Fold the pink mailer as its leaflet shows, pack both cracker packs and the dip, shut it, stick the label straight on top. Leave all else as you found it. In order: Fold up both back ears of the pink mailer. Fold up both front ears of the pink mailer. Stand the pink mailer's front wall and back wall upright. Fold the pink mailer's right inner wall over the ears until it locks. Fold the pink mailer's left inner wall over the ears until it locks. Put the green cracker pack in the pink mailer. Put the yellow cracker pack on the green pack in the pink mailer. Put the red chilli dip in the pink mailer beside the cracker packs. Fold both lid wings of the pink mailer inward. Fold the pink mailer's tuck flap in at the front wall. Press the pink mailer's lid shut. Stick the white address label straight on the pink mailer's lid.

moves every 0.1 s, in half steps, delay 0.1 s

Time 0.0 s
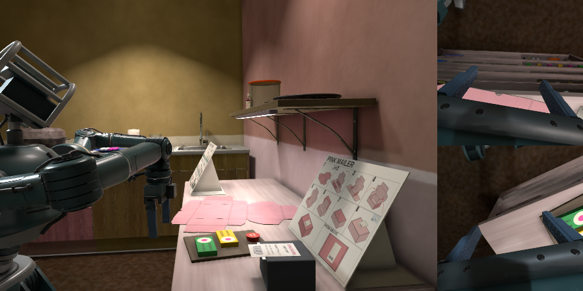C504 R458573454500600500509500600110e436527382 L420579619500600500510500600110e353517585

hold
L503502497
L512508489497500500500
L528518474494500497500
L545526455492500497500e524528514
L562534434487500498500e532540517
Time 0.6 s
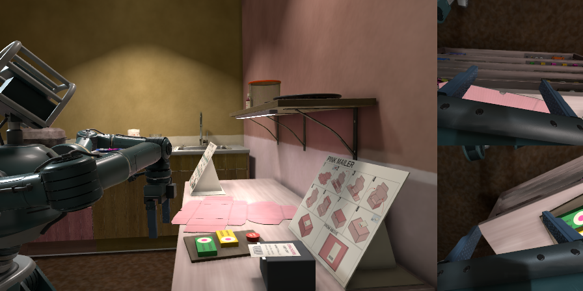C504 R458573454500600500509500600110e436527382 L424582615502600497510503599110e354518586

L576538415485502495500e545546518
L587536394482502495500e555552517
L592530373482502498500e565552513
L591522354482504501500e575550510
L585510339483504502500e585546503
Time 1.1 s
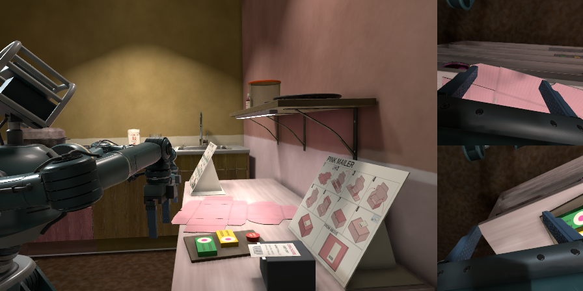C504 R458573454500600500509500600110e436527382 L447591586503598481512518598110e368530591

L574494330484502504500
L558484328490502507500
Re499500499 L544472333497502508500e603514478
L526464344503502509500e601496471
Re500500500 L513454353511500506500e599480462
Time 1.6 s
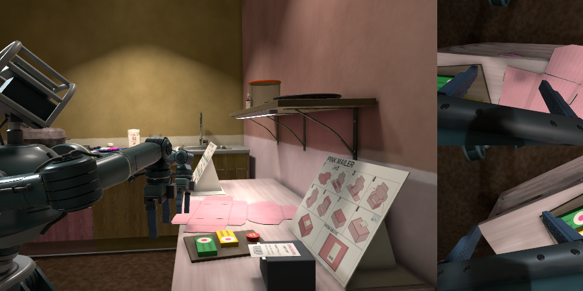C504 R458573454500600500509500600110e436527382 L463587541497596473513527595110e393540588

L501458373515500505500e591474456
L494460396517498501500e575468457
L486464415520498498500e562460458
L484468433520498495500e549460462
L486472450517496495500e539460463
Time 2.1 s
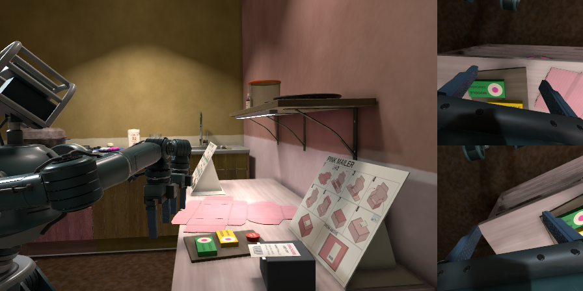C504 R458573454500600500509500600110e436527382 L462576510496599490512511599110e417532577

L488480464514496495500e528466471
L491486476510498496500e519480479
L495492486e510488488
L499498496501500499500
L500500500
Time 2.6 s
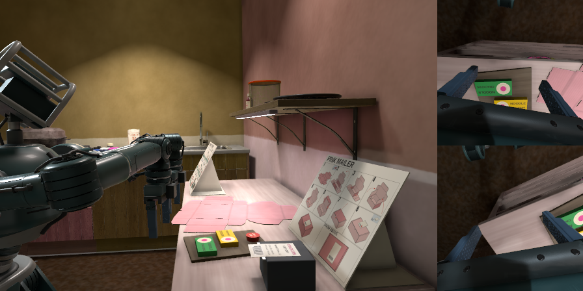C504 R458573454500600500509500600110e436527382 L459572503500600500510500600110e424524569

hold
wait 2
B500502500
B500505500
B500507500
B500509500
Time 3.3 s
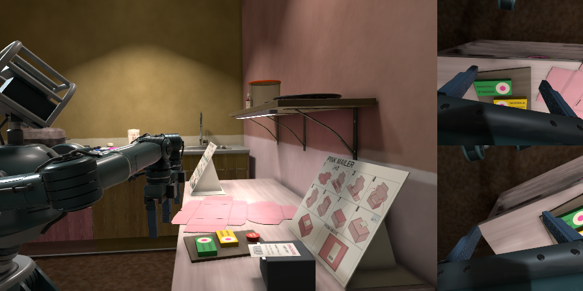C504 R458573454500600500509500600110e436527383 L459572503500600500510500599110e424524570

B500512500
B500515500
B500517501
B499519501
B499520500
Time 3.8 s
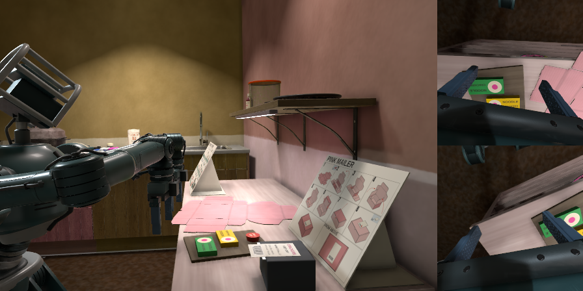C504 R459573462500600500509500600110e437527390 L460572511500600500510500600110e425524577

B500523500
B500525500
B500527500
B500528501
B499530501
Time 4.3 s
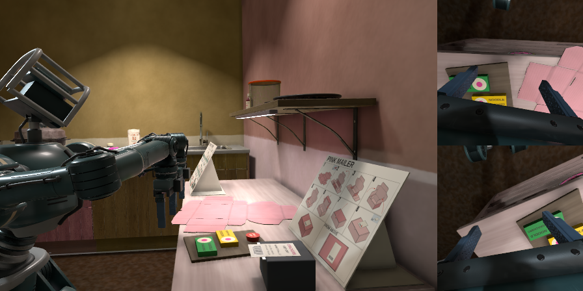C504 R460573475500600500509500600110e438527403 L461572524500600500510500600110e426524590

B499532500
B500534500
B500535501
B499535501
B499536500
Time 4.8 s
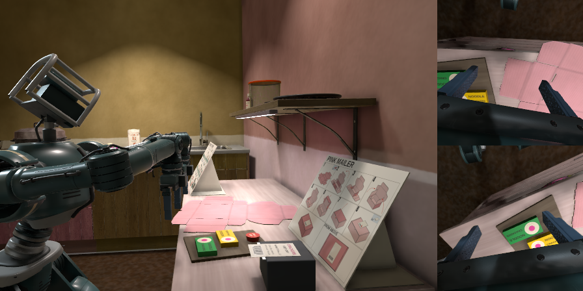C504 R461573493500600500509500600110e439527421 L462572542500600500510500600110e427524609

B500537500
B500539501
B499539501
B499539500
B500539500
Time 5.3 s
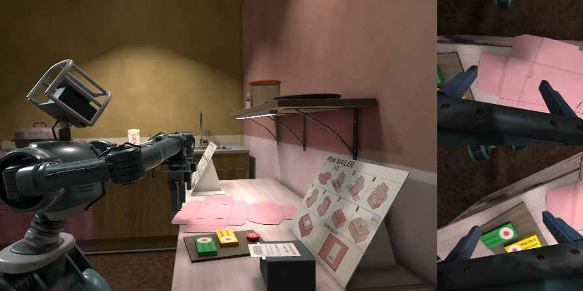C504 R463573514500600500509500600110e441527442 L464572563500600500509500600110e428524630

B500539501
B499540501
B499539501
B500539500
B500538500
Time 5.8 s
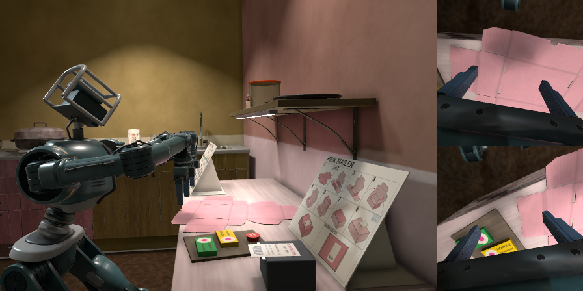C504 R464573536500600500509500600110e443527464 L465572585500600500509500600110e430524651

B499538501
B499537501
B500536500
B500535500
B499533501
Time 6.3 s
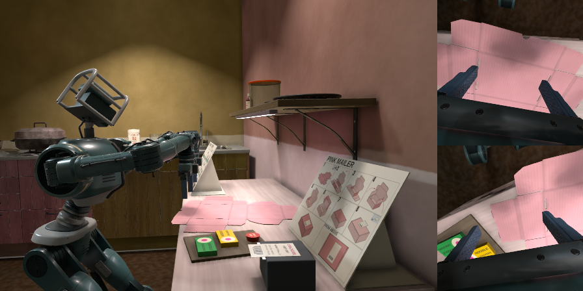C504 R466573557500600500508500600110e445527485 L467572606500600500509500600110e431524672

B499532501
B500530500
B500529500
B500527500
B499525501
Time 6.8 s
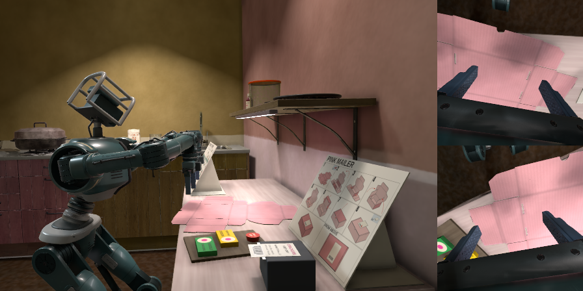C504 R467573573500600500508500600110e446527503 L468572622500600500509500600110e432524690

B499523501
B500521500
B500519500
B500517500
B500515500
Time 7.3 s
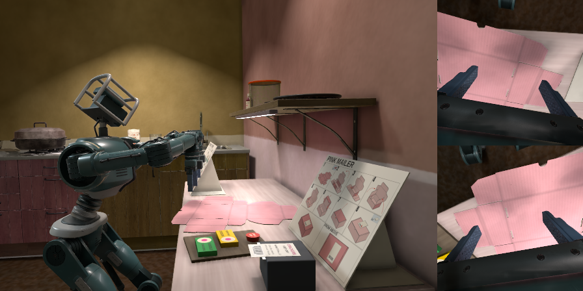C504 R468573587500600500508500600110e447527515 L469572636500600500509500600110e433524702

B500512500
B500509500
B500507500
B500505500
hold
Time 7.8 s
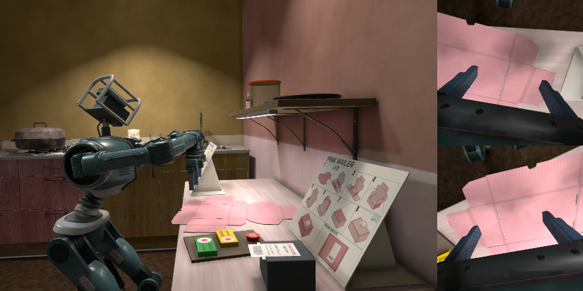C504 R469573593500600500508500600110e448527521 L469572642500600500509500600110e434524709

hold
hold
hold
hold
E491502
E467506
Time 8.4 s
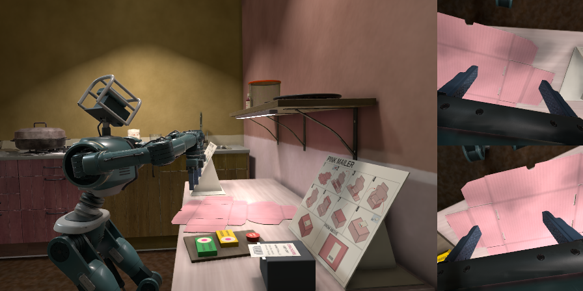C504 R469573594500600500508500600110e448527522 L469572643500600500509500600110e434524709

E433511
E401516
E379520
E371521
E379520
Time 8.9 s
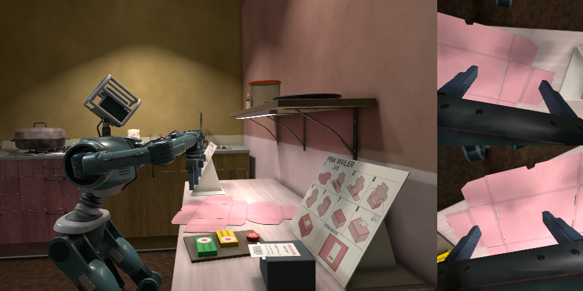C504 R469573594500600500508500600110e448527522 L469572643500600500509500600110e434524709

E403516
E438510
hold
hold
hold
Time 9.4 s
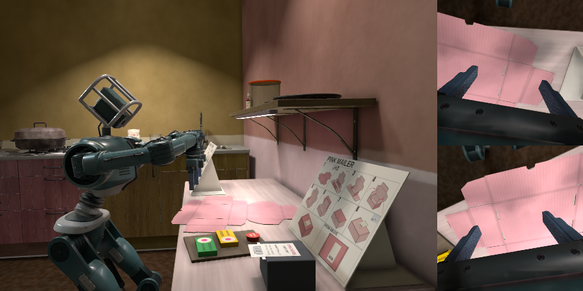C504 R469573594500600500508500600110e448527522 L469572643500600500509500600110e434524709

hold
hold
hold
R525512483500500500495 L524510503500502500496
R553526464502498500489 L552522506498502500491
R572536449504498500500 L572530507496502500500
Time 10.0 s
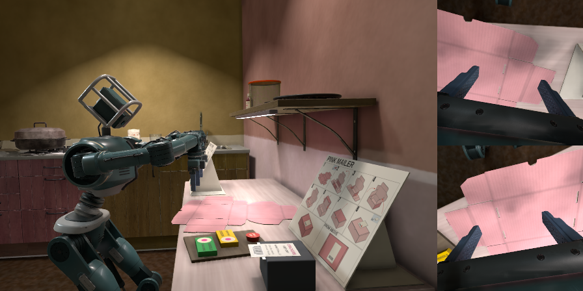C504 R473574592500600500508500600104e448527521 L473573644500600500509500600102e434525709

R578538443504498500493 L580532509496504500495
R582538441504498500500 L584534511
R582540443504498500494 L586536511498504500495
R582540441 L586536511496504498500e531508465
R580538443502498498496 L586534511496504498495
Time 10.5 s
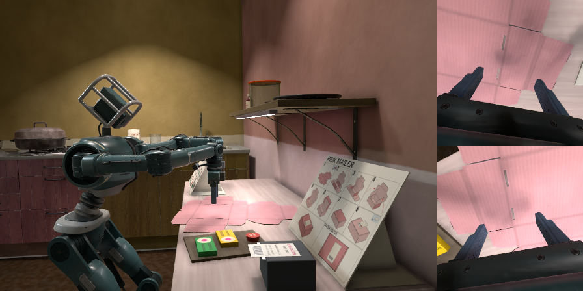C504 R495585576499600504506496600086e447534516 L496583646499600496513504599091e442529702

R570534449504498498500 L586534511
R559528460 L584536509498502498496
R533516477 L574530509498504498500
R510504494 L560522508
L534512503
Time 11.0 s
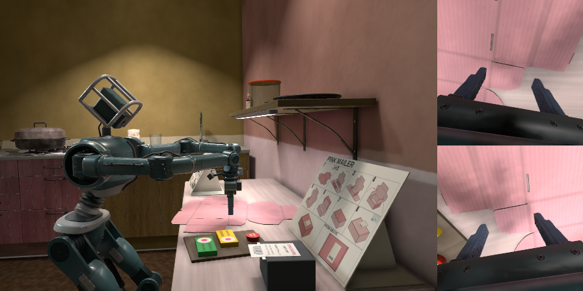C504 R509592565500600506505494600082e448539518 L518592649499600494516506599082e451534689

hold
hold
L500498500498500500500
hold
L500500500500500500500
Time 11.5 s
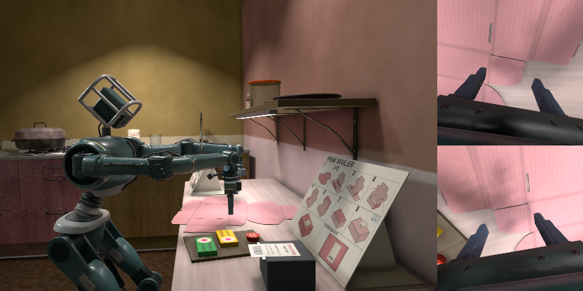C504 R509592565500600506505494600082e448539518 L520592649499600493516507599082e453535685

R500502502500500500507 L500502500500500500508
R502514504 L500512496
R504526506500500500513 L498524492500500500517
R504534508 L496534488
R504538508500500500505 L495538486502500500504
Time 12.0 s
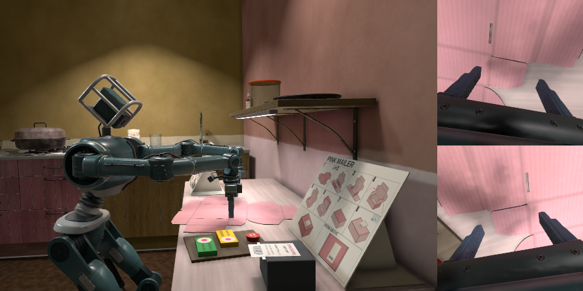C504 R510596566500600506505494600100e448540519 L520596648499600493516507599100e453537685

R502540508 L496538488
R502538506 L498536492e504510494
R500530506 L500526492
R500518510 L500516490
R503512518 L497510482
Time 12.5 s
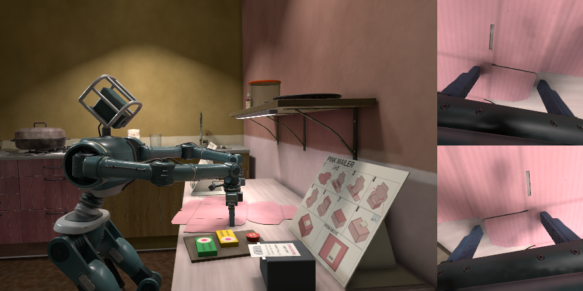C504 R510604568501600506505494600104e448545522 L519604645500600495516505599103e454540684

R503510528 L497510474
R501510528 L497510476
hold
hold
R500500512499500486500 L498500488497502486500
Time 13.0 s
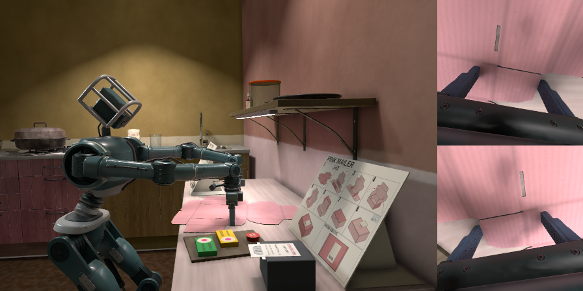C504 R511605570501600503506497600104e449545526 L519605643500600497515503599104e454540682

R500494512495500472500 L500494490499502472500
R502492512497502466500 L500492490497500466500
R502490512503504468500 L500490488493496468500
R504480512515510477500 L503480486479488481500
R506472512530516487488 L506470488468484493489
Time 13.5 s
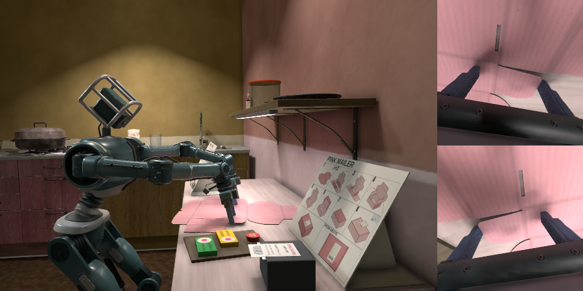C504 R511603571524597499509498600104e447543517 L519603643525597496512501599104e449539692

R504464508536512493500 L504466492464490501500e481498529
R500458510536502495483 L500462490464498503482
R499456516534498497500 L497458484466502503500
R499460522532498497487 L497460478468502503487
R499466528522500499500 L497466472478500503500
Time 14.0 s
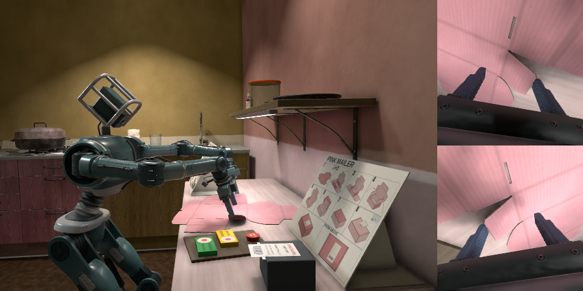C504 R512592570530592524515471594079e443542505 L520592643525592470506529595079e444538700

R501470530510500500481 L497470470490500502480
R503476534 L495476466
R503488536500500500480 L495488466500502500479
R504500542498496498500 L494500460502506498500
R502510546498490496483 L494510454502508496484
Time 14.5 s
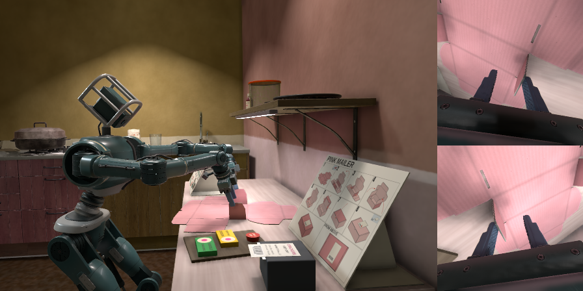C504 R513586579531590530514465593044e444541507 L519586634524590464506535593043e445537699

R504518546 L492520452500506496500e513504483
R504526544504498500478 L494526456496502498479e511508484
R503534534506500500500 L497532468494500500500e510510488
R503538524 L497538476e508516488
R503536518502500498500 L499536480498500500500
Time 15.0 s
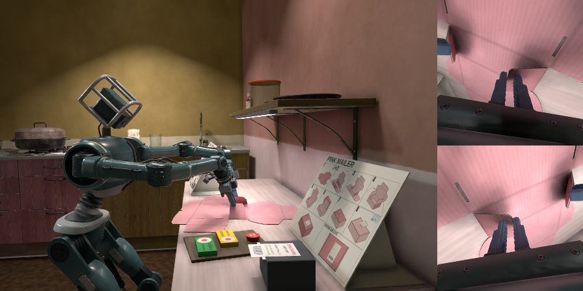C504 R513592590531590532510464593013e447544516 L517592624524589462510537593013e448539695

R503534516 L499534484
R502532512 L500530488
R500526508 L498526492
R500514504 L498516496
R500502502 L500502500
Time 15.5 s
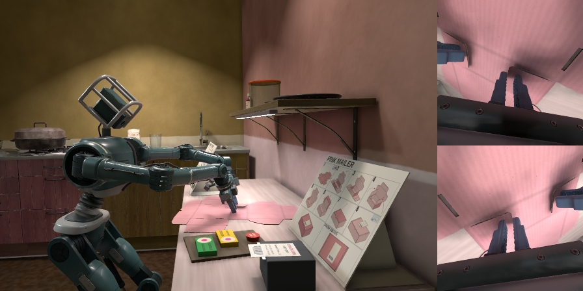C504 R514601594532589533510463592013e447549519 L517600620524589461510537592014e449543692

R500484494496500502500 L500484506506500500500
R497464484488500502505 L503464516512500500505
R497454472480500503500 L503454528518500499500
R493456466476500503516 L499456536524500499515
R473458465480500503500 L480460541522500499500
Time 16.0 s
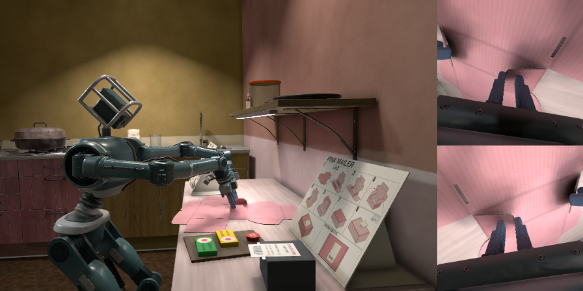C504 R513593590530593523510473596022e448544520 L517593624525592471511527596023e449539692

R449464468484498505520 L455464540516502501520e479466531
R429484473488498508500 L437484540512504506500e472478541
R419508477493496514521 L426508541510504512521e468490543
R415522479495496516500 L421522539509504514500
R411524479497496516521 L419522539507504514521
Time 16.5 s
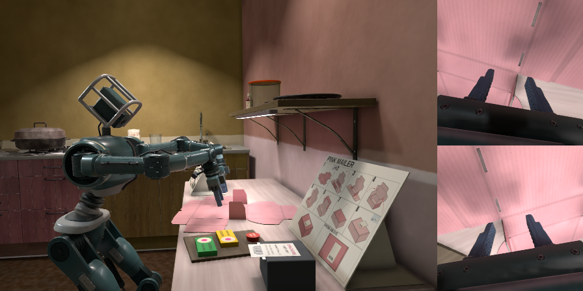C504 R496589582522597512509486599060e446537512 L502589635519597484512514598061e443532700

R411522479497496516500 L419520539507504514500
R411524479495494516521 L419524539509504516521
R411524479495494516500e485502469 L419524539509504516500
R413524479495496516517 L419524539509504516517
R423520481497496514500 L427520535507504514500
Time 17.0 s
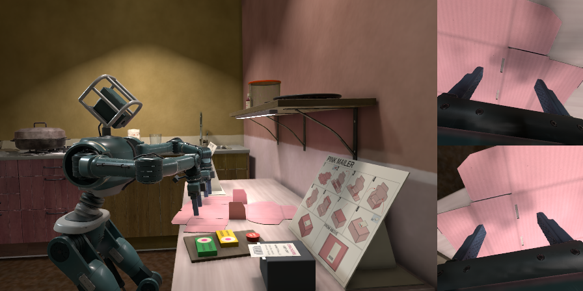C504 R472595576508599508507491599096e441539502 L480595646506599490514509599097e433534711

R437518484496496512500 L443516528506504510500
R464510491 L467510515504502506500
R488502498498500504500
R500500500
hold
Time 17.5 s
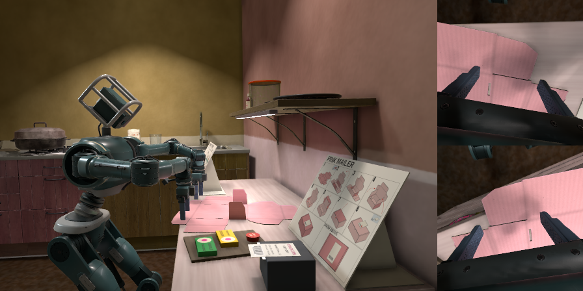C504 R461598573501600506505494600102e439540498 L470598651500600494516506599103e427536716

hold
hold
R498522502 L498520500e502500498
R496540504 L496540498e502506500
R498536506 L498536494
R500520508 L498520490
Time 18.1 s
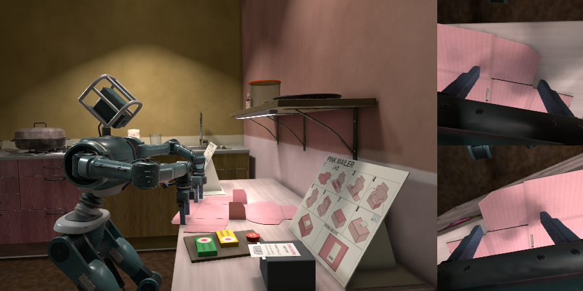C504 R460604574500600506505494600102e439542498 L469604651500600494516506599103e427536716

R503508516 L497508484
R503506524502500500500 L497506476
R503506520 L497506480
R501504514
R501504514
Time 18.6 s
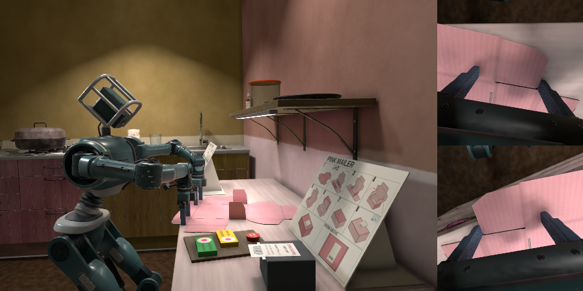C504 R461605576500600503506497600104e441543502 L469605649500600497515503599105e430537714

hold
R501504514506498498500 L497504486494502498500
R501498514501498486500 L498500488497502486500
R502492512497500472500 L498494490499502474500
R502490512495502466500 L500492490497500468500
R503488514501504466500 L502490488491496468500
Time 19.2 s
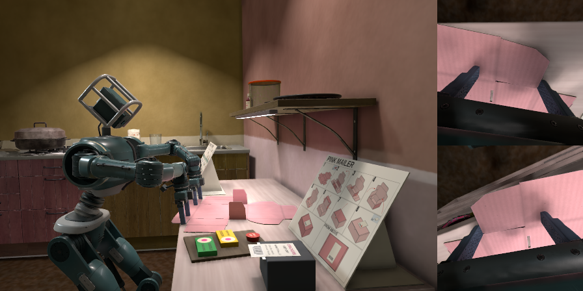C504 R461604576514599499507500600104e441542502 L469604649514599498515500599104e428537715

R507480514517510475500 L504482488479490481500
R508472512532516487488 L505472486468486493488
R506464508536510495500 L504464490464490499500
R502458508538502495479 L500460490462496503481
R501454516538500495500 L497458484462502503500
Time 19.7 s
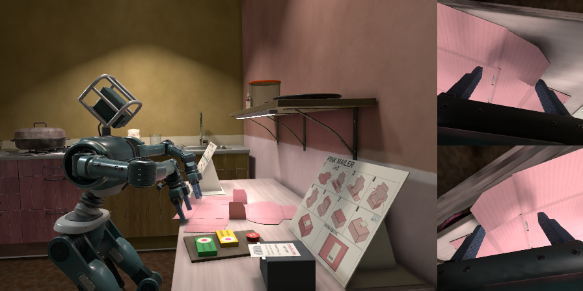C504 R462597575529595512516483597091e437541495 L471597650526595482505517598091e417537722

R501458524534498497487 L497458476466502503486
R503466530524498499500 L495466470476502503500
R505470528510500498481 L497470470490500500480
R503476532 L497478468
R503488536502500500479 L497488466498500500479
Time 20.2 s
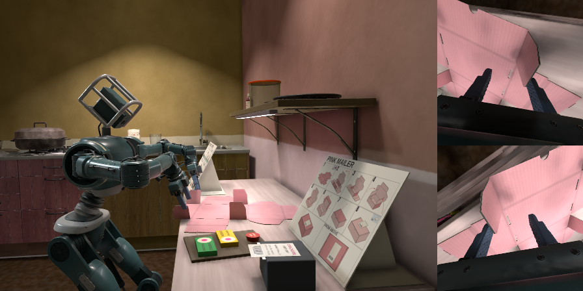C504 R462587581531590529515465593060e433540489 L470587644524590465506535594059e412537725

R504500542500496498500e527492535 L494500458500506498500e531492485
R504510546498490496484 L492510454502510496484e535490483
R504518546500492498500 L492518454500506498500
R504524544504498500479 L494526456496502500479
R503532534504500500500 L497534466494500500500
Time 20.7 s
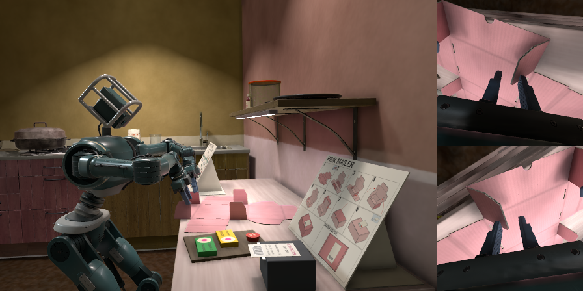C504 R463588591531590530510465593030e440539499 L468588633524590464510535593030e421535720

R501538524504500500500 L497538476
R501538518 L497536482498500500500
R503534516 L499536484
R503530514 L500530488
R500524510 L500524492
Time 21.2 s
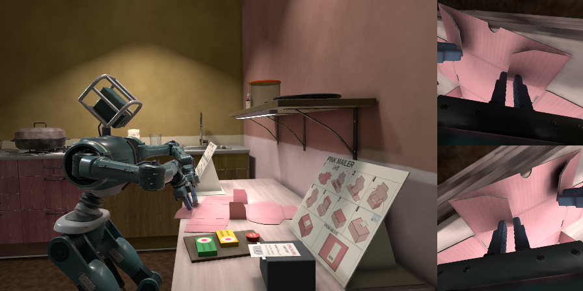C504 R464598599531589533510463592014e442545505 L467599626524589461510537592013e426539717

R500514504 L498514494
R500502500 L500502500
R500484492496500500500 L500484508504500500500
R497464482488500500505 L501464516512500500505
R497454472480500501500 L503454528520500497500
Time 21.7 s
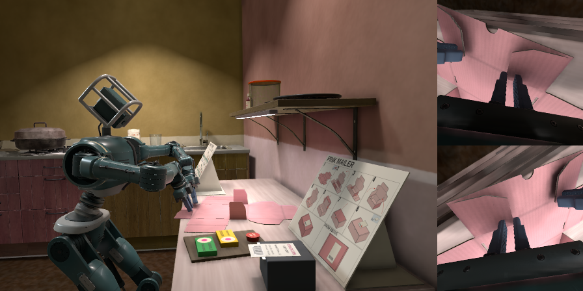C504 R464599599531590532510464593013e443546506 L467599626524590462510536593013e427539716

R497454466476500503516 L503454534524500497512e502466498
R497450464476500503500 L503452536524500499500
R491448462478500505496 L509450530522500499510
R463462469488498508500 L536472507516500501500
R431484477498496512489 L561502480510500506522
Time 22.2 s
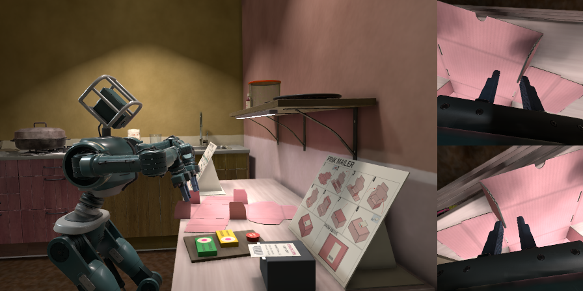C504 R461585589528595512510485598023e444533507 L470585634526595483511515598037e428531715

R417496477503494514500 L560524452510502512500
R417502479505494514491 L545534432513502518535
R436522490508496510500 L537536425515500519500e580494395
R460542498512498508494 L535536427517500519537e568500393
R482554499514498503500 L535536429515502517500e558512390
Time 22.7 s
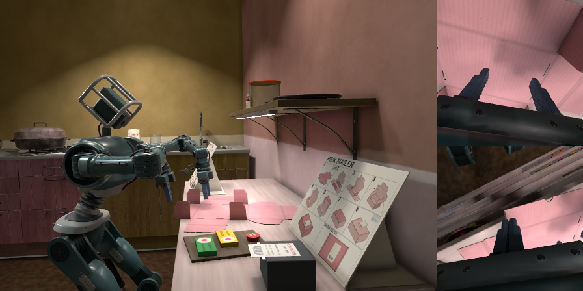C504 R442587584517597517507481598000e440534500 L483593619511599495510504599077e447530694

R500552498512498502500 L532538435513502516522
R504530500 L520542457508500510500
R502510500 L511546482504500504500
L506544496
L502538498500500500500
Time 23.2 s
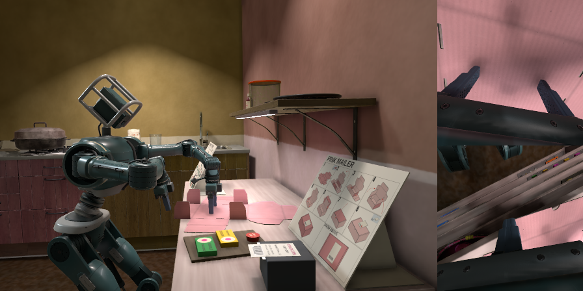C504 R441595584516596524507475596000e437542496 L489604607501600504511496599103e457535672

L500532502
hold
hold
hold
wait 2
R506500500
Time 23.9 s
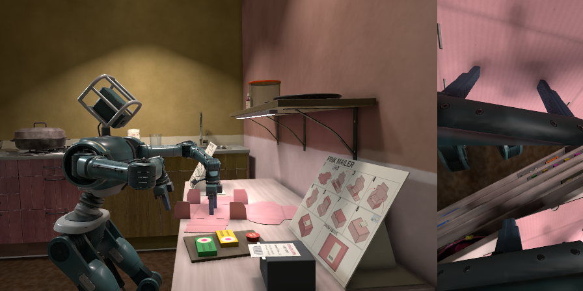C504 R441595584516596524507475596000e437542496 L489605606501600500511500599103e457537673

hold
R506502500
hold
hold
hold
R518502495
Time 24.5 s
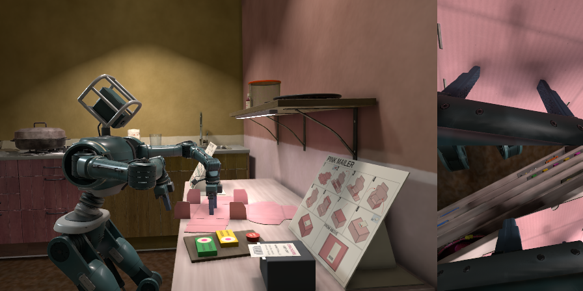C504 R441595584516596524507475596000e437542496 L489605606501600500511500599103e457537673

R534500491
R532490493502500502500
R526478495502500506500
R530470495500500508500
R538466495500500508500e502476500
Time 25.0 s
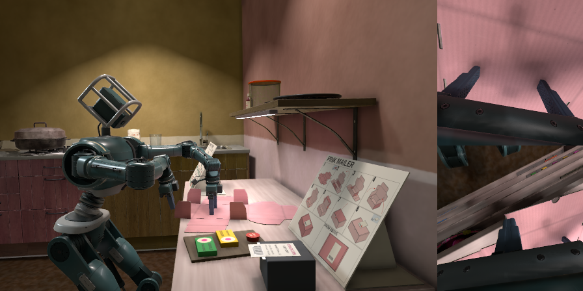C504 R447593583514596525507474596000e436541494 L490605606501600500511500599103e457537673

R546468494500500508500e502478502
R554470494500500510500
R560478494502502510500
R562486492502502510500
R562494492500500510500
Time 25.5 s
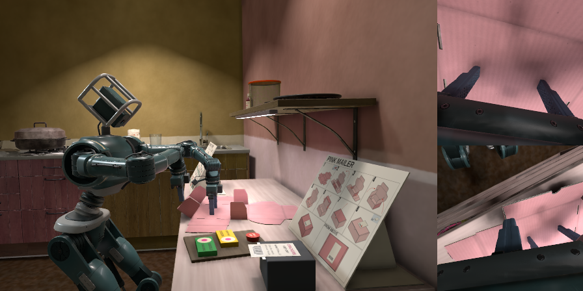C504 R458584582505596526510474596000e437537495 L490605606501600500511500599103e457536673

R560504492500500510500
R556512492500500508500
R552516492500500508500
R542518494500500506500
R530518497498500504500
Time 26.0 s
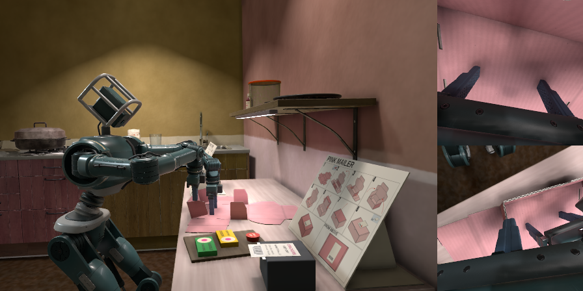C504 R472584580496596527512473596000e439539499 L490605606501600500511500599103e457536673

R518514497
R514508497500500502500
R528482497500500498500
R550458494500500494500
R574468491500500488500
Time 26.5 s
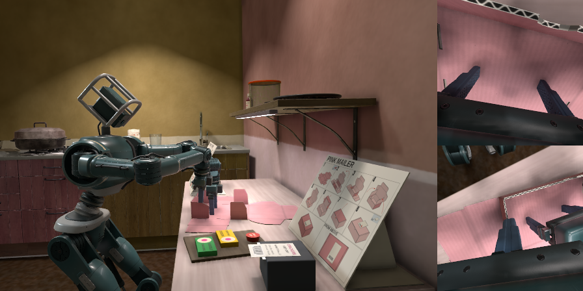C504 R478584579494596527512474596000e441539502 L490605606501600500511500599103e457536673

R592494488497500484500
R600506486497500482500
R602508486497502480500
R602510486497502478500
R602510486497500480500
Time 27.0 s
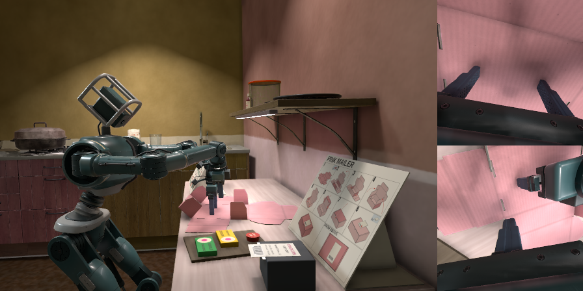C504 R502581576508596525509474596000e445536510 L490605606501600500511500599103e457536673

R602512486499500482500
R600514488499500482500
R590518491499500484500
R572520493500500490500
R544516496500500494500
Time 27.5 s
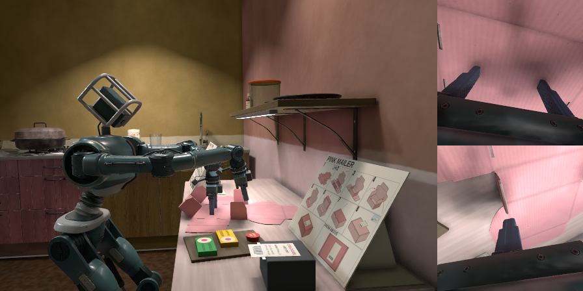C504 R528583573524594524505474596000e449537524 L490605606501600500511500599103e457536673

hold
hold
hold
hold
hold
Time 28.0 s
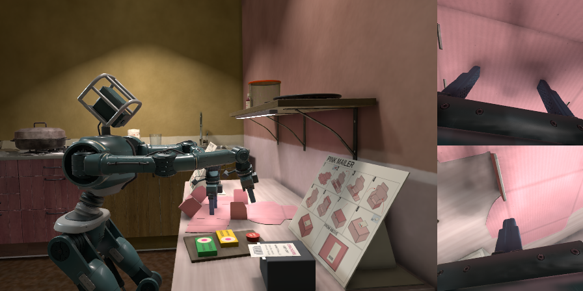C504 R533585572526593524504474597000e450538530 L490605606501600500511500599103e457536673

R502504500
R502506500
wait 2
R502502500
hold
R500510502500500502500
R496526506500500504500
R492540508500498504500
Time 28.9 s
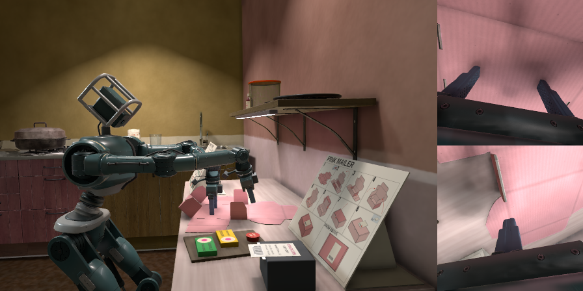C504 R533586573526594524504474596000e450538530 L490605606501600500511500599103e457536673

R492544510500498504500
R490536508500500504500
R484522507
R482506501
R484488501
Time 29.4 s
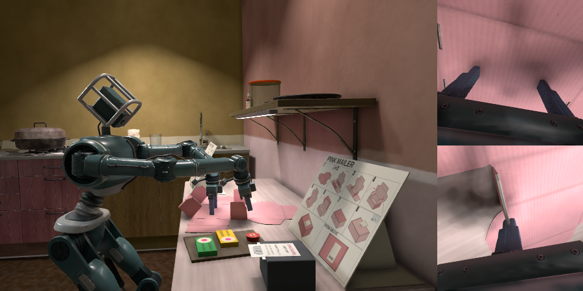C504 R529595575523594524504474597000e450543528 L490605606501600500511500599103e457536673

R478478503498498500500
R472472503
R464468503500500498500
R454470506
R448476506500498500500
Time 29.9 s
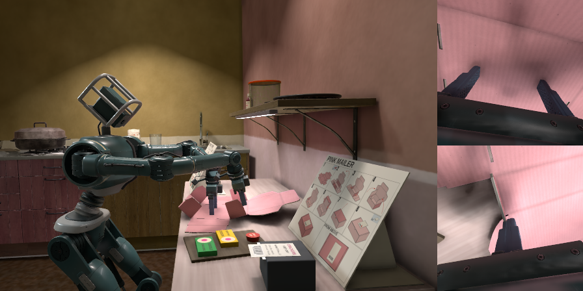C504 R523588575525594524503475597000e448540519 L490605606501600500511500599103e457536673

R444484506500498500500
R442492506500500500500
R442500504500500500500e482488461
R446508504500500500500e485490467
R450516504500500500500e487502472 Le504504488
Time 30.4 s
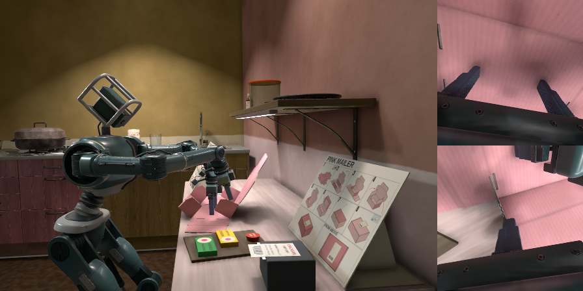C504 R508583577528593524502475597000e444536507 L490605606501600500511500599103e457537673

R458518504
R470518503
R482520503498500500500
R492526500
R498524498
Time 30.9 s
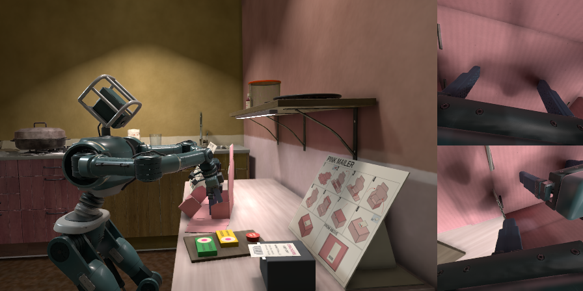C504 R498586578530593523502475597000e441537502 L490605606501600500511500599103e457536673

R500522498
hold
hold
L498498508506502500492
L500466510506506498480
L504426510502508494500
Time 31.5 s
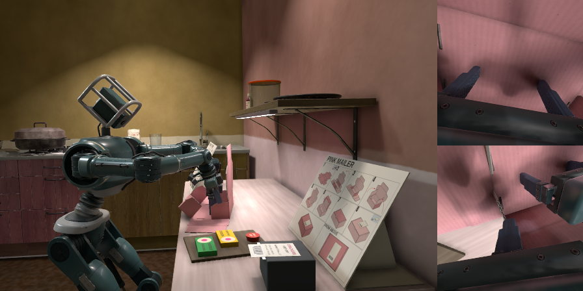C504 R498587578531592524502474597000e441538501 L489604606501600500512500599099e457536673

L504406512498512492482
L497422526500526492500
L492444540502540494488e480466543
L488460547504548494500
L486470551506550492489
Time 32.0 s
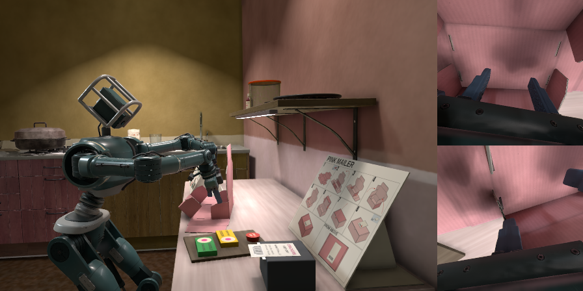C504 R498587578530592524502475597000e441538501 L489586611507600500528498596068e453526682

L484474553506552492500
L484476551504552494495
L482486545504552498500
L479494537506552502500
L477500533508554504500e477500531
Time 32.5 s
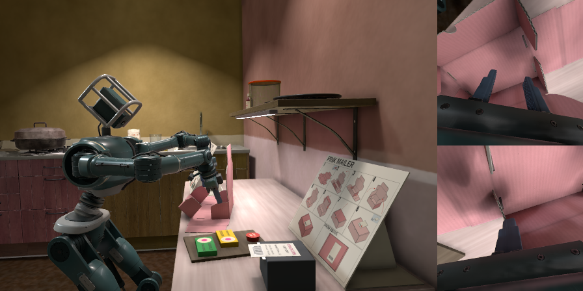C504 R498587578530592524502475597000e441537501 L484577626514599498573491568049e445525696

L475504533506554504497e477502529
L475506533506552504500e477506529
L475506531506552504500e477504527
L475506531506554504500
L477508529506552504497
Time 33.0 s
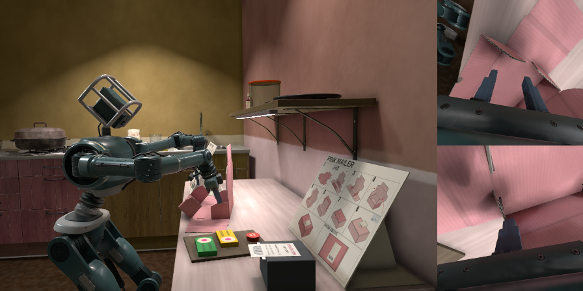C504 R498587578530592524502475597000e441538501 L477578636510599498597491523046e439526705

L489518522506540504500
L505526516504528502500
L524518507502516502500
L540506498
L546502494
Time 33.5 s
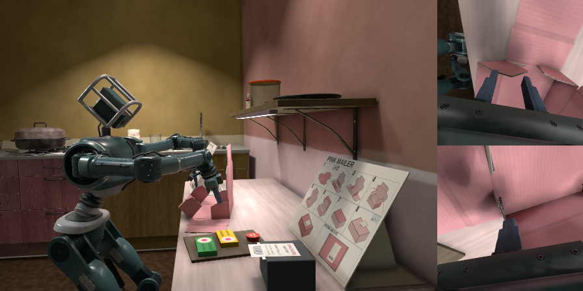C504 R498587578530592524502475597000e441538501 L476582641507600499599493489043e436528708

L548506494
L548512494
L546516494
L542520496
L538522497e515500481
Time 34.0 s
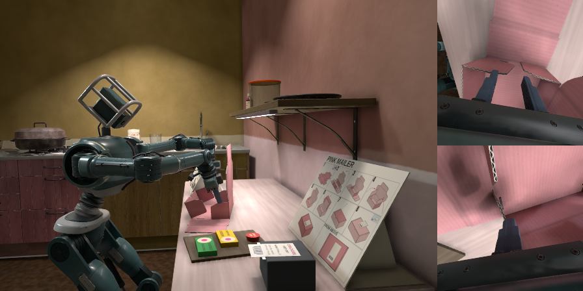C504 R498587578530592524502475597000e441538501 L488583640507600499599493489043e442529702

L532522497
L526524497
L516528499500500504500
L506530500502500506500
L502530500
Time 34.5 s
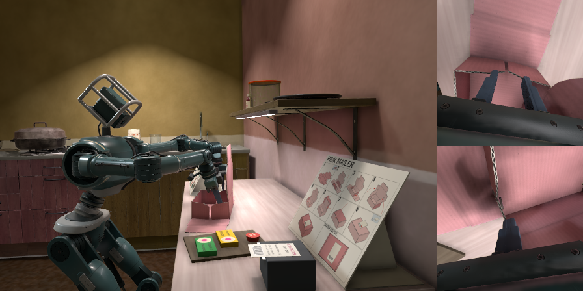C504 R498587578530592524502475597000e441537501 L496587639506600499599494489042e445530698

L502530502500498504500
hold
hold
R494500490496500508510 L502530502500500504500
R485484481494500510520
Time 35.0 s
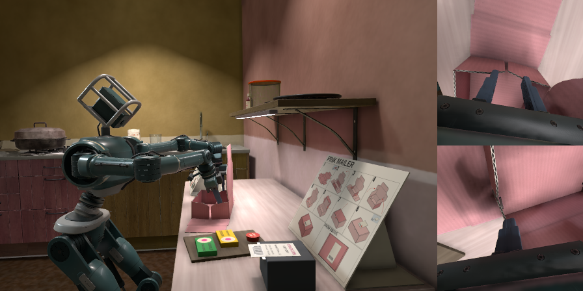C504 R498587578531592524502474597000e441537501 L496587639506600499599494489042e445531697

R483488467492502512500
R480494461491502514523
R478508455489502516500
R480514453489504516521
R480518451489502516500
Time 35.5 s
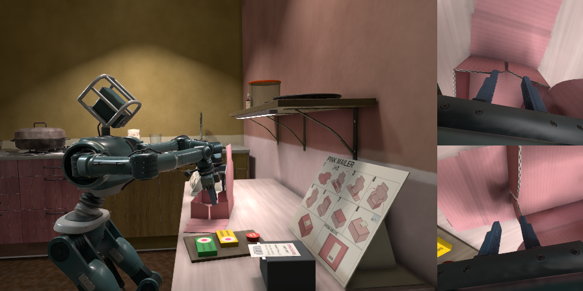C504 R492585569520597516506482598035e439535498 L496587638506600499599494489042e445531697

R478524445489500516518
R475538433493498516500
R473548427497496516511
R475550431499494514500
R482544443500494510500
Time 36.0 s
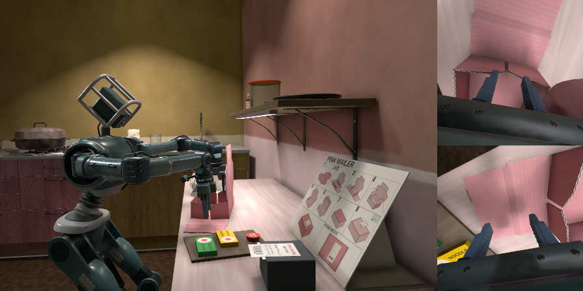C504 R484593552506599509507491599070e433537490 L496587638506600499599494489042e445531697

R491528468
hold
hold
hold
hold
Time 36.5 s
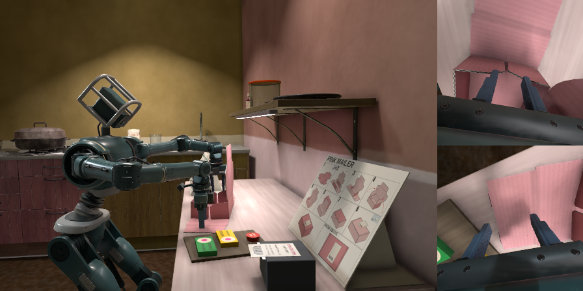C504 R481598544501600509505491599070e429540485 L496587638506600499599494489042e445531697

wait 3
R504502502
hold
R504502500
R504502500
R502514502
R498534504500504500500
R496540506
R500528506
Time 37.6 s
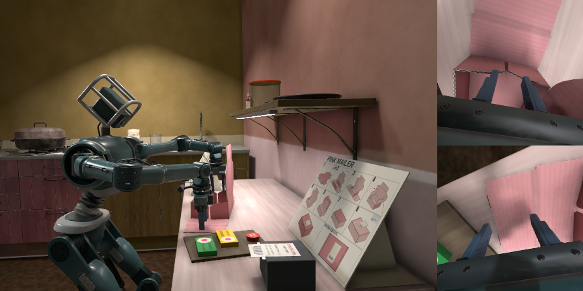C504 R481601544501600509506491599070e429541485 L496587638506600499599494489042e445531697

R503516514
R505510522
R505510526
R505510520
hold
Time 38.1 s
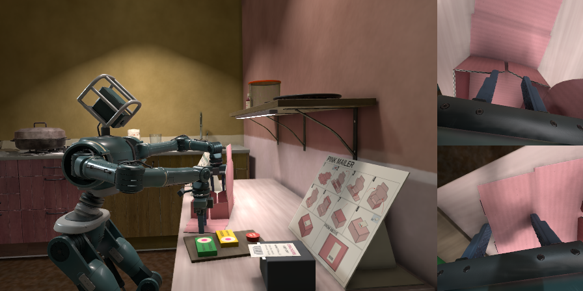C504 R481604546502600507507493600071e430543487 L496587638506600499599494489042e445531697

hold
R505500514503500486500
R504492512503500472500
R504488512503502466500
R504488512507506468500
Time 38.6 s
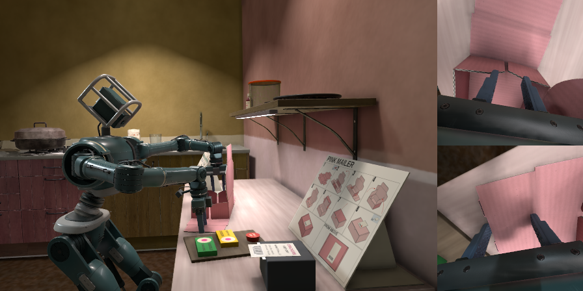C504 R481604547512599505507494600071e429542485 L496587639506600499599494489042e445531697

R506484512515512477500
R508478510524516489500
R506470510530512495500
R504462510532504497494e465494471
R505458514528500497500e473492479
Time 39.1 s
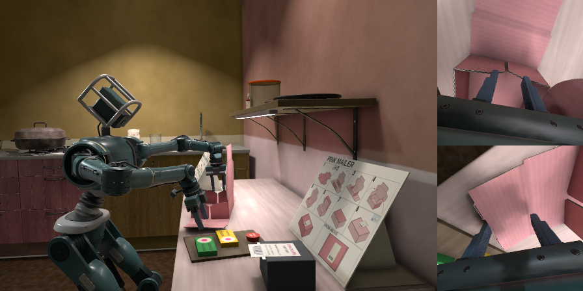C504 R482598547530594516517478596071e421542478 L496587639506600499599494489042e445531697

R507458524520498497494e490492492
R507462534512498498500e506490504
R508468542510498500491
R508476548514496503500
R508482552518492507494
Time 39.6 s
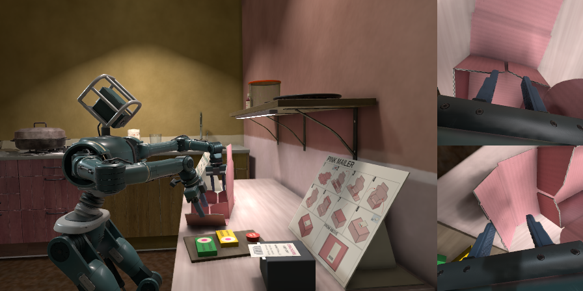C504 R483588553531590530516464592052e420540477 L496587639506600499599493490042e445531697

R508492554522488507500
R508498554526486505495
R508506550532488505500
R508512544536492507496
R505516534538492507500
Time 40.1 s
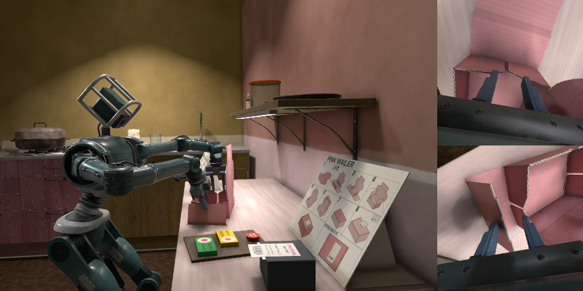C504 R484585566522582553510444583042e423544480 L496587639506600499599494490042e445531697

R505518524536492505489
R505526514524494503500
R504530508512498502483
R502530496498500500500
R501532486486500501482
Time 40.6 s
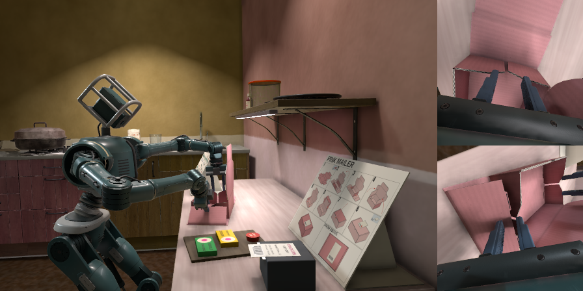C504 R485590572516566573508425566018e421554480 L496587639506600499599494490042e445531697

R501532484476500503500
R502530490470500505500
R502526498466500505500
R502524502464500505500e537468529
R502518502470500505500
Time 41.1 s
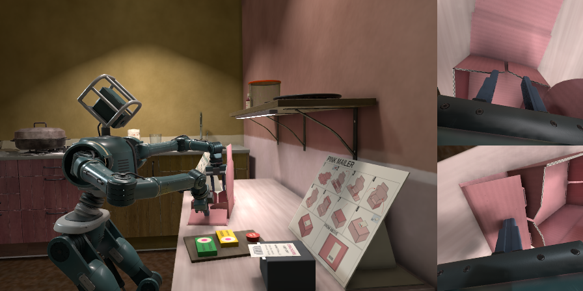C504 R484597569514581557509441581000e425551483 L496588639506600499599493490042e445531697

R502510498476500503500
R502500492476500503500
R501484486470500505510
R501460484468500505507
R501446484470498503514
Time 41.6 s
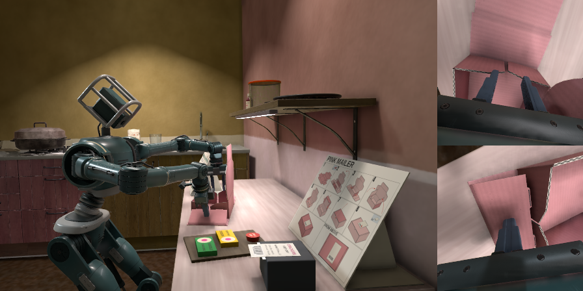C504 R484597568511594534511465593002e433543489 L496588639506600499599494490042e445531697

R499448482476498503500
R499458480484500503522
R501470478490500502500
R501480476494500502517
R499490474
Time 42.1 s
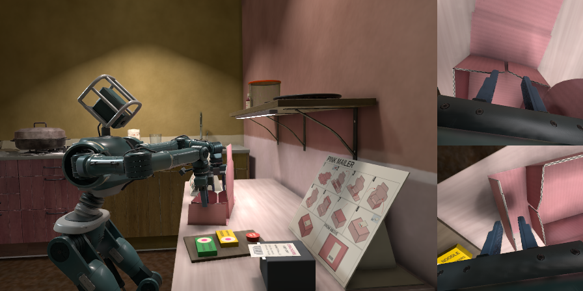C504 R483584562509599515511485598029e435533493 L496587639506600499599494490042e445531697

R499496472502500500513
R499500474
R499502476
R501502486
hold
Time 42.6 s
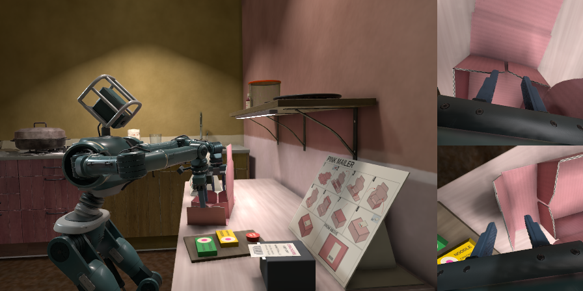C504 R482582555509599515511484598050e431533488 L496587639506600499599494490042e445531697

hold
R502528502510502500493
R504554502518502497500
R504556506510502500500
R504542512498502500493
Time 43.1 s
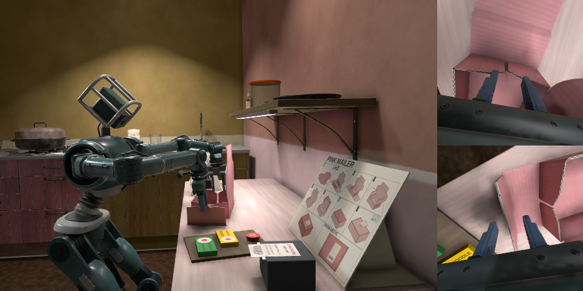C504 R482588554510597521511478597043e429537485 L496587639506600499599494490042e445531697

R502524510
R502510502498500502493
Re504494502
R504502502500500500493
hold
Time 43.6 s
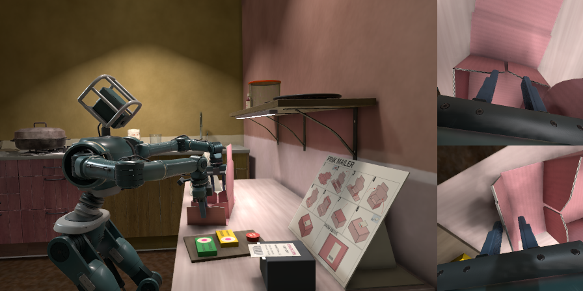C504 R482593556509597520512479597029e430539486 L496587639506600499599494489042e445531697

R502502500500500500493
hold
R502502500500500500494
hold
R502502502500500502497
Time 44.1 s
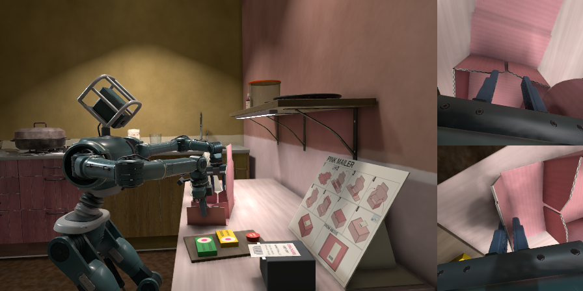C504 R482593556510597520512479597008e430538486 L496588639506600499599494489042e445531697

hold
R504504502494500502497
R504504510474500503500
R505502516454500506500
R505502518452500508504
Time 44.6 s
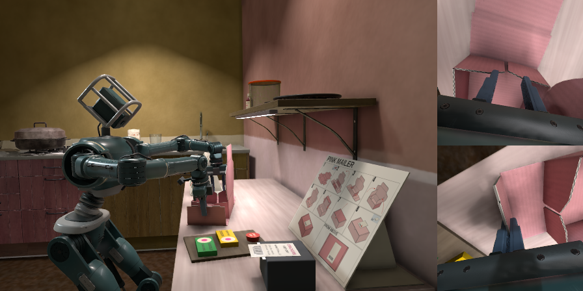C504 R483593557509599512512487598002e433537490 L496588639506600499599493489042e445531697

R505496514460500506500
R504482512472500505500
R505470514478500503500
R505462520480500503500
R507458528478500503500
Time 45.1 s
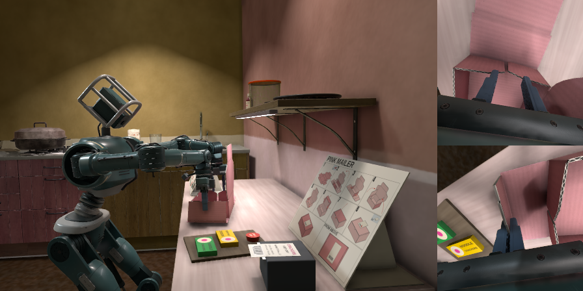C504 R483589561505597478512521597003e444530508 L496587639506600499599494490042e445531697

R507458538480500503500e515462567
R508462544484500503500e509452572
R510470548486500503500e503452574
R510478546488500502500e503466574 L496530502
R509488532494498500500e500480544
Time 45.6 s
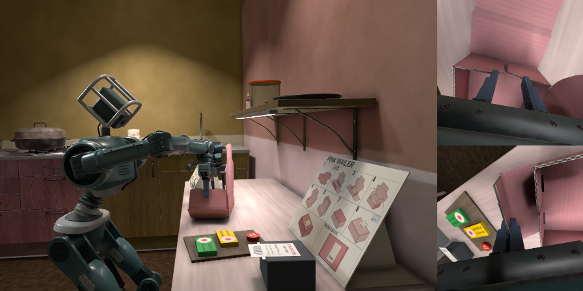C504 R484578570501591458512541590003e447519528 L496587638506600499599494489042e445531697

hold
hold
hold
R504504504500500498512
hold
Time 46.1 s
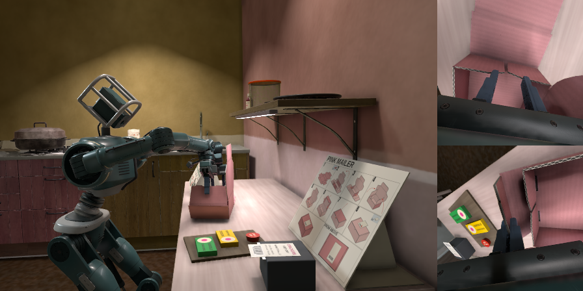C504 R485577573501590456511544589003e447517534 L496587638506600499599494489042e445531697

hold
hold
R504502498504500500515
R504512488522500497500
R503522478540498494520
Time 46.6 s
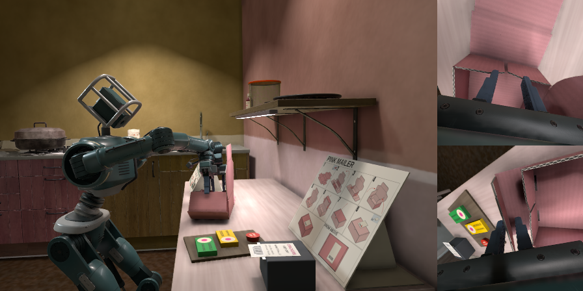C504 R485577573502590456511543589023e447516533 L496587638506600499599494489042e445531697

R503524466550498490500
R505522462554500488520
R507520470552500490500
R509520484548500490521
R512520494544500490500
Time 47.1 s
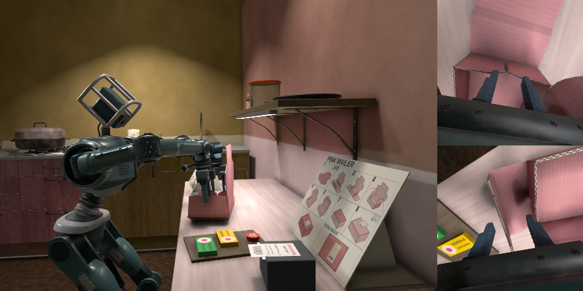C504 R485582565511599500513499599058e439523502 L496587638506600499599494489042e445531697

R512518500542500492521
R512518504542500492500
R512516506540502490521
R512514508538502491500
R511514516538502493513
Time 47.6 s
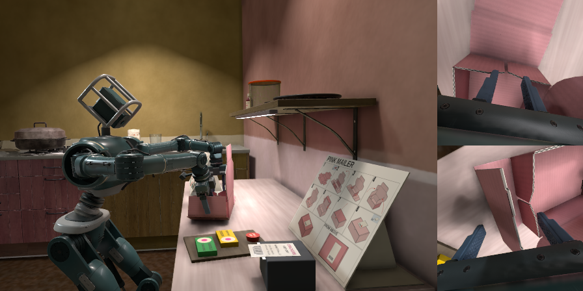C504 R488586565520590539511458590097e429535485 L496587638506600499599494489042e445531697

R511516528544502492500e475544479
R511514536546502492500e477546483
R507510524530502495500
R504504508510500500500
hold
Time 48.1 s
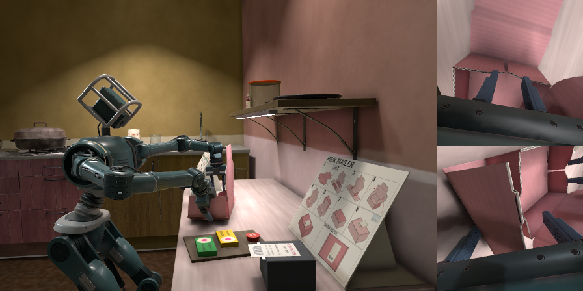C504 R490589571526569568509428569110e423546480 L496587638506600499599493489042e445531697

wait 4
R502504502
hold
hold
R502502502
hold
R502494506502500500500
R504480512506500500500
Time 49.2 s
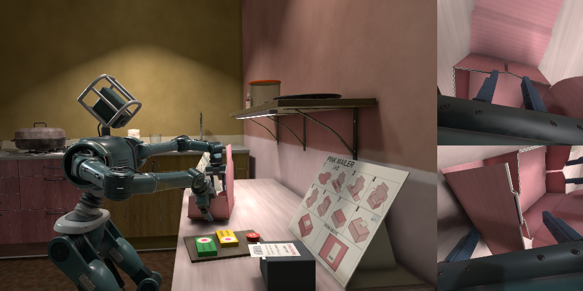C504 R490589571526568568508428569110e423546480 L496587638506600499599494489042e445531697

R507470520506500500500
R507466530
R509466538
R510472544
R510482544500500500493
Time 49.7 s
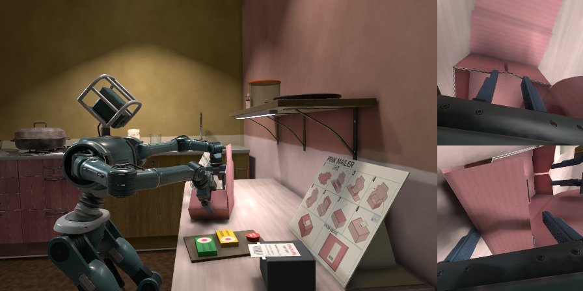C504 R490581577526566570508426567110e426544482 L496587638506600499599494489042e445531697

R508496542496500500500
R507508530492500500500
R504514512492500502493
R502520502488500502500
R502522502478500503493
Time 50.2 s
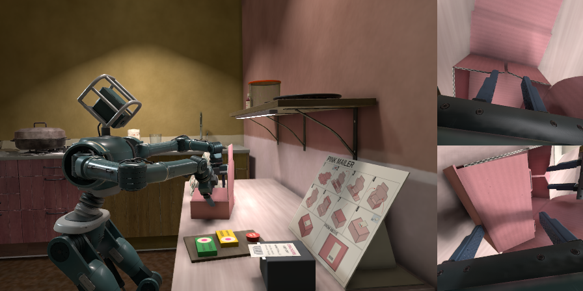C504 R491580585526570566509430571097e432541488 L496587638506600499599493489042e445531697

R504520500468500503500e525464533
R504518502464500505493e530456543
R502520502460500506500
R502522502456500506493
R504526502454500506500
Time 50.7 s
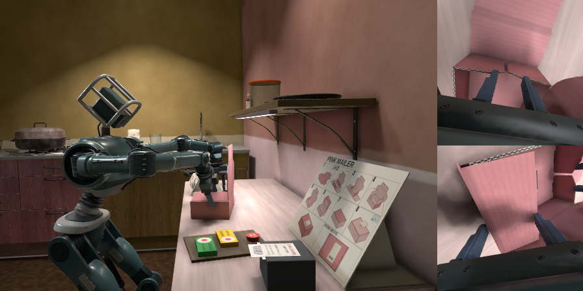C504 R491584585523587543511454588083e439532498 L496587638507600499599493489042e445531697

R504528502454500506493
R502532498458500502500
R502538496466502495493
R502540494470502489500
R502542492471500487493
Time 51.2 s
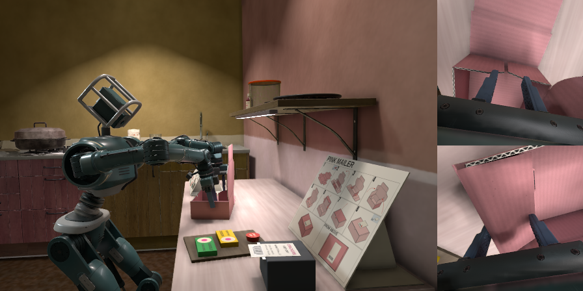C504 R491591584522597505512492599063e446525515 L496587638506600499599493489043e445531697

R502538490471500487500
R500536488471498487493
R500530488475498487500
R500528492479496487497
R502516494486498489493
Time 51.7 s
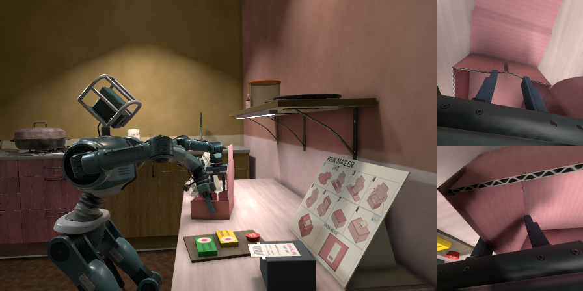C504 R491599581535591480512516598050e448524525 L496587638506600499599493489043e445531697

R500504494496500494500
R500500494502500500493
R500498490504500500500
R500500488504502500493
R501502486506502500500
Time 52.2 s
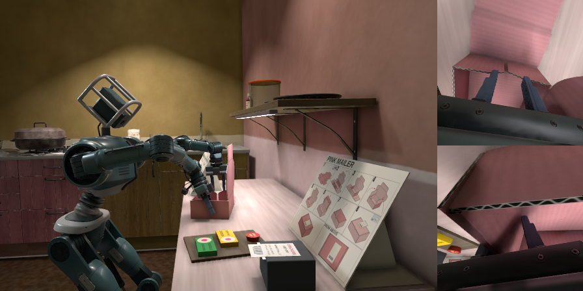C504 R491599580541589479511518598039e448523525 L496587638507600499599493489043e445531697

R501502486506502500493
R502502490506502502500
R502502494504502502493
R502502494506500500500
R502502496506500500493
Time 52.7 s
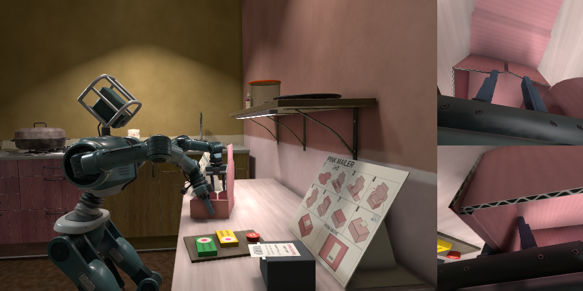C504 R491599579542590486512510599025e446523520 L496587638507600499599493489043e445531697

R502500496506502500500
R502502498506502500493
R502502498504500502500
R502502500502500502494
hold
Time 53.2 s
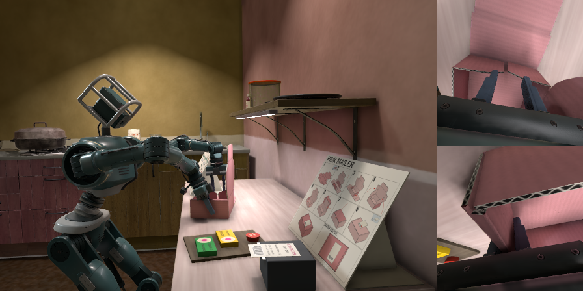C504 R491599579543590493512502599014e445524515 L497587638507600499599493489043e445531697

R502500504500500500497
hold
R504500504500500500497
R506504504496498498500
R510510502490498492500
R512514500483498487500e507492534 L494524504
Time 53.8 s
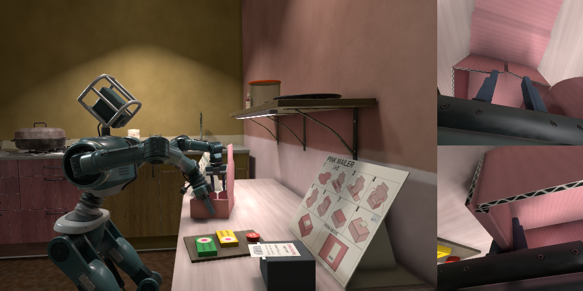C504 R491599578542590492512503599010e445524516 L497587638507600499599493489043e445531697

R514518497479500483509 L494514504
R514518497477502485500 L494510504
R508524496478504489509
R506530496486504493509
R504536496 L498510500
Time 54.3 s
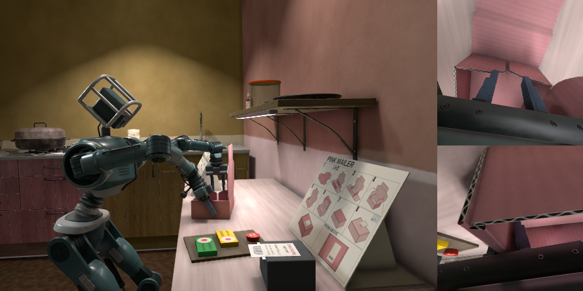C504 R492600578550586486510510599015e446523520 L496587639505600499599495489042e445531697

R502538496492502498509
R502540496492502498500
hold
hold
R506520500502502496510
R508502504510502496497 L498506500
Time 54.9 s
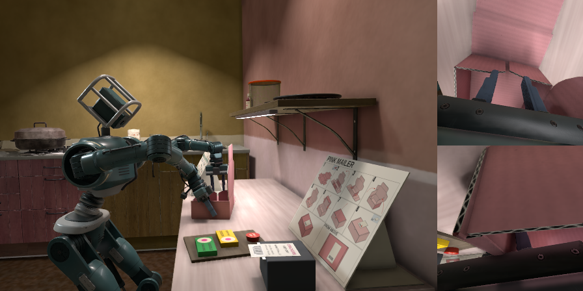C504 R493601578550585485511511599017e447523521 L496587639505600499599495489042e446531697

R510496504512502494493 L498488500
R508496502514500493500 L498472502500496502500
R502496502510500494493 L494472508498480500500
R500498500 L486488513494462500503e485488519
L485498517492452500500e481494525
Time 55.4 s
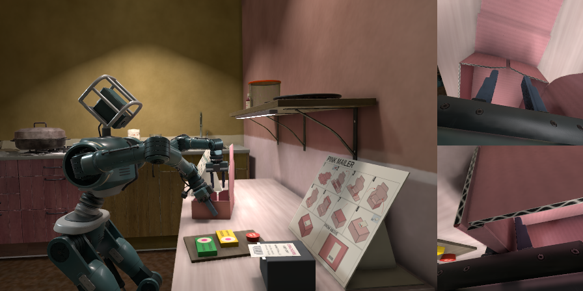C504 R494600579552585494511500599017e445524516 L495583639504600499600496496043e445529698

R500502500500500500496 L487498517492450500500
L485500519494450500500
R500504496500500500497 L485500517494452500504
R503504480500498500497 L487500517492452498500
R508504460500494500497 L487500517492450500503
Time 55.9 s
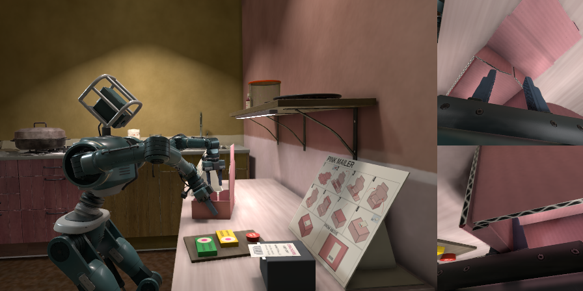C504 R494600579553585495511499599010e445523515 L491582644506600494591497541050e439529705

R512504446500492500497 L489506514494450502500
R516504435500490500497 L492516510496450504505e488498510
R515504431500488500497 L496526510496450506500
R513504433500490500497 L498532508498452508505
R514504441498492500497 L500538506498452508500
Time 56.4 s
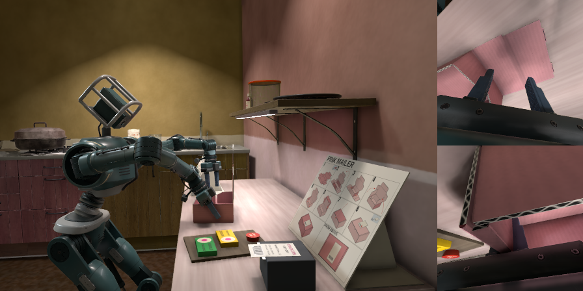C504 R497600565553585499502499600010e439523502 L489585648507599492562502579058e435530709

R512504452500492500497 L502538506496452508504
R507504470 L500536506496450510500
R502504488 L500534506498452508504
L500532504498458506500
L502524504498466506500
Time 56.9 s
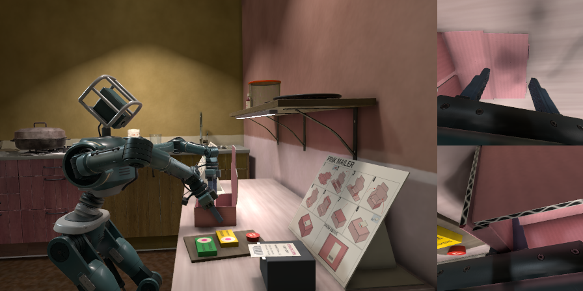C504 R499600555553585502497499600010e435524494 L489595650502600492519508598070e436534709

L502514504500482504500
R500504498500500500497
R500504498500500500497 L500500498500500500500
R500504498500500500497
R500504498500500500497 L500500500
R500504498500500500497
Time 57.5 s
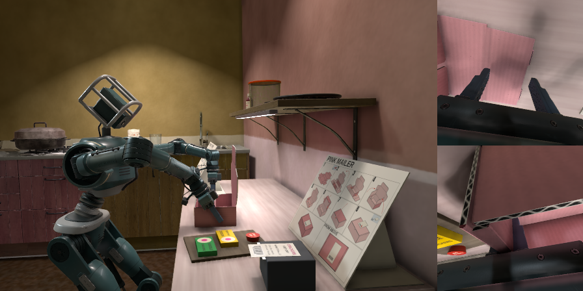C504 R499600555553585502497500600010e435524494 L489598650500600491503509600070e436535708

R500504498500500500497
R500504498500500500497
R500504498500500500497
R500504498500500500497 L500504500
R500504498500500500497 L500522500e500498500
R500504498500500500497 L500538502500498500500e502504498
R500504498500500500497 L502532498e504512498
R500504498500500500497 L502520492e504508496
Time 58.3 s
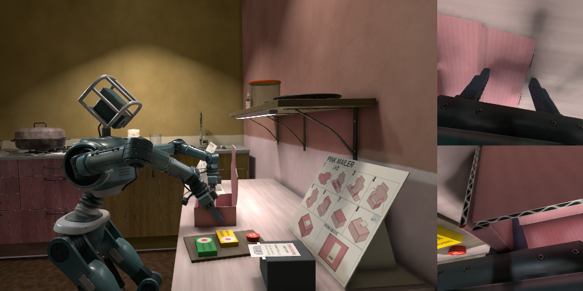C504 R499600555553585502497500600010e435524494 L489604650500600491502509600070e436536708

R500504498500500500497 L501510484
R502504500500500500497 L501508476
R502504500 L501508478
L499508486
hold
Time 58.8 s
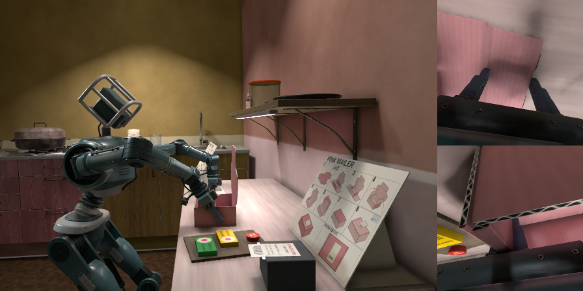C504 R499600555553585502497500600010e435524494 L489605648501600494502506600072e439536706

hold
L500498490495500486500
R502504500500500500497 L500490490495498470500
R500504502 L502486490493496466500
L502486492491494468500
L504484492485488479500
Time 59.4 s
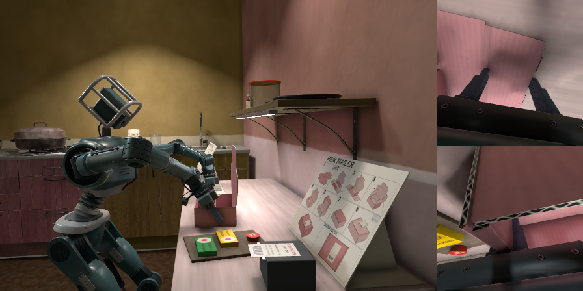C504 R499600554553585502497500600010e434524494 L489603647517598493501507600071e434536710

L506478492476484491500
L504470494470488497500
L502462492468496499494
L500458488474500499500
L499456480480500499493
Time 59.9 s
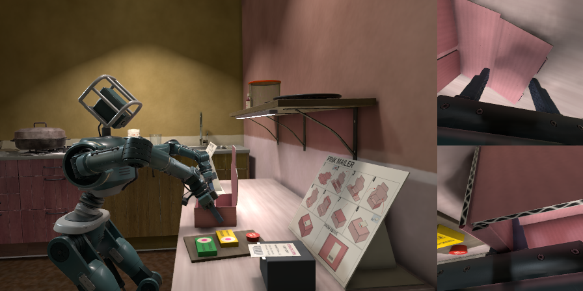C504 R499600554553585501497500600010e434524494 L490596647528593476492527596068e426537717

L501460470486500499494
L500466460490502500493
L500474452488504504500e521490485
L502482450482508509493e521494485
L500490448476512509500e518504487
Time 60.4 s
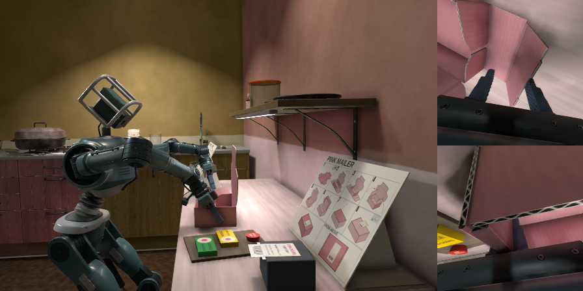C504 R499600554554584501497500600010e434523494 L490586639527589465493539592055e427535716

L500498448474514507494e516514489
L500504452468512507500e510520494
L500510456464510509496
L501514466462508509500
L501518476464508509493
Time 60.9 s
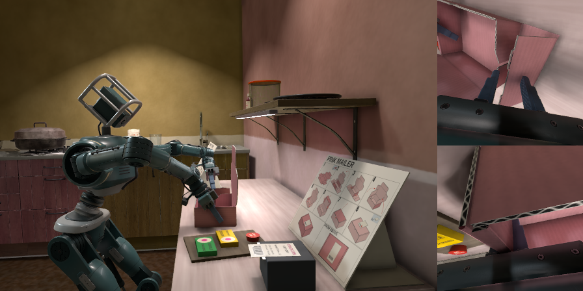C504 R499600554554584501497500600010e435523494 L490586626515579440498561579038e430539714

L501522486474506505500
L502526492486502501493
R500504502500500502500 L500530504502500500500
L499530514514500499493
L499528514524500501500
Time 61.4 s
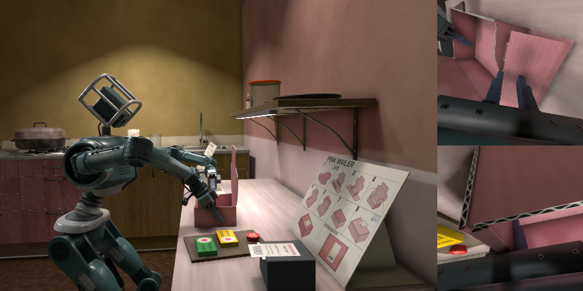C504 R499599555554584501497500600010e435523494 L490592623509567426499574567025e430546714

L498528510530500503493
L500528504534500503500
L500524500536498501497e533476473
L500516500530498501500e529474475
L500504500524500501497
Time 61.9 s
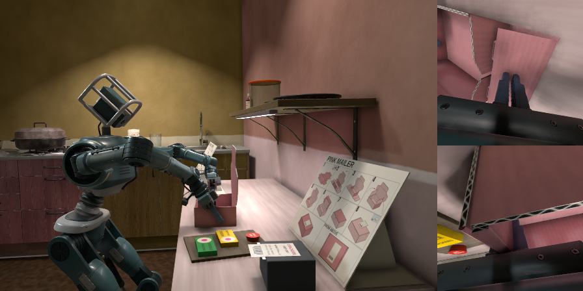C504 R499599555554584501497500600010e435523494 L490598625509585447498553585004e435541709

L500492506524500501500
L500476510528500501507
L501458516532500501500
L501446520530502501516
L501446522524502501500
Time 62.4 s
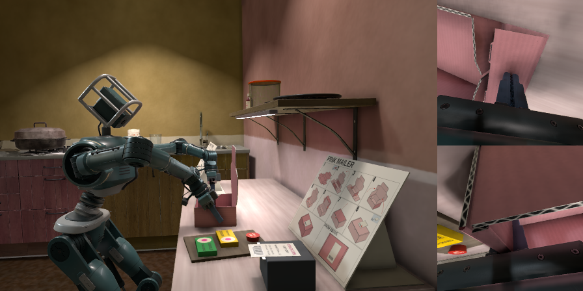C504 R499600555554584501497500600010e435523494 L490594628508595471498529596004e441534704

L501456522516500501516
L501470522510500500500
L501480524506500500516
L499488526e486490513
L499494528500500500513e483492517
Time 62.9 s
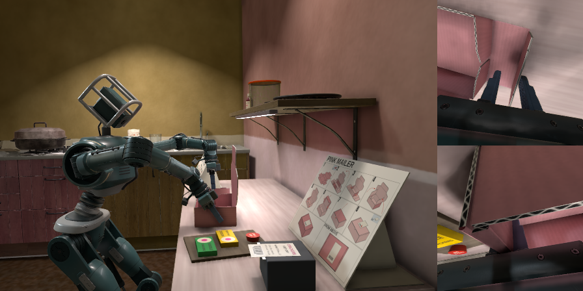C504 R499600555554584501497500600010e435523494 L490583634508599485498515599038e441528703

L499496528498500500500
L501500526
L501502516
hold
hold
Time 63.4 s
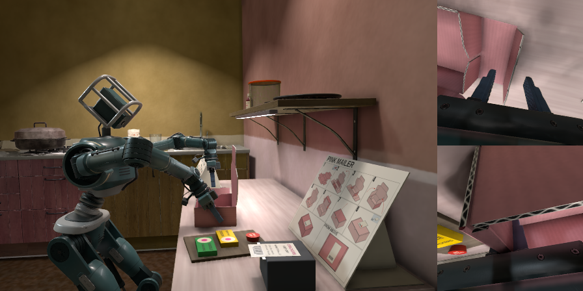C504 R499599555554584502497500600010e435524494 L490582641508599485498516599051e437527707

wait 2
L502526498492500500493
L502550496486498501500
L500552494494498500493
L500542490502500500500
L500524492504500500493
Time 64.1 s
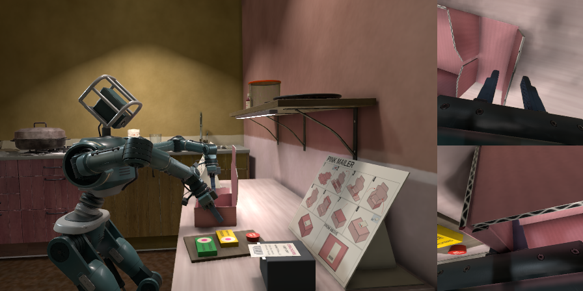C504 R499599555554584501497500600010e435524494 L490590640508598479497521598039e436532708

hold
L500500500500500500493
L502500500
L502500500500500500493
hold
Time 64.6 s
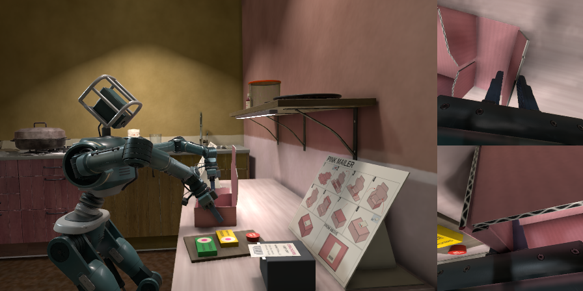C504 R499600555554584502497500600010e435524494 L490593639508598481497519598025e437532707

L500500500500500500493
hold
L500500500500500500496
hold
L500500500500500500497
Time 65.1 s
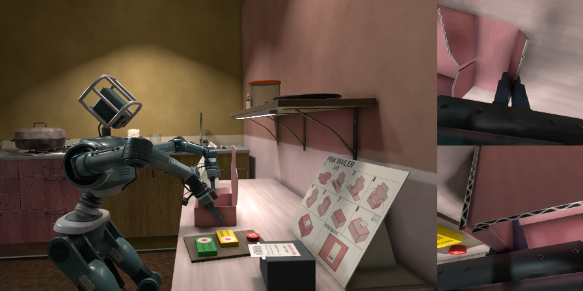C504 R499600555554584502497500600010e435524494 L490593639508598481497519598004e437532707

hold
hold
L502502500504500500500
R500504500500500502497 L502502492524500501500
L501502484544500502504
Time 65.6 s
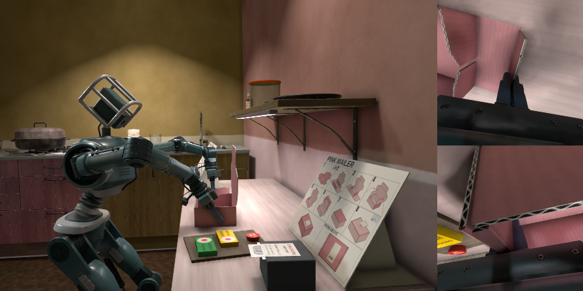C504 R499600555554584502497500600010e435524494 L490593638508598481498519598002e438532707

L501498484546500502500e553466424
L501494486538500501500
L500482488528500501500
L499468486522500501500
R500504498500500502497 L501458480520500501500
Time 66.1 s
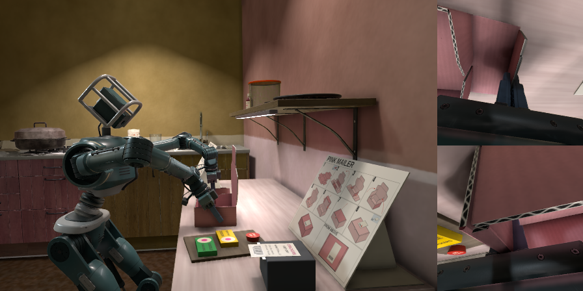C504 R499600555554584502497500600010e435524494 L490592635507599516497485599003e449525690

R500504498498500502497 L501456472520500501500
R498504498498500502500 L501458464520500501500
L502460458518500499500
L502468456516500499500
L500476458514500499500
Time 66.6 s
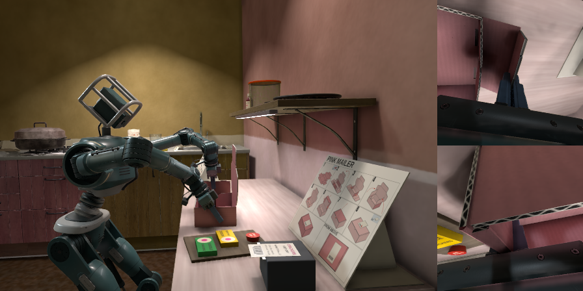C504 R499599555554584502497499600010e434524494 L490580627506593537498463593003e454518674

L501486474508500500500
L502496490502500500500
hold
hold
L500500500500500500512
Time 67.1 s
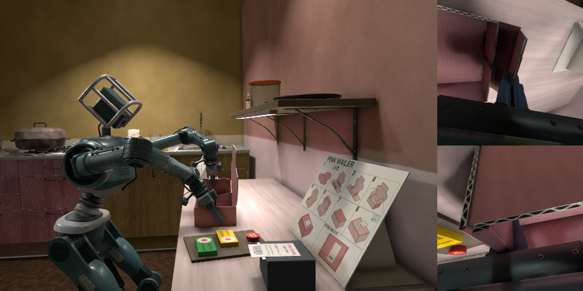C504 R499600555554584502497500600010e434524494 L490577621506590544498456590003e456517665

hold
hold
hold
R500504500 L502502502496500500515e496494508
L502510512478500499500e490498546
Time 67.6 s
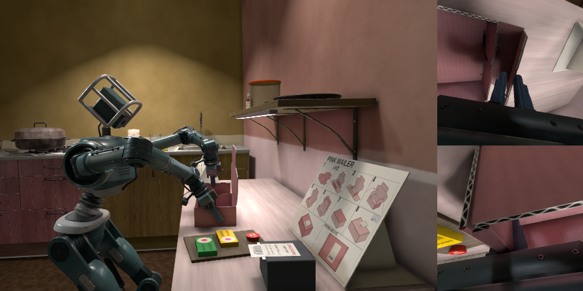C504 R499599555554584502497500600010e435524494 L490577621506590544498456590015e456517665

L503518522460500498520
L503524536450500496500
L506524540446500494520
L507520530448500492500
L509518518452500494521
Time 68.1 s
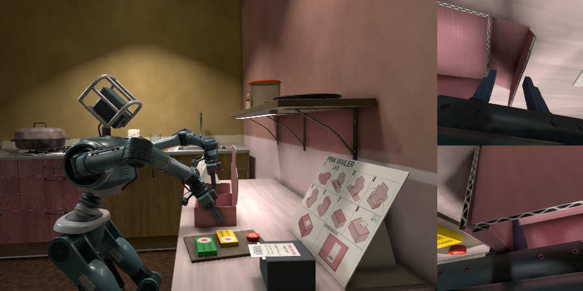C504 R499600555554584502497500600010e435524494 L491581628509599509497491600052e449522689

L510516508454500494500
L510516502456500494521
L510516496458500496500
L510514494460498496521
L508512492462498495500e469528531
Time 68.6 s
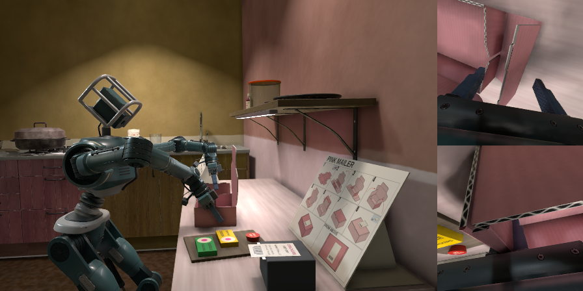C504 R499600555554584502497500600010e435524494 L494586630515593466498535594088e438533707

L507512486462498495513e473526525
L505514472456498496500e475534521
L505512464454500496500
L505506476470500497500
hold
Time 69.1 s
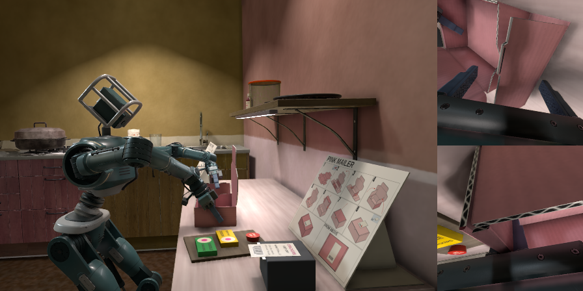C504 R499600555554584502497500600010e435523494 L495589624519571433499569573110e431543713

hold
hold
L500486492496500500500
L501472484492500500500
L503464476
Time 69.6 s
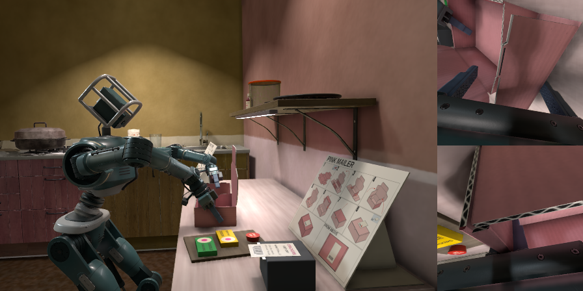C504 R499599555554584502497500600010e435523494 L496588623520567429499573569110e430544714

L503464468
L500468460
L500474456500502500493
L502488456502502500500
L503500462506500500500e527484475
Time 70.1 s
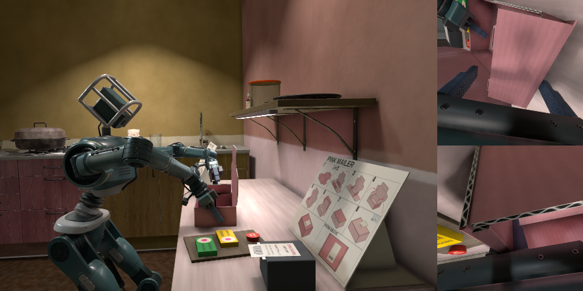C504 R499600555554584502497500600010e435523494 L496579614519566427499574567108e435541710

L501510482508498500493
L500514498510500502500
L500516504518500501493
L500518502528500501500
L502516500534500501493
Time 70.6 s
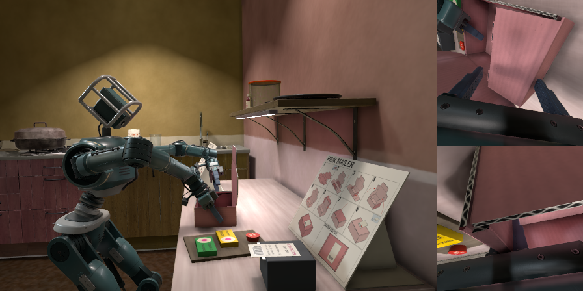C504 R499600555554584502497500600010e435524494 L496581609519574435499566575089e440538705

L502516500538500501500
L500516498542500500493
L500520498546500500500
L502524500546498500493e534462435
L502528502544498500500
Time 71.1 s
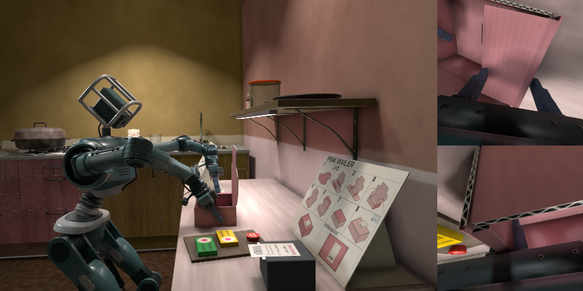C504 R499600555554584502497500600010e435524494 L496586609518593467499534594075e448529693

L500532504538498495493
L500534506532498487500
L498538508527500485493
L498538510527502485500
L500534512525502483493
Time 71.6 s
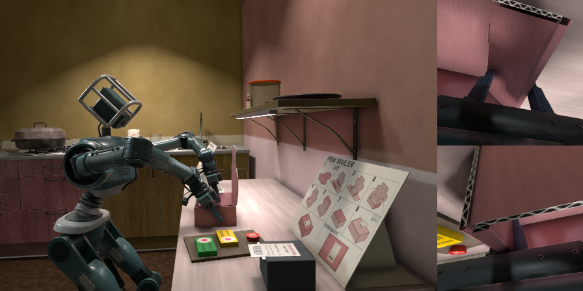C504 R499600555554584502497500600010e435524494 L496594611527596501498500600055e454524678

L500528512523502483500
L498526510521502483497e507494472
L498520510517502485493e505494476
L498508508508502492500
L498502508500500498493
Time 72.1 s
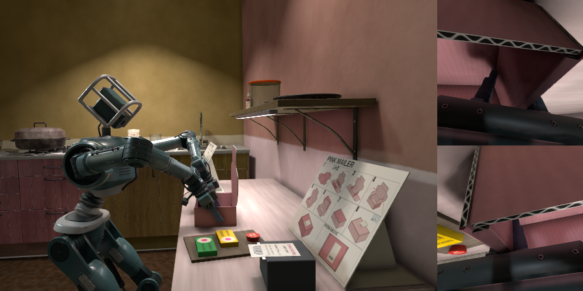C504 R499600555554584502497500600010e435524494 L496600614542589519498480598045e456523671

L500500512498498500500
L500500512498498500493
L500500510496500500500
L500500510494500500493
L500500506494498500500
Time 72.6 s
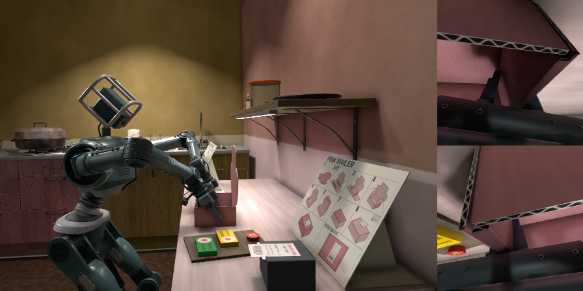C504 R499600555554584502497499600010e435524494 L496599615543589515499484599034e455523675

L500500504494498500493
L500498502492498500500
L500498500492500500493
L502498500494500500500
L500500500494500500493
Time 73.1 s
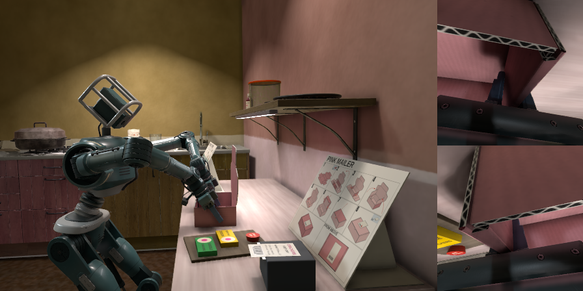C504 R499600555554584502497499600010e435524494 L496599616543590507498493600018e453524680

L500498498494500500500
L500500498494500500495
hold
hold
hold
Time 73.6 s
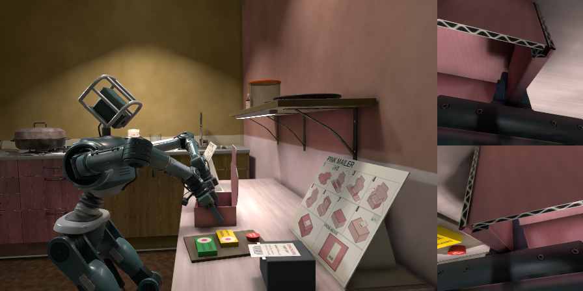C504 R499600555554584502497500600010e434524494 L496599616543590502498499600010e452525683

L504504500508500494500
L508510502516500487500
L512514504519500483500
L512518504519500483500
L510524506518500487497e513502465
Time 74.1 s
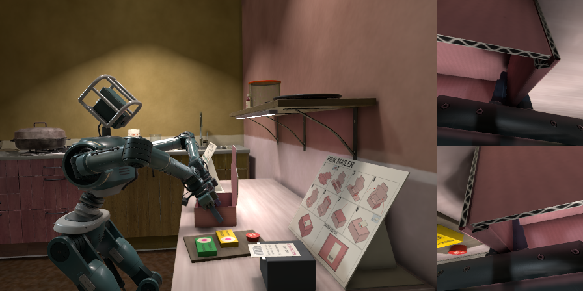C504 R499600554554584501497500600010e435524494 L497599615549587506499493600013e453524681

L506532506514498491500e513508467
L506538506512496494509e513514469
L504542504
L502540504508498500509
L502540504508498502509
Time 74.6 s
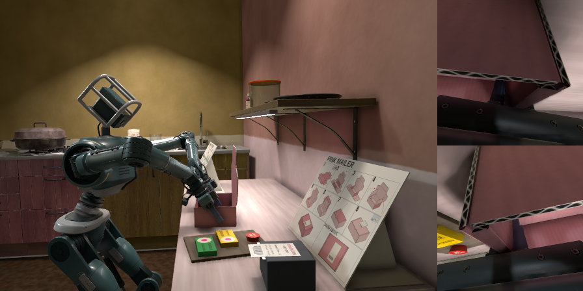C504 R499600554554584501497500600010e435524494 L498600616553584509499490599017e454524678

hold
L504538504
hold
R500504504
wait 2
R502504504500498502510 L502522502508496498510
R504504504500498502518 L500510502506494498512
R504500504 L500500500502496496500
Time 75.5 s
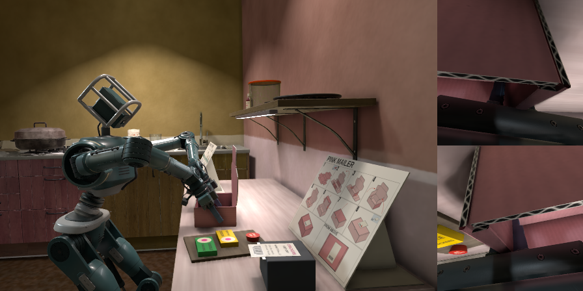C504 R499600555554584501497500600013e435524494 L497601616552585510499488599021e454524678

R504492502502500500506 L500488498496496494500
R504468500 L500454500494498496500
R500442500500500500500 L500418502494500498503e481456523
R498430500 L498400510492502502500e471450533
R500430500 L493404520492506508504e466458545
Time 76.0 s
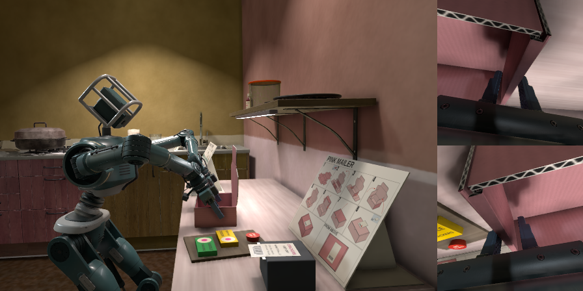C504 R500595555553585502497499600028e433520493 L497593616552585508498492600031e452519681

R502440500500500500503 L488426545497512518500
R502450500 L482450565503518526504
R500474500 L479464573503520530500
R500492500 L477466573503520532503
L479466573505522532500
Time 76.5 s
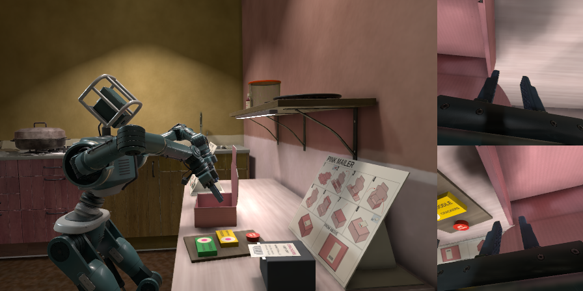C504 R499578555553585502496500600031e430514493 L493572629536593500511495599039e441513697

L479468571505522530503
L480472563505518526500
L484478553505514522500e484494513
L493488530503508514500
L498496510
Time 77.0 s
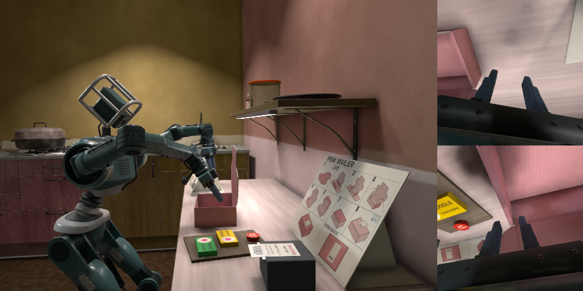C504 R499578555553585502496500600031e430514493 L488563647511599500530497595045e434514705

hold
hold
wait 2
R498498500
hold
hold
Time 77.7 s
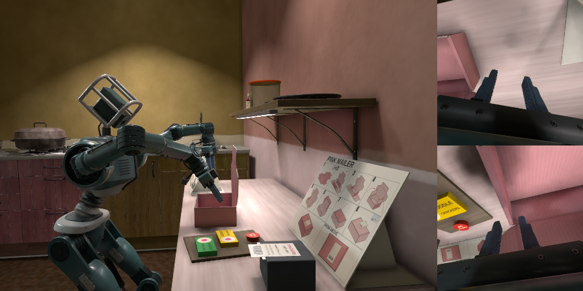C504 R499578555553585502496500600031e430514492 L488563648509600500531497595045e434514705

hold
R491500482504516504503
R481500465508532508510
R472500453512540512500e479492481
R468500447513548514507
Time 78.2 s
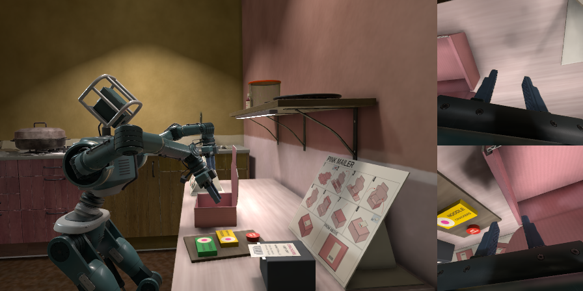C504 R496578550550587498512495599041e429513491 L488563648509600500531497595045e434514705

R466502445513550514500
R466502445515550513506
R466500443515552513500
R466500443515552513507
R468500443515550515500
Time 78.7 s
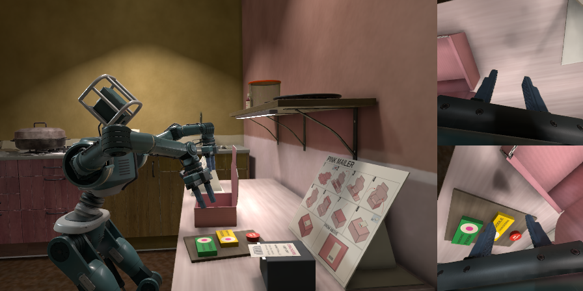C504 R487578534535593490558487580058e422513484 L488563648509600500531497595045e434514705

R468500443513550516506
R468500445513550514500
R466502445515550513507e467502477
R466502443515550513500e463504475
R466500443513552514506
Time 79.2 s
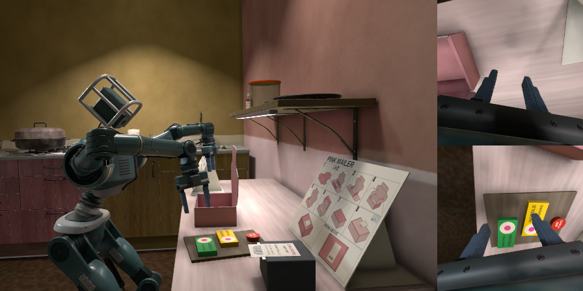C504 R478578519516598491590489542074e413515476 L488563648509600500531497595045e434514705

R468500445513552514500
R468500447515550513504
R470500451512542512500
R476500461508534510500
R487500478504520506500
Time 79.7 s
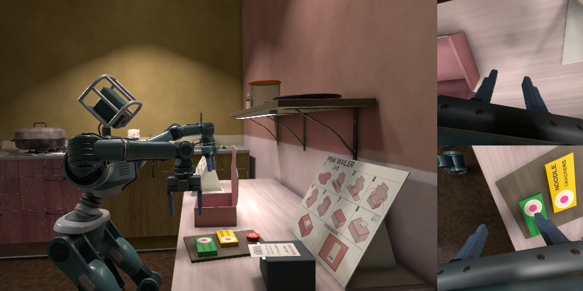C504 R469578504502600499600498497084e403520469 L488563648509600500531497595045e434514705

L502502500
hold
R502500500500500500500
hold
R500500500
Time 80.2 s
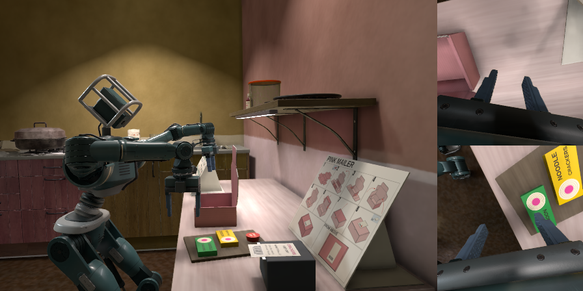C504 R468578503500600500600500491084e401521468 L488563648509600500531497595045e434514705

R500492500e500488500 L500492500e500490500
R500478500e500474500 L500478500e500478500
R500466500e500462500 L498464500e500464500
R500454500e500456500 L498454500e500456500
R500444500e500452500 L500446500e500452498
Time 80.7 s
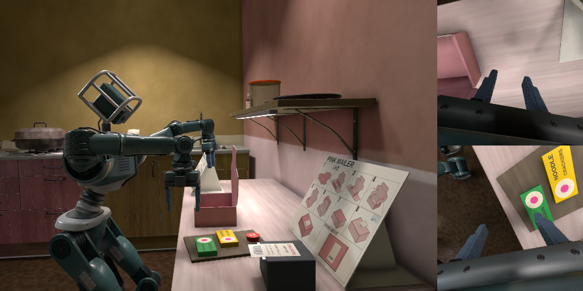C504 R468572503500600500600500491084e401516469 L488557648509600500531497595045e434509705

R500448500e500454500 L500448500e500454498
R500454500e500456500 L500454500e500456500
R500460500e500458500 L500458500e500456500
R500458500e500458500 L500456500e500456500
R500458500e500458500 L500458500e500458500
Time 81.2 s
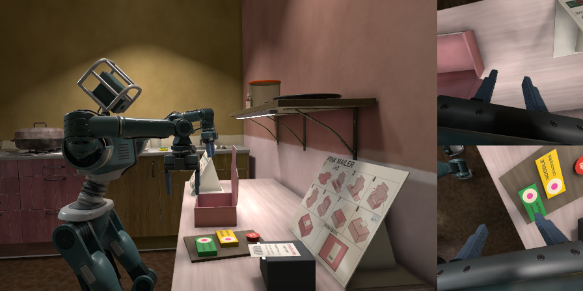C504 R468559503500600500600500491084e401503469 L488543648509600500531497595045e434496705

R500460500e500458500 L500462500e500460500
R500466500e500460500 L500468500e500462500
R500478500e502468500 L500476500e500468502
R500492500
hold
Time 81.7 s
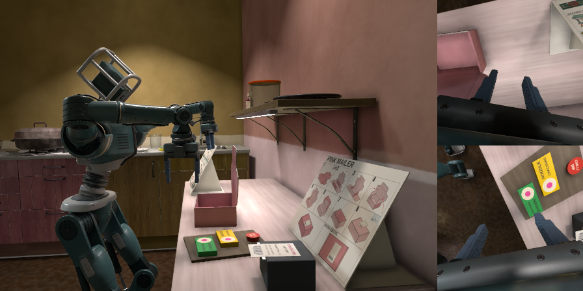C504 R468550503500600500600500491084e401492469 L488534648509600500531497595045e434486705

hold
hold
hold
hold
B500496503
B500490507
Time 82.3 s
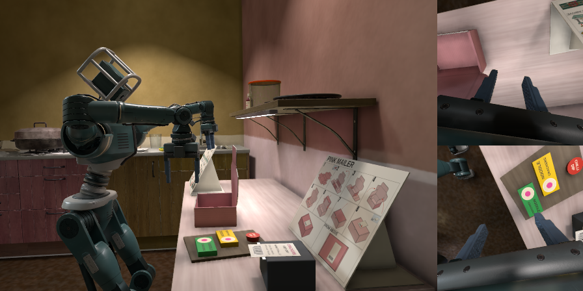C504 R468550503500600500600500491084e401492469 L488535648509600500531497595045e434485705

B501484512
B501479516
B501474520
B501470523
B502467525
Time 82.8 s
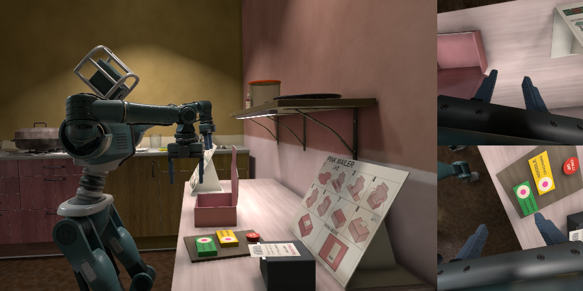C504 R473550499500600500600500496084e407492461 L485535645509600500526497596045e428485699

B502465526
B502466526
B502467525
B501470523
B501473521
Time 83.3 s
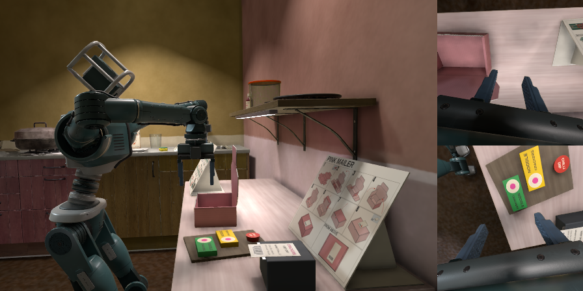C504 R482550491500600500600500506084e420492447 L479535638509600501517497599045e417485686

B501477517
B501482514
B501488509
B500495504
hold
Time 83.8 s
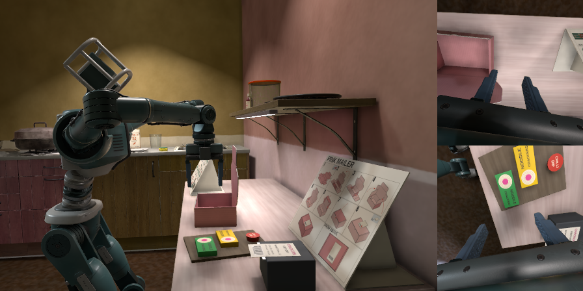C504 R488550486500600500599500512084e429492439 L476535633509600502510497599045e412485678

L500500502
hold
hold
hold
hold
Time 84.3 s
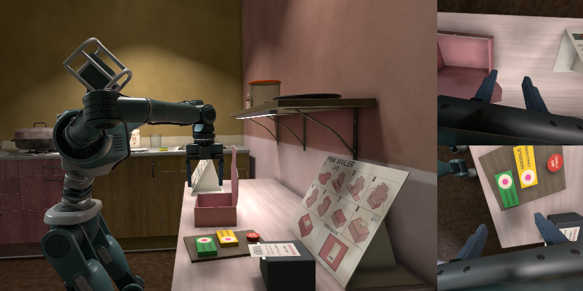C504 R488550487500600500599500512084e429492439 L476535633509600502510497599045e411485678

R500526500
R500556500
R500576500
R502586500
R502590500
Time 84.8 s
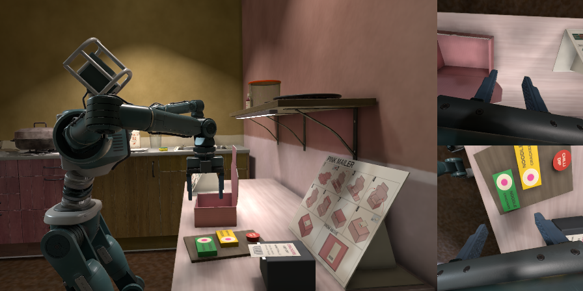C504 R488563487500600500599500512084e430495439 L476535633509600502510497599045e411485678

R502588500e517518509
R502578500
R500562500
R500534500
R500510500
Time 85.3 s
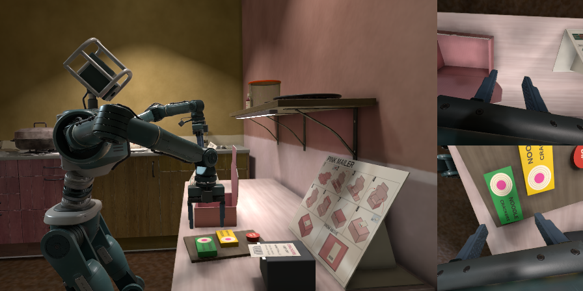C504 R488584487500600500599500512084e434501441 L476535633509600502510497599045e411486678

hold
hold
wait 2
R500514498500498500500
R498532498500496500497
R496546497500496500500
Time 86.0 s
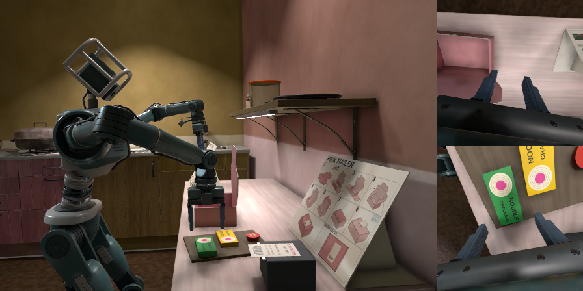C504 R488584487500600500599500512084e435502441 L476535633509600502510497599045e411486678

R497550495500496500500
R499550496500496500500e508532503
R498546498e504534501
R498538498
R500528500
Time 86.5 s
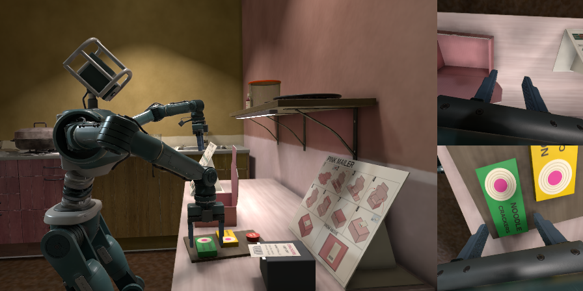C504 R487598486500600500599500516081e437509442 L476535633509600502510497599045e411485678

R500516502
R500506500
hold
R500498500500498500497
R500498500500498500496
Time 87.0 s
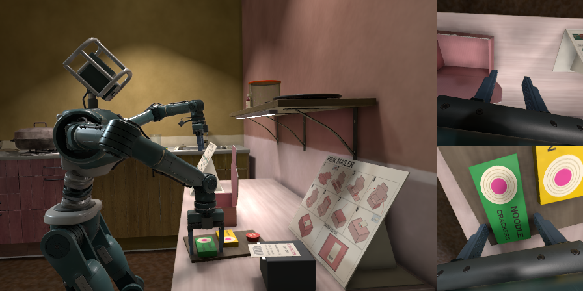C504 R487602486500600500599500516081e437510443 L476535633509600502510497599045e411485678

R500500500
R500500500500502500497
hold
R500500500500500500497
hold
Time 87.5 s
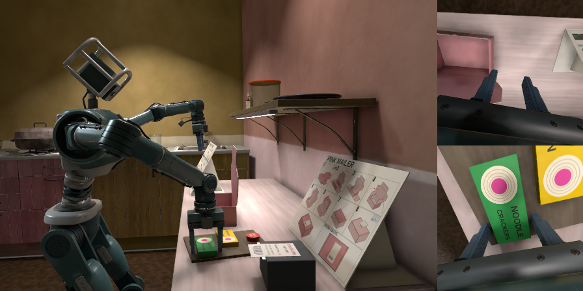C504 R487602486500600500599500516074e437510443 L476535633509600502510497599045e411485678

R500500500500500500497
hold
R500500500500500500497
hold
R500500500500500500497
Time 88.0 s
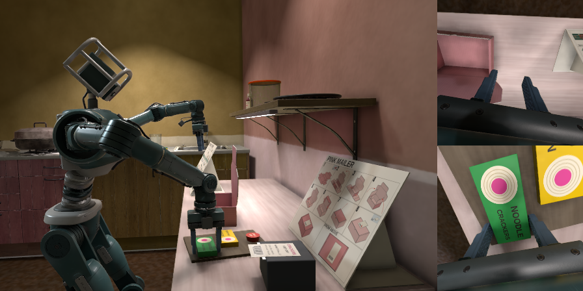C504 R487602486500600500599500516065e437510443 L476535633509600502510497599045e411485678

hold
R500500500500500500497
hold
R500500500500500500497
hold
hold
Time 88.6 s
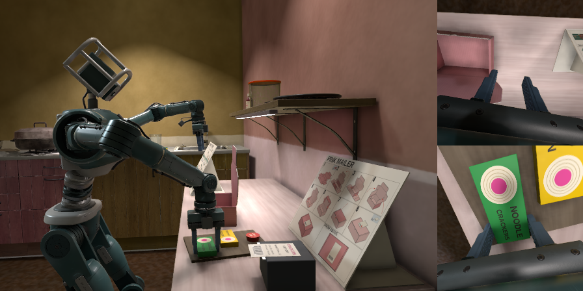C504 R487602486500600500599500516058e437510443 L476535633509600502510497599045e411485678

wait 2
R501470506
R499442518
R497438550500502500500
R498450581500506500500
R499458597500506500500
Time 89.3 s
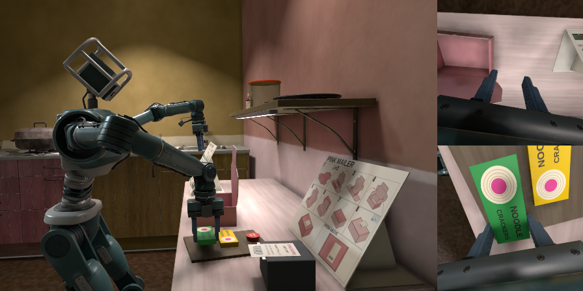C504 R487593491500600500599500515057e437507443 L476534633509600502510497599045e411485678

R499464601500506500500e546478551
R499464601500506500500
R497464601500506500500
R499468601
R501474602500504500500
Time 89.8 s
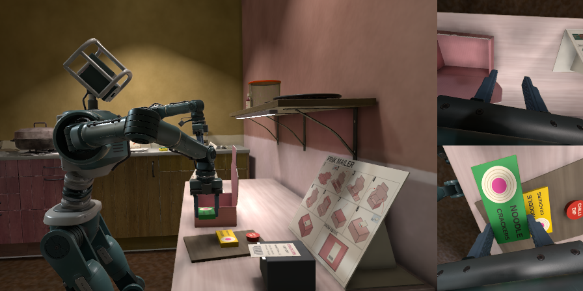C504 R486582519500600500600500509057e450502457 L476535633509600502510497599045e411486678

R504484604500504500500
R506492605500504500500e538496586
R508498605e533498591
R510500605502502500500e527506592
R510502605502502500500e520510595
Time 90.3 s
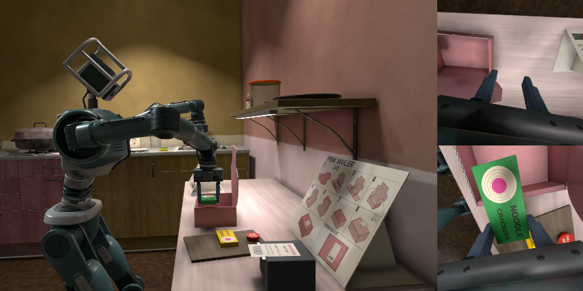C504 R487578547500600499600500506057e461501481 L476534633509600502510497599045e411485678

R510500607500502498500
R508500605500502498500
R509504601
R508530585502502500500
R505562564
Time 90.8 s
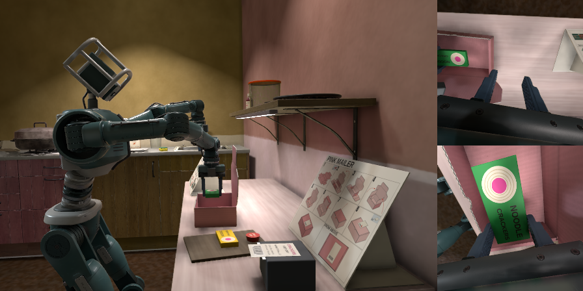C504 R490579576500600500600500504057e464505508 L476535633509600502510497599045e411485678

R504584533500502498500
R503592509
R500580498
R501560496500500498517
R500532498
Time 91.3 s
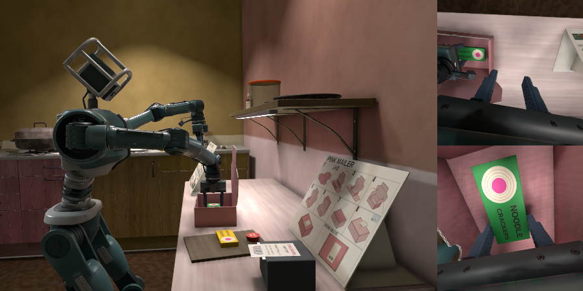C504 R490599585500600500600500503057e461518521 L476535633509600502510497599045e411485678

R500510500
hold
hold
hold
R500470500
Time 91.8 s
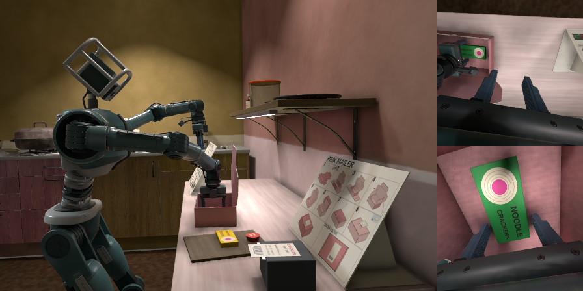C504 R490603585501600500600499503074e461521521 L476535633509600502510497599045e411485678

R500440500
R500418498
R499410492
R500418467500498502500
R498438441500498502504
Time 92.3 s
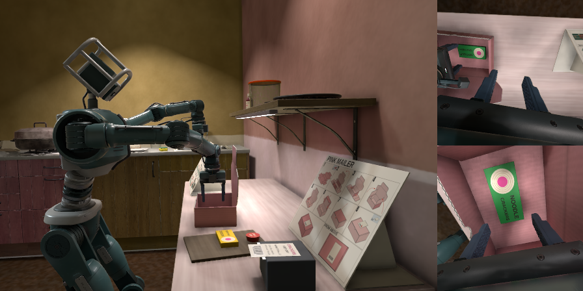C504 R490587584501600500600499503074e463511517 L476535633509600502510497599045e411485678

R498466418
R498488406500498500503e501474411
R497500402500496500500
R497502402500496502503
R497500400
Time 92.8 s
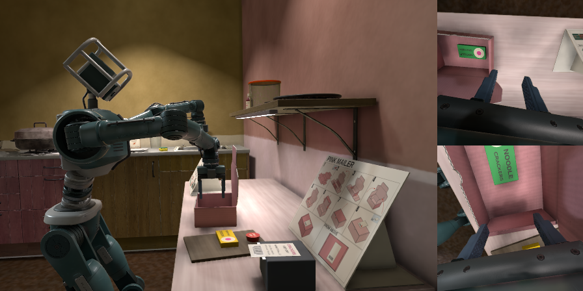C504 R490578560501600500600499506083e463502495 L476535633509600502510497599045e411486678

R497500400500498500500
R497500402500498500500
R499502402500498502504
R509506404498498502500e469500432
R522510406498496500500e471500444
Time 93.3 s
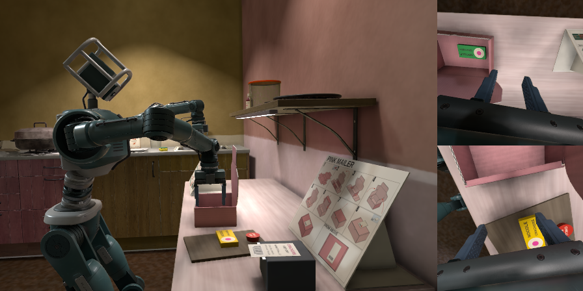C504 R490578532500600501600500508087e457501470 L476535633509600502510497599045e411485678

R541516418500496500500
R557520431
R559522443500498500500
R550518456498496500500
R529510475
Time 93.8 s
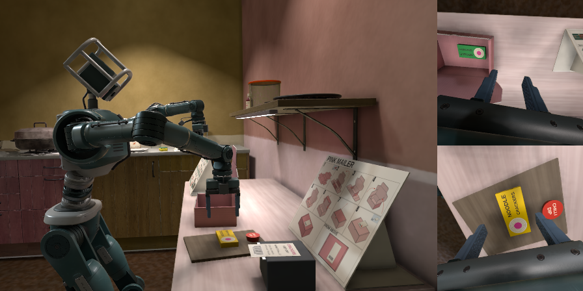C504 R502583512500600501599500511087e452504461 L476535633509600502510497599045e411486678

hold
hold
hold
R500516500500498500497
R496534499500496500496
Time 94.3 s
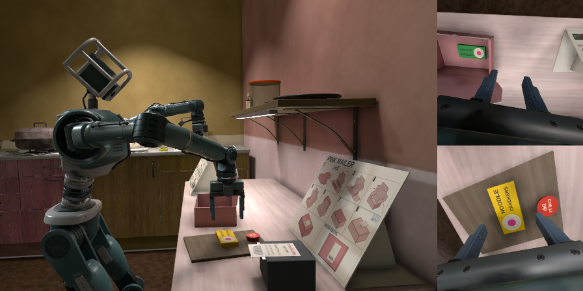C504 R505584511500600500599500512087e453505461 L476535633509600502510497599045e411486678

R494546501500496500500
R494550501500496500500
R496550501500496500500
R498546500
R498538500500498500497
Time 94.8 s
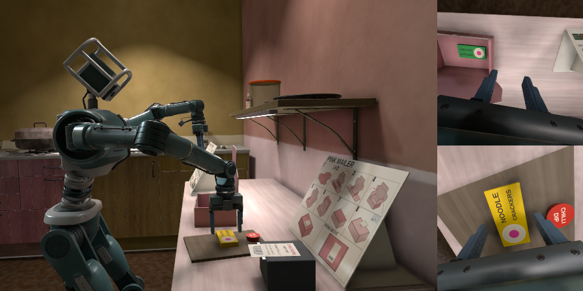C504 R503597511500600500599500515083e454511463 L476535633509600502510497599045e411486678

R498530500500500500497
R500516500
hold
hold
R500500500500500500497
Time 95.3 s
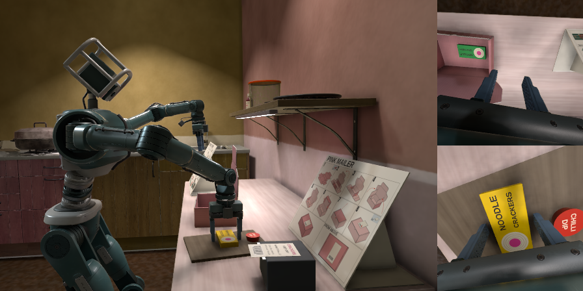C504 R503602511500600500599500515080e454514464 L476535633509600502510497599045e411486678

R500500500500500500496
R500500500500500500497
hold
R500500500500500500497
hold
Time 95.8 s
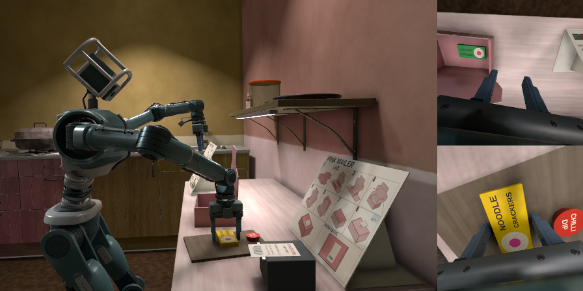C504 R503602511500600500599500515071e454514464 L476535633509600502510497599045e411486678

R500500500500500500497
hold
R500500500500500500497
hold
R500500500500500500497
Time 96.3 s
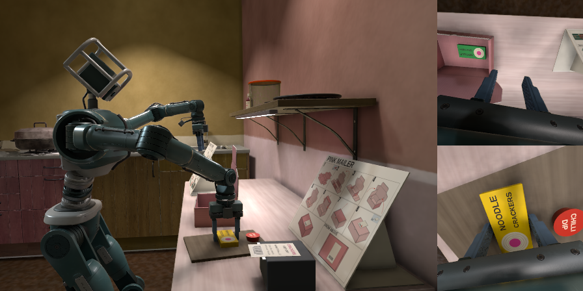C504 R503602511500600500599500515065e454514464 L476535633509600502510497599045e411486678

hold
R500500500500500500497
hold
R500500500500500500497
hold
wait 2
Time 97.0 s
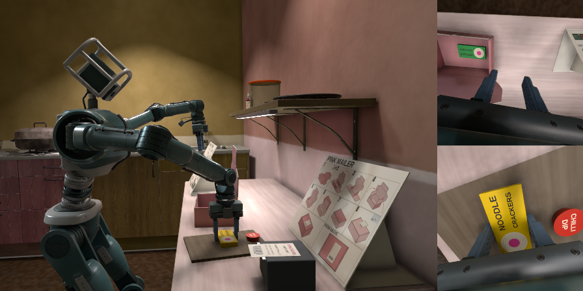C504 R503602511500600500599500515057e454514464 L476535633509600502510497599045e411486678

R497468504e499476496
R490438510
R471426527500504500500
R454428543500506500500
R448432556500506500500
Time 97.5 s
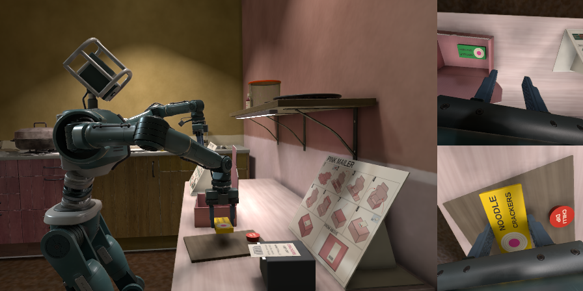C504 R499590515500600500599500514057e453508462 L476535633509600502510497599045e411485678

R448440566500508500500
R465460583500506500500
R483480597502504500500e531486564
R496494603502504502500
R502498606
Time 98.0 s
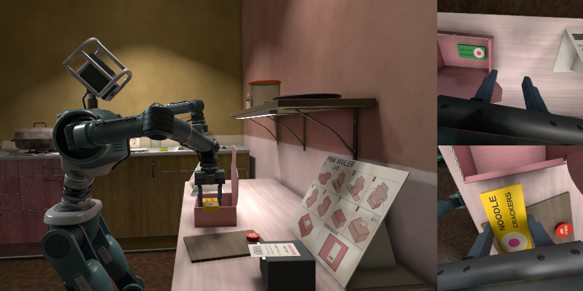C504 R489578537500600500600500508057e457501469 L476535633509600502510497599045e411485678

R502500606500502500500
R502500606500504500500
R504500606
R502500604500502498500
R502500604500502498500
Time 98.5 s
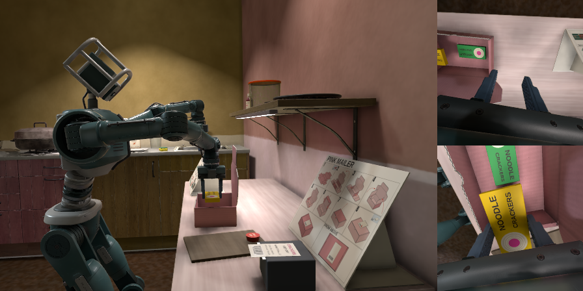C504 R490578566499600500600501506057e464503495 L476535633509600502510497599045e411485678

R502502604500504500500
R503516598
R503536586502502498500
R501564551
R501584518
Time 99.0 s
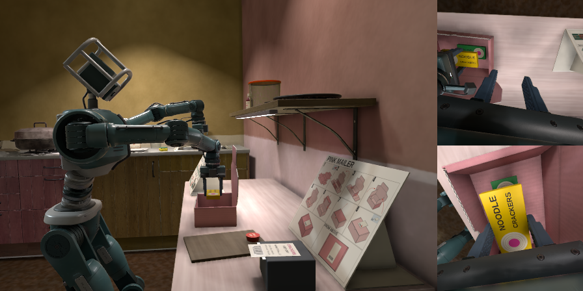C504 R490584592499600500600501503057e461510523 L476535633509600502510497599045e411485678

R502580500
R502560498500500498517
R502530498
R500508500
R500500498500500500500
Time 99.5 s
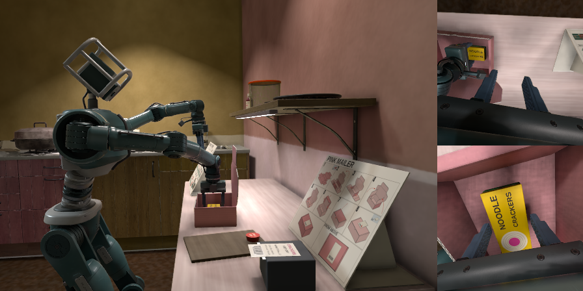C504 R490599593500600500600500503074e459520528 L476535633509600502510497599045e411485678

hold
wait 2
R500470500
R500436498
R500414490e512440476
R500414476
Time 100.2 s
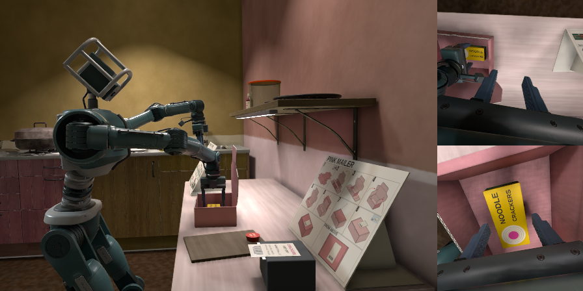C504 R490592593500600500600500503074e460516527 L476535633509600502510497599045e411485678

R500438443
R497466414
R497488398
R497498398500500502497
R497502398
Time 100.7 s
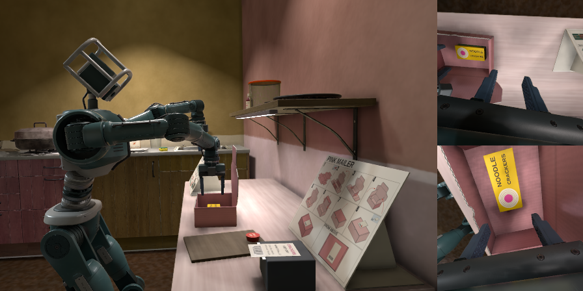C504 R490578575501600500600499503074e464504507 L476535633509600502510497599045e411486678

R498500396
R498500396
R498502396e479490411
R498502396e471488410
R497500398e468490417
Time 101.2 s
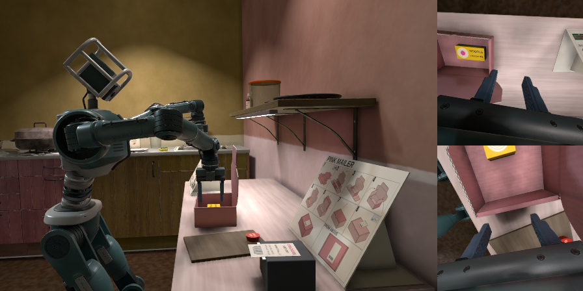C504 R489578546500600500600500503071e461501480 L476535633509600502510497599045e411485678

R506500397
R519500400
R535500407
R552502414
R572506433
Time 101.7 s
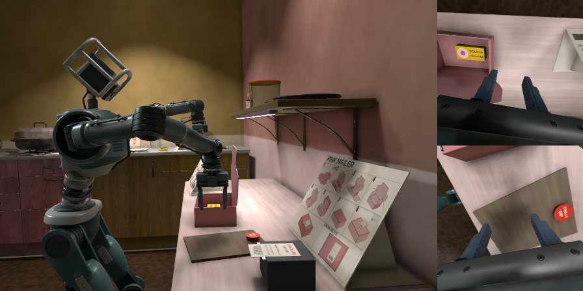C504 R493578519500600500600500503071e451501460 L476535633509600502510497599045e411486678

R587512456
R594518484
R597520505
R587518515
R570516516
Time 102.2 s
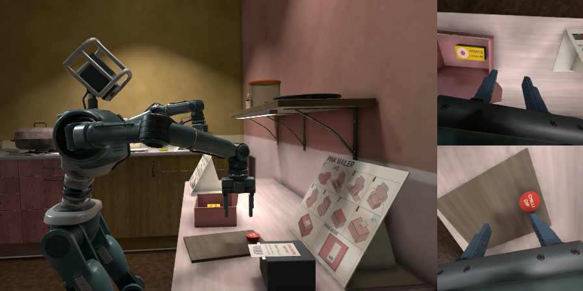C504 R517582509499600500600501503071e457507468 L476535633509600502510497599045e411485678

R541510511
R513504506
hold
hold
hold
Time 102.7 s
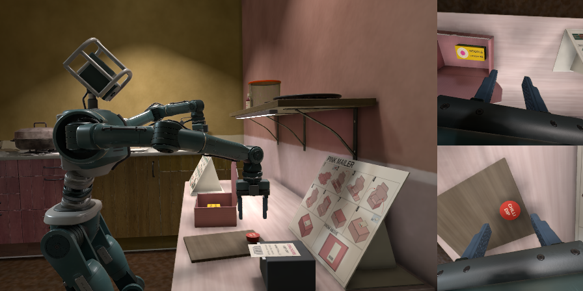C504 R526584511500600500600500503071e461511479 L476535633509600502510497599045e411485678

hold
hold
R500500502
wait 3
R500516500
R500532498
R498546498
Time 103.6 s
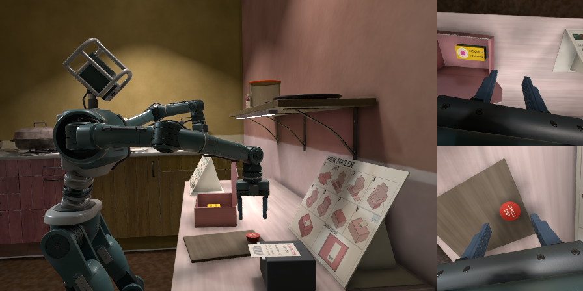C504 R526585511500600500600500503071e461512479 L476535633509600502510497599045e411485678

R498550498
R498550498
R500546500
R500538500
R500530498
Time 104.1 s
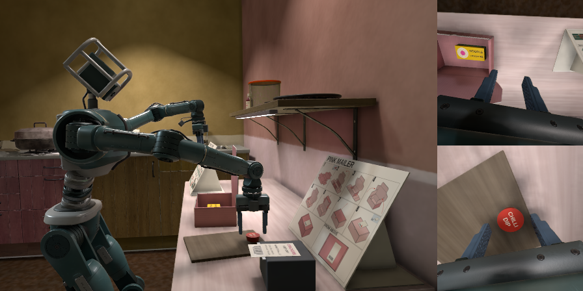C504 R526598511500600500600500503071e461519481 L476535633509600502510497599045e411485678

R500516500
hold
hold
R500500500500500500497
hold
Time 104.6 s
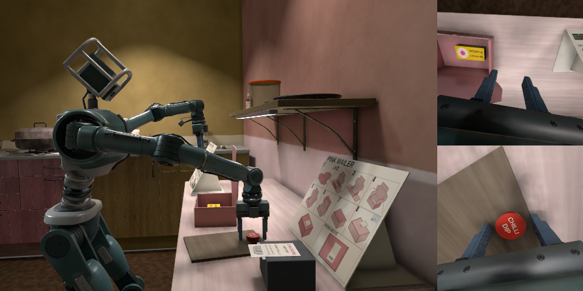C504 R526602511500600500600500503071e461521483 L476535633509600502510497599045e411485678

R500500500500500500497
hold
R500500500500500500497
hold
R500500500500500500497
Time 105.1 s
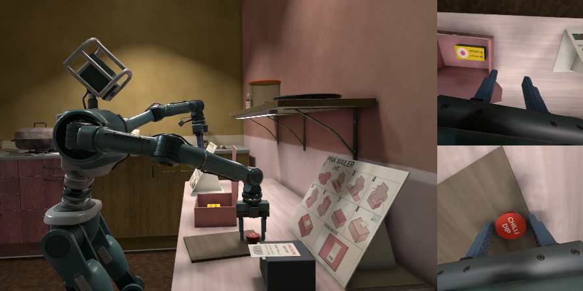C504 R526602511500600500600500503062e461521483 L476535633509600502510497599045e411486678

hold
R500500500500500500497
hold
R500500500500500500497
hold
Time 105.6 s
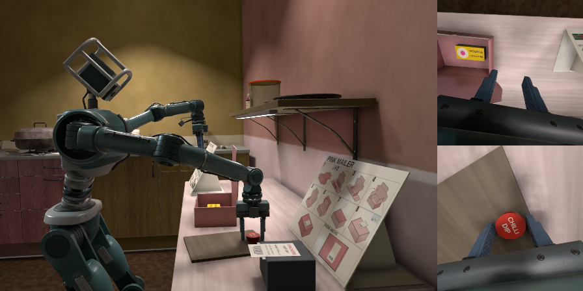C504 R526602511500600500600500503053e461521483 L476535633509600502510497599045e411486678

R500500500500500500497
hold
R500500500500500500497
hold
R500500500500500500497
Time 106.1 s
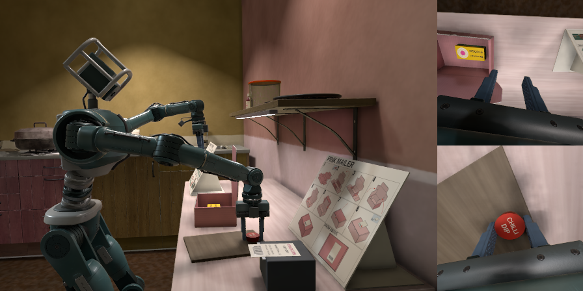C504 R526602511500600500600500503047e461521483 L476535633509600502510497599045e411486678

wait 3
R496468499
R484436497e496448465
R457426492
R429434490
R413440487
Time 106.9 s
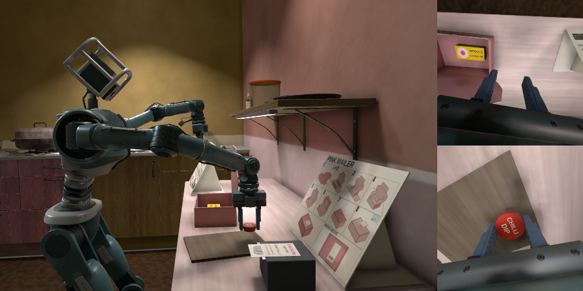C504 R521591510500600500600500503046e459512474 L476535633509600502510497599045e411485678

R410444494
R411458519
R416472548
R428488573
R444496590
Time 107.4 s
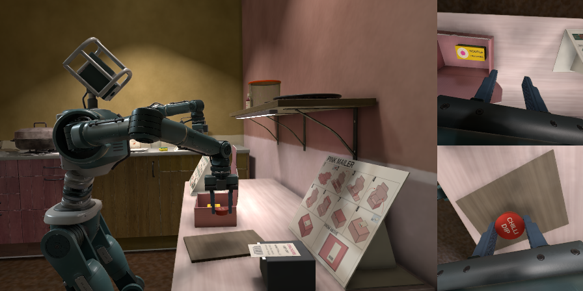C504 R498578513501600500600499503046e450502458 L476535633509600502510497599045e411485678

R466500600e532490558
R486500605e538492576
R500500608e536500583
R503500608e533504591
R505500609
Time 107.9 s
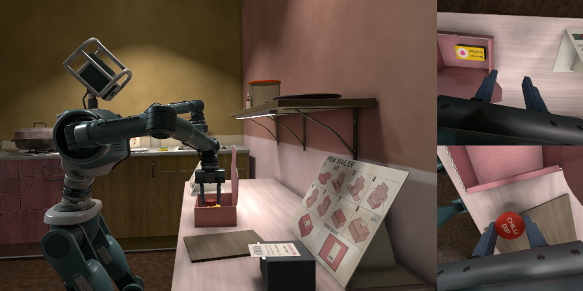C504 R489578540500600500600500503046e459500475 L476535633509600502510497599045e411485678

R506506605
R505530590
R504558568
R502582535
R500594510
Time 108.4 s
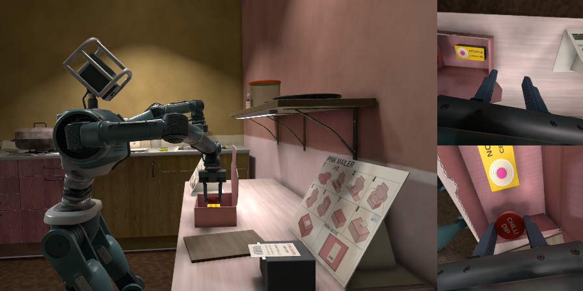C504 R491585566499600500600501503046e464506500 L476535633509600502510497599045e411485678

R500582498
R500560498500500498517
R500532500
hold
hold
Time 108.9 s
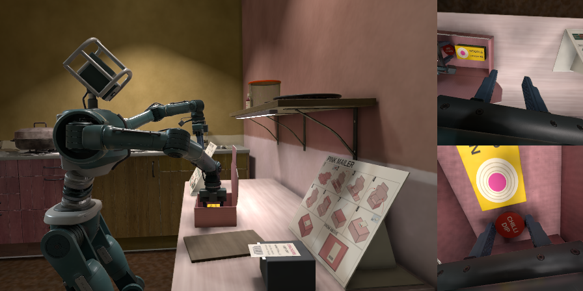C504 R491603567500600500600500503054e464517504 L476535633509600502510497599045e411485678

hold
hold
hold
R502468500
R502434500500498500500
R500412498500496500500
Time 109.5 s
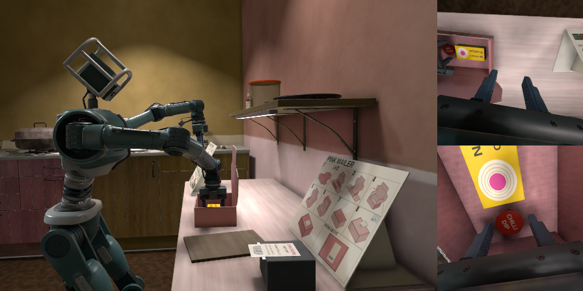C504 R491598567500600500600500503063e464516503 L476535633509600502510497599045e411485678

R499402494500490500500
R496408485500472500500e497444471
R496424477500454502497e495456469
R496444475500448502500e495470471
R497458473500446500500
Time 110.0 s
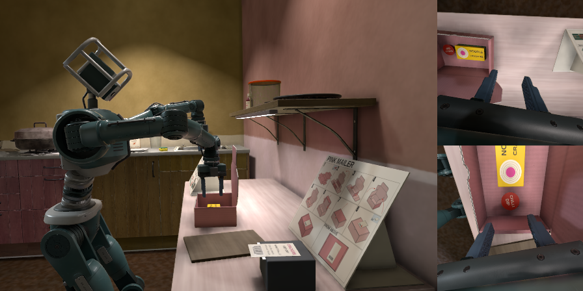C504 R490575564500600500596500529060e464502496 L476535633509600502510497599045e411485678

R495462473500444500500
R497462473500444500500
R499462473500444500500
R501462474502444500500
R504460474502446498500
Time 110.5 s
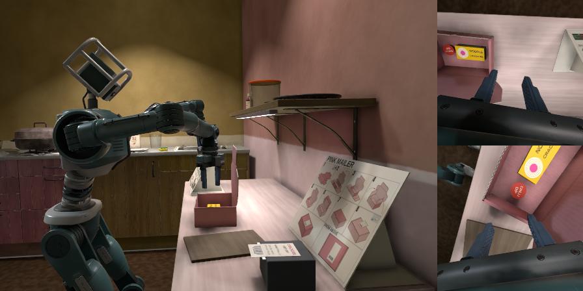C504 R489564556501600501568499573060e462497487 L476535633509600502510497599045e411485678

R507460473504446499503 L502502498500502500506
R508458475504444499500 L518514491498508502500
R508460475505444497500 L536526480493516505509
R512460476505444497500 L551536472490524508500
R516462476506444499500e490488478 L564540471488528508505
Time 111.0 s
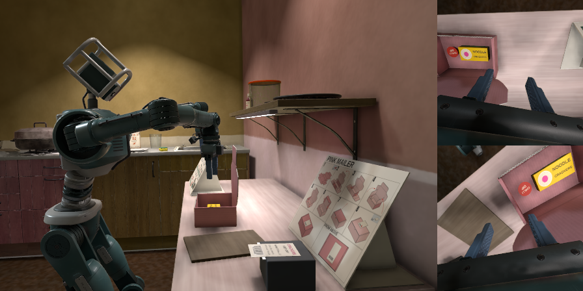C504 R491553549501600506521494598063e459495478 L482538630506600498519501598058e415487676

R528470480509446497500e493496483 L572536474487528506500
R543478485511446496500 L576528481485526504500
R560488492513446494500 L581518488484520499500
R573496499516448493500 L584510496482516499500
R573502503516454493500 L573504501484514497500
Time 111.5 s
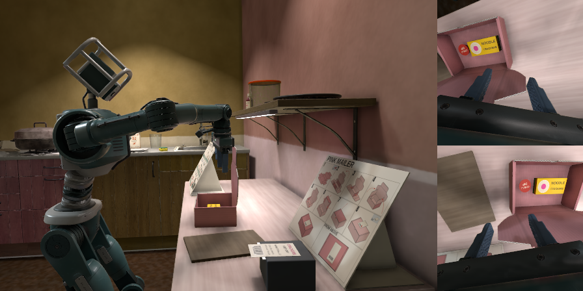C504 R501546545500599515475485596063e458496475 L500546625500599485540514591063e431494663

R562502503513462494500 L559502500488510498500
R536500500509478497500 L534500502492504499500
hold
L500498500500500498500
hold
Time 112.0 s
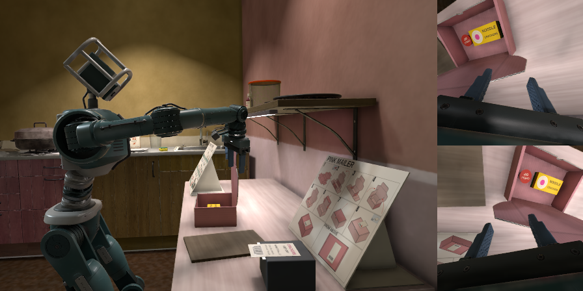C504 R514546545497597525449477583063e461500481 L513547625499597475547523586063e439498652

R502504500 L500502500
R501518504498500498500 L501518496
R501536508 L499534492e500508502
R500546510 L500544490
R500548510 L500544490500498498500
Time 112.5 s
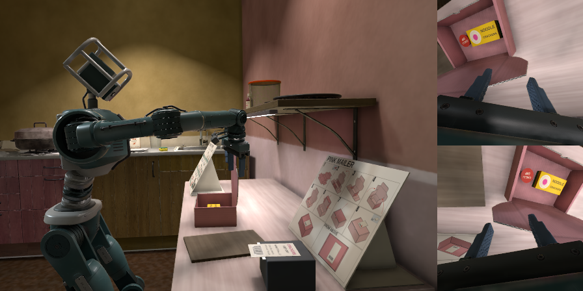C504 R514552547499597524449479583063e461501481 L513552623499597476547522586063e439499653

R501528506 L499530494
hold
R500500500
R500500500500500500492 L500498500500500500492
hold
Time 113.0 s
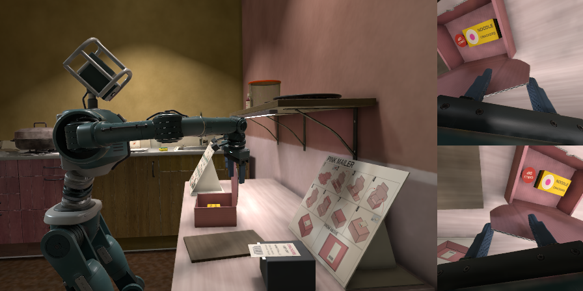C504 R514557548499597524449479583063e461505482 L512557622500597476546521586063e439502654

R500500500500500500492 L500500500500500500492
R500500500500500500492
R500500500500500500495 L500500500500500500496
hold
R498500500500500498492 L500500500500500500492
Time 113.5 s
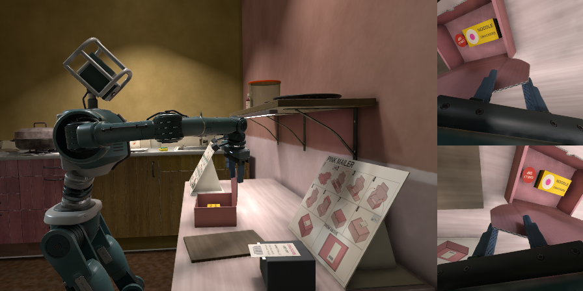C504 R514557548499597524449479583046e461505482 L512557622500597476546521586046e439502654

R496500499499500496500 L496500499502500498500
R494500499497500495492 L492500501503500494492
R490500500497502493500 L490500500504500490500
R486500502496502489492 L486500500506498491492
R481500503492500488500 L483500495508498491500
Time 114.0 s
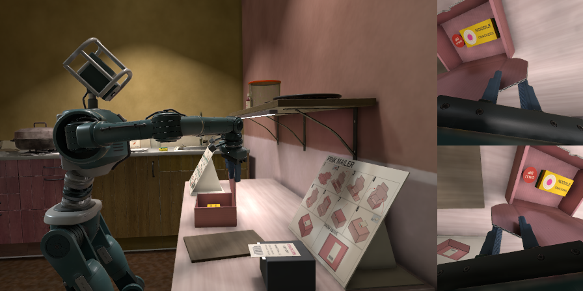C504 R512557548504597522449483584027e461504480 L511557622505597478547517586027e437501657

R479500504492500490492 L481500495510500490492
R480500509489500492500e498480502 L481500491512500492500
R482500509487502492492 L482500489511498494492
R483500517489502494500 L483500483511500494500
R483500515489504496496 L484502485511498496496e498482498
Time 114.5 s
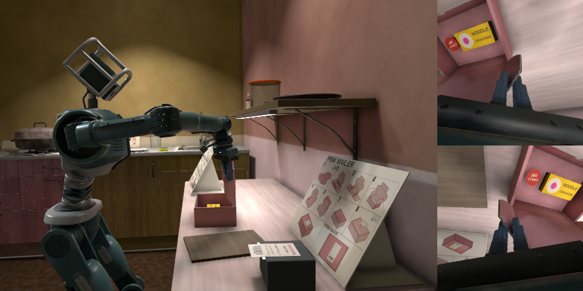C504 R507557550513598513448496585010e460500479 L505557620513598488548504588010e433498663

R485500516492516499500 L487502481506484499500e501480492
R490502512496530497497 L490502488504468499497
R490502512500534498500 L490502488500466498500
R490504508500534498500 L492504490500466498500
R492504509501534496500 L492504490499466496500
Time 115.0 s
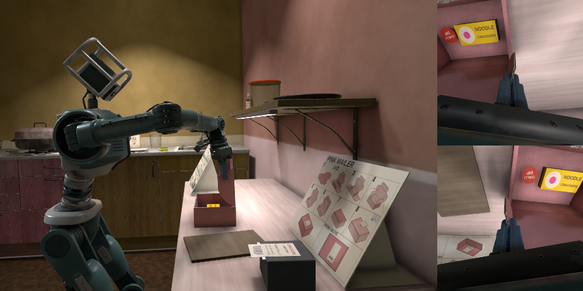C504 R504557554517598505467501594002e461497483 L502557616517598496528499596003e432494662

R492504511501534496500 L492504490499466496497
R492504511501534494500 L494504489499466496500
R494504511503532494500 L496504489497466493500
R496504511503532492500 L496504489497466493500
R496504511503530494500 L498504489497470493500e501488494
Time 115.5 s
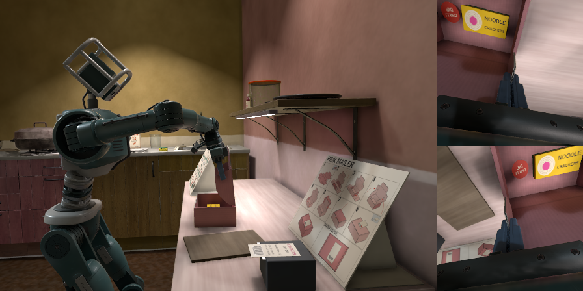C504 R502558556524597501498500600002e461496486 L500558613524597501497500600002e432492662

R499502508501520496500 L499502494499482496500
hold
L500500498
hold
R498502500500500498500 L498502498500498498500
R493504503500508486500 L494504497500494486500
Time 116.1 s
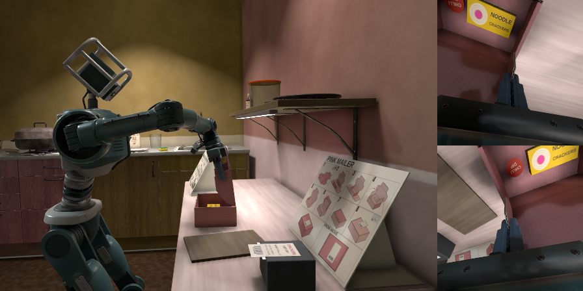C504 R501558558526597499510499600002e462496488 L500558612526597503485501599002e432491661

R489508504502516476500 L488508498500490476500
R483512505501512472500 L482510499499492471500
R478514500499504471500 L478514500499496471500
R476518498499500471500 L478518500501498472500
R478518498499500471500e500494510 L478518500501500472500
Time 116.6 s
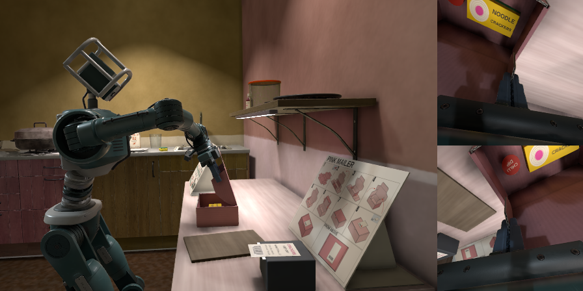C504 R497561558545589498516494598002e461494487 L496560611545589504481506598002e427491667

R480520501499502473500 L480520501501500472500
R480520501499502473500 L480520501501498474500
R480522499499502473500 L482522499501498474500e496526510
R482522499499502471500 L482524499501500472500e496530511
R484524499499502471500 L484524501501500472500
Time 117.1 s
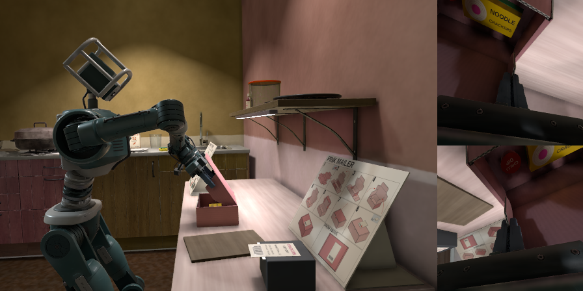C504 R491566558567574498514489598002e462495490 L490566611567574504482511598002e424497672

R484524499499500473500 L484524501501500472500
R486524500499502473500 L486526500501500472500
R488524500501502474500 L488524500501500474500
R492516501 L494514499501500484500
R498504500499502496500
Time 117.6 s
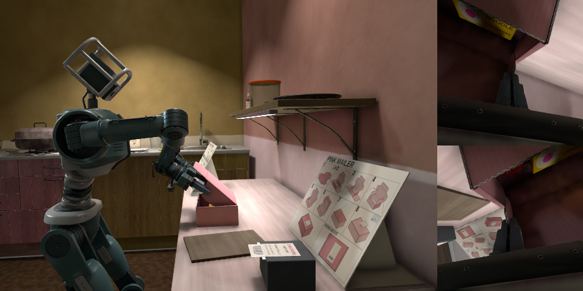C504 R487572558584554499511485598002e464503499 L486573611584554504486514598002e423509674

hold
hold
R500500500498500500508 L498500502504502501514
L498498502506504501520
L497498504510508500500
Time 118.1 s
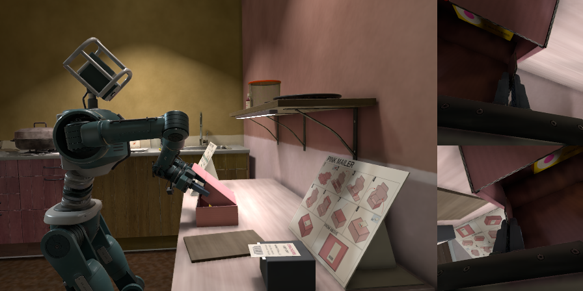C504 R487573558585552499510485598003e464504500 L485573611585552504487513598011e423510674

L495498505512510500500e488502512
L483490507512510502500
L470482507510510502500
L463476502508506501500
L464478508506504503497
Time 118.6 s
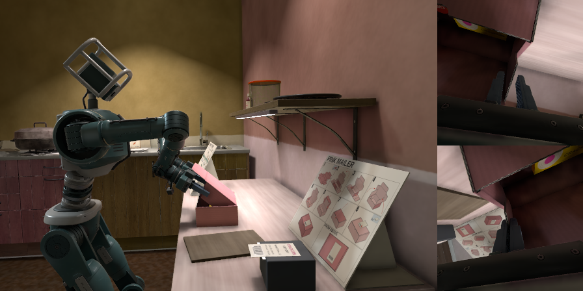C504 R487573558585552498511486598003e464504500 L481570613585553502496503600022e419509677

L477488541501506516500e429488546
L491498576498510532500e395482555
L508500581497514538497e408466541
L523500567497516540500
L533496542502526533497e479472506
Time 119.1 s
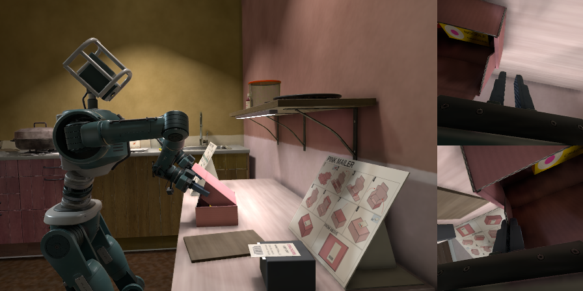C504 R487573558585552498511486598003e464504500 L478568627570571495505503600016e400503687

L536496516513540520500e504494499
L536498500518548511497e524496490
L538498492521552508500
L540496493521552506497
L538498494521552508500
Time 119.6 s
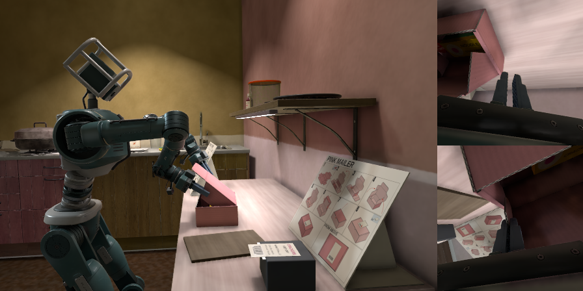C504 R487573558585552498511486598003e464504500 L488567630553583481544492590006e402499686

L538498492521552508497
L538498490521552508500
L543508477519550507500
L550522456517548507500
L556534437515546509500
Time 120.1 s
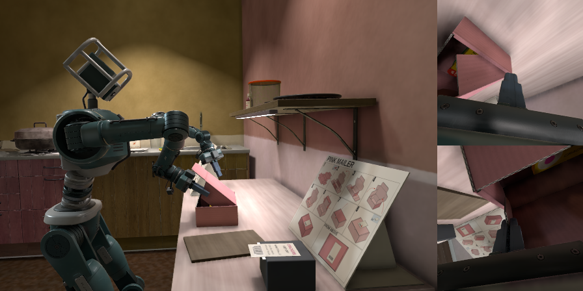C504 R487573558585552498511486598003e464504500 L500568626536590476580483557000e416497678

L557540427511542508500
L556542424509538508500e580532412
L555542426511536508500e574536401
L556540424509536506500e568544392
L553542426509534506500
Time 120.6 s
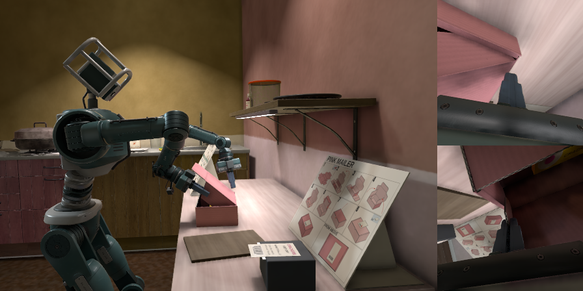C504 R487573558585552498511486598003e464503501 L516579605519595474597487520000e439505655

L537548427507528505500
L515556427504516503500
R500498500500498500513 L499558435502506498500
R498498500498496500500 L493550446502502498500
R497498495494494499519 L494534464
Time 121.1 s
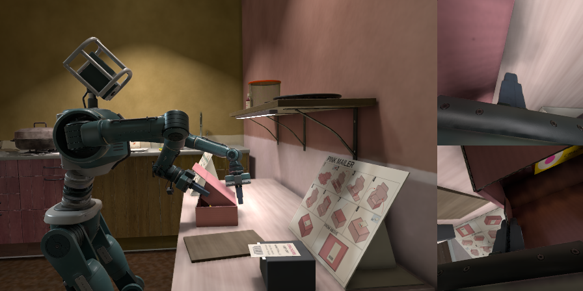C504 R487573558585553498510487599008e464503500 L521593586511596476599489502000e448519628

R499498496490490500500
R493494495487490502500 L499512496
R477486494487490502500
R466478496490492500500 L500508500
R462476497494496501500 L502510500
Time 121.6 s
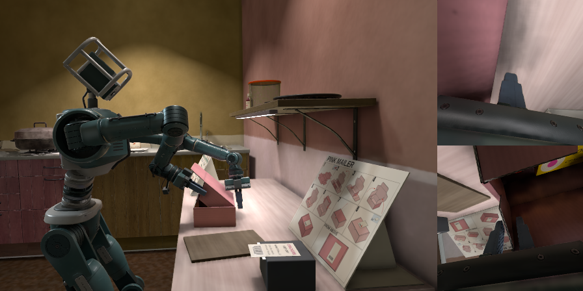C504 R483571556585553501501497600023e464500500 L520595582510597476600490501000e448521624

R472482477498494510497 L502512502
R488494439501490527500 L502514502
R501500415503490541500 L502514502
R506498418508490550497 L502514500
R493492446511490553500 L502514502
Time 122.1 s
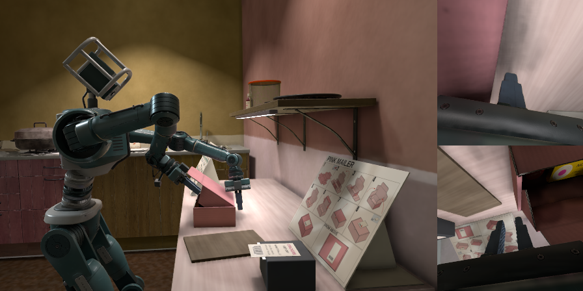C504 R478568543570571507494496600016e459491481 L520597582510597477600490502000e448522623

R469484478513492555497 L502516502
R451478502515494555500
R444476508515494553497 L504512503
R441480522515494553500
R445486547515496553497
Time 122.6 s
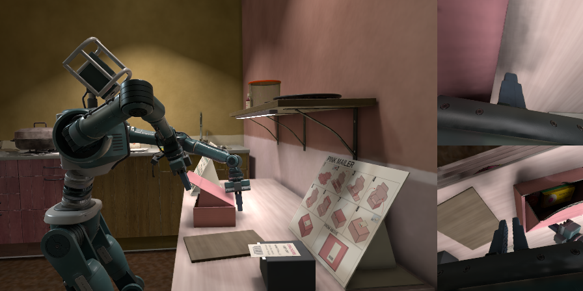C504 R468562539527594522493479598011e445484458 L520598582510597477600490502000e448523622

R447494572513496553500
R452500587510498546497
R461502597507500542500e549518582
R470502602502500537500e549518594 Le501496508
R482500602495498530500e544518607
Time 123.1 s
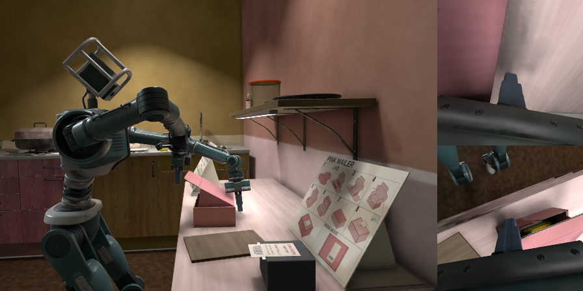C504 R456561558487594531502469595000e454487470 L520598582510597477600490502000e448523623

R496498603490496521500e536514620
R503498598487496516500
R504498584488498512500
R512494557491498507500
R530488526
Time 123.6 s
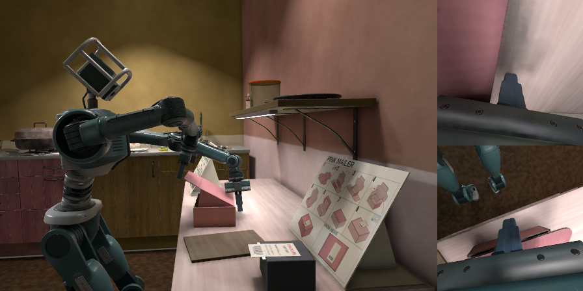C504 R454560587467592521505480598000e462492501 L520598582510597477600490502000e448522622

R534500504
R523522498
R509542497
R502556498
R500560498500502498500e503522505
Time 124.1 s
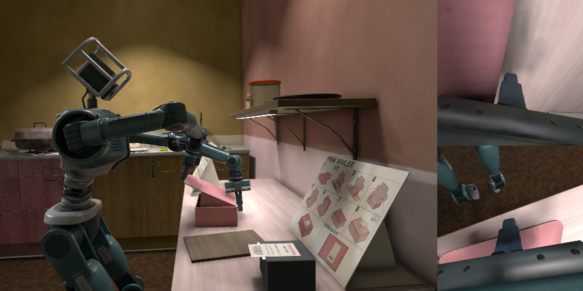C504 R457564589466592520504481598000e463496506 L520598582510597476600490501000e448523622

R502560498e503522507
R513556496 L498506502
R523550498499502494500
R535538498498502486500
R545526498496500477500
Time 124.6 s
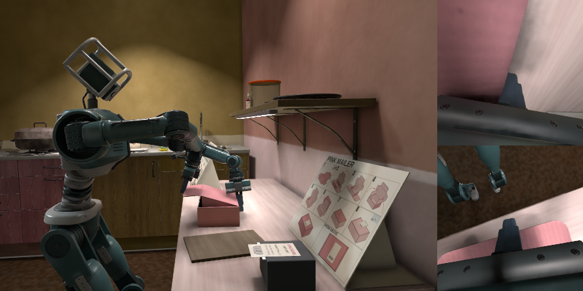C504 R457578589467592519504481598000e464502508 L521598582511596476599489502000e448523622

R547518496493500470500
R547514498492500464500
R545514500492500464500
R540512501494500464500
R533506500495500473500
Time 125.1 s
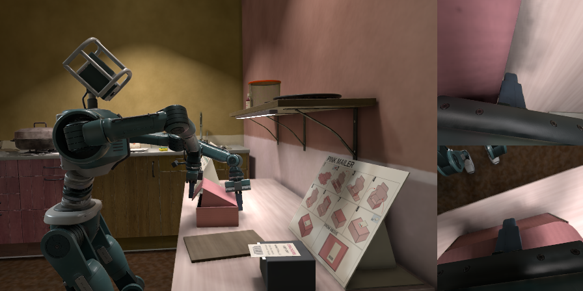C504 R466584588492599513499487599000e462498513 L520598582509597477600491501000e449522622

R518500499498500486500
hold
hold
R484480499499500496500e493472505
R464460498499502494500e487452502
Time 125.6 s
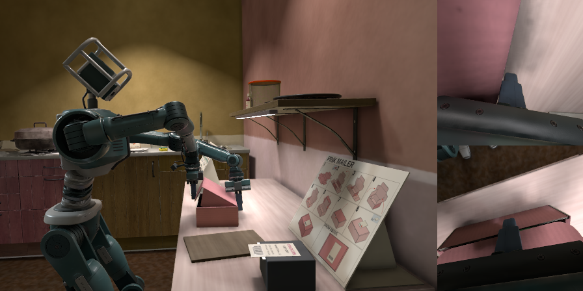C504 R468584588501599511498489599000e461495516 L520597582508597477600492501000e449522621

R462452497e487450496
R466452498500502498513
R456452494498508498500
R445452490498518498524
R459448489502538502500
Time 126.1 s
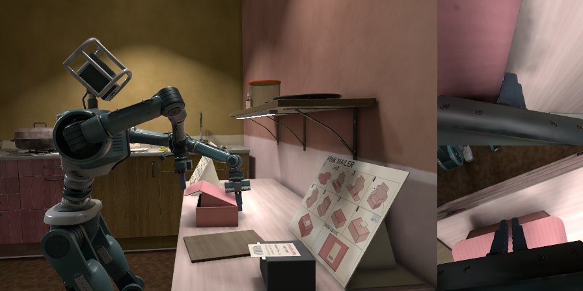C504 R456572587505599510503490599013e458483516 L520598582509597477600491501000e449522622

R484444489505558505518
R497442491507568505500e479452480
R503444492507568507514e477452480
R516456493507568509500
R530470491507568509515
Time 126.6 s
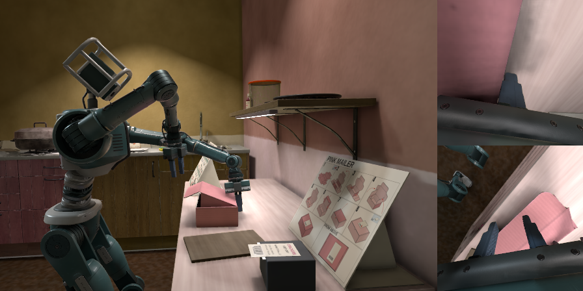C504 R453556585506599512556487582047e452469511 L520598582510597476599490502000e448522623

R546486492506566511500
R556496494505566515515
R558502494505568515500
R558510494505566515504
R550534494505558517500e514524500
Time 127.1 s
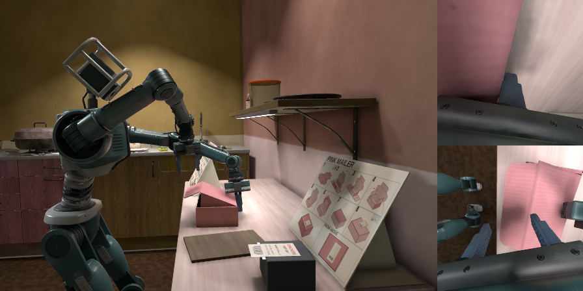C504 R466554583502599514595494530072e452469507 L520598582510597476599490502000e448522623

R539558495505548517500
R523562498502528511500
R508554499502508500500
R504540501501500484500
R506530501499500469500
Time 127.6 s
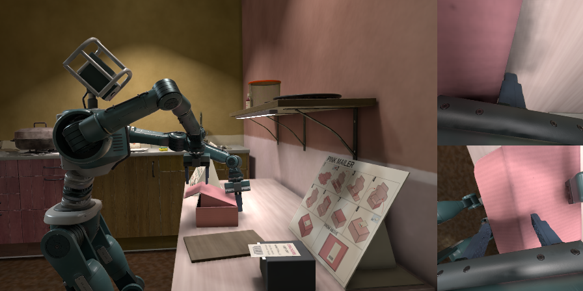C504 R473568582499598517600501501072e457477508 L520599582510597476599490502000e448522623

R512522500500500464500e473462540
R516520501500500464500e475468540
R518514501500500464500e474474544 L502500502
R520506501500500465492e477480539 L502494502
R524494500501500474500e491492515 L502488502
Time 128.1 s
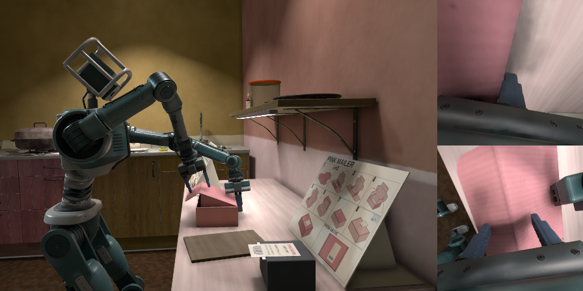C504 R477573582531593517595468501072e450469519 L520598582510597476599490502000e448522623

R528484501501500484500e506504489 L502486502
R531486499500500498495e522522467
R533498500500500510500e534540455
R537508498500500522500 L500500500
R537514498499500526500
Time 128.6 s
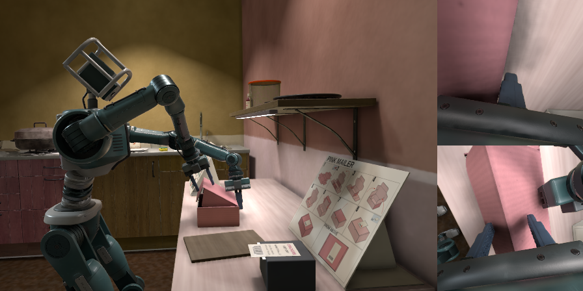C504 R483571582536592518593463502060e453473515 L520596582511597476599489502000e449521624

R524510500499500516500
hold
hold
hold
R504516499501496492500e502506498
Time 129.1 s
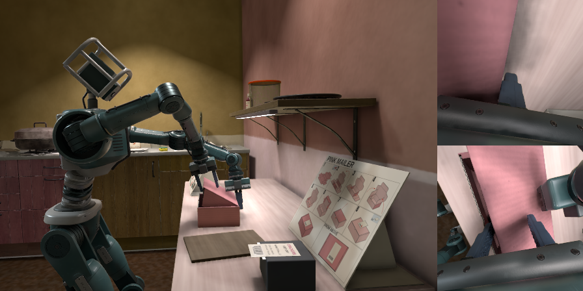C504 R487573582524596517597475502060e458480511 L521596582511596476599489502000e449521624

R503530496501492482500e506514501
R497534495501494474500e505514507
R490526498501498474514e502510511 L500496502
R488516500502500488500 L508464501
R488508500501500504516 L520430501
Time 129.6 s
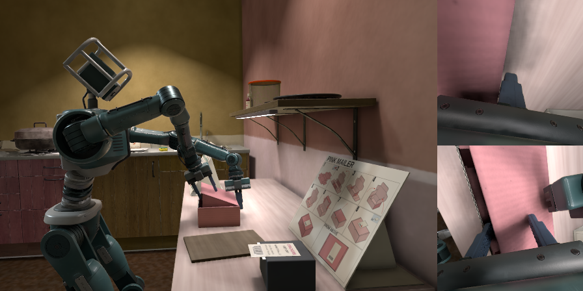C504 R485579582539590519591460506068e458482512 L521595582511597476599490502000e449521624

R490504498500500512500 L526418502
R490506498500500514500 L520432501
R490514498500500514500 L512460500
R490520498500500514500 L504486501
R490526498498500514500
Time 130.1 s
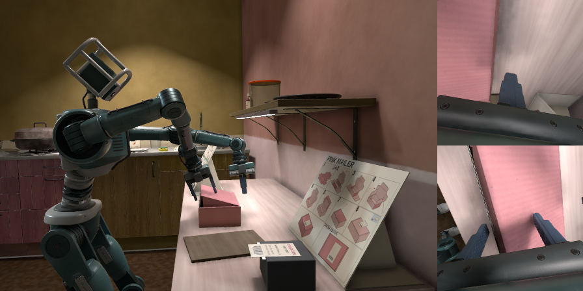C504 R482581582529594520595469506080e459485511 L525579582511596476599489502000e449514621

R492528499498500512500
R494530499499500508500
R496526499499502506500
R498520500
R498508500500500502500
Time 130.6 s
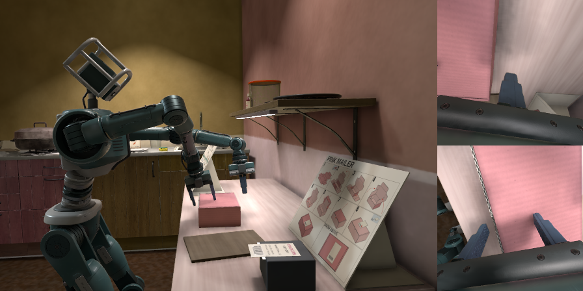C504 R481587582522596518597476505080e461491511 L525579583511596476599489502000e449514621

R496476499
R496446499
R498432502e489456484 L500500500
R496438501
R498464500
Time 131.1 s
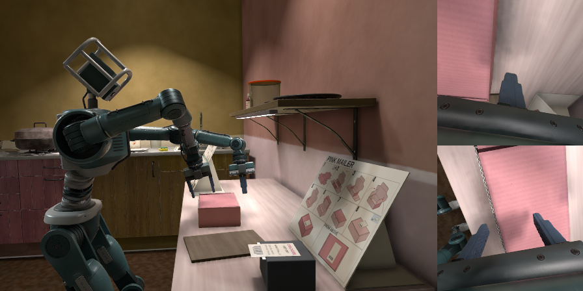C504 R480577582522596518597477505080e460485509 L525579583511596476599489502000e449514621

R500490500
hold
hold
R500500500
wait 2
L500500502
hold
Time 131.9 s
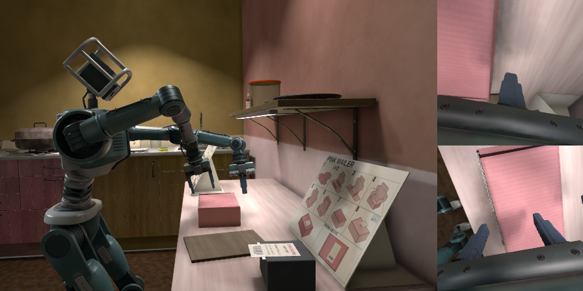C504 R480574582522596518597477506080e459483507 L525579583511596476599489502000e449514621

hold
hold
R505500470510510504497
R510500441519522509500
R514500417526530513497
R516500407530534515493
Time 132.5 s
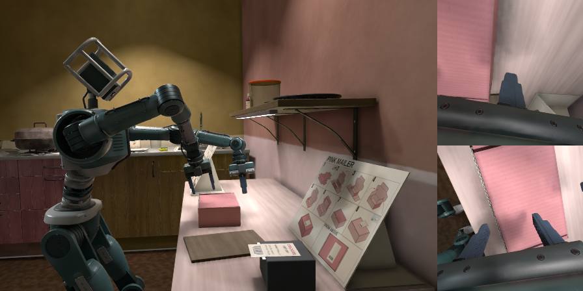C504 R481574577521595521598479499077e459483499 L525579583511596476599489502000e449514621

R515500403532536516500e476542358
R515502401532536516496e463558353
R517502401530536515500
R517500401530536515497
R517500401530536515500 L500500500
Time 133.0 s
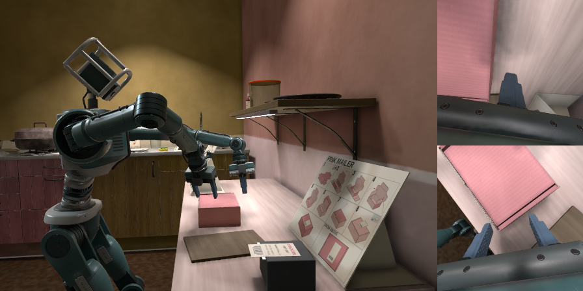C504 R486574549518588544592501460066e451493461 L525579583511596476599489502000e449514621

R518502400532538516496
R517500401532538516500
R518502400532536516496
R518500400532536516500
R518502400530538515497
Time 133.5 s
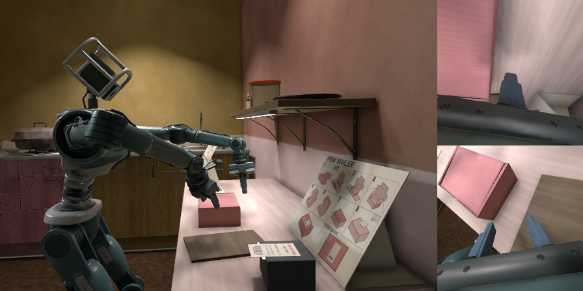C504 R491574521525575562571529436055e429506437 L525579583511596476599489502000e449514621

R518502400530538515500
R518502400532538516496
R517500401532536516500
R517500401532536516496
R518500400532538516500
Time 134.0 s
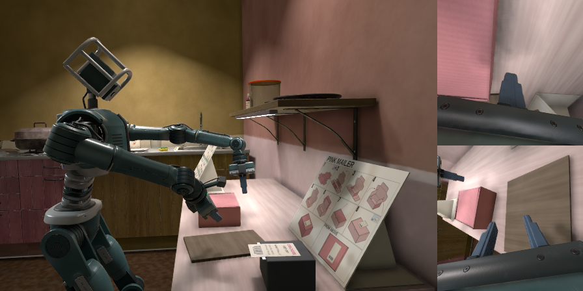C504 R495574493539560570539559429048e410512428 L525579583511596476599489502000e449514621

R518502400532538516496
R518502400534538516500
R517500401532538516497
R519500400532538516500
R519500402532538516496
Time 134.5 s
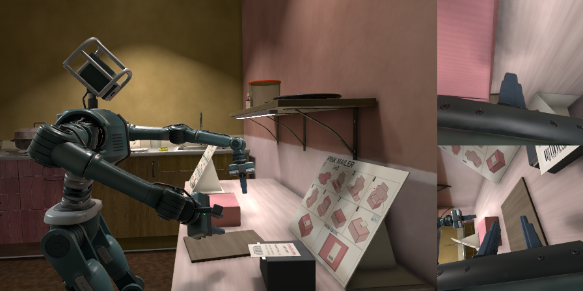C504 R500574465556545569504582443037e403513426 L525579583511596476599489502000e449514621

R517500401532538516500
R517500403530538513500
R515500413528534513500
R512500429522526512500
R507500461511514506500
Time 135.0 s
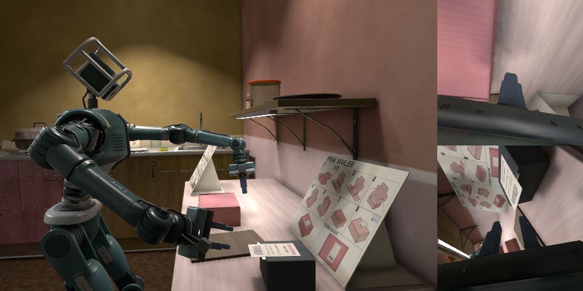C504 R505574439573535558477593473033e405514426 L525579583511596476599489502000e449514621

R504500489504506501497
hold
hold
hold
hold
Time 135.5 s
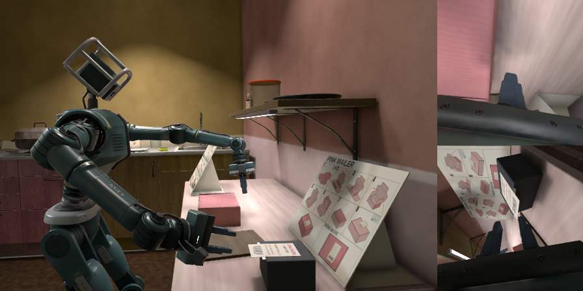C504 R506574434576534555473594480030e405515427 L525579583511596476599489502000e449514621

R511514506503500494500
R522528512508500489500
R531540518511500486500
R537542521513500482500
R542534528513500482500
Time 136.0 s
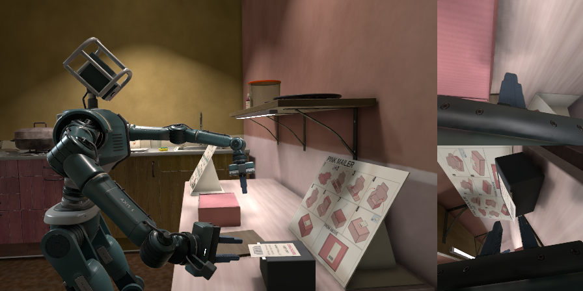C504 R511581437579523557481597486030e413520429 L525579583511596476599489502000e449514621

R544522530511500486500
R538512527505500493500
R529506521
R516502511
hold
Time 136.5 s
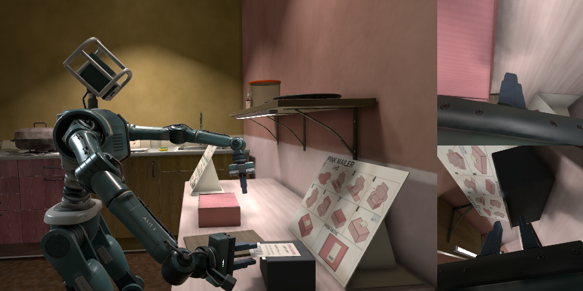C504 R521585443580513559490599493030e425531437 L525579583511596476599489502000e449514621

hold
R498498500500500500497
hold
R500500500500500500497
R500500498500500500497
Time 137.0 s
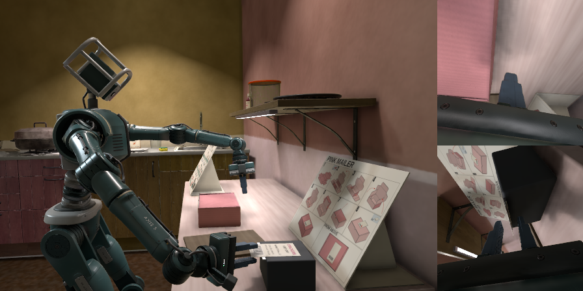C504 R521585443580513559490599493026e425531437 L525579583511596476599489502000e449514621

hold
R500500500500500500497
hold
R500500502500500500497
hold
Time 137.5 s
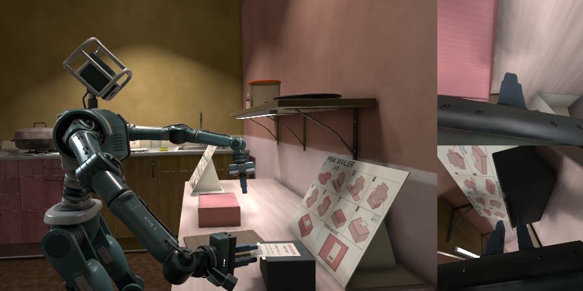C504 R521585443580513559490599493018e425531438 L525579583511596476599489502000e449514621

R500500498500500500497
hold
R500502500500500500497
hold
R500500500500500500497
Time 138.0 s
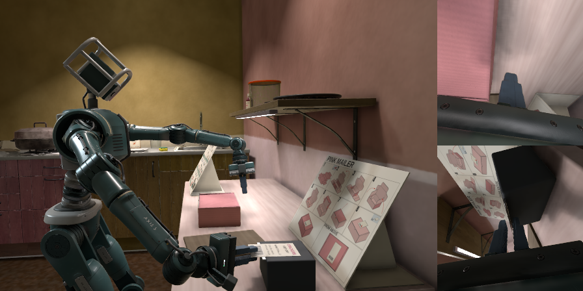C504 R521585443580513559490599493012e425531438 L525579583511596476599489502000e449514621

hold
R500500500500500500497
hold
hold
hold
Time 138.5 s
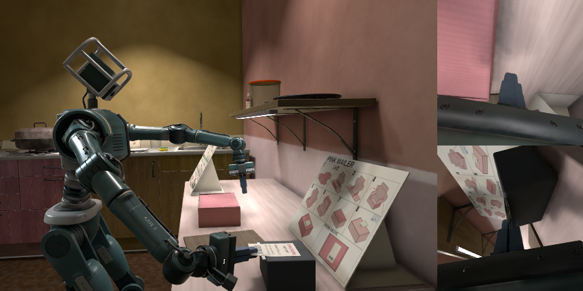C504 R521585443580512559490599493001e425531438 L525579583511596476599489502000e449514621

hold
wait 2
R498490500503500496500
R494474497506500491500
R489462492508500487500
R485460493508500487500
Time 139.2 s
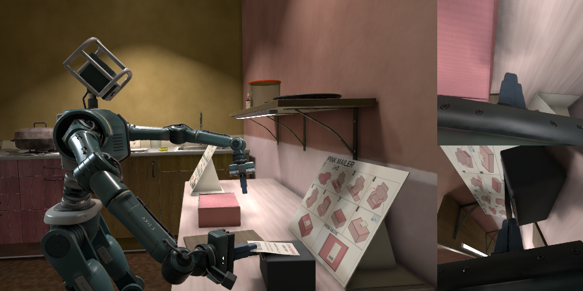C504 R520581443581506559495600497000e424531437 L525579583511596476599489502000e449514621

R484470520505500493500
R485480550
R483482574
R479482586500498498500
R478484590
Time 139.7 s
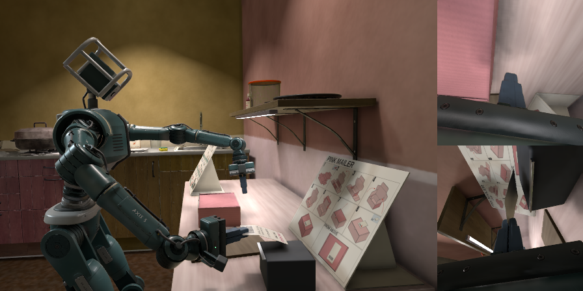C504 R516574454581500559500600500000e416525432 L525579583511596476599489502000e449514621

R478486592
R478490592e491486494
R478494592
R478498592500498500500
R476502593
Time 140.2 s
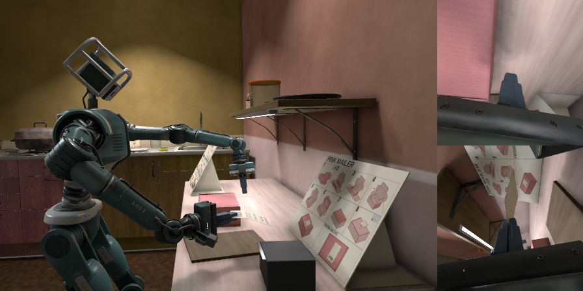C504 R510571480580500559500600500000e412521429 L525579583511596476599489502000e449514621

R478500592
R478500592500498500500 L500498500500498500500
R478500592 L494494499497486504500
R478502592500498500500e524522514 L488488498495470505500
R478504592e531524520 L484484497493458507500
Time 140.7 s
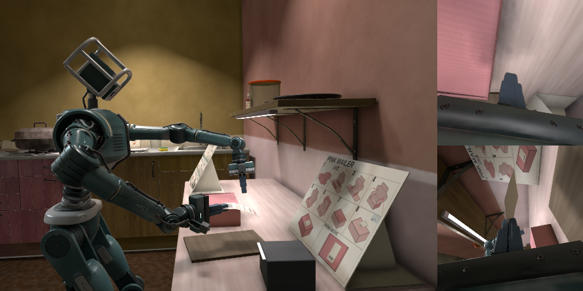C504 R503571505580500560500600500000e414525431 L525578582511596476599491510000e449513622

R478502592 L480480497490452508500
R478504592 L481478495490450510500
R478504592 L481478495492448511500
R478504592 L479480494492448511500e492466525
R478502592500498500500 L481480495490448508500
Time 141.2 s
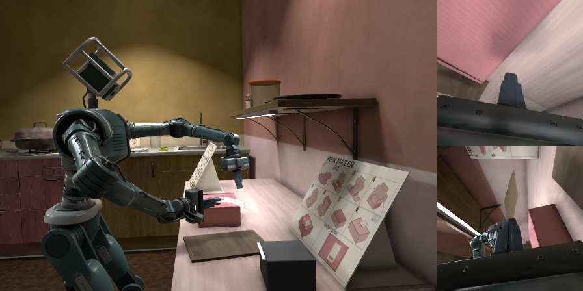C504 R497572531579500561500600500000e423534438 L519572581515596474584501554000e448506633

R478500592e543536546 L481478495490448510500
R478498592e544534552 L478478496492448511500
R478496592 L478480496492448511500
R478498590 L481480495492448511500
R478498592500498500500 L481478495490448510500
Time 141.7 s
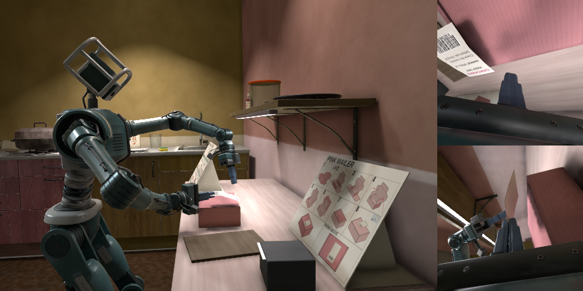C504 R491572556579500561500600500000e434544451 L514567580519595475548513587000e445497638

R479500588 L481480495490448508500e490468508
R478522567499500508500 L478488496492448509500e491466503
R478544543499500516500 L479500494492452511500e494476499
R482546521499500518500 L485528495493468507500e500500500
R489536506499500516500 L488552498497486504500e504516499
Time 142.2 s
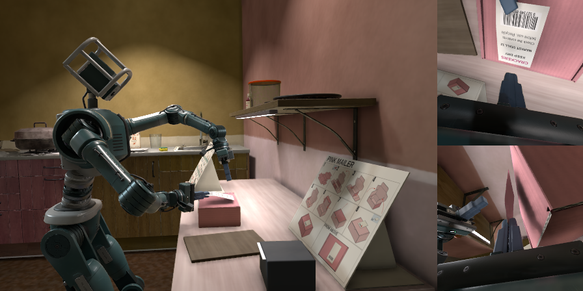C504 R485578574578506562492600500000e440554467 L508564579522595477503523597000e443489640

R494518499500500510500 L494540499
hold
hold
R500500500
L500504500
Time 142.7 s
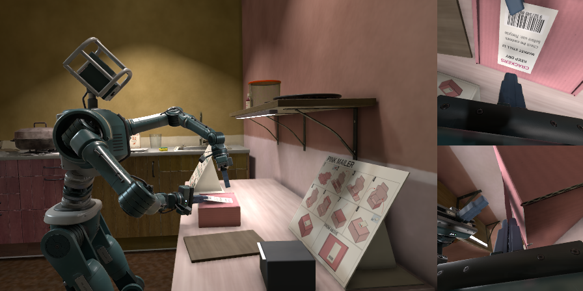C504 R484581574578511562486599500000e440555468 L507571578522595477499524597000e444492639

L496526501
L494548501
L496556499
L498550500
L498538500
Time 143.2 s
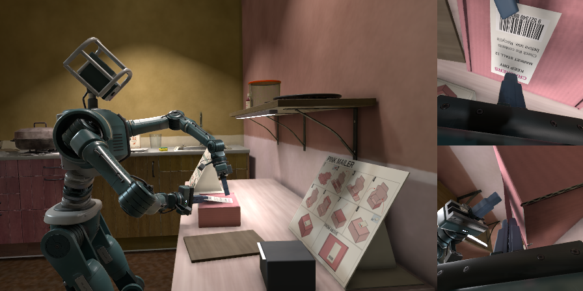C504 R484581574578511562486599500000e440555468 L506581578521595477499524597000e445496639

R500500500500498500514 L500524500e503510494
R500496500 L500512500e501498494
R500494500 Le501500496
R500494498
R495494495
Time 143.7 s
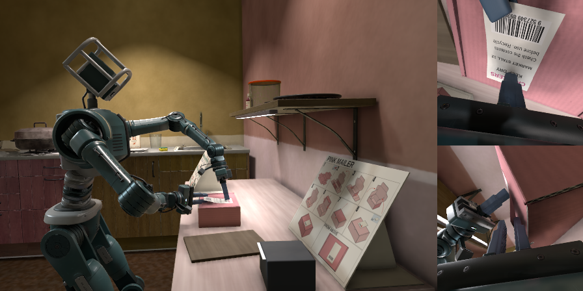C504 R484580574577511563486599500015e440555467 L506584578522595477499524597000e446498638

R475490479
R456486460500498502509
R455476443499490504500
R461466434499482506516 L498506500
R465462431499476508500 L492490501
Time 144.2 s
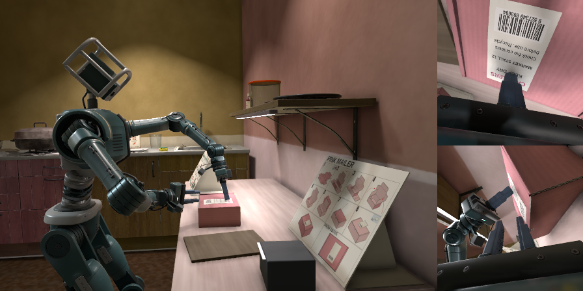C504 R475575564574513566484599498028e436550457 L506584578522595477499524597000e446499638

R469460434499474508508 L480476499
R472464440499476508500 L460478497
R478470452499482506500 L446494497e487484528
R488484474499490504500 L460512497e492502521
R497496491 L484522499500500500500
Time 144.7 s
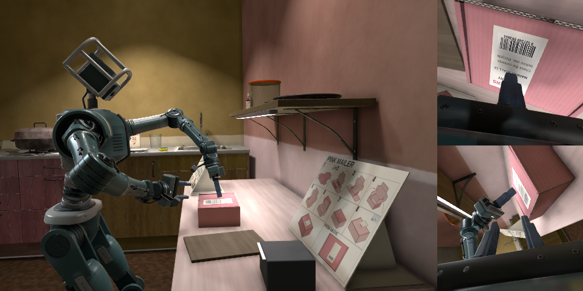C504 R467566548558518579479597493040e422531436 L497581578522595477499524597000e443494642

L496522499
L500516500
hold
L498506500
L492490501
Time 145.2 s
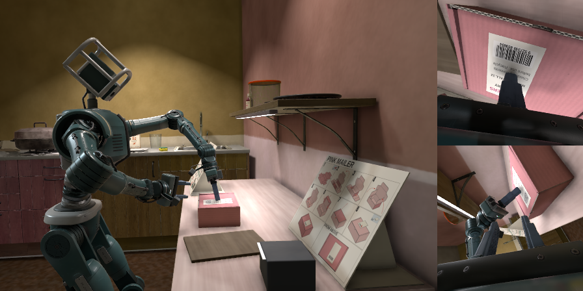C504 R467566548558519580478597493040e421530435 L496585578522595477499524597000e443496643

L480474499
L460476497
L446494497
L460512497e496502513
L484522499e503522509
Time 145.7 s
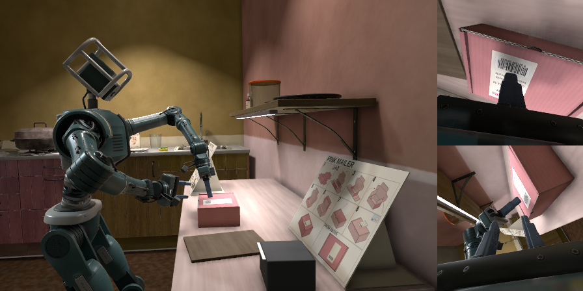C504 R467566548558518580478597493040e421530435 L487581577522595477499524597000e441491645

L498524502
L500522500
hold
L500512500
hold
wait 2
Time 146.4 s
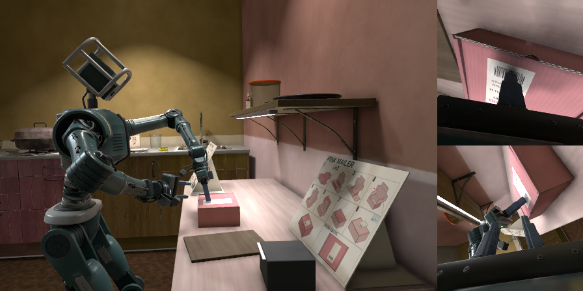C504 R467566548558519580478597493040e421530435 L486585577522595477499524597000e442494646

hold
R504500501
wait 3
L500482500
L499452506500500500513
L501432529
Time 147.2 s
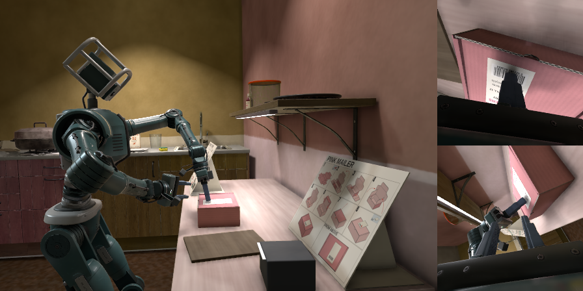C504 R467566548558519580478597493040e421530435 L486584577522595477499524597000e441494647

L500432557500500500527
R500500500 L502440571e456472557
L501450575500500500525e454480557
L501452575e454488553
L501454575500500502516e453490551
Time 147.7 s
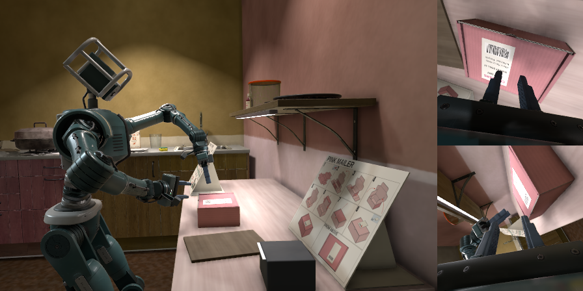C504 R467566548558519580478597493040e421530435 L486567592522595477499524597034e431486660

L502460567
L503470553
L501484529
L501494508
hold
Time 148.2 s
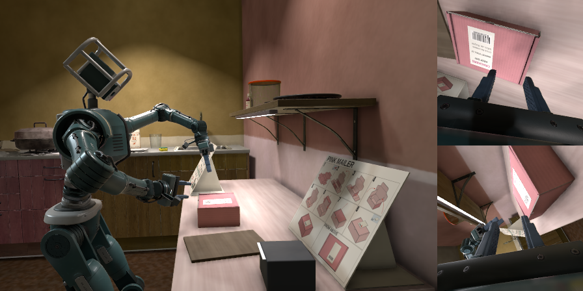C504 R467566548558519580478597493040e421530435 L486557608522595476499524597050e421485670

hold
hold
hold
hold
hold
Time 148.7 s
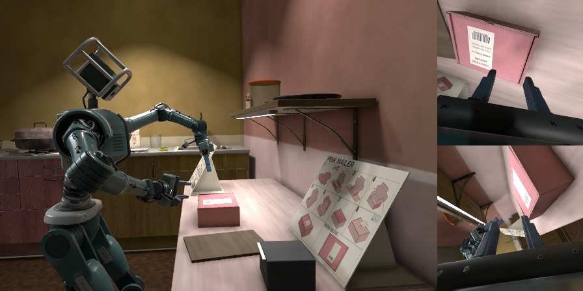C504 R467566548558519580478597493040e421530435 L486557608522595477499524597050e421485670

hold
hold
hold
hold
hold
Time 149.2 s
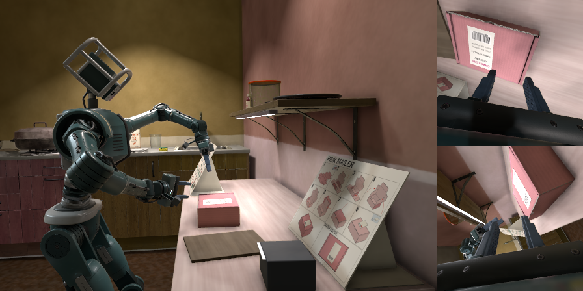C504 R467566548558519580478597493040e421530435 L486557608522595477499524597050e421485670

done
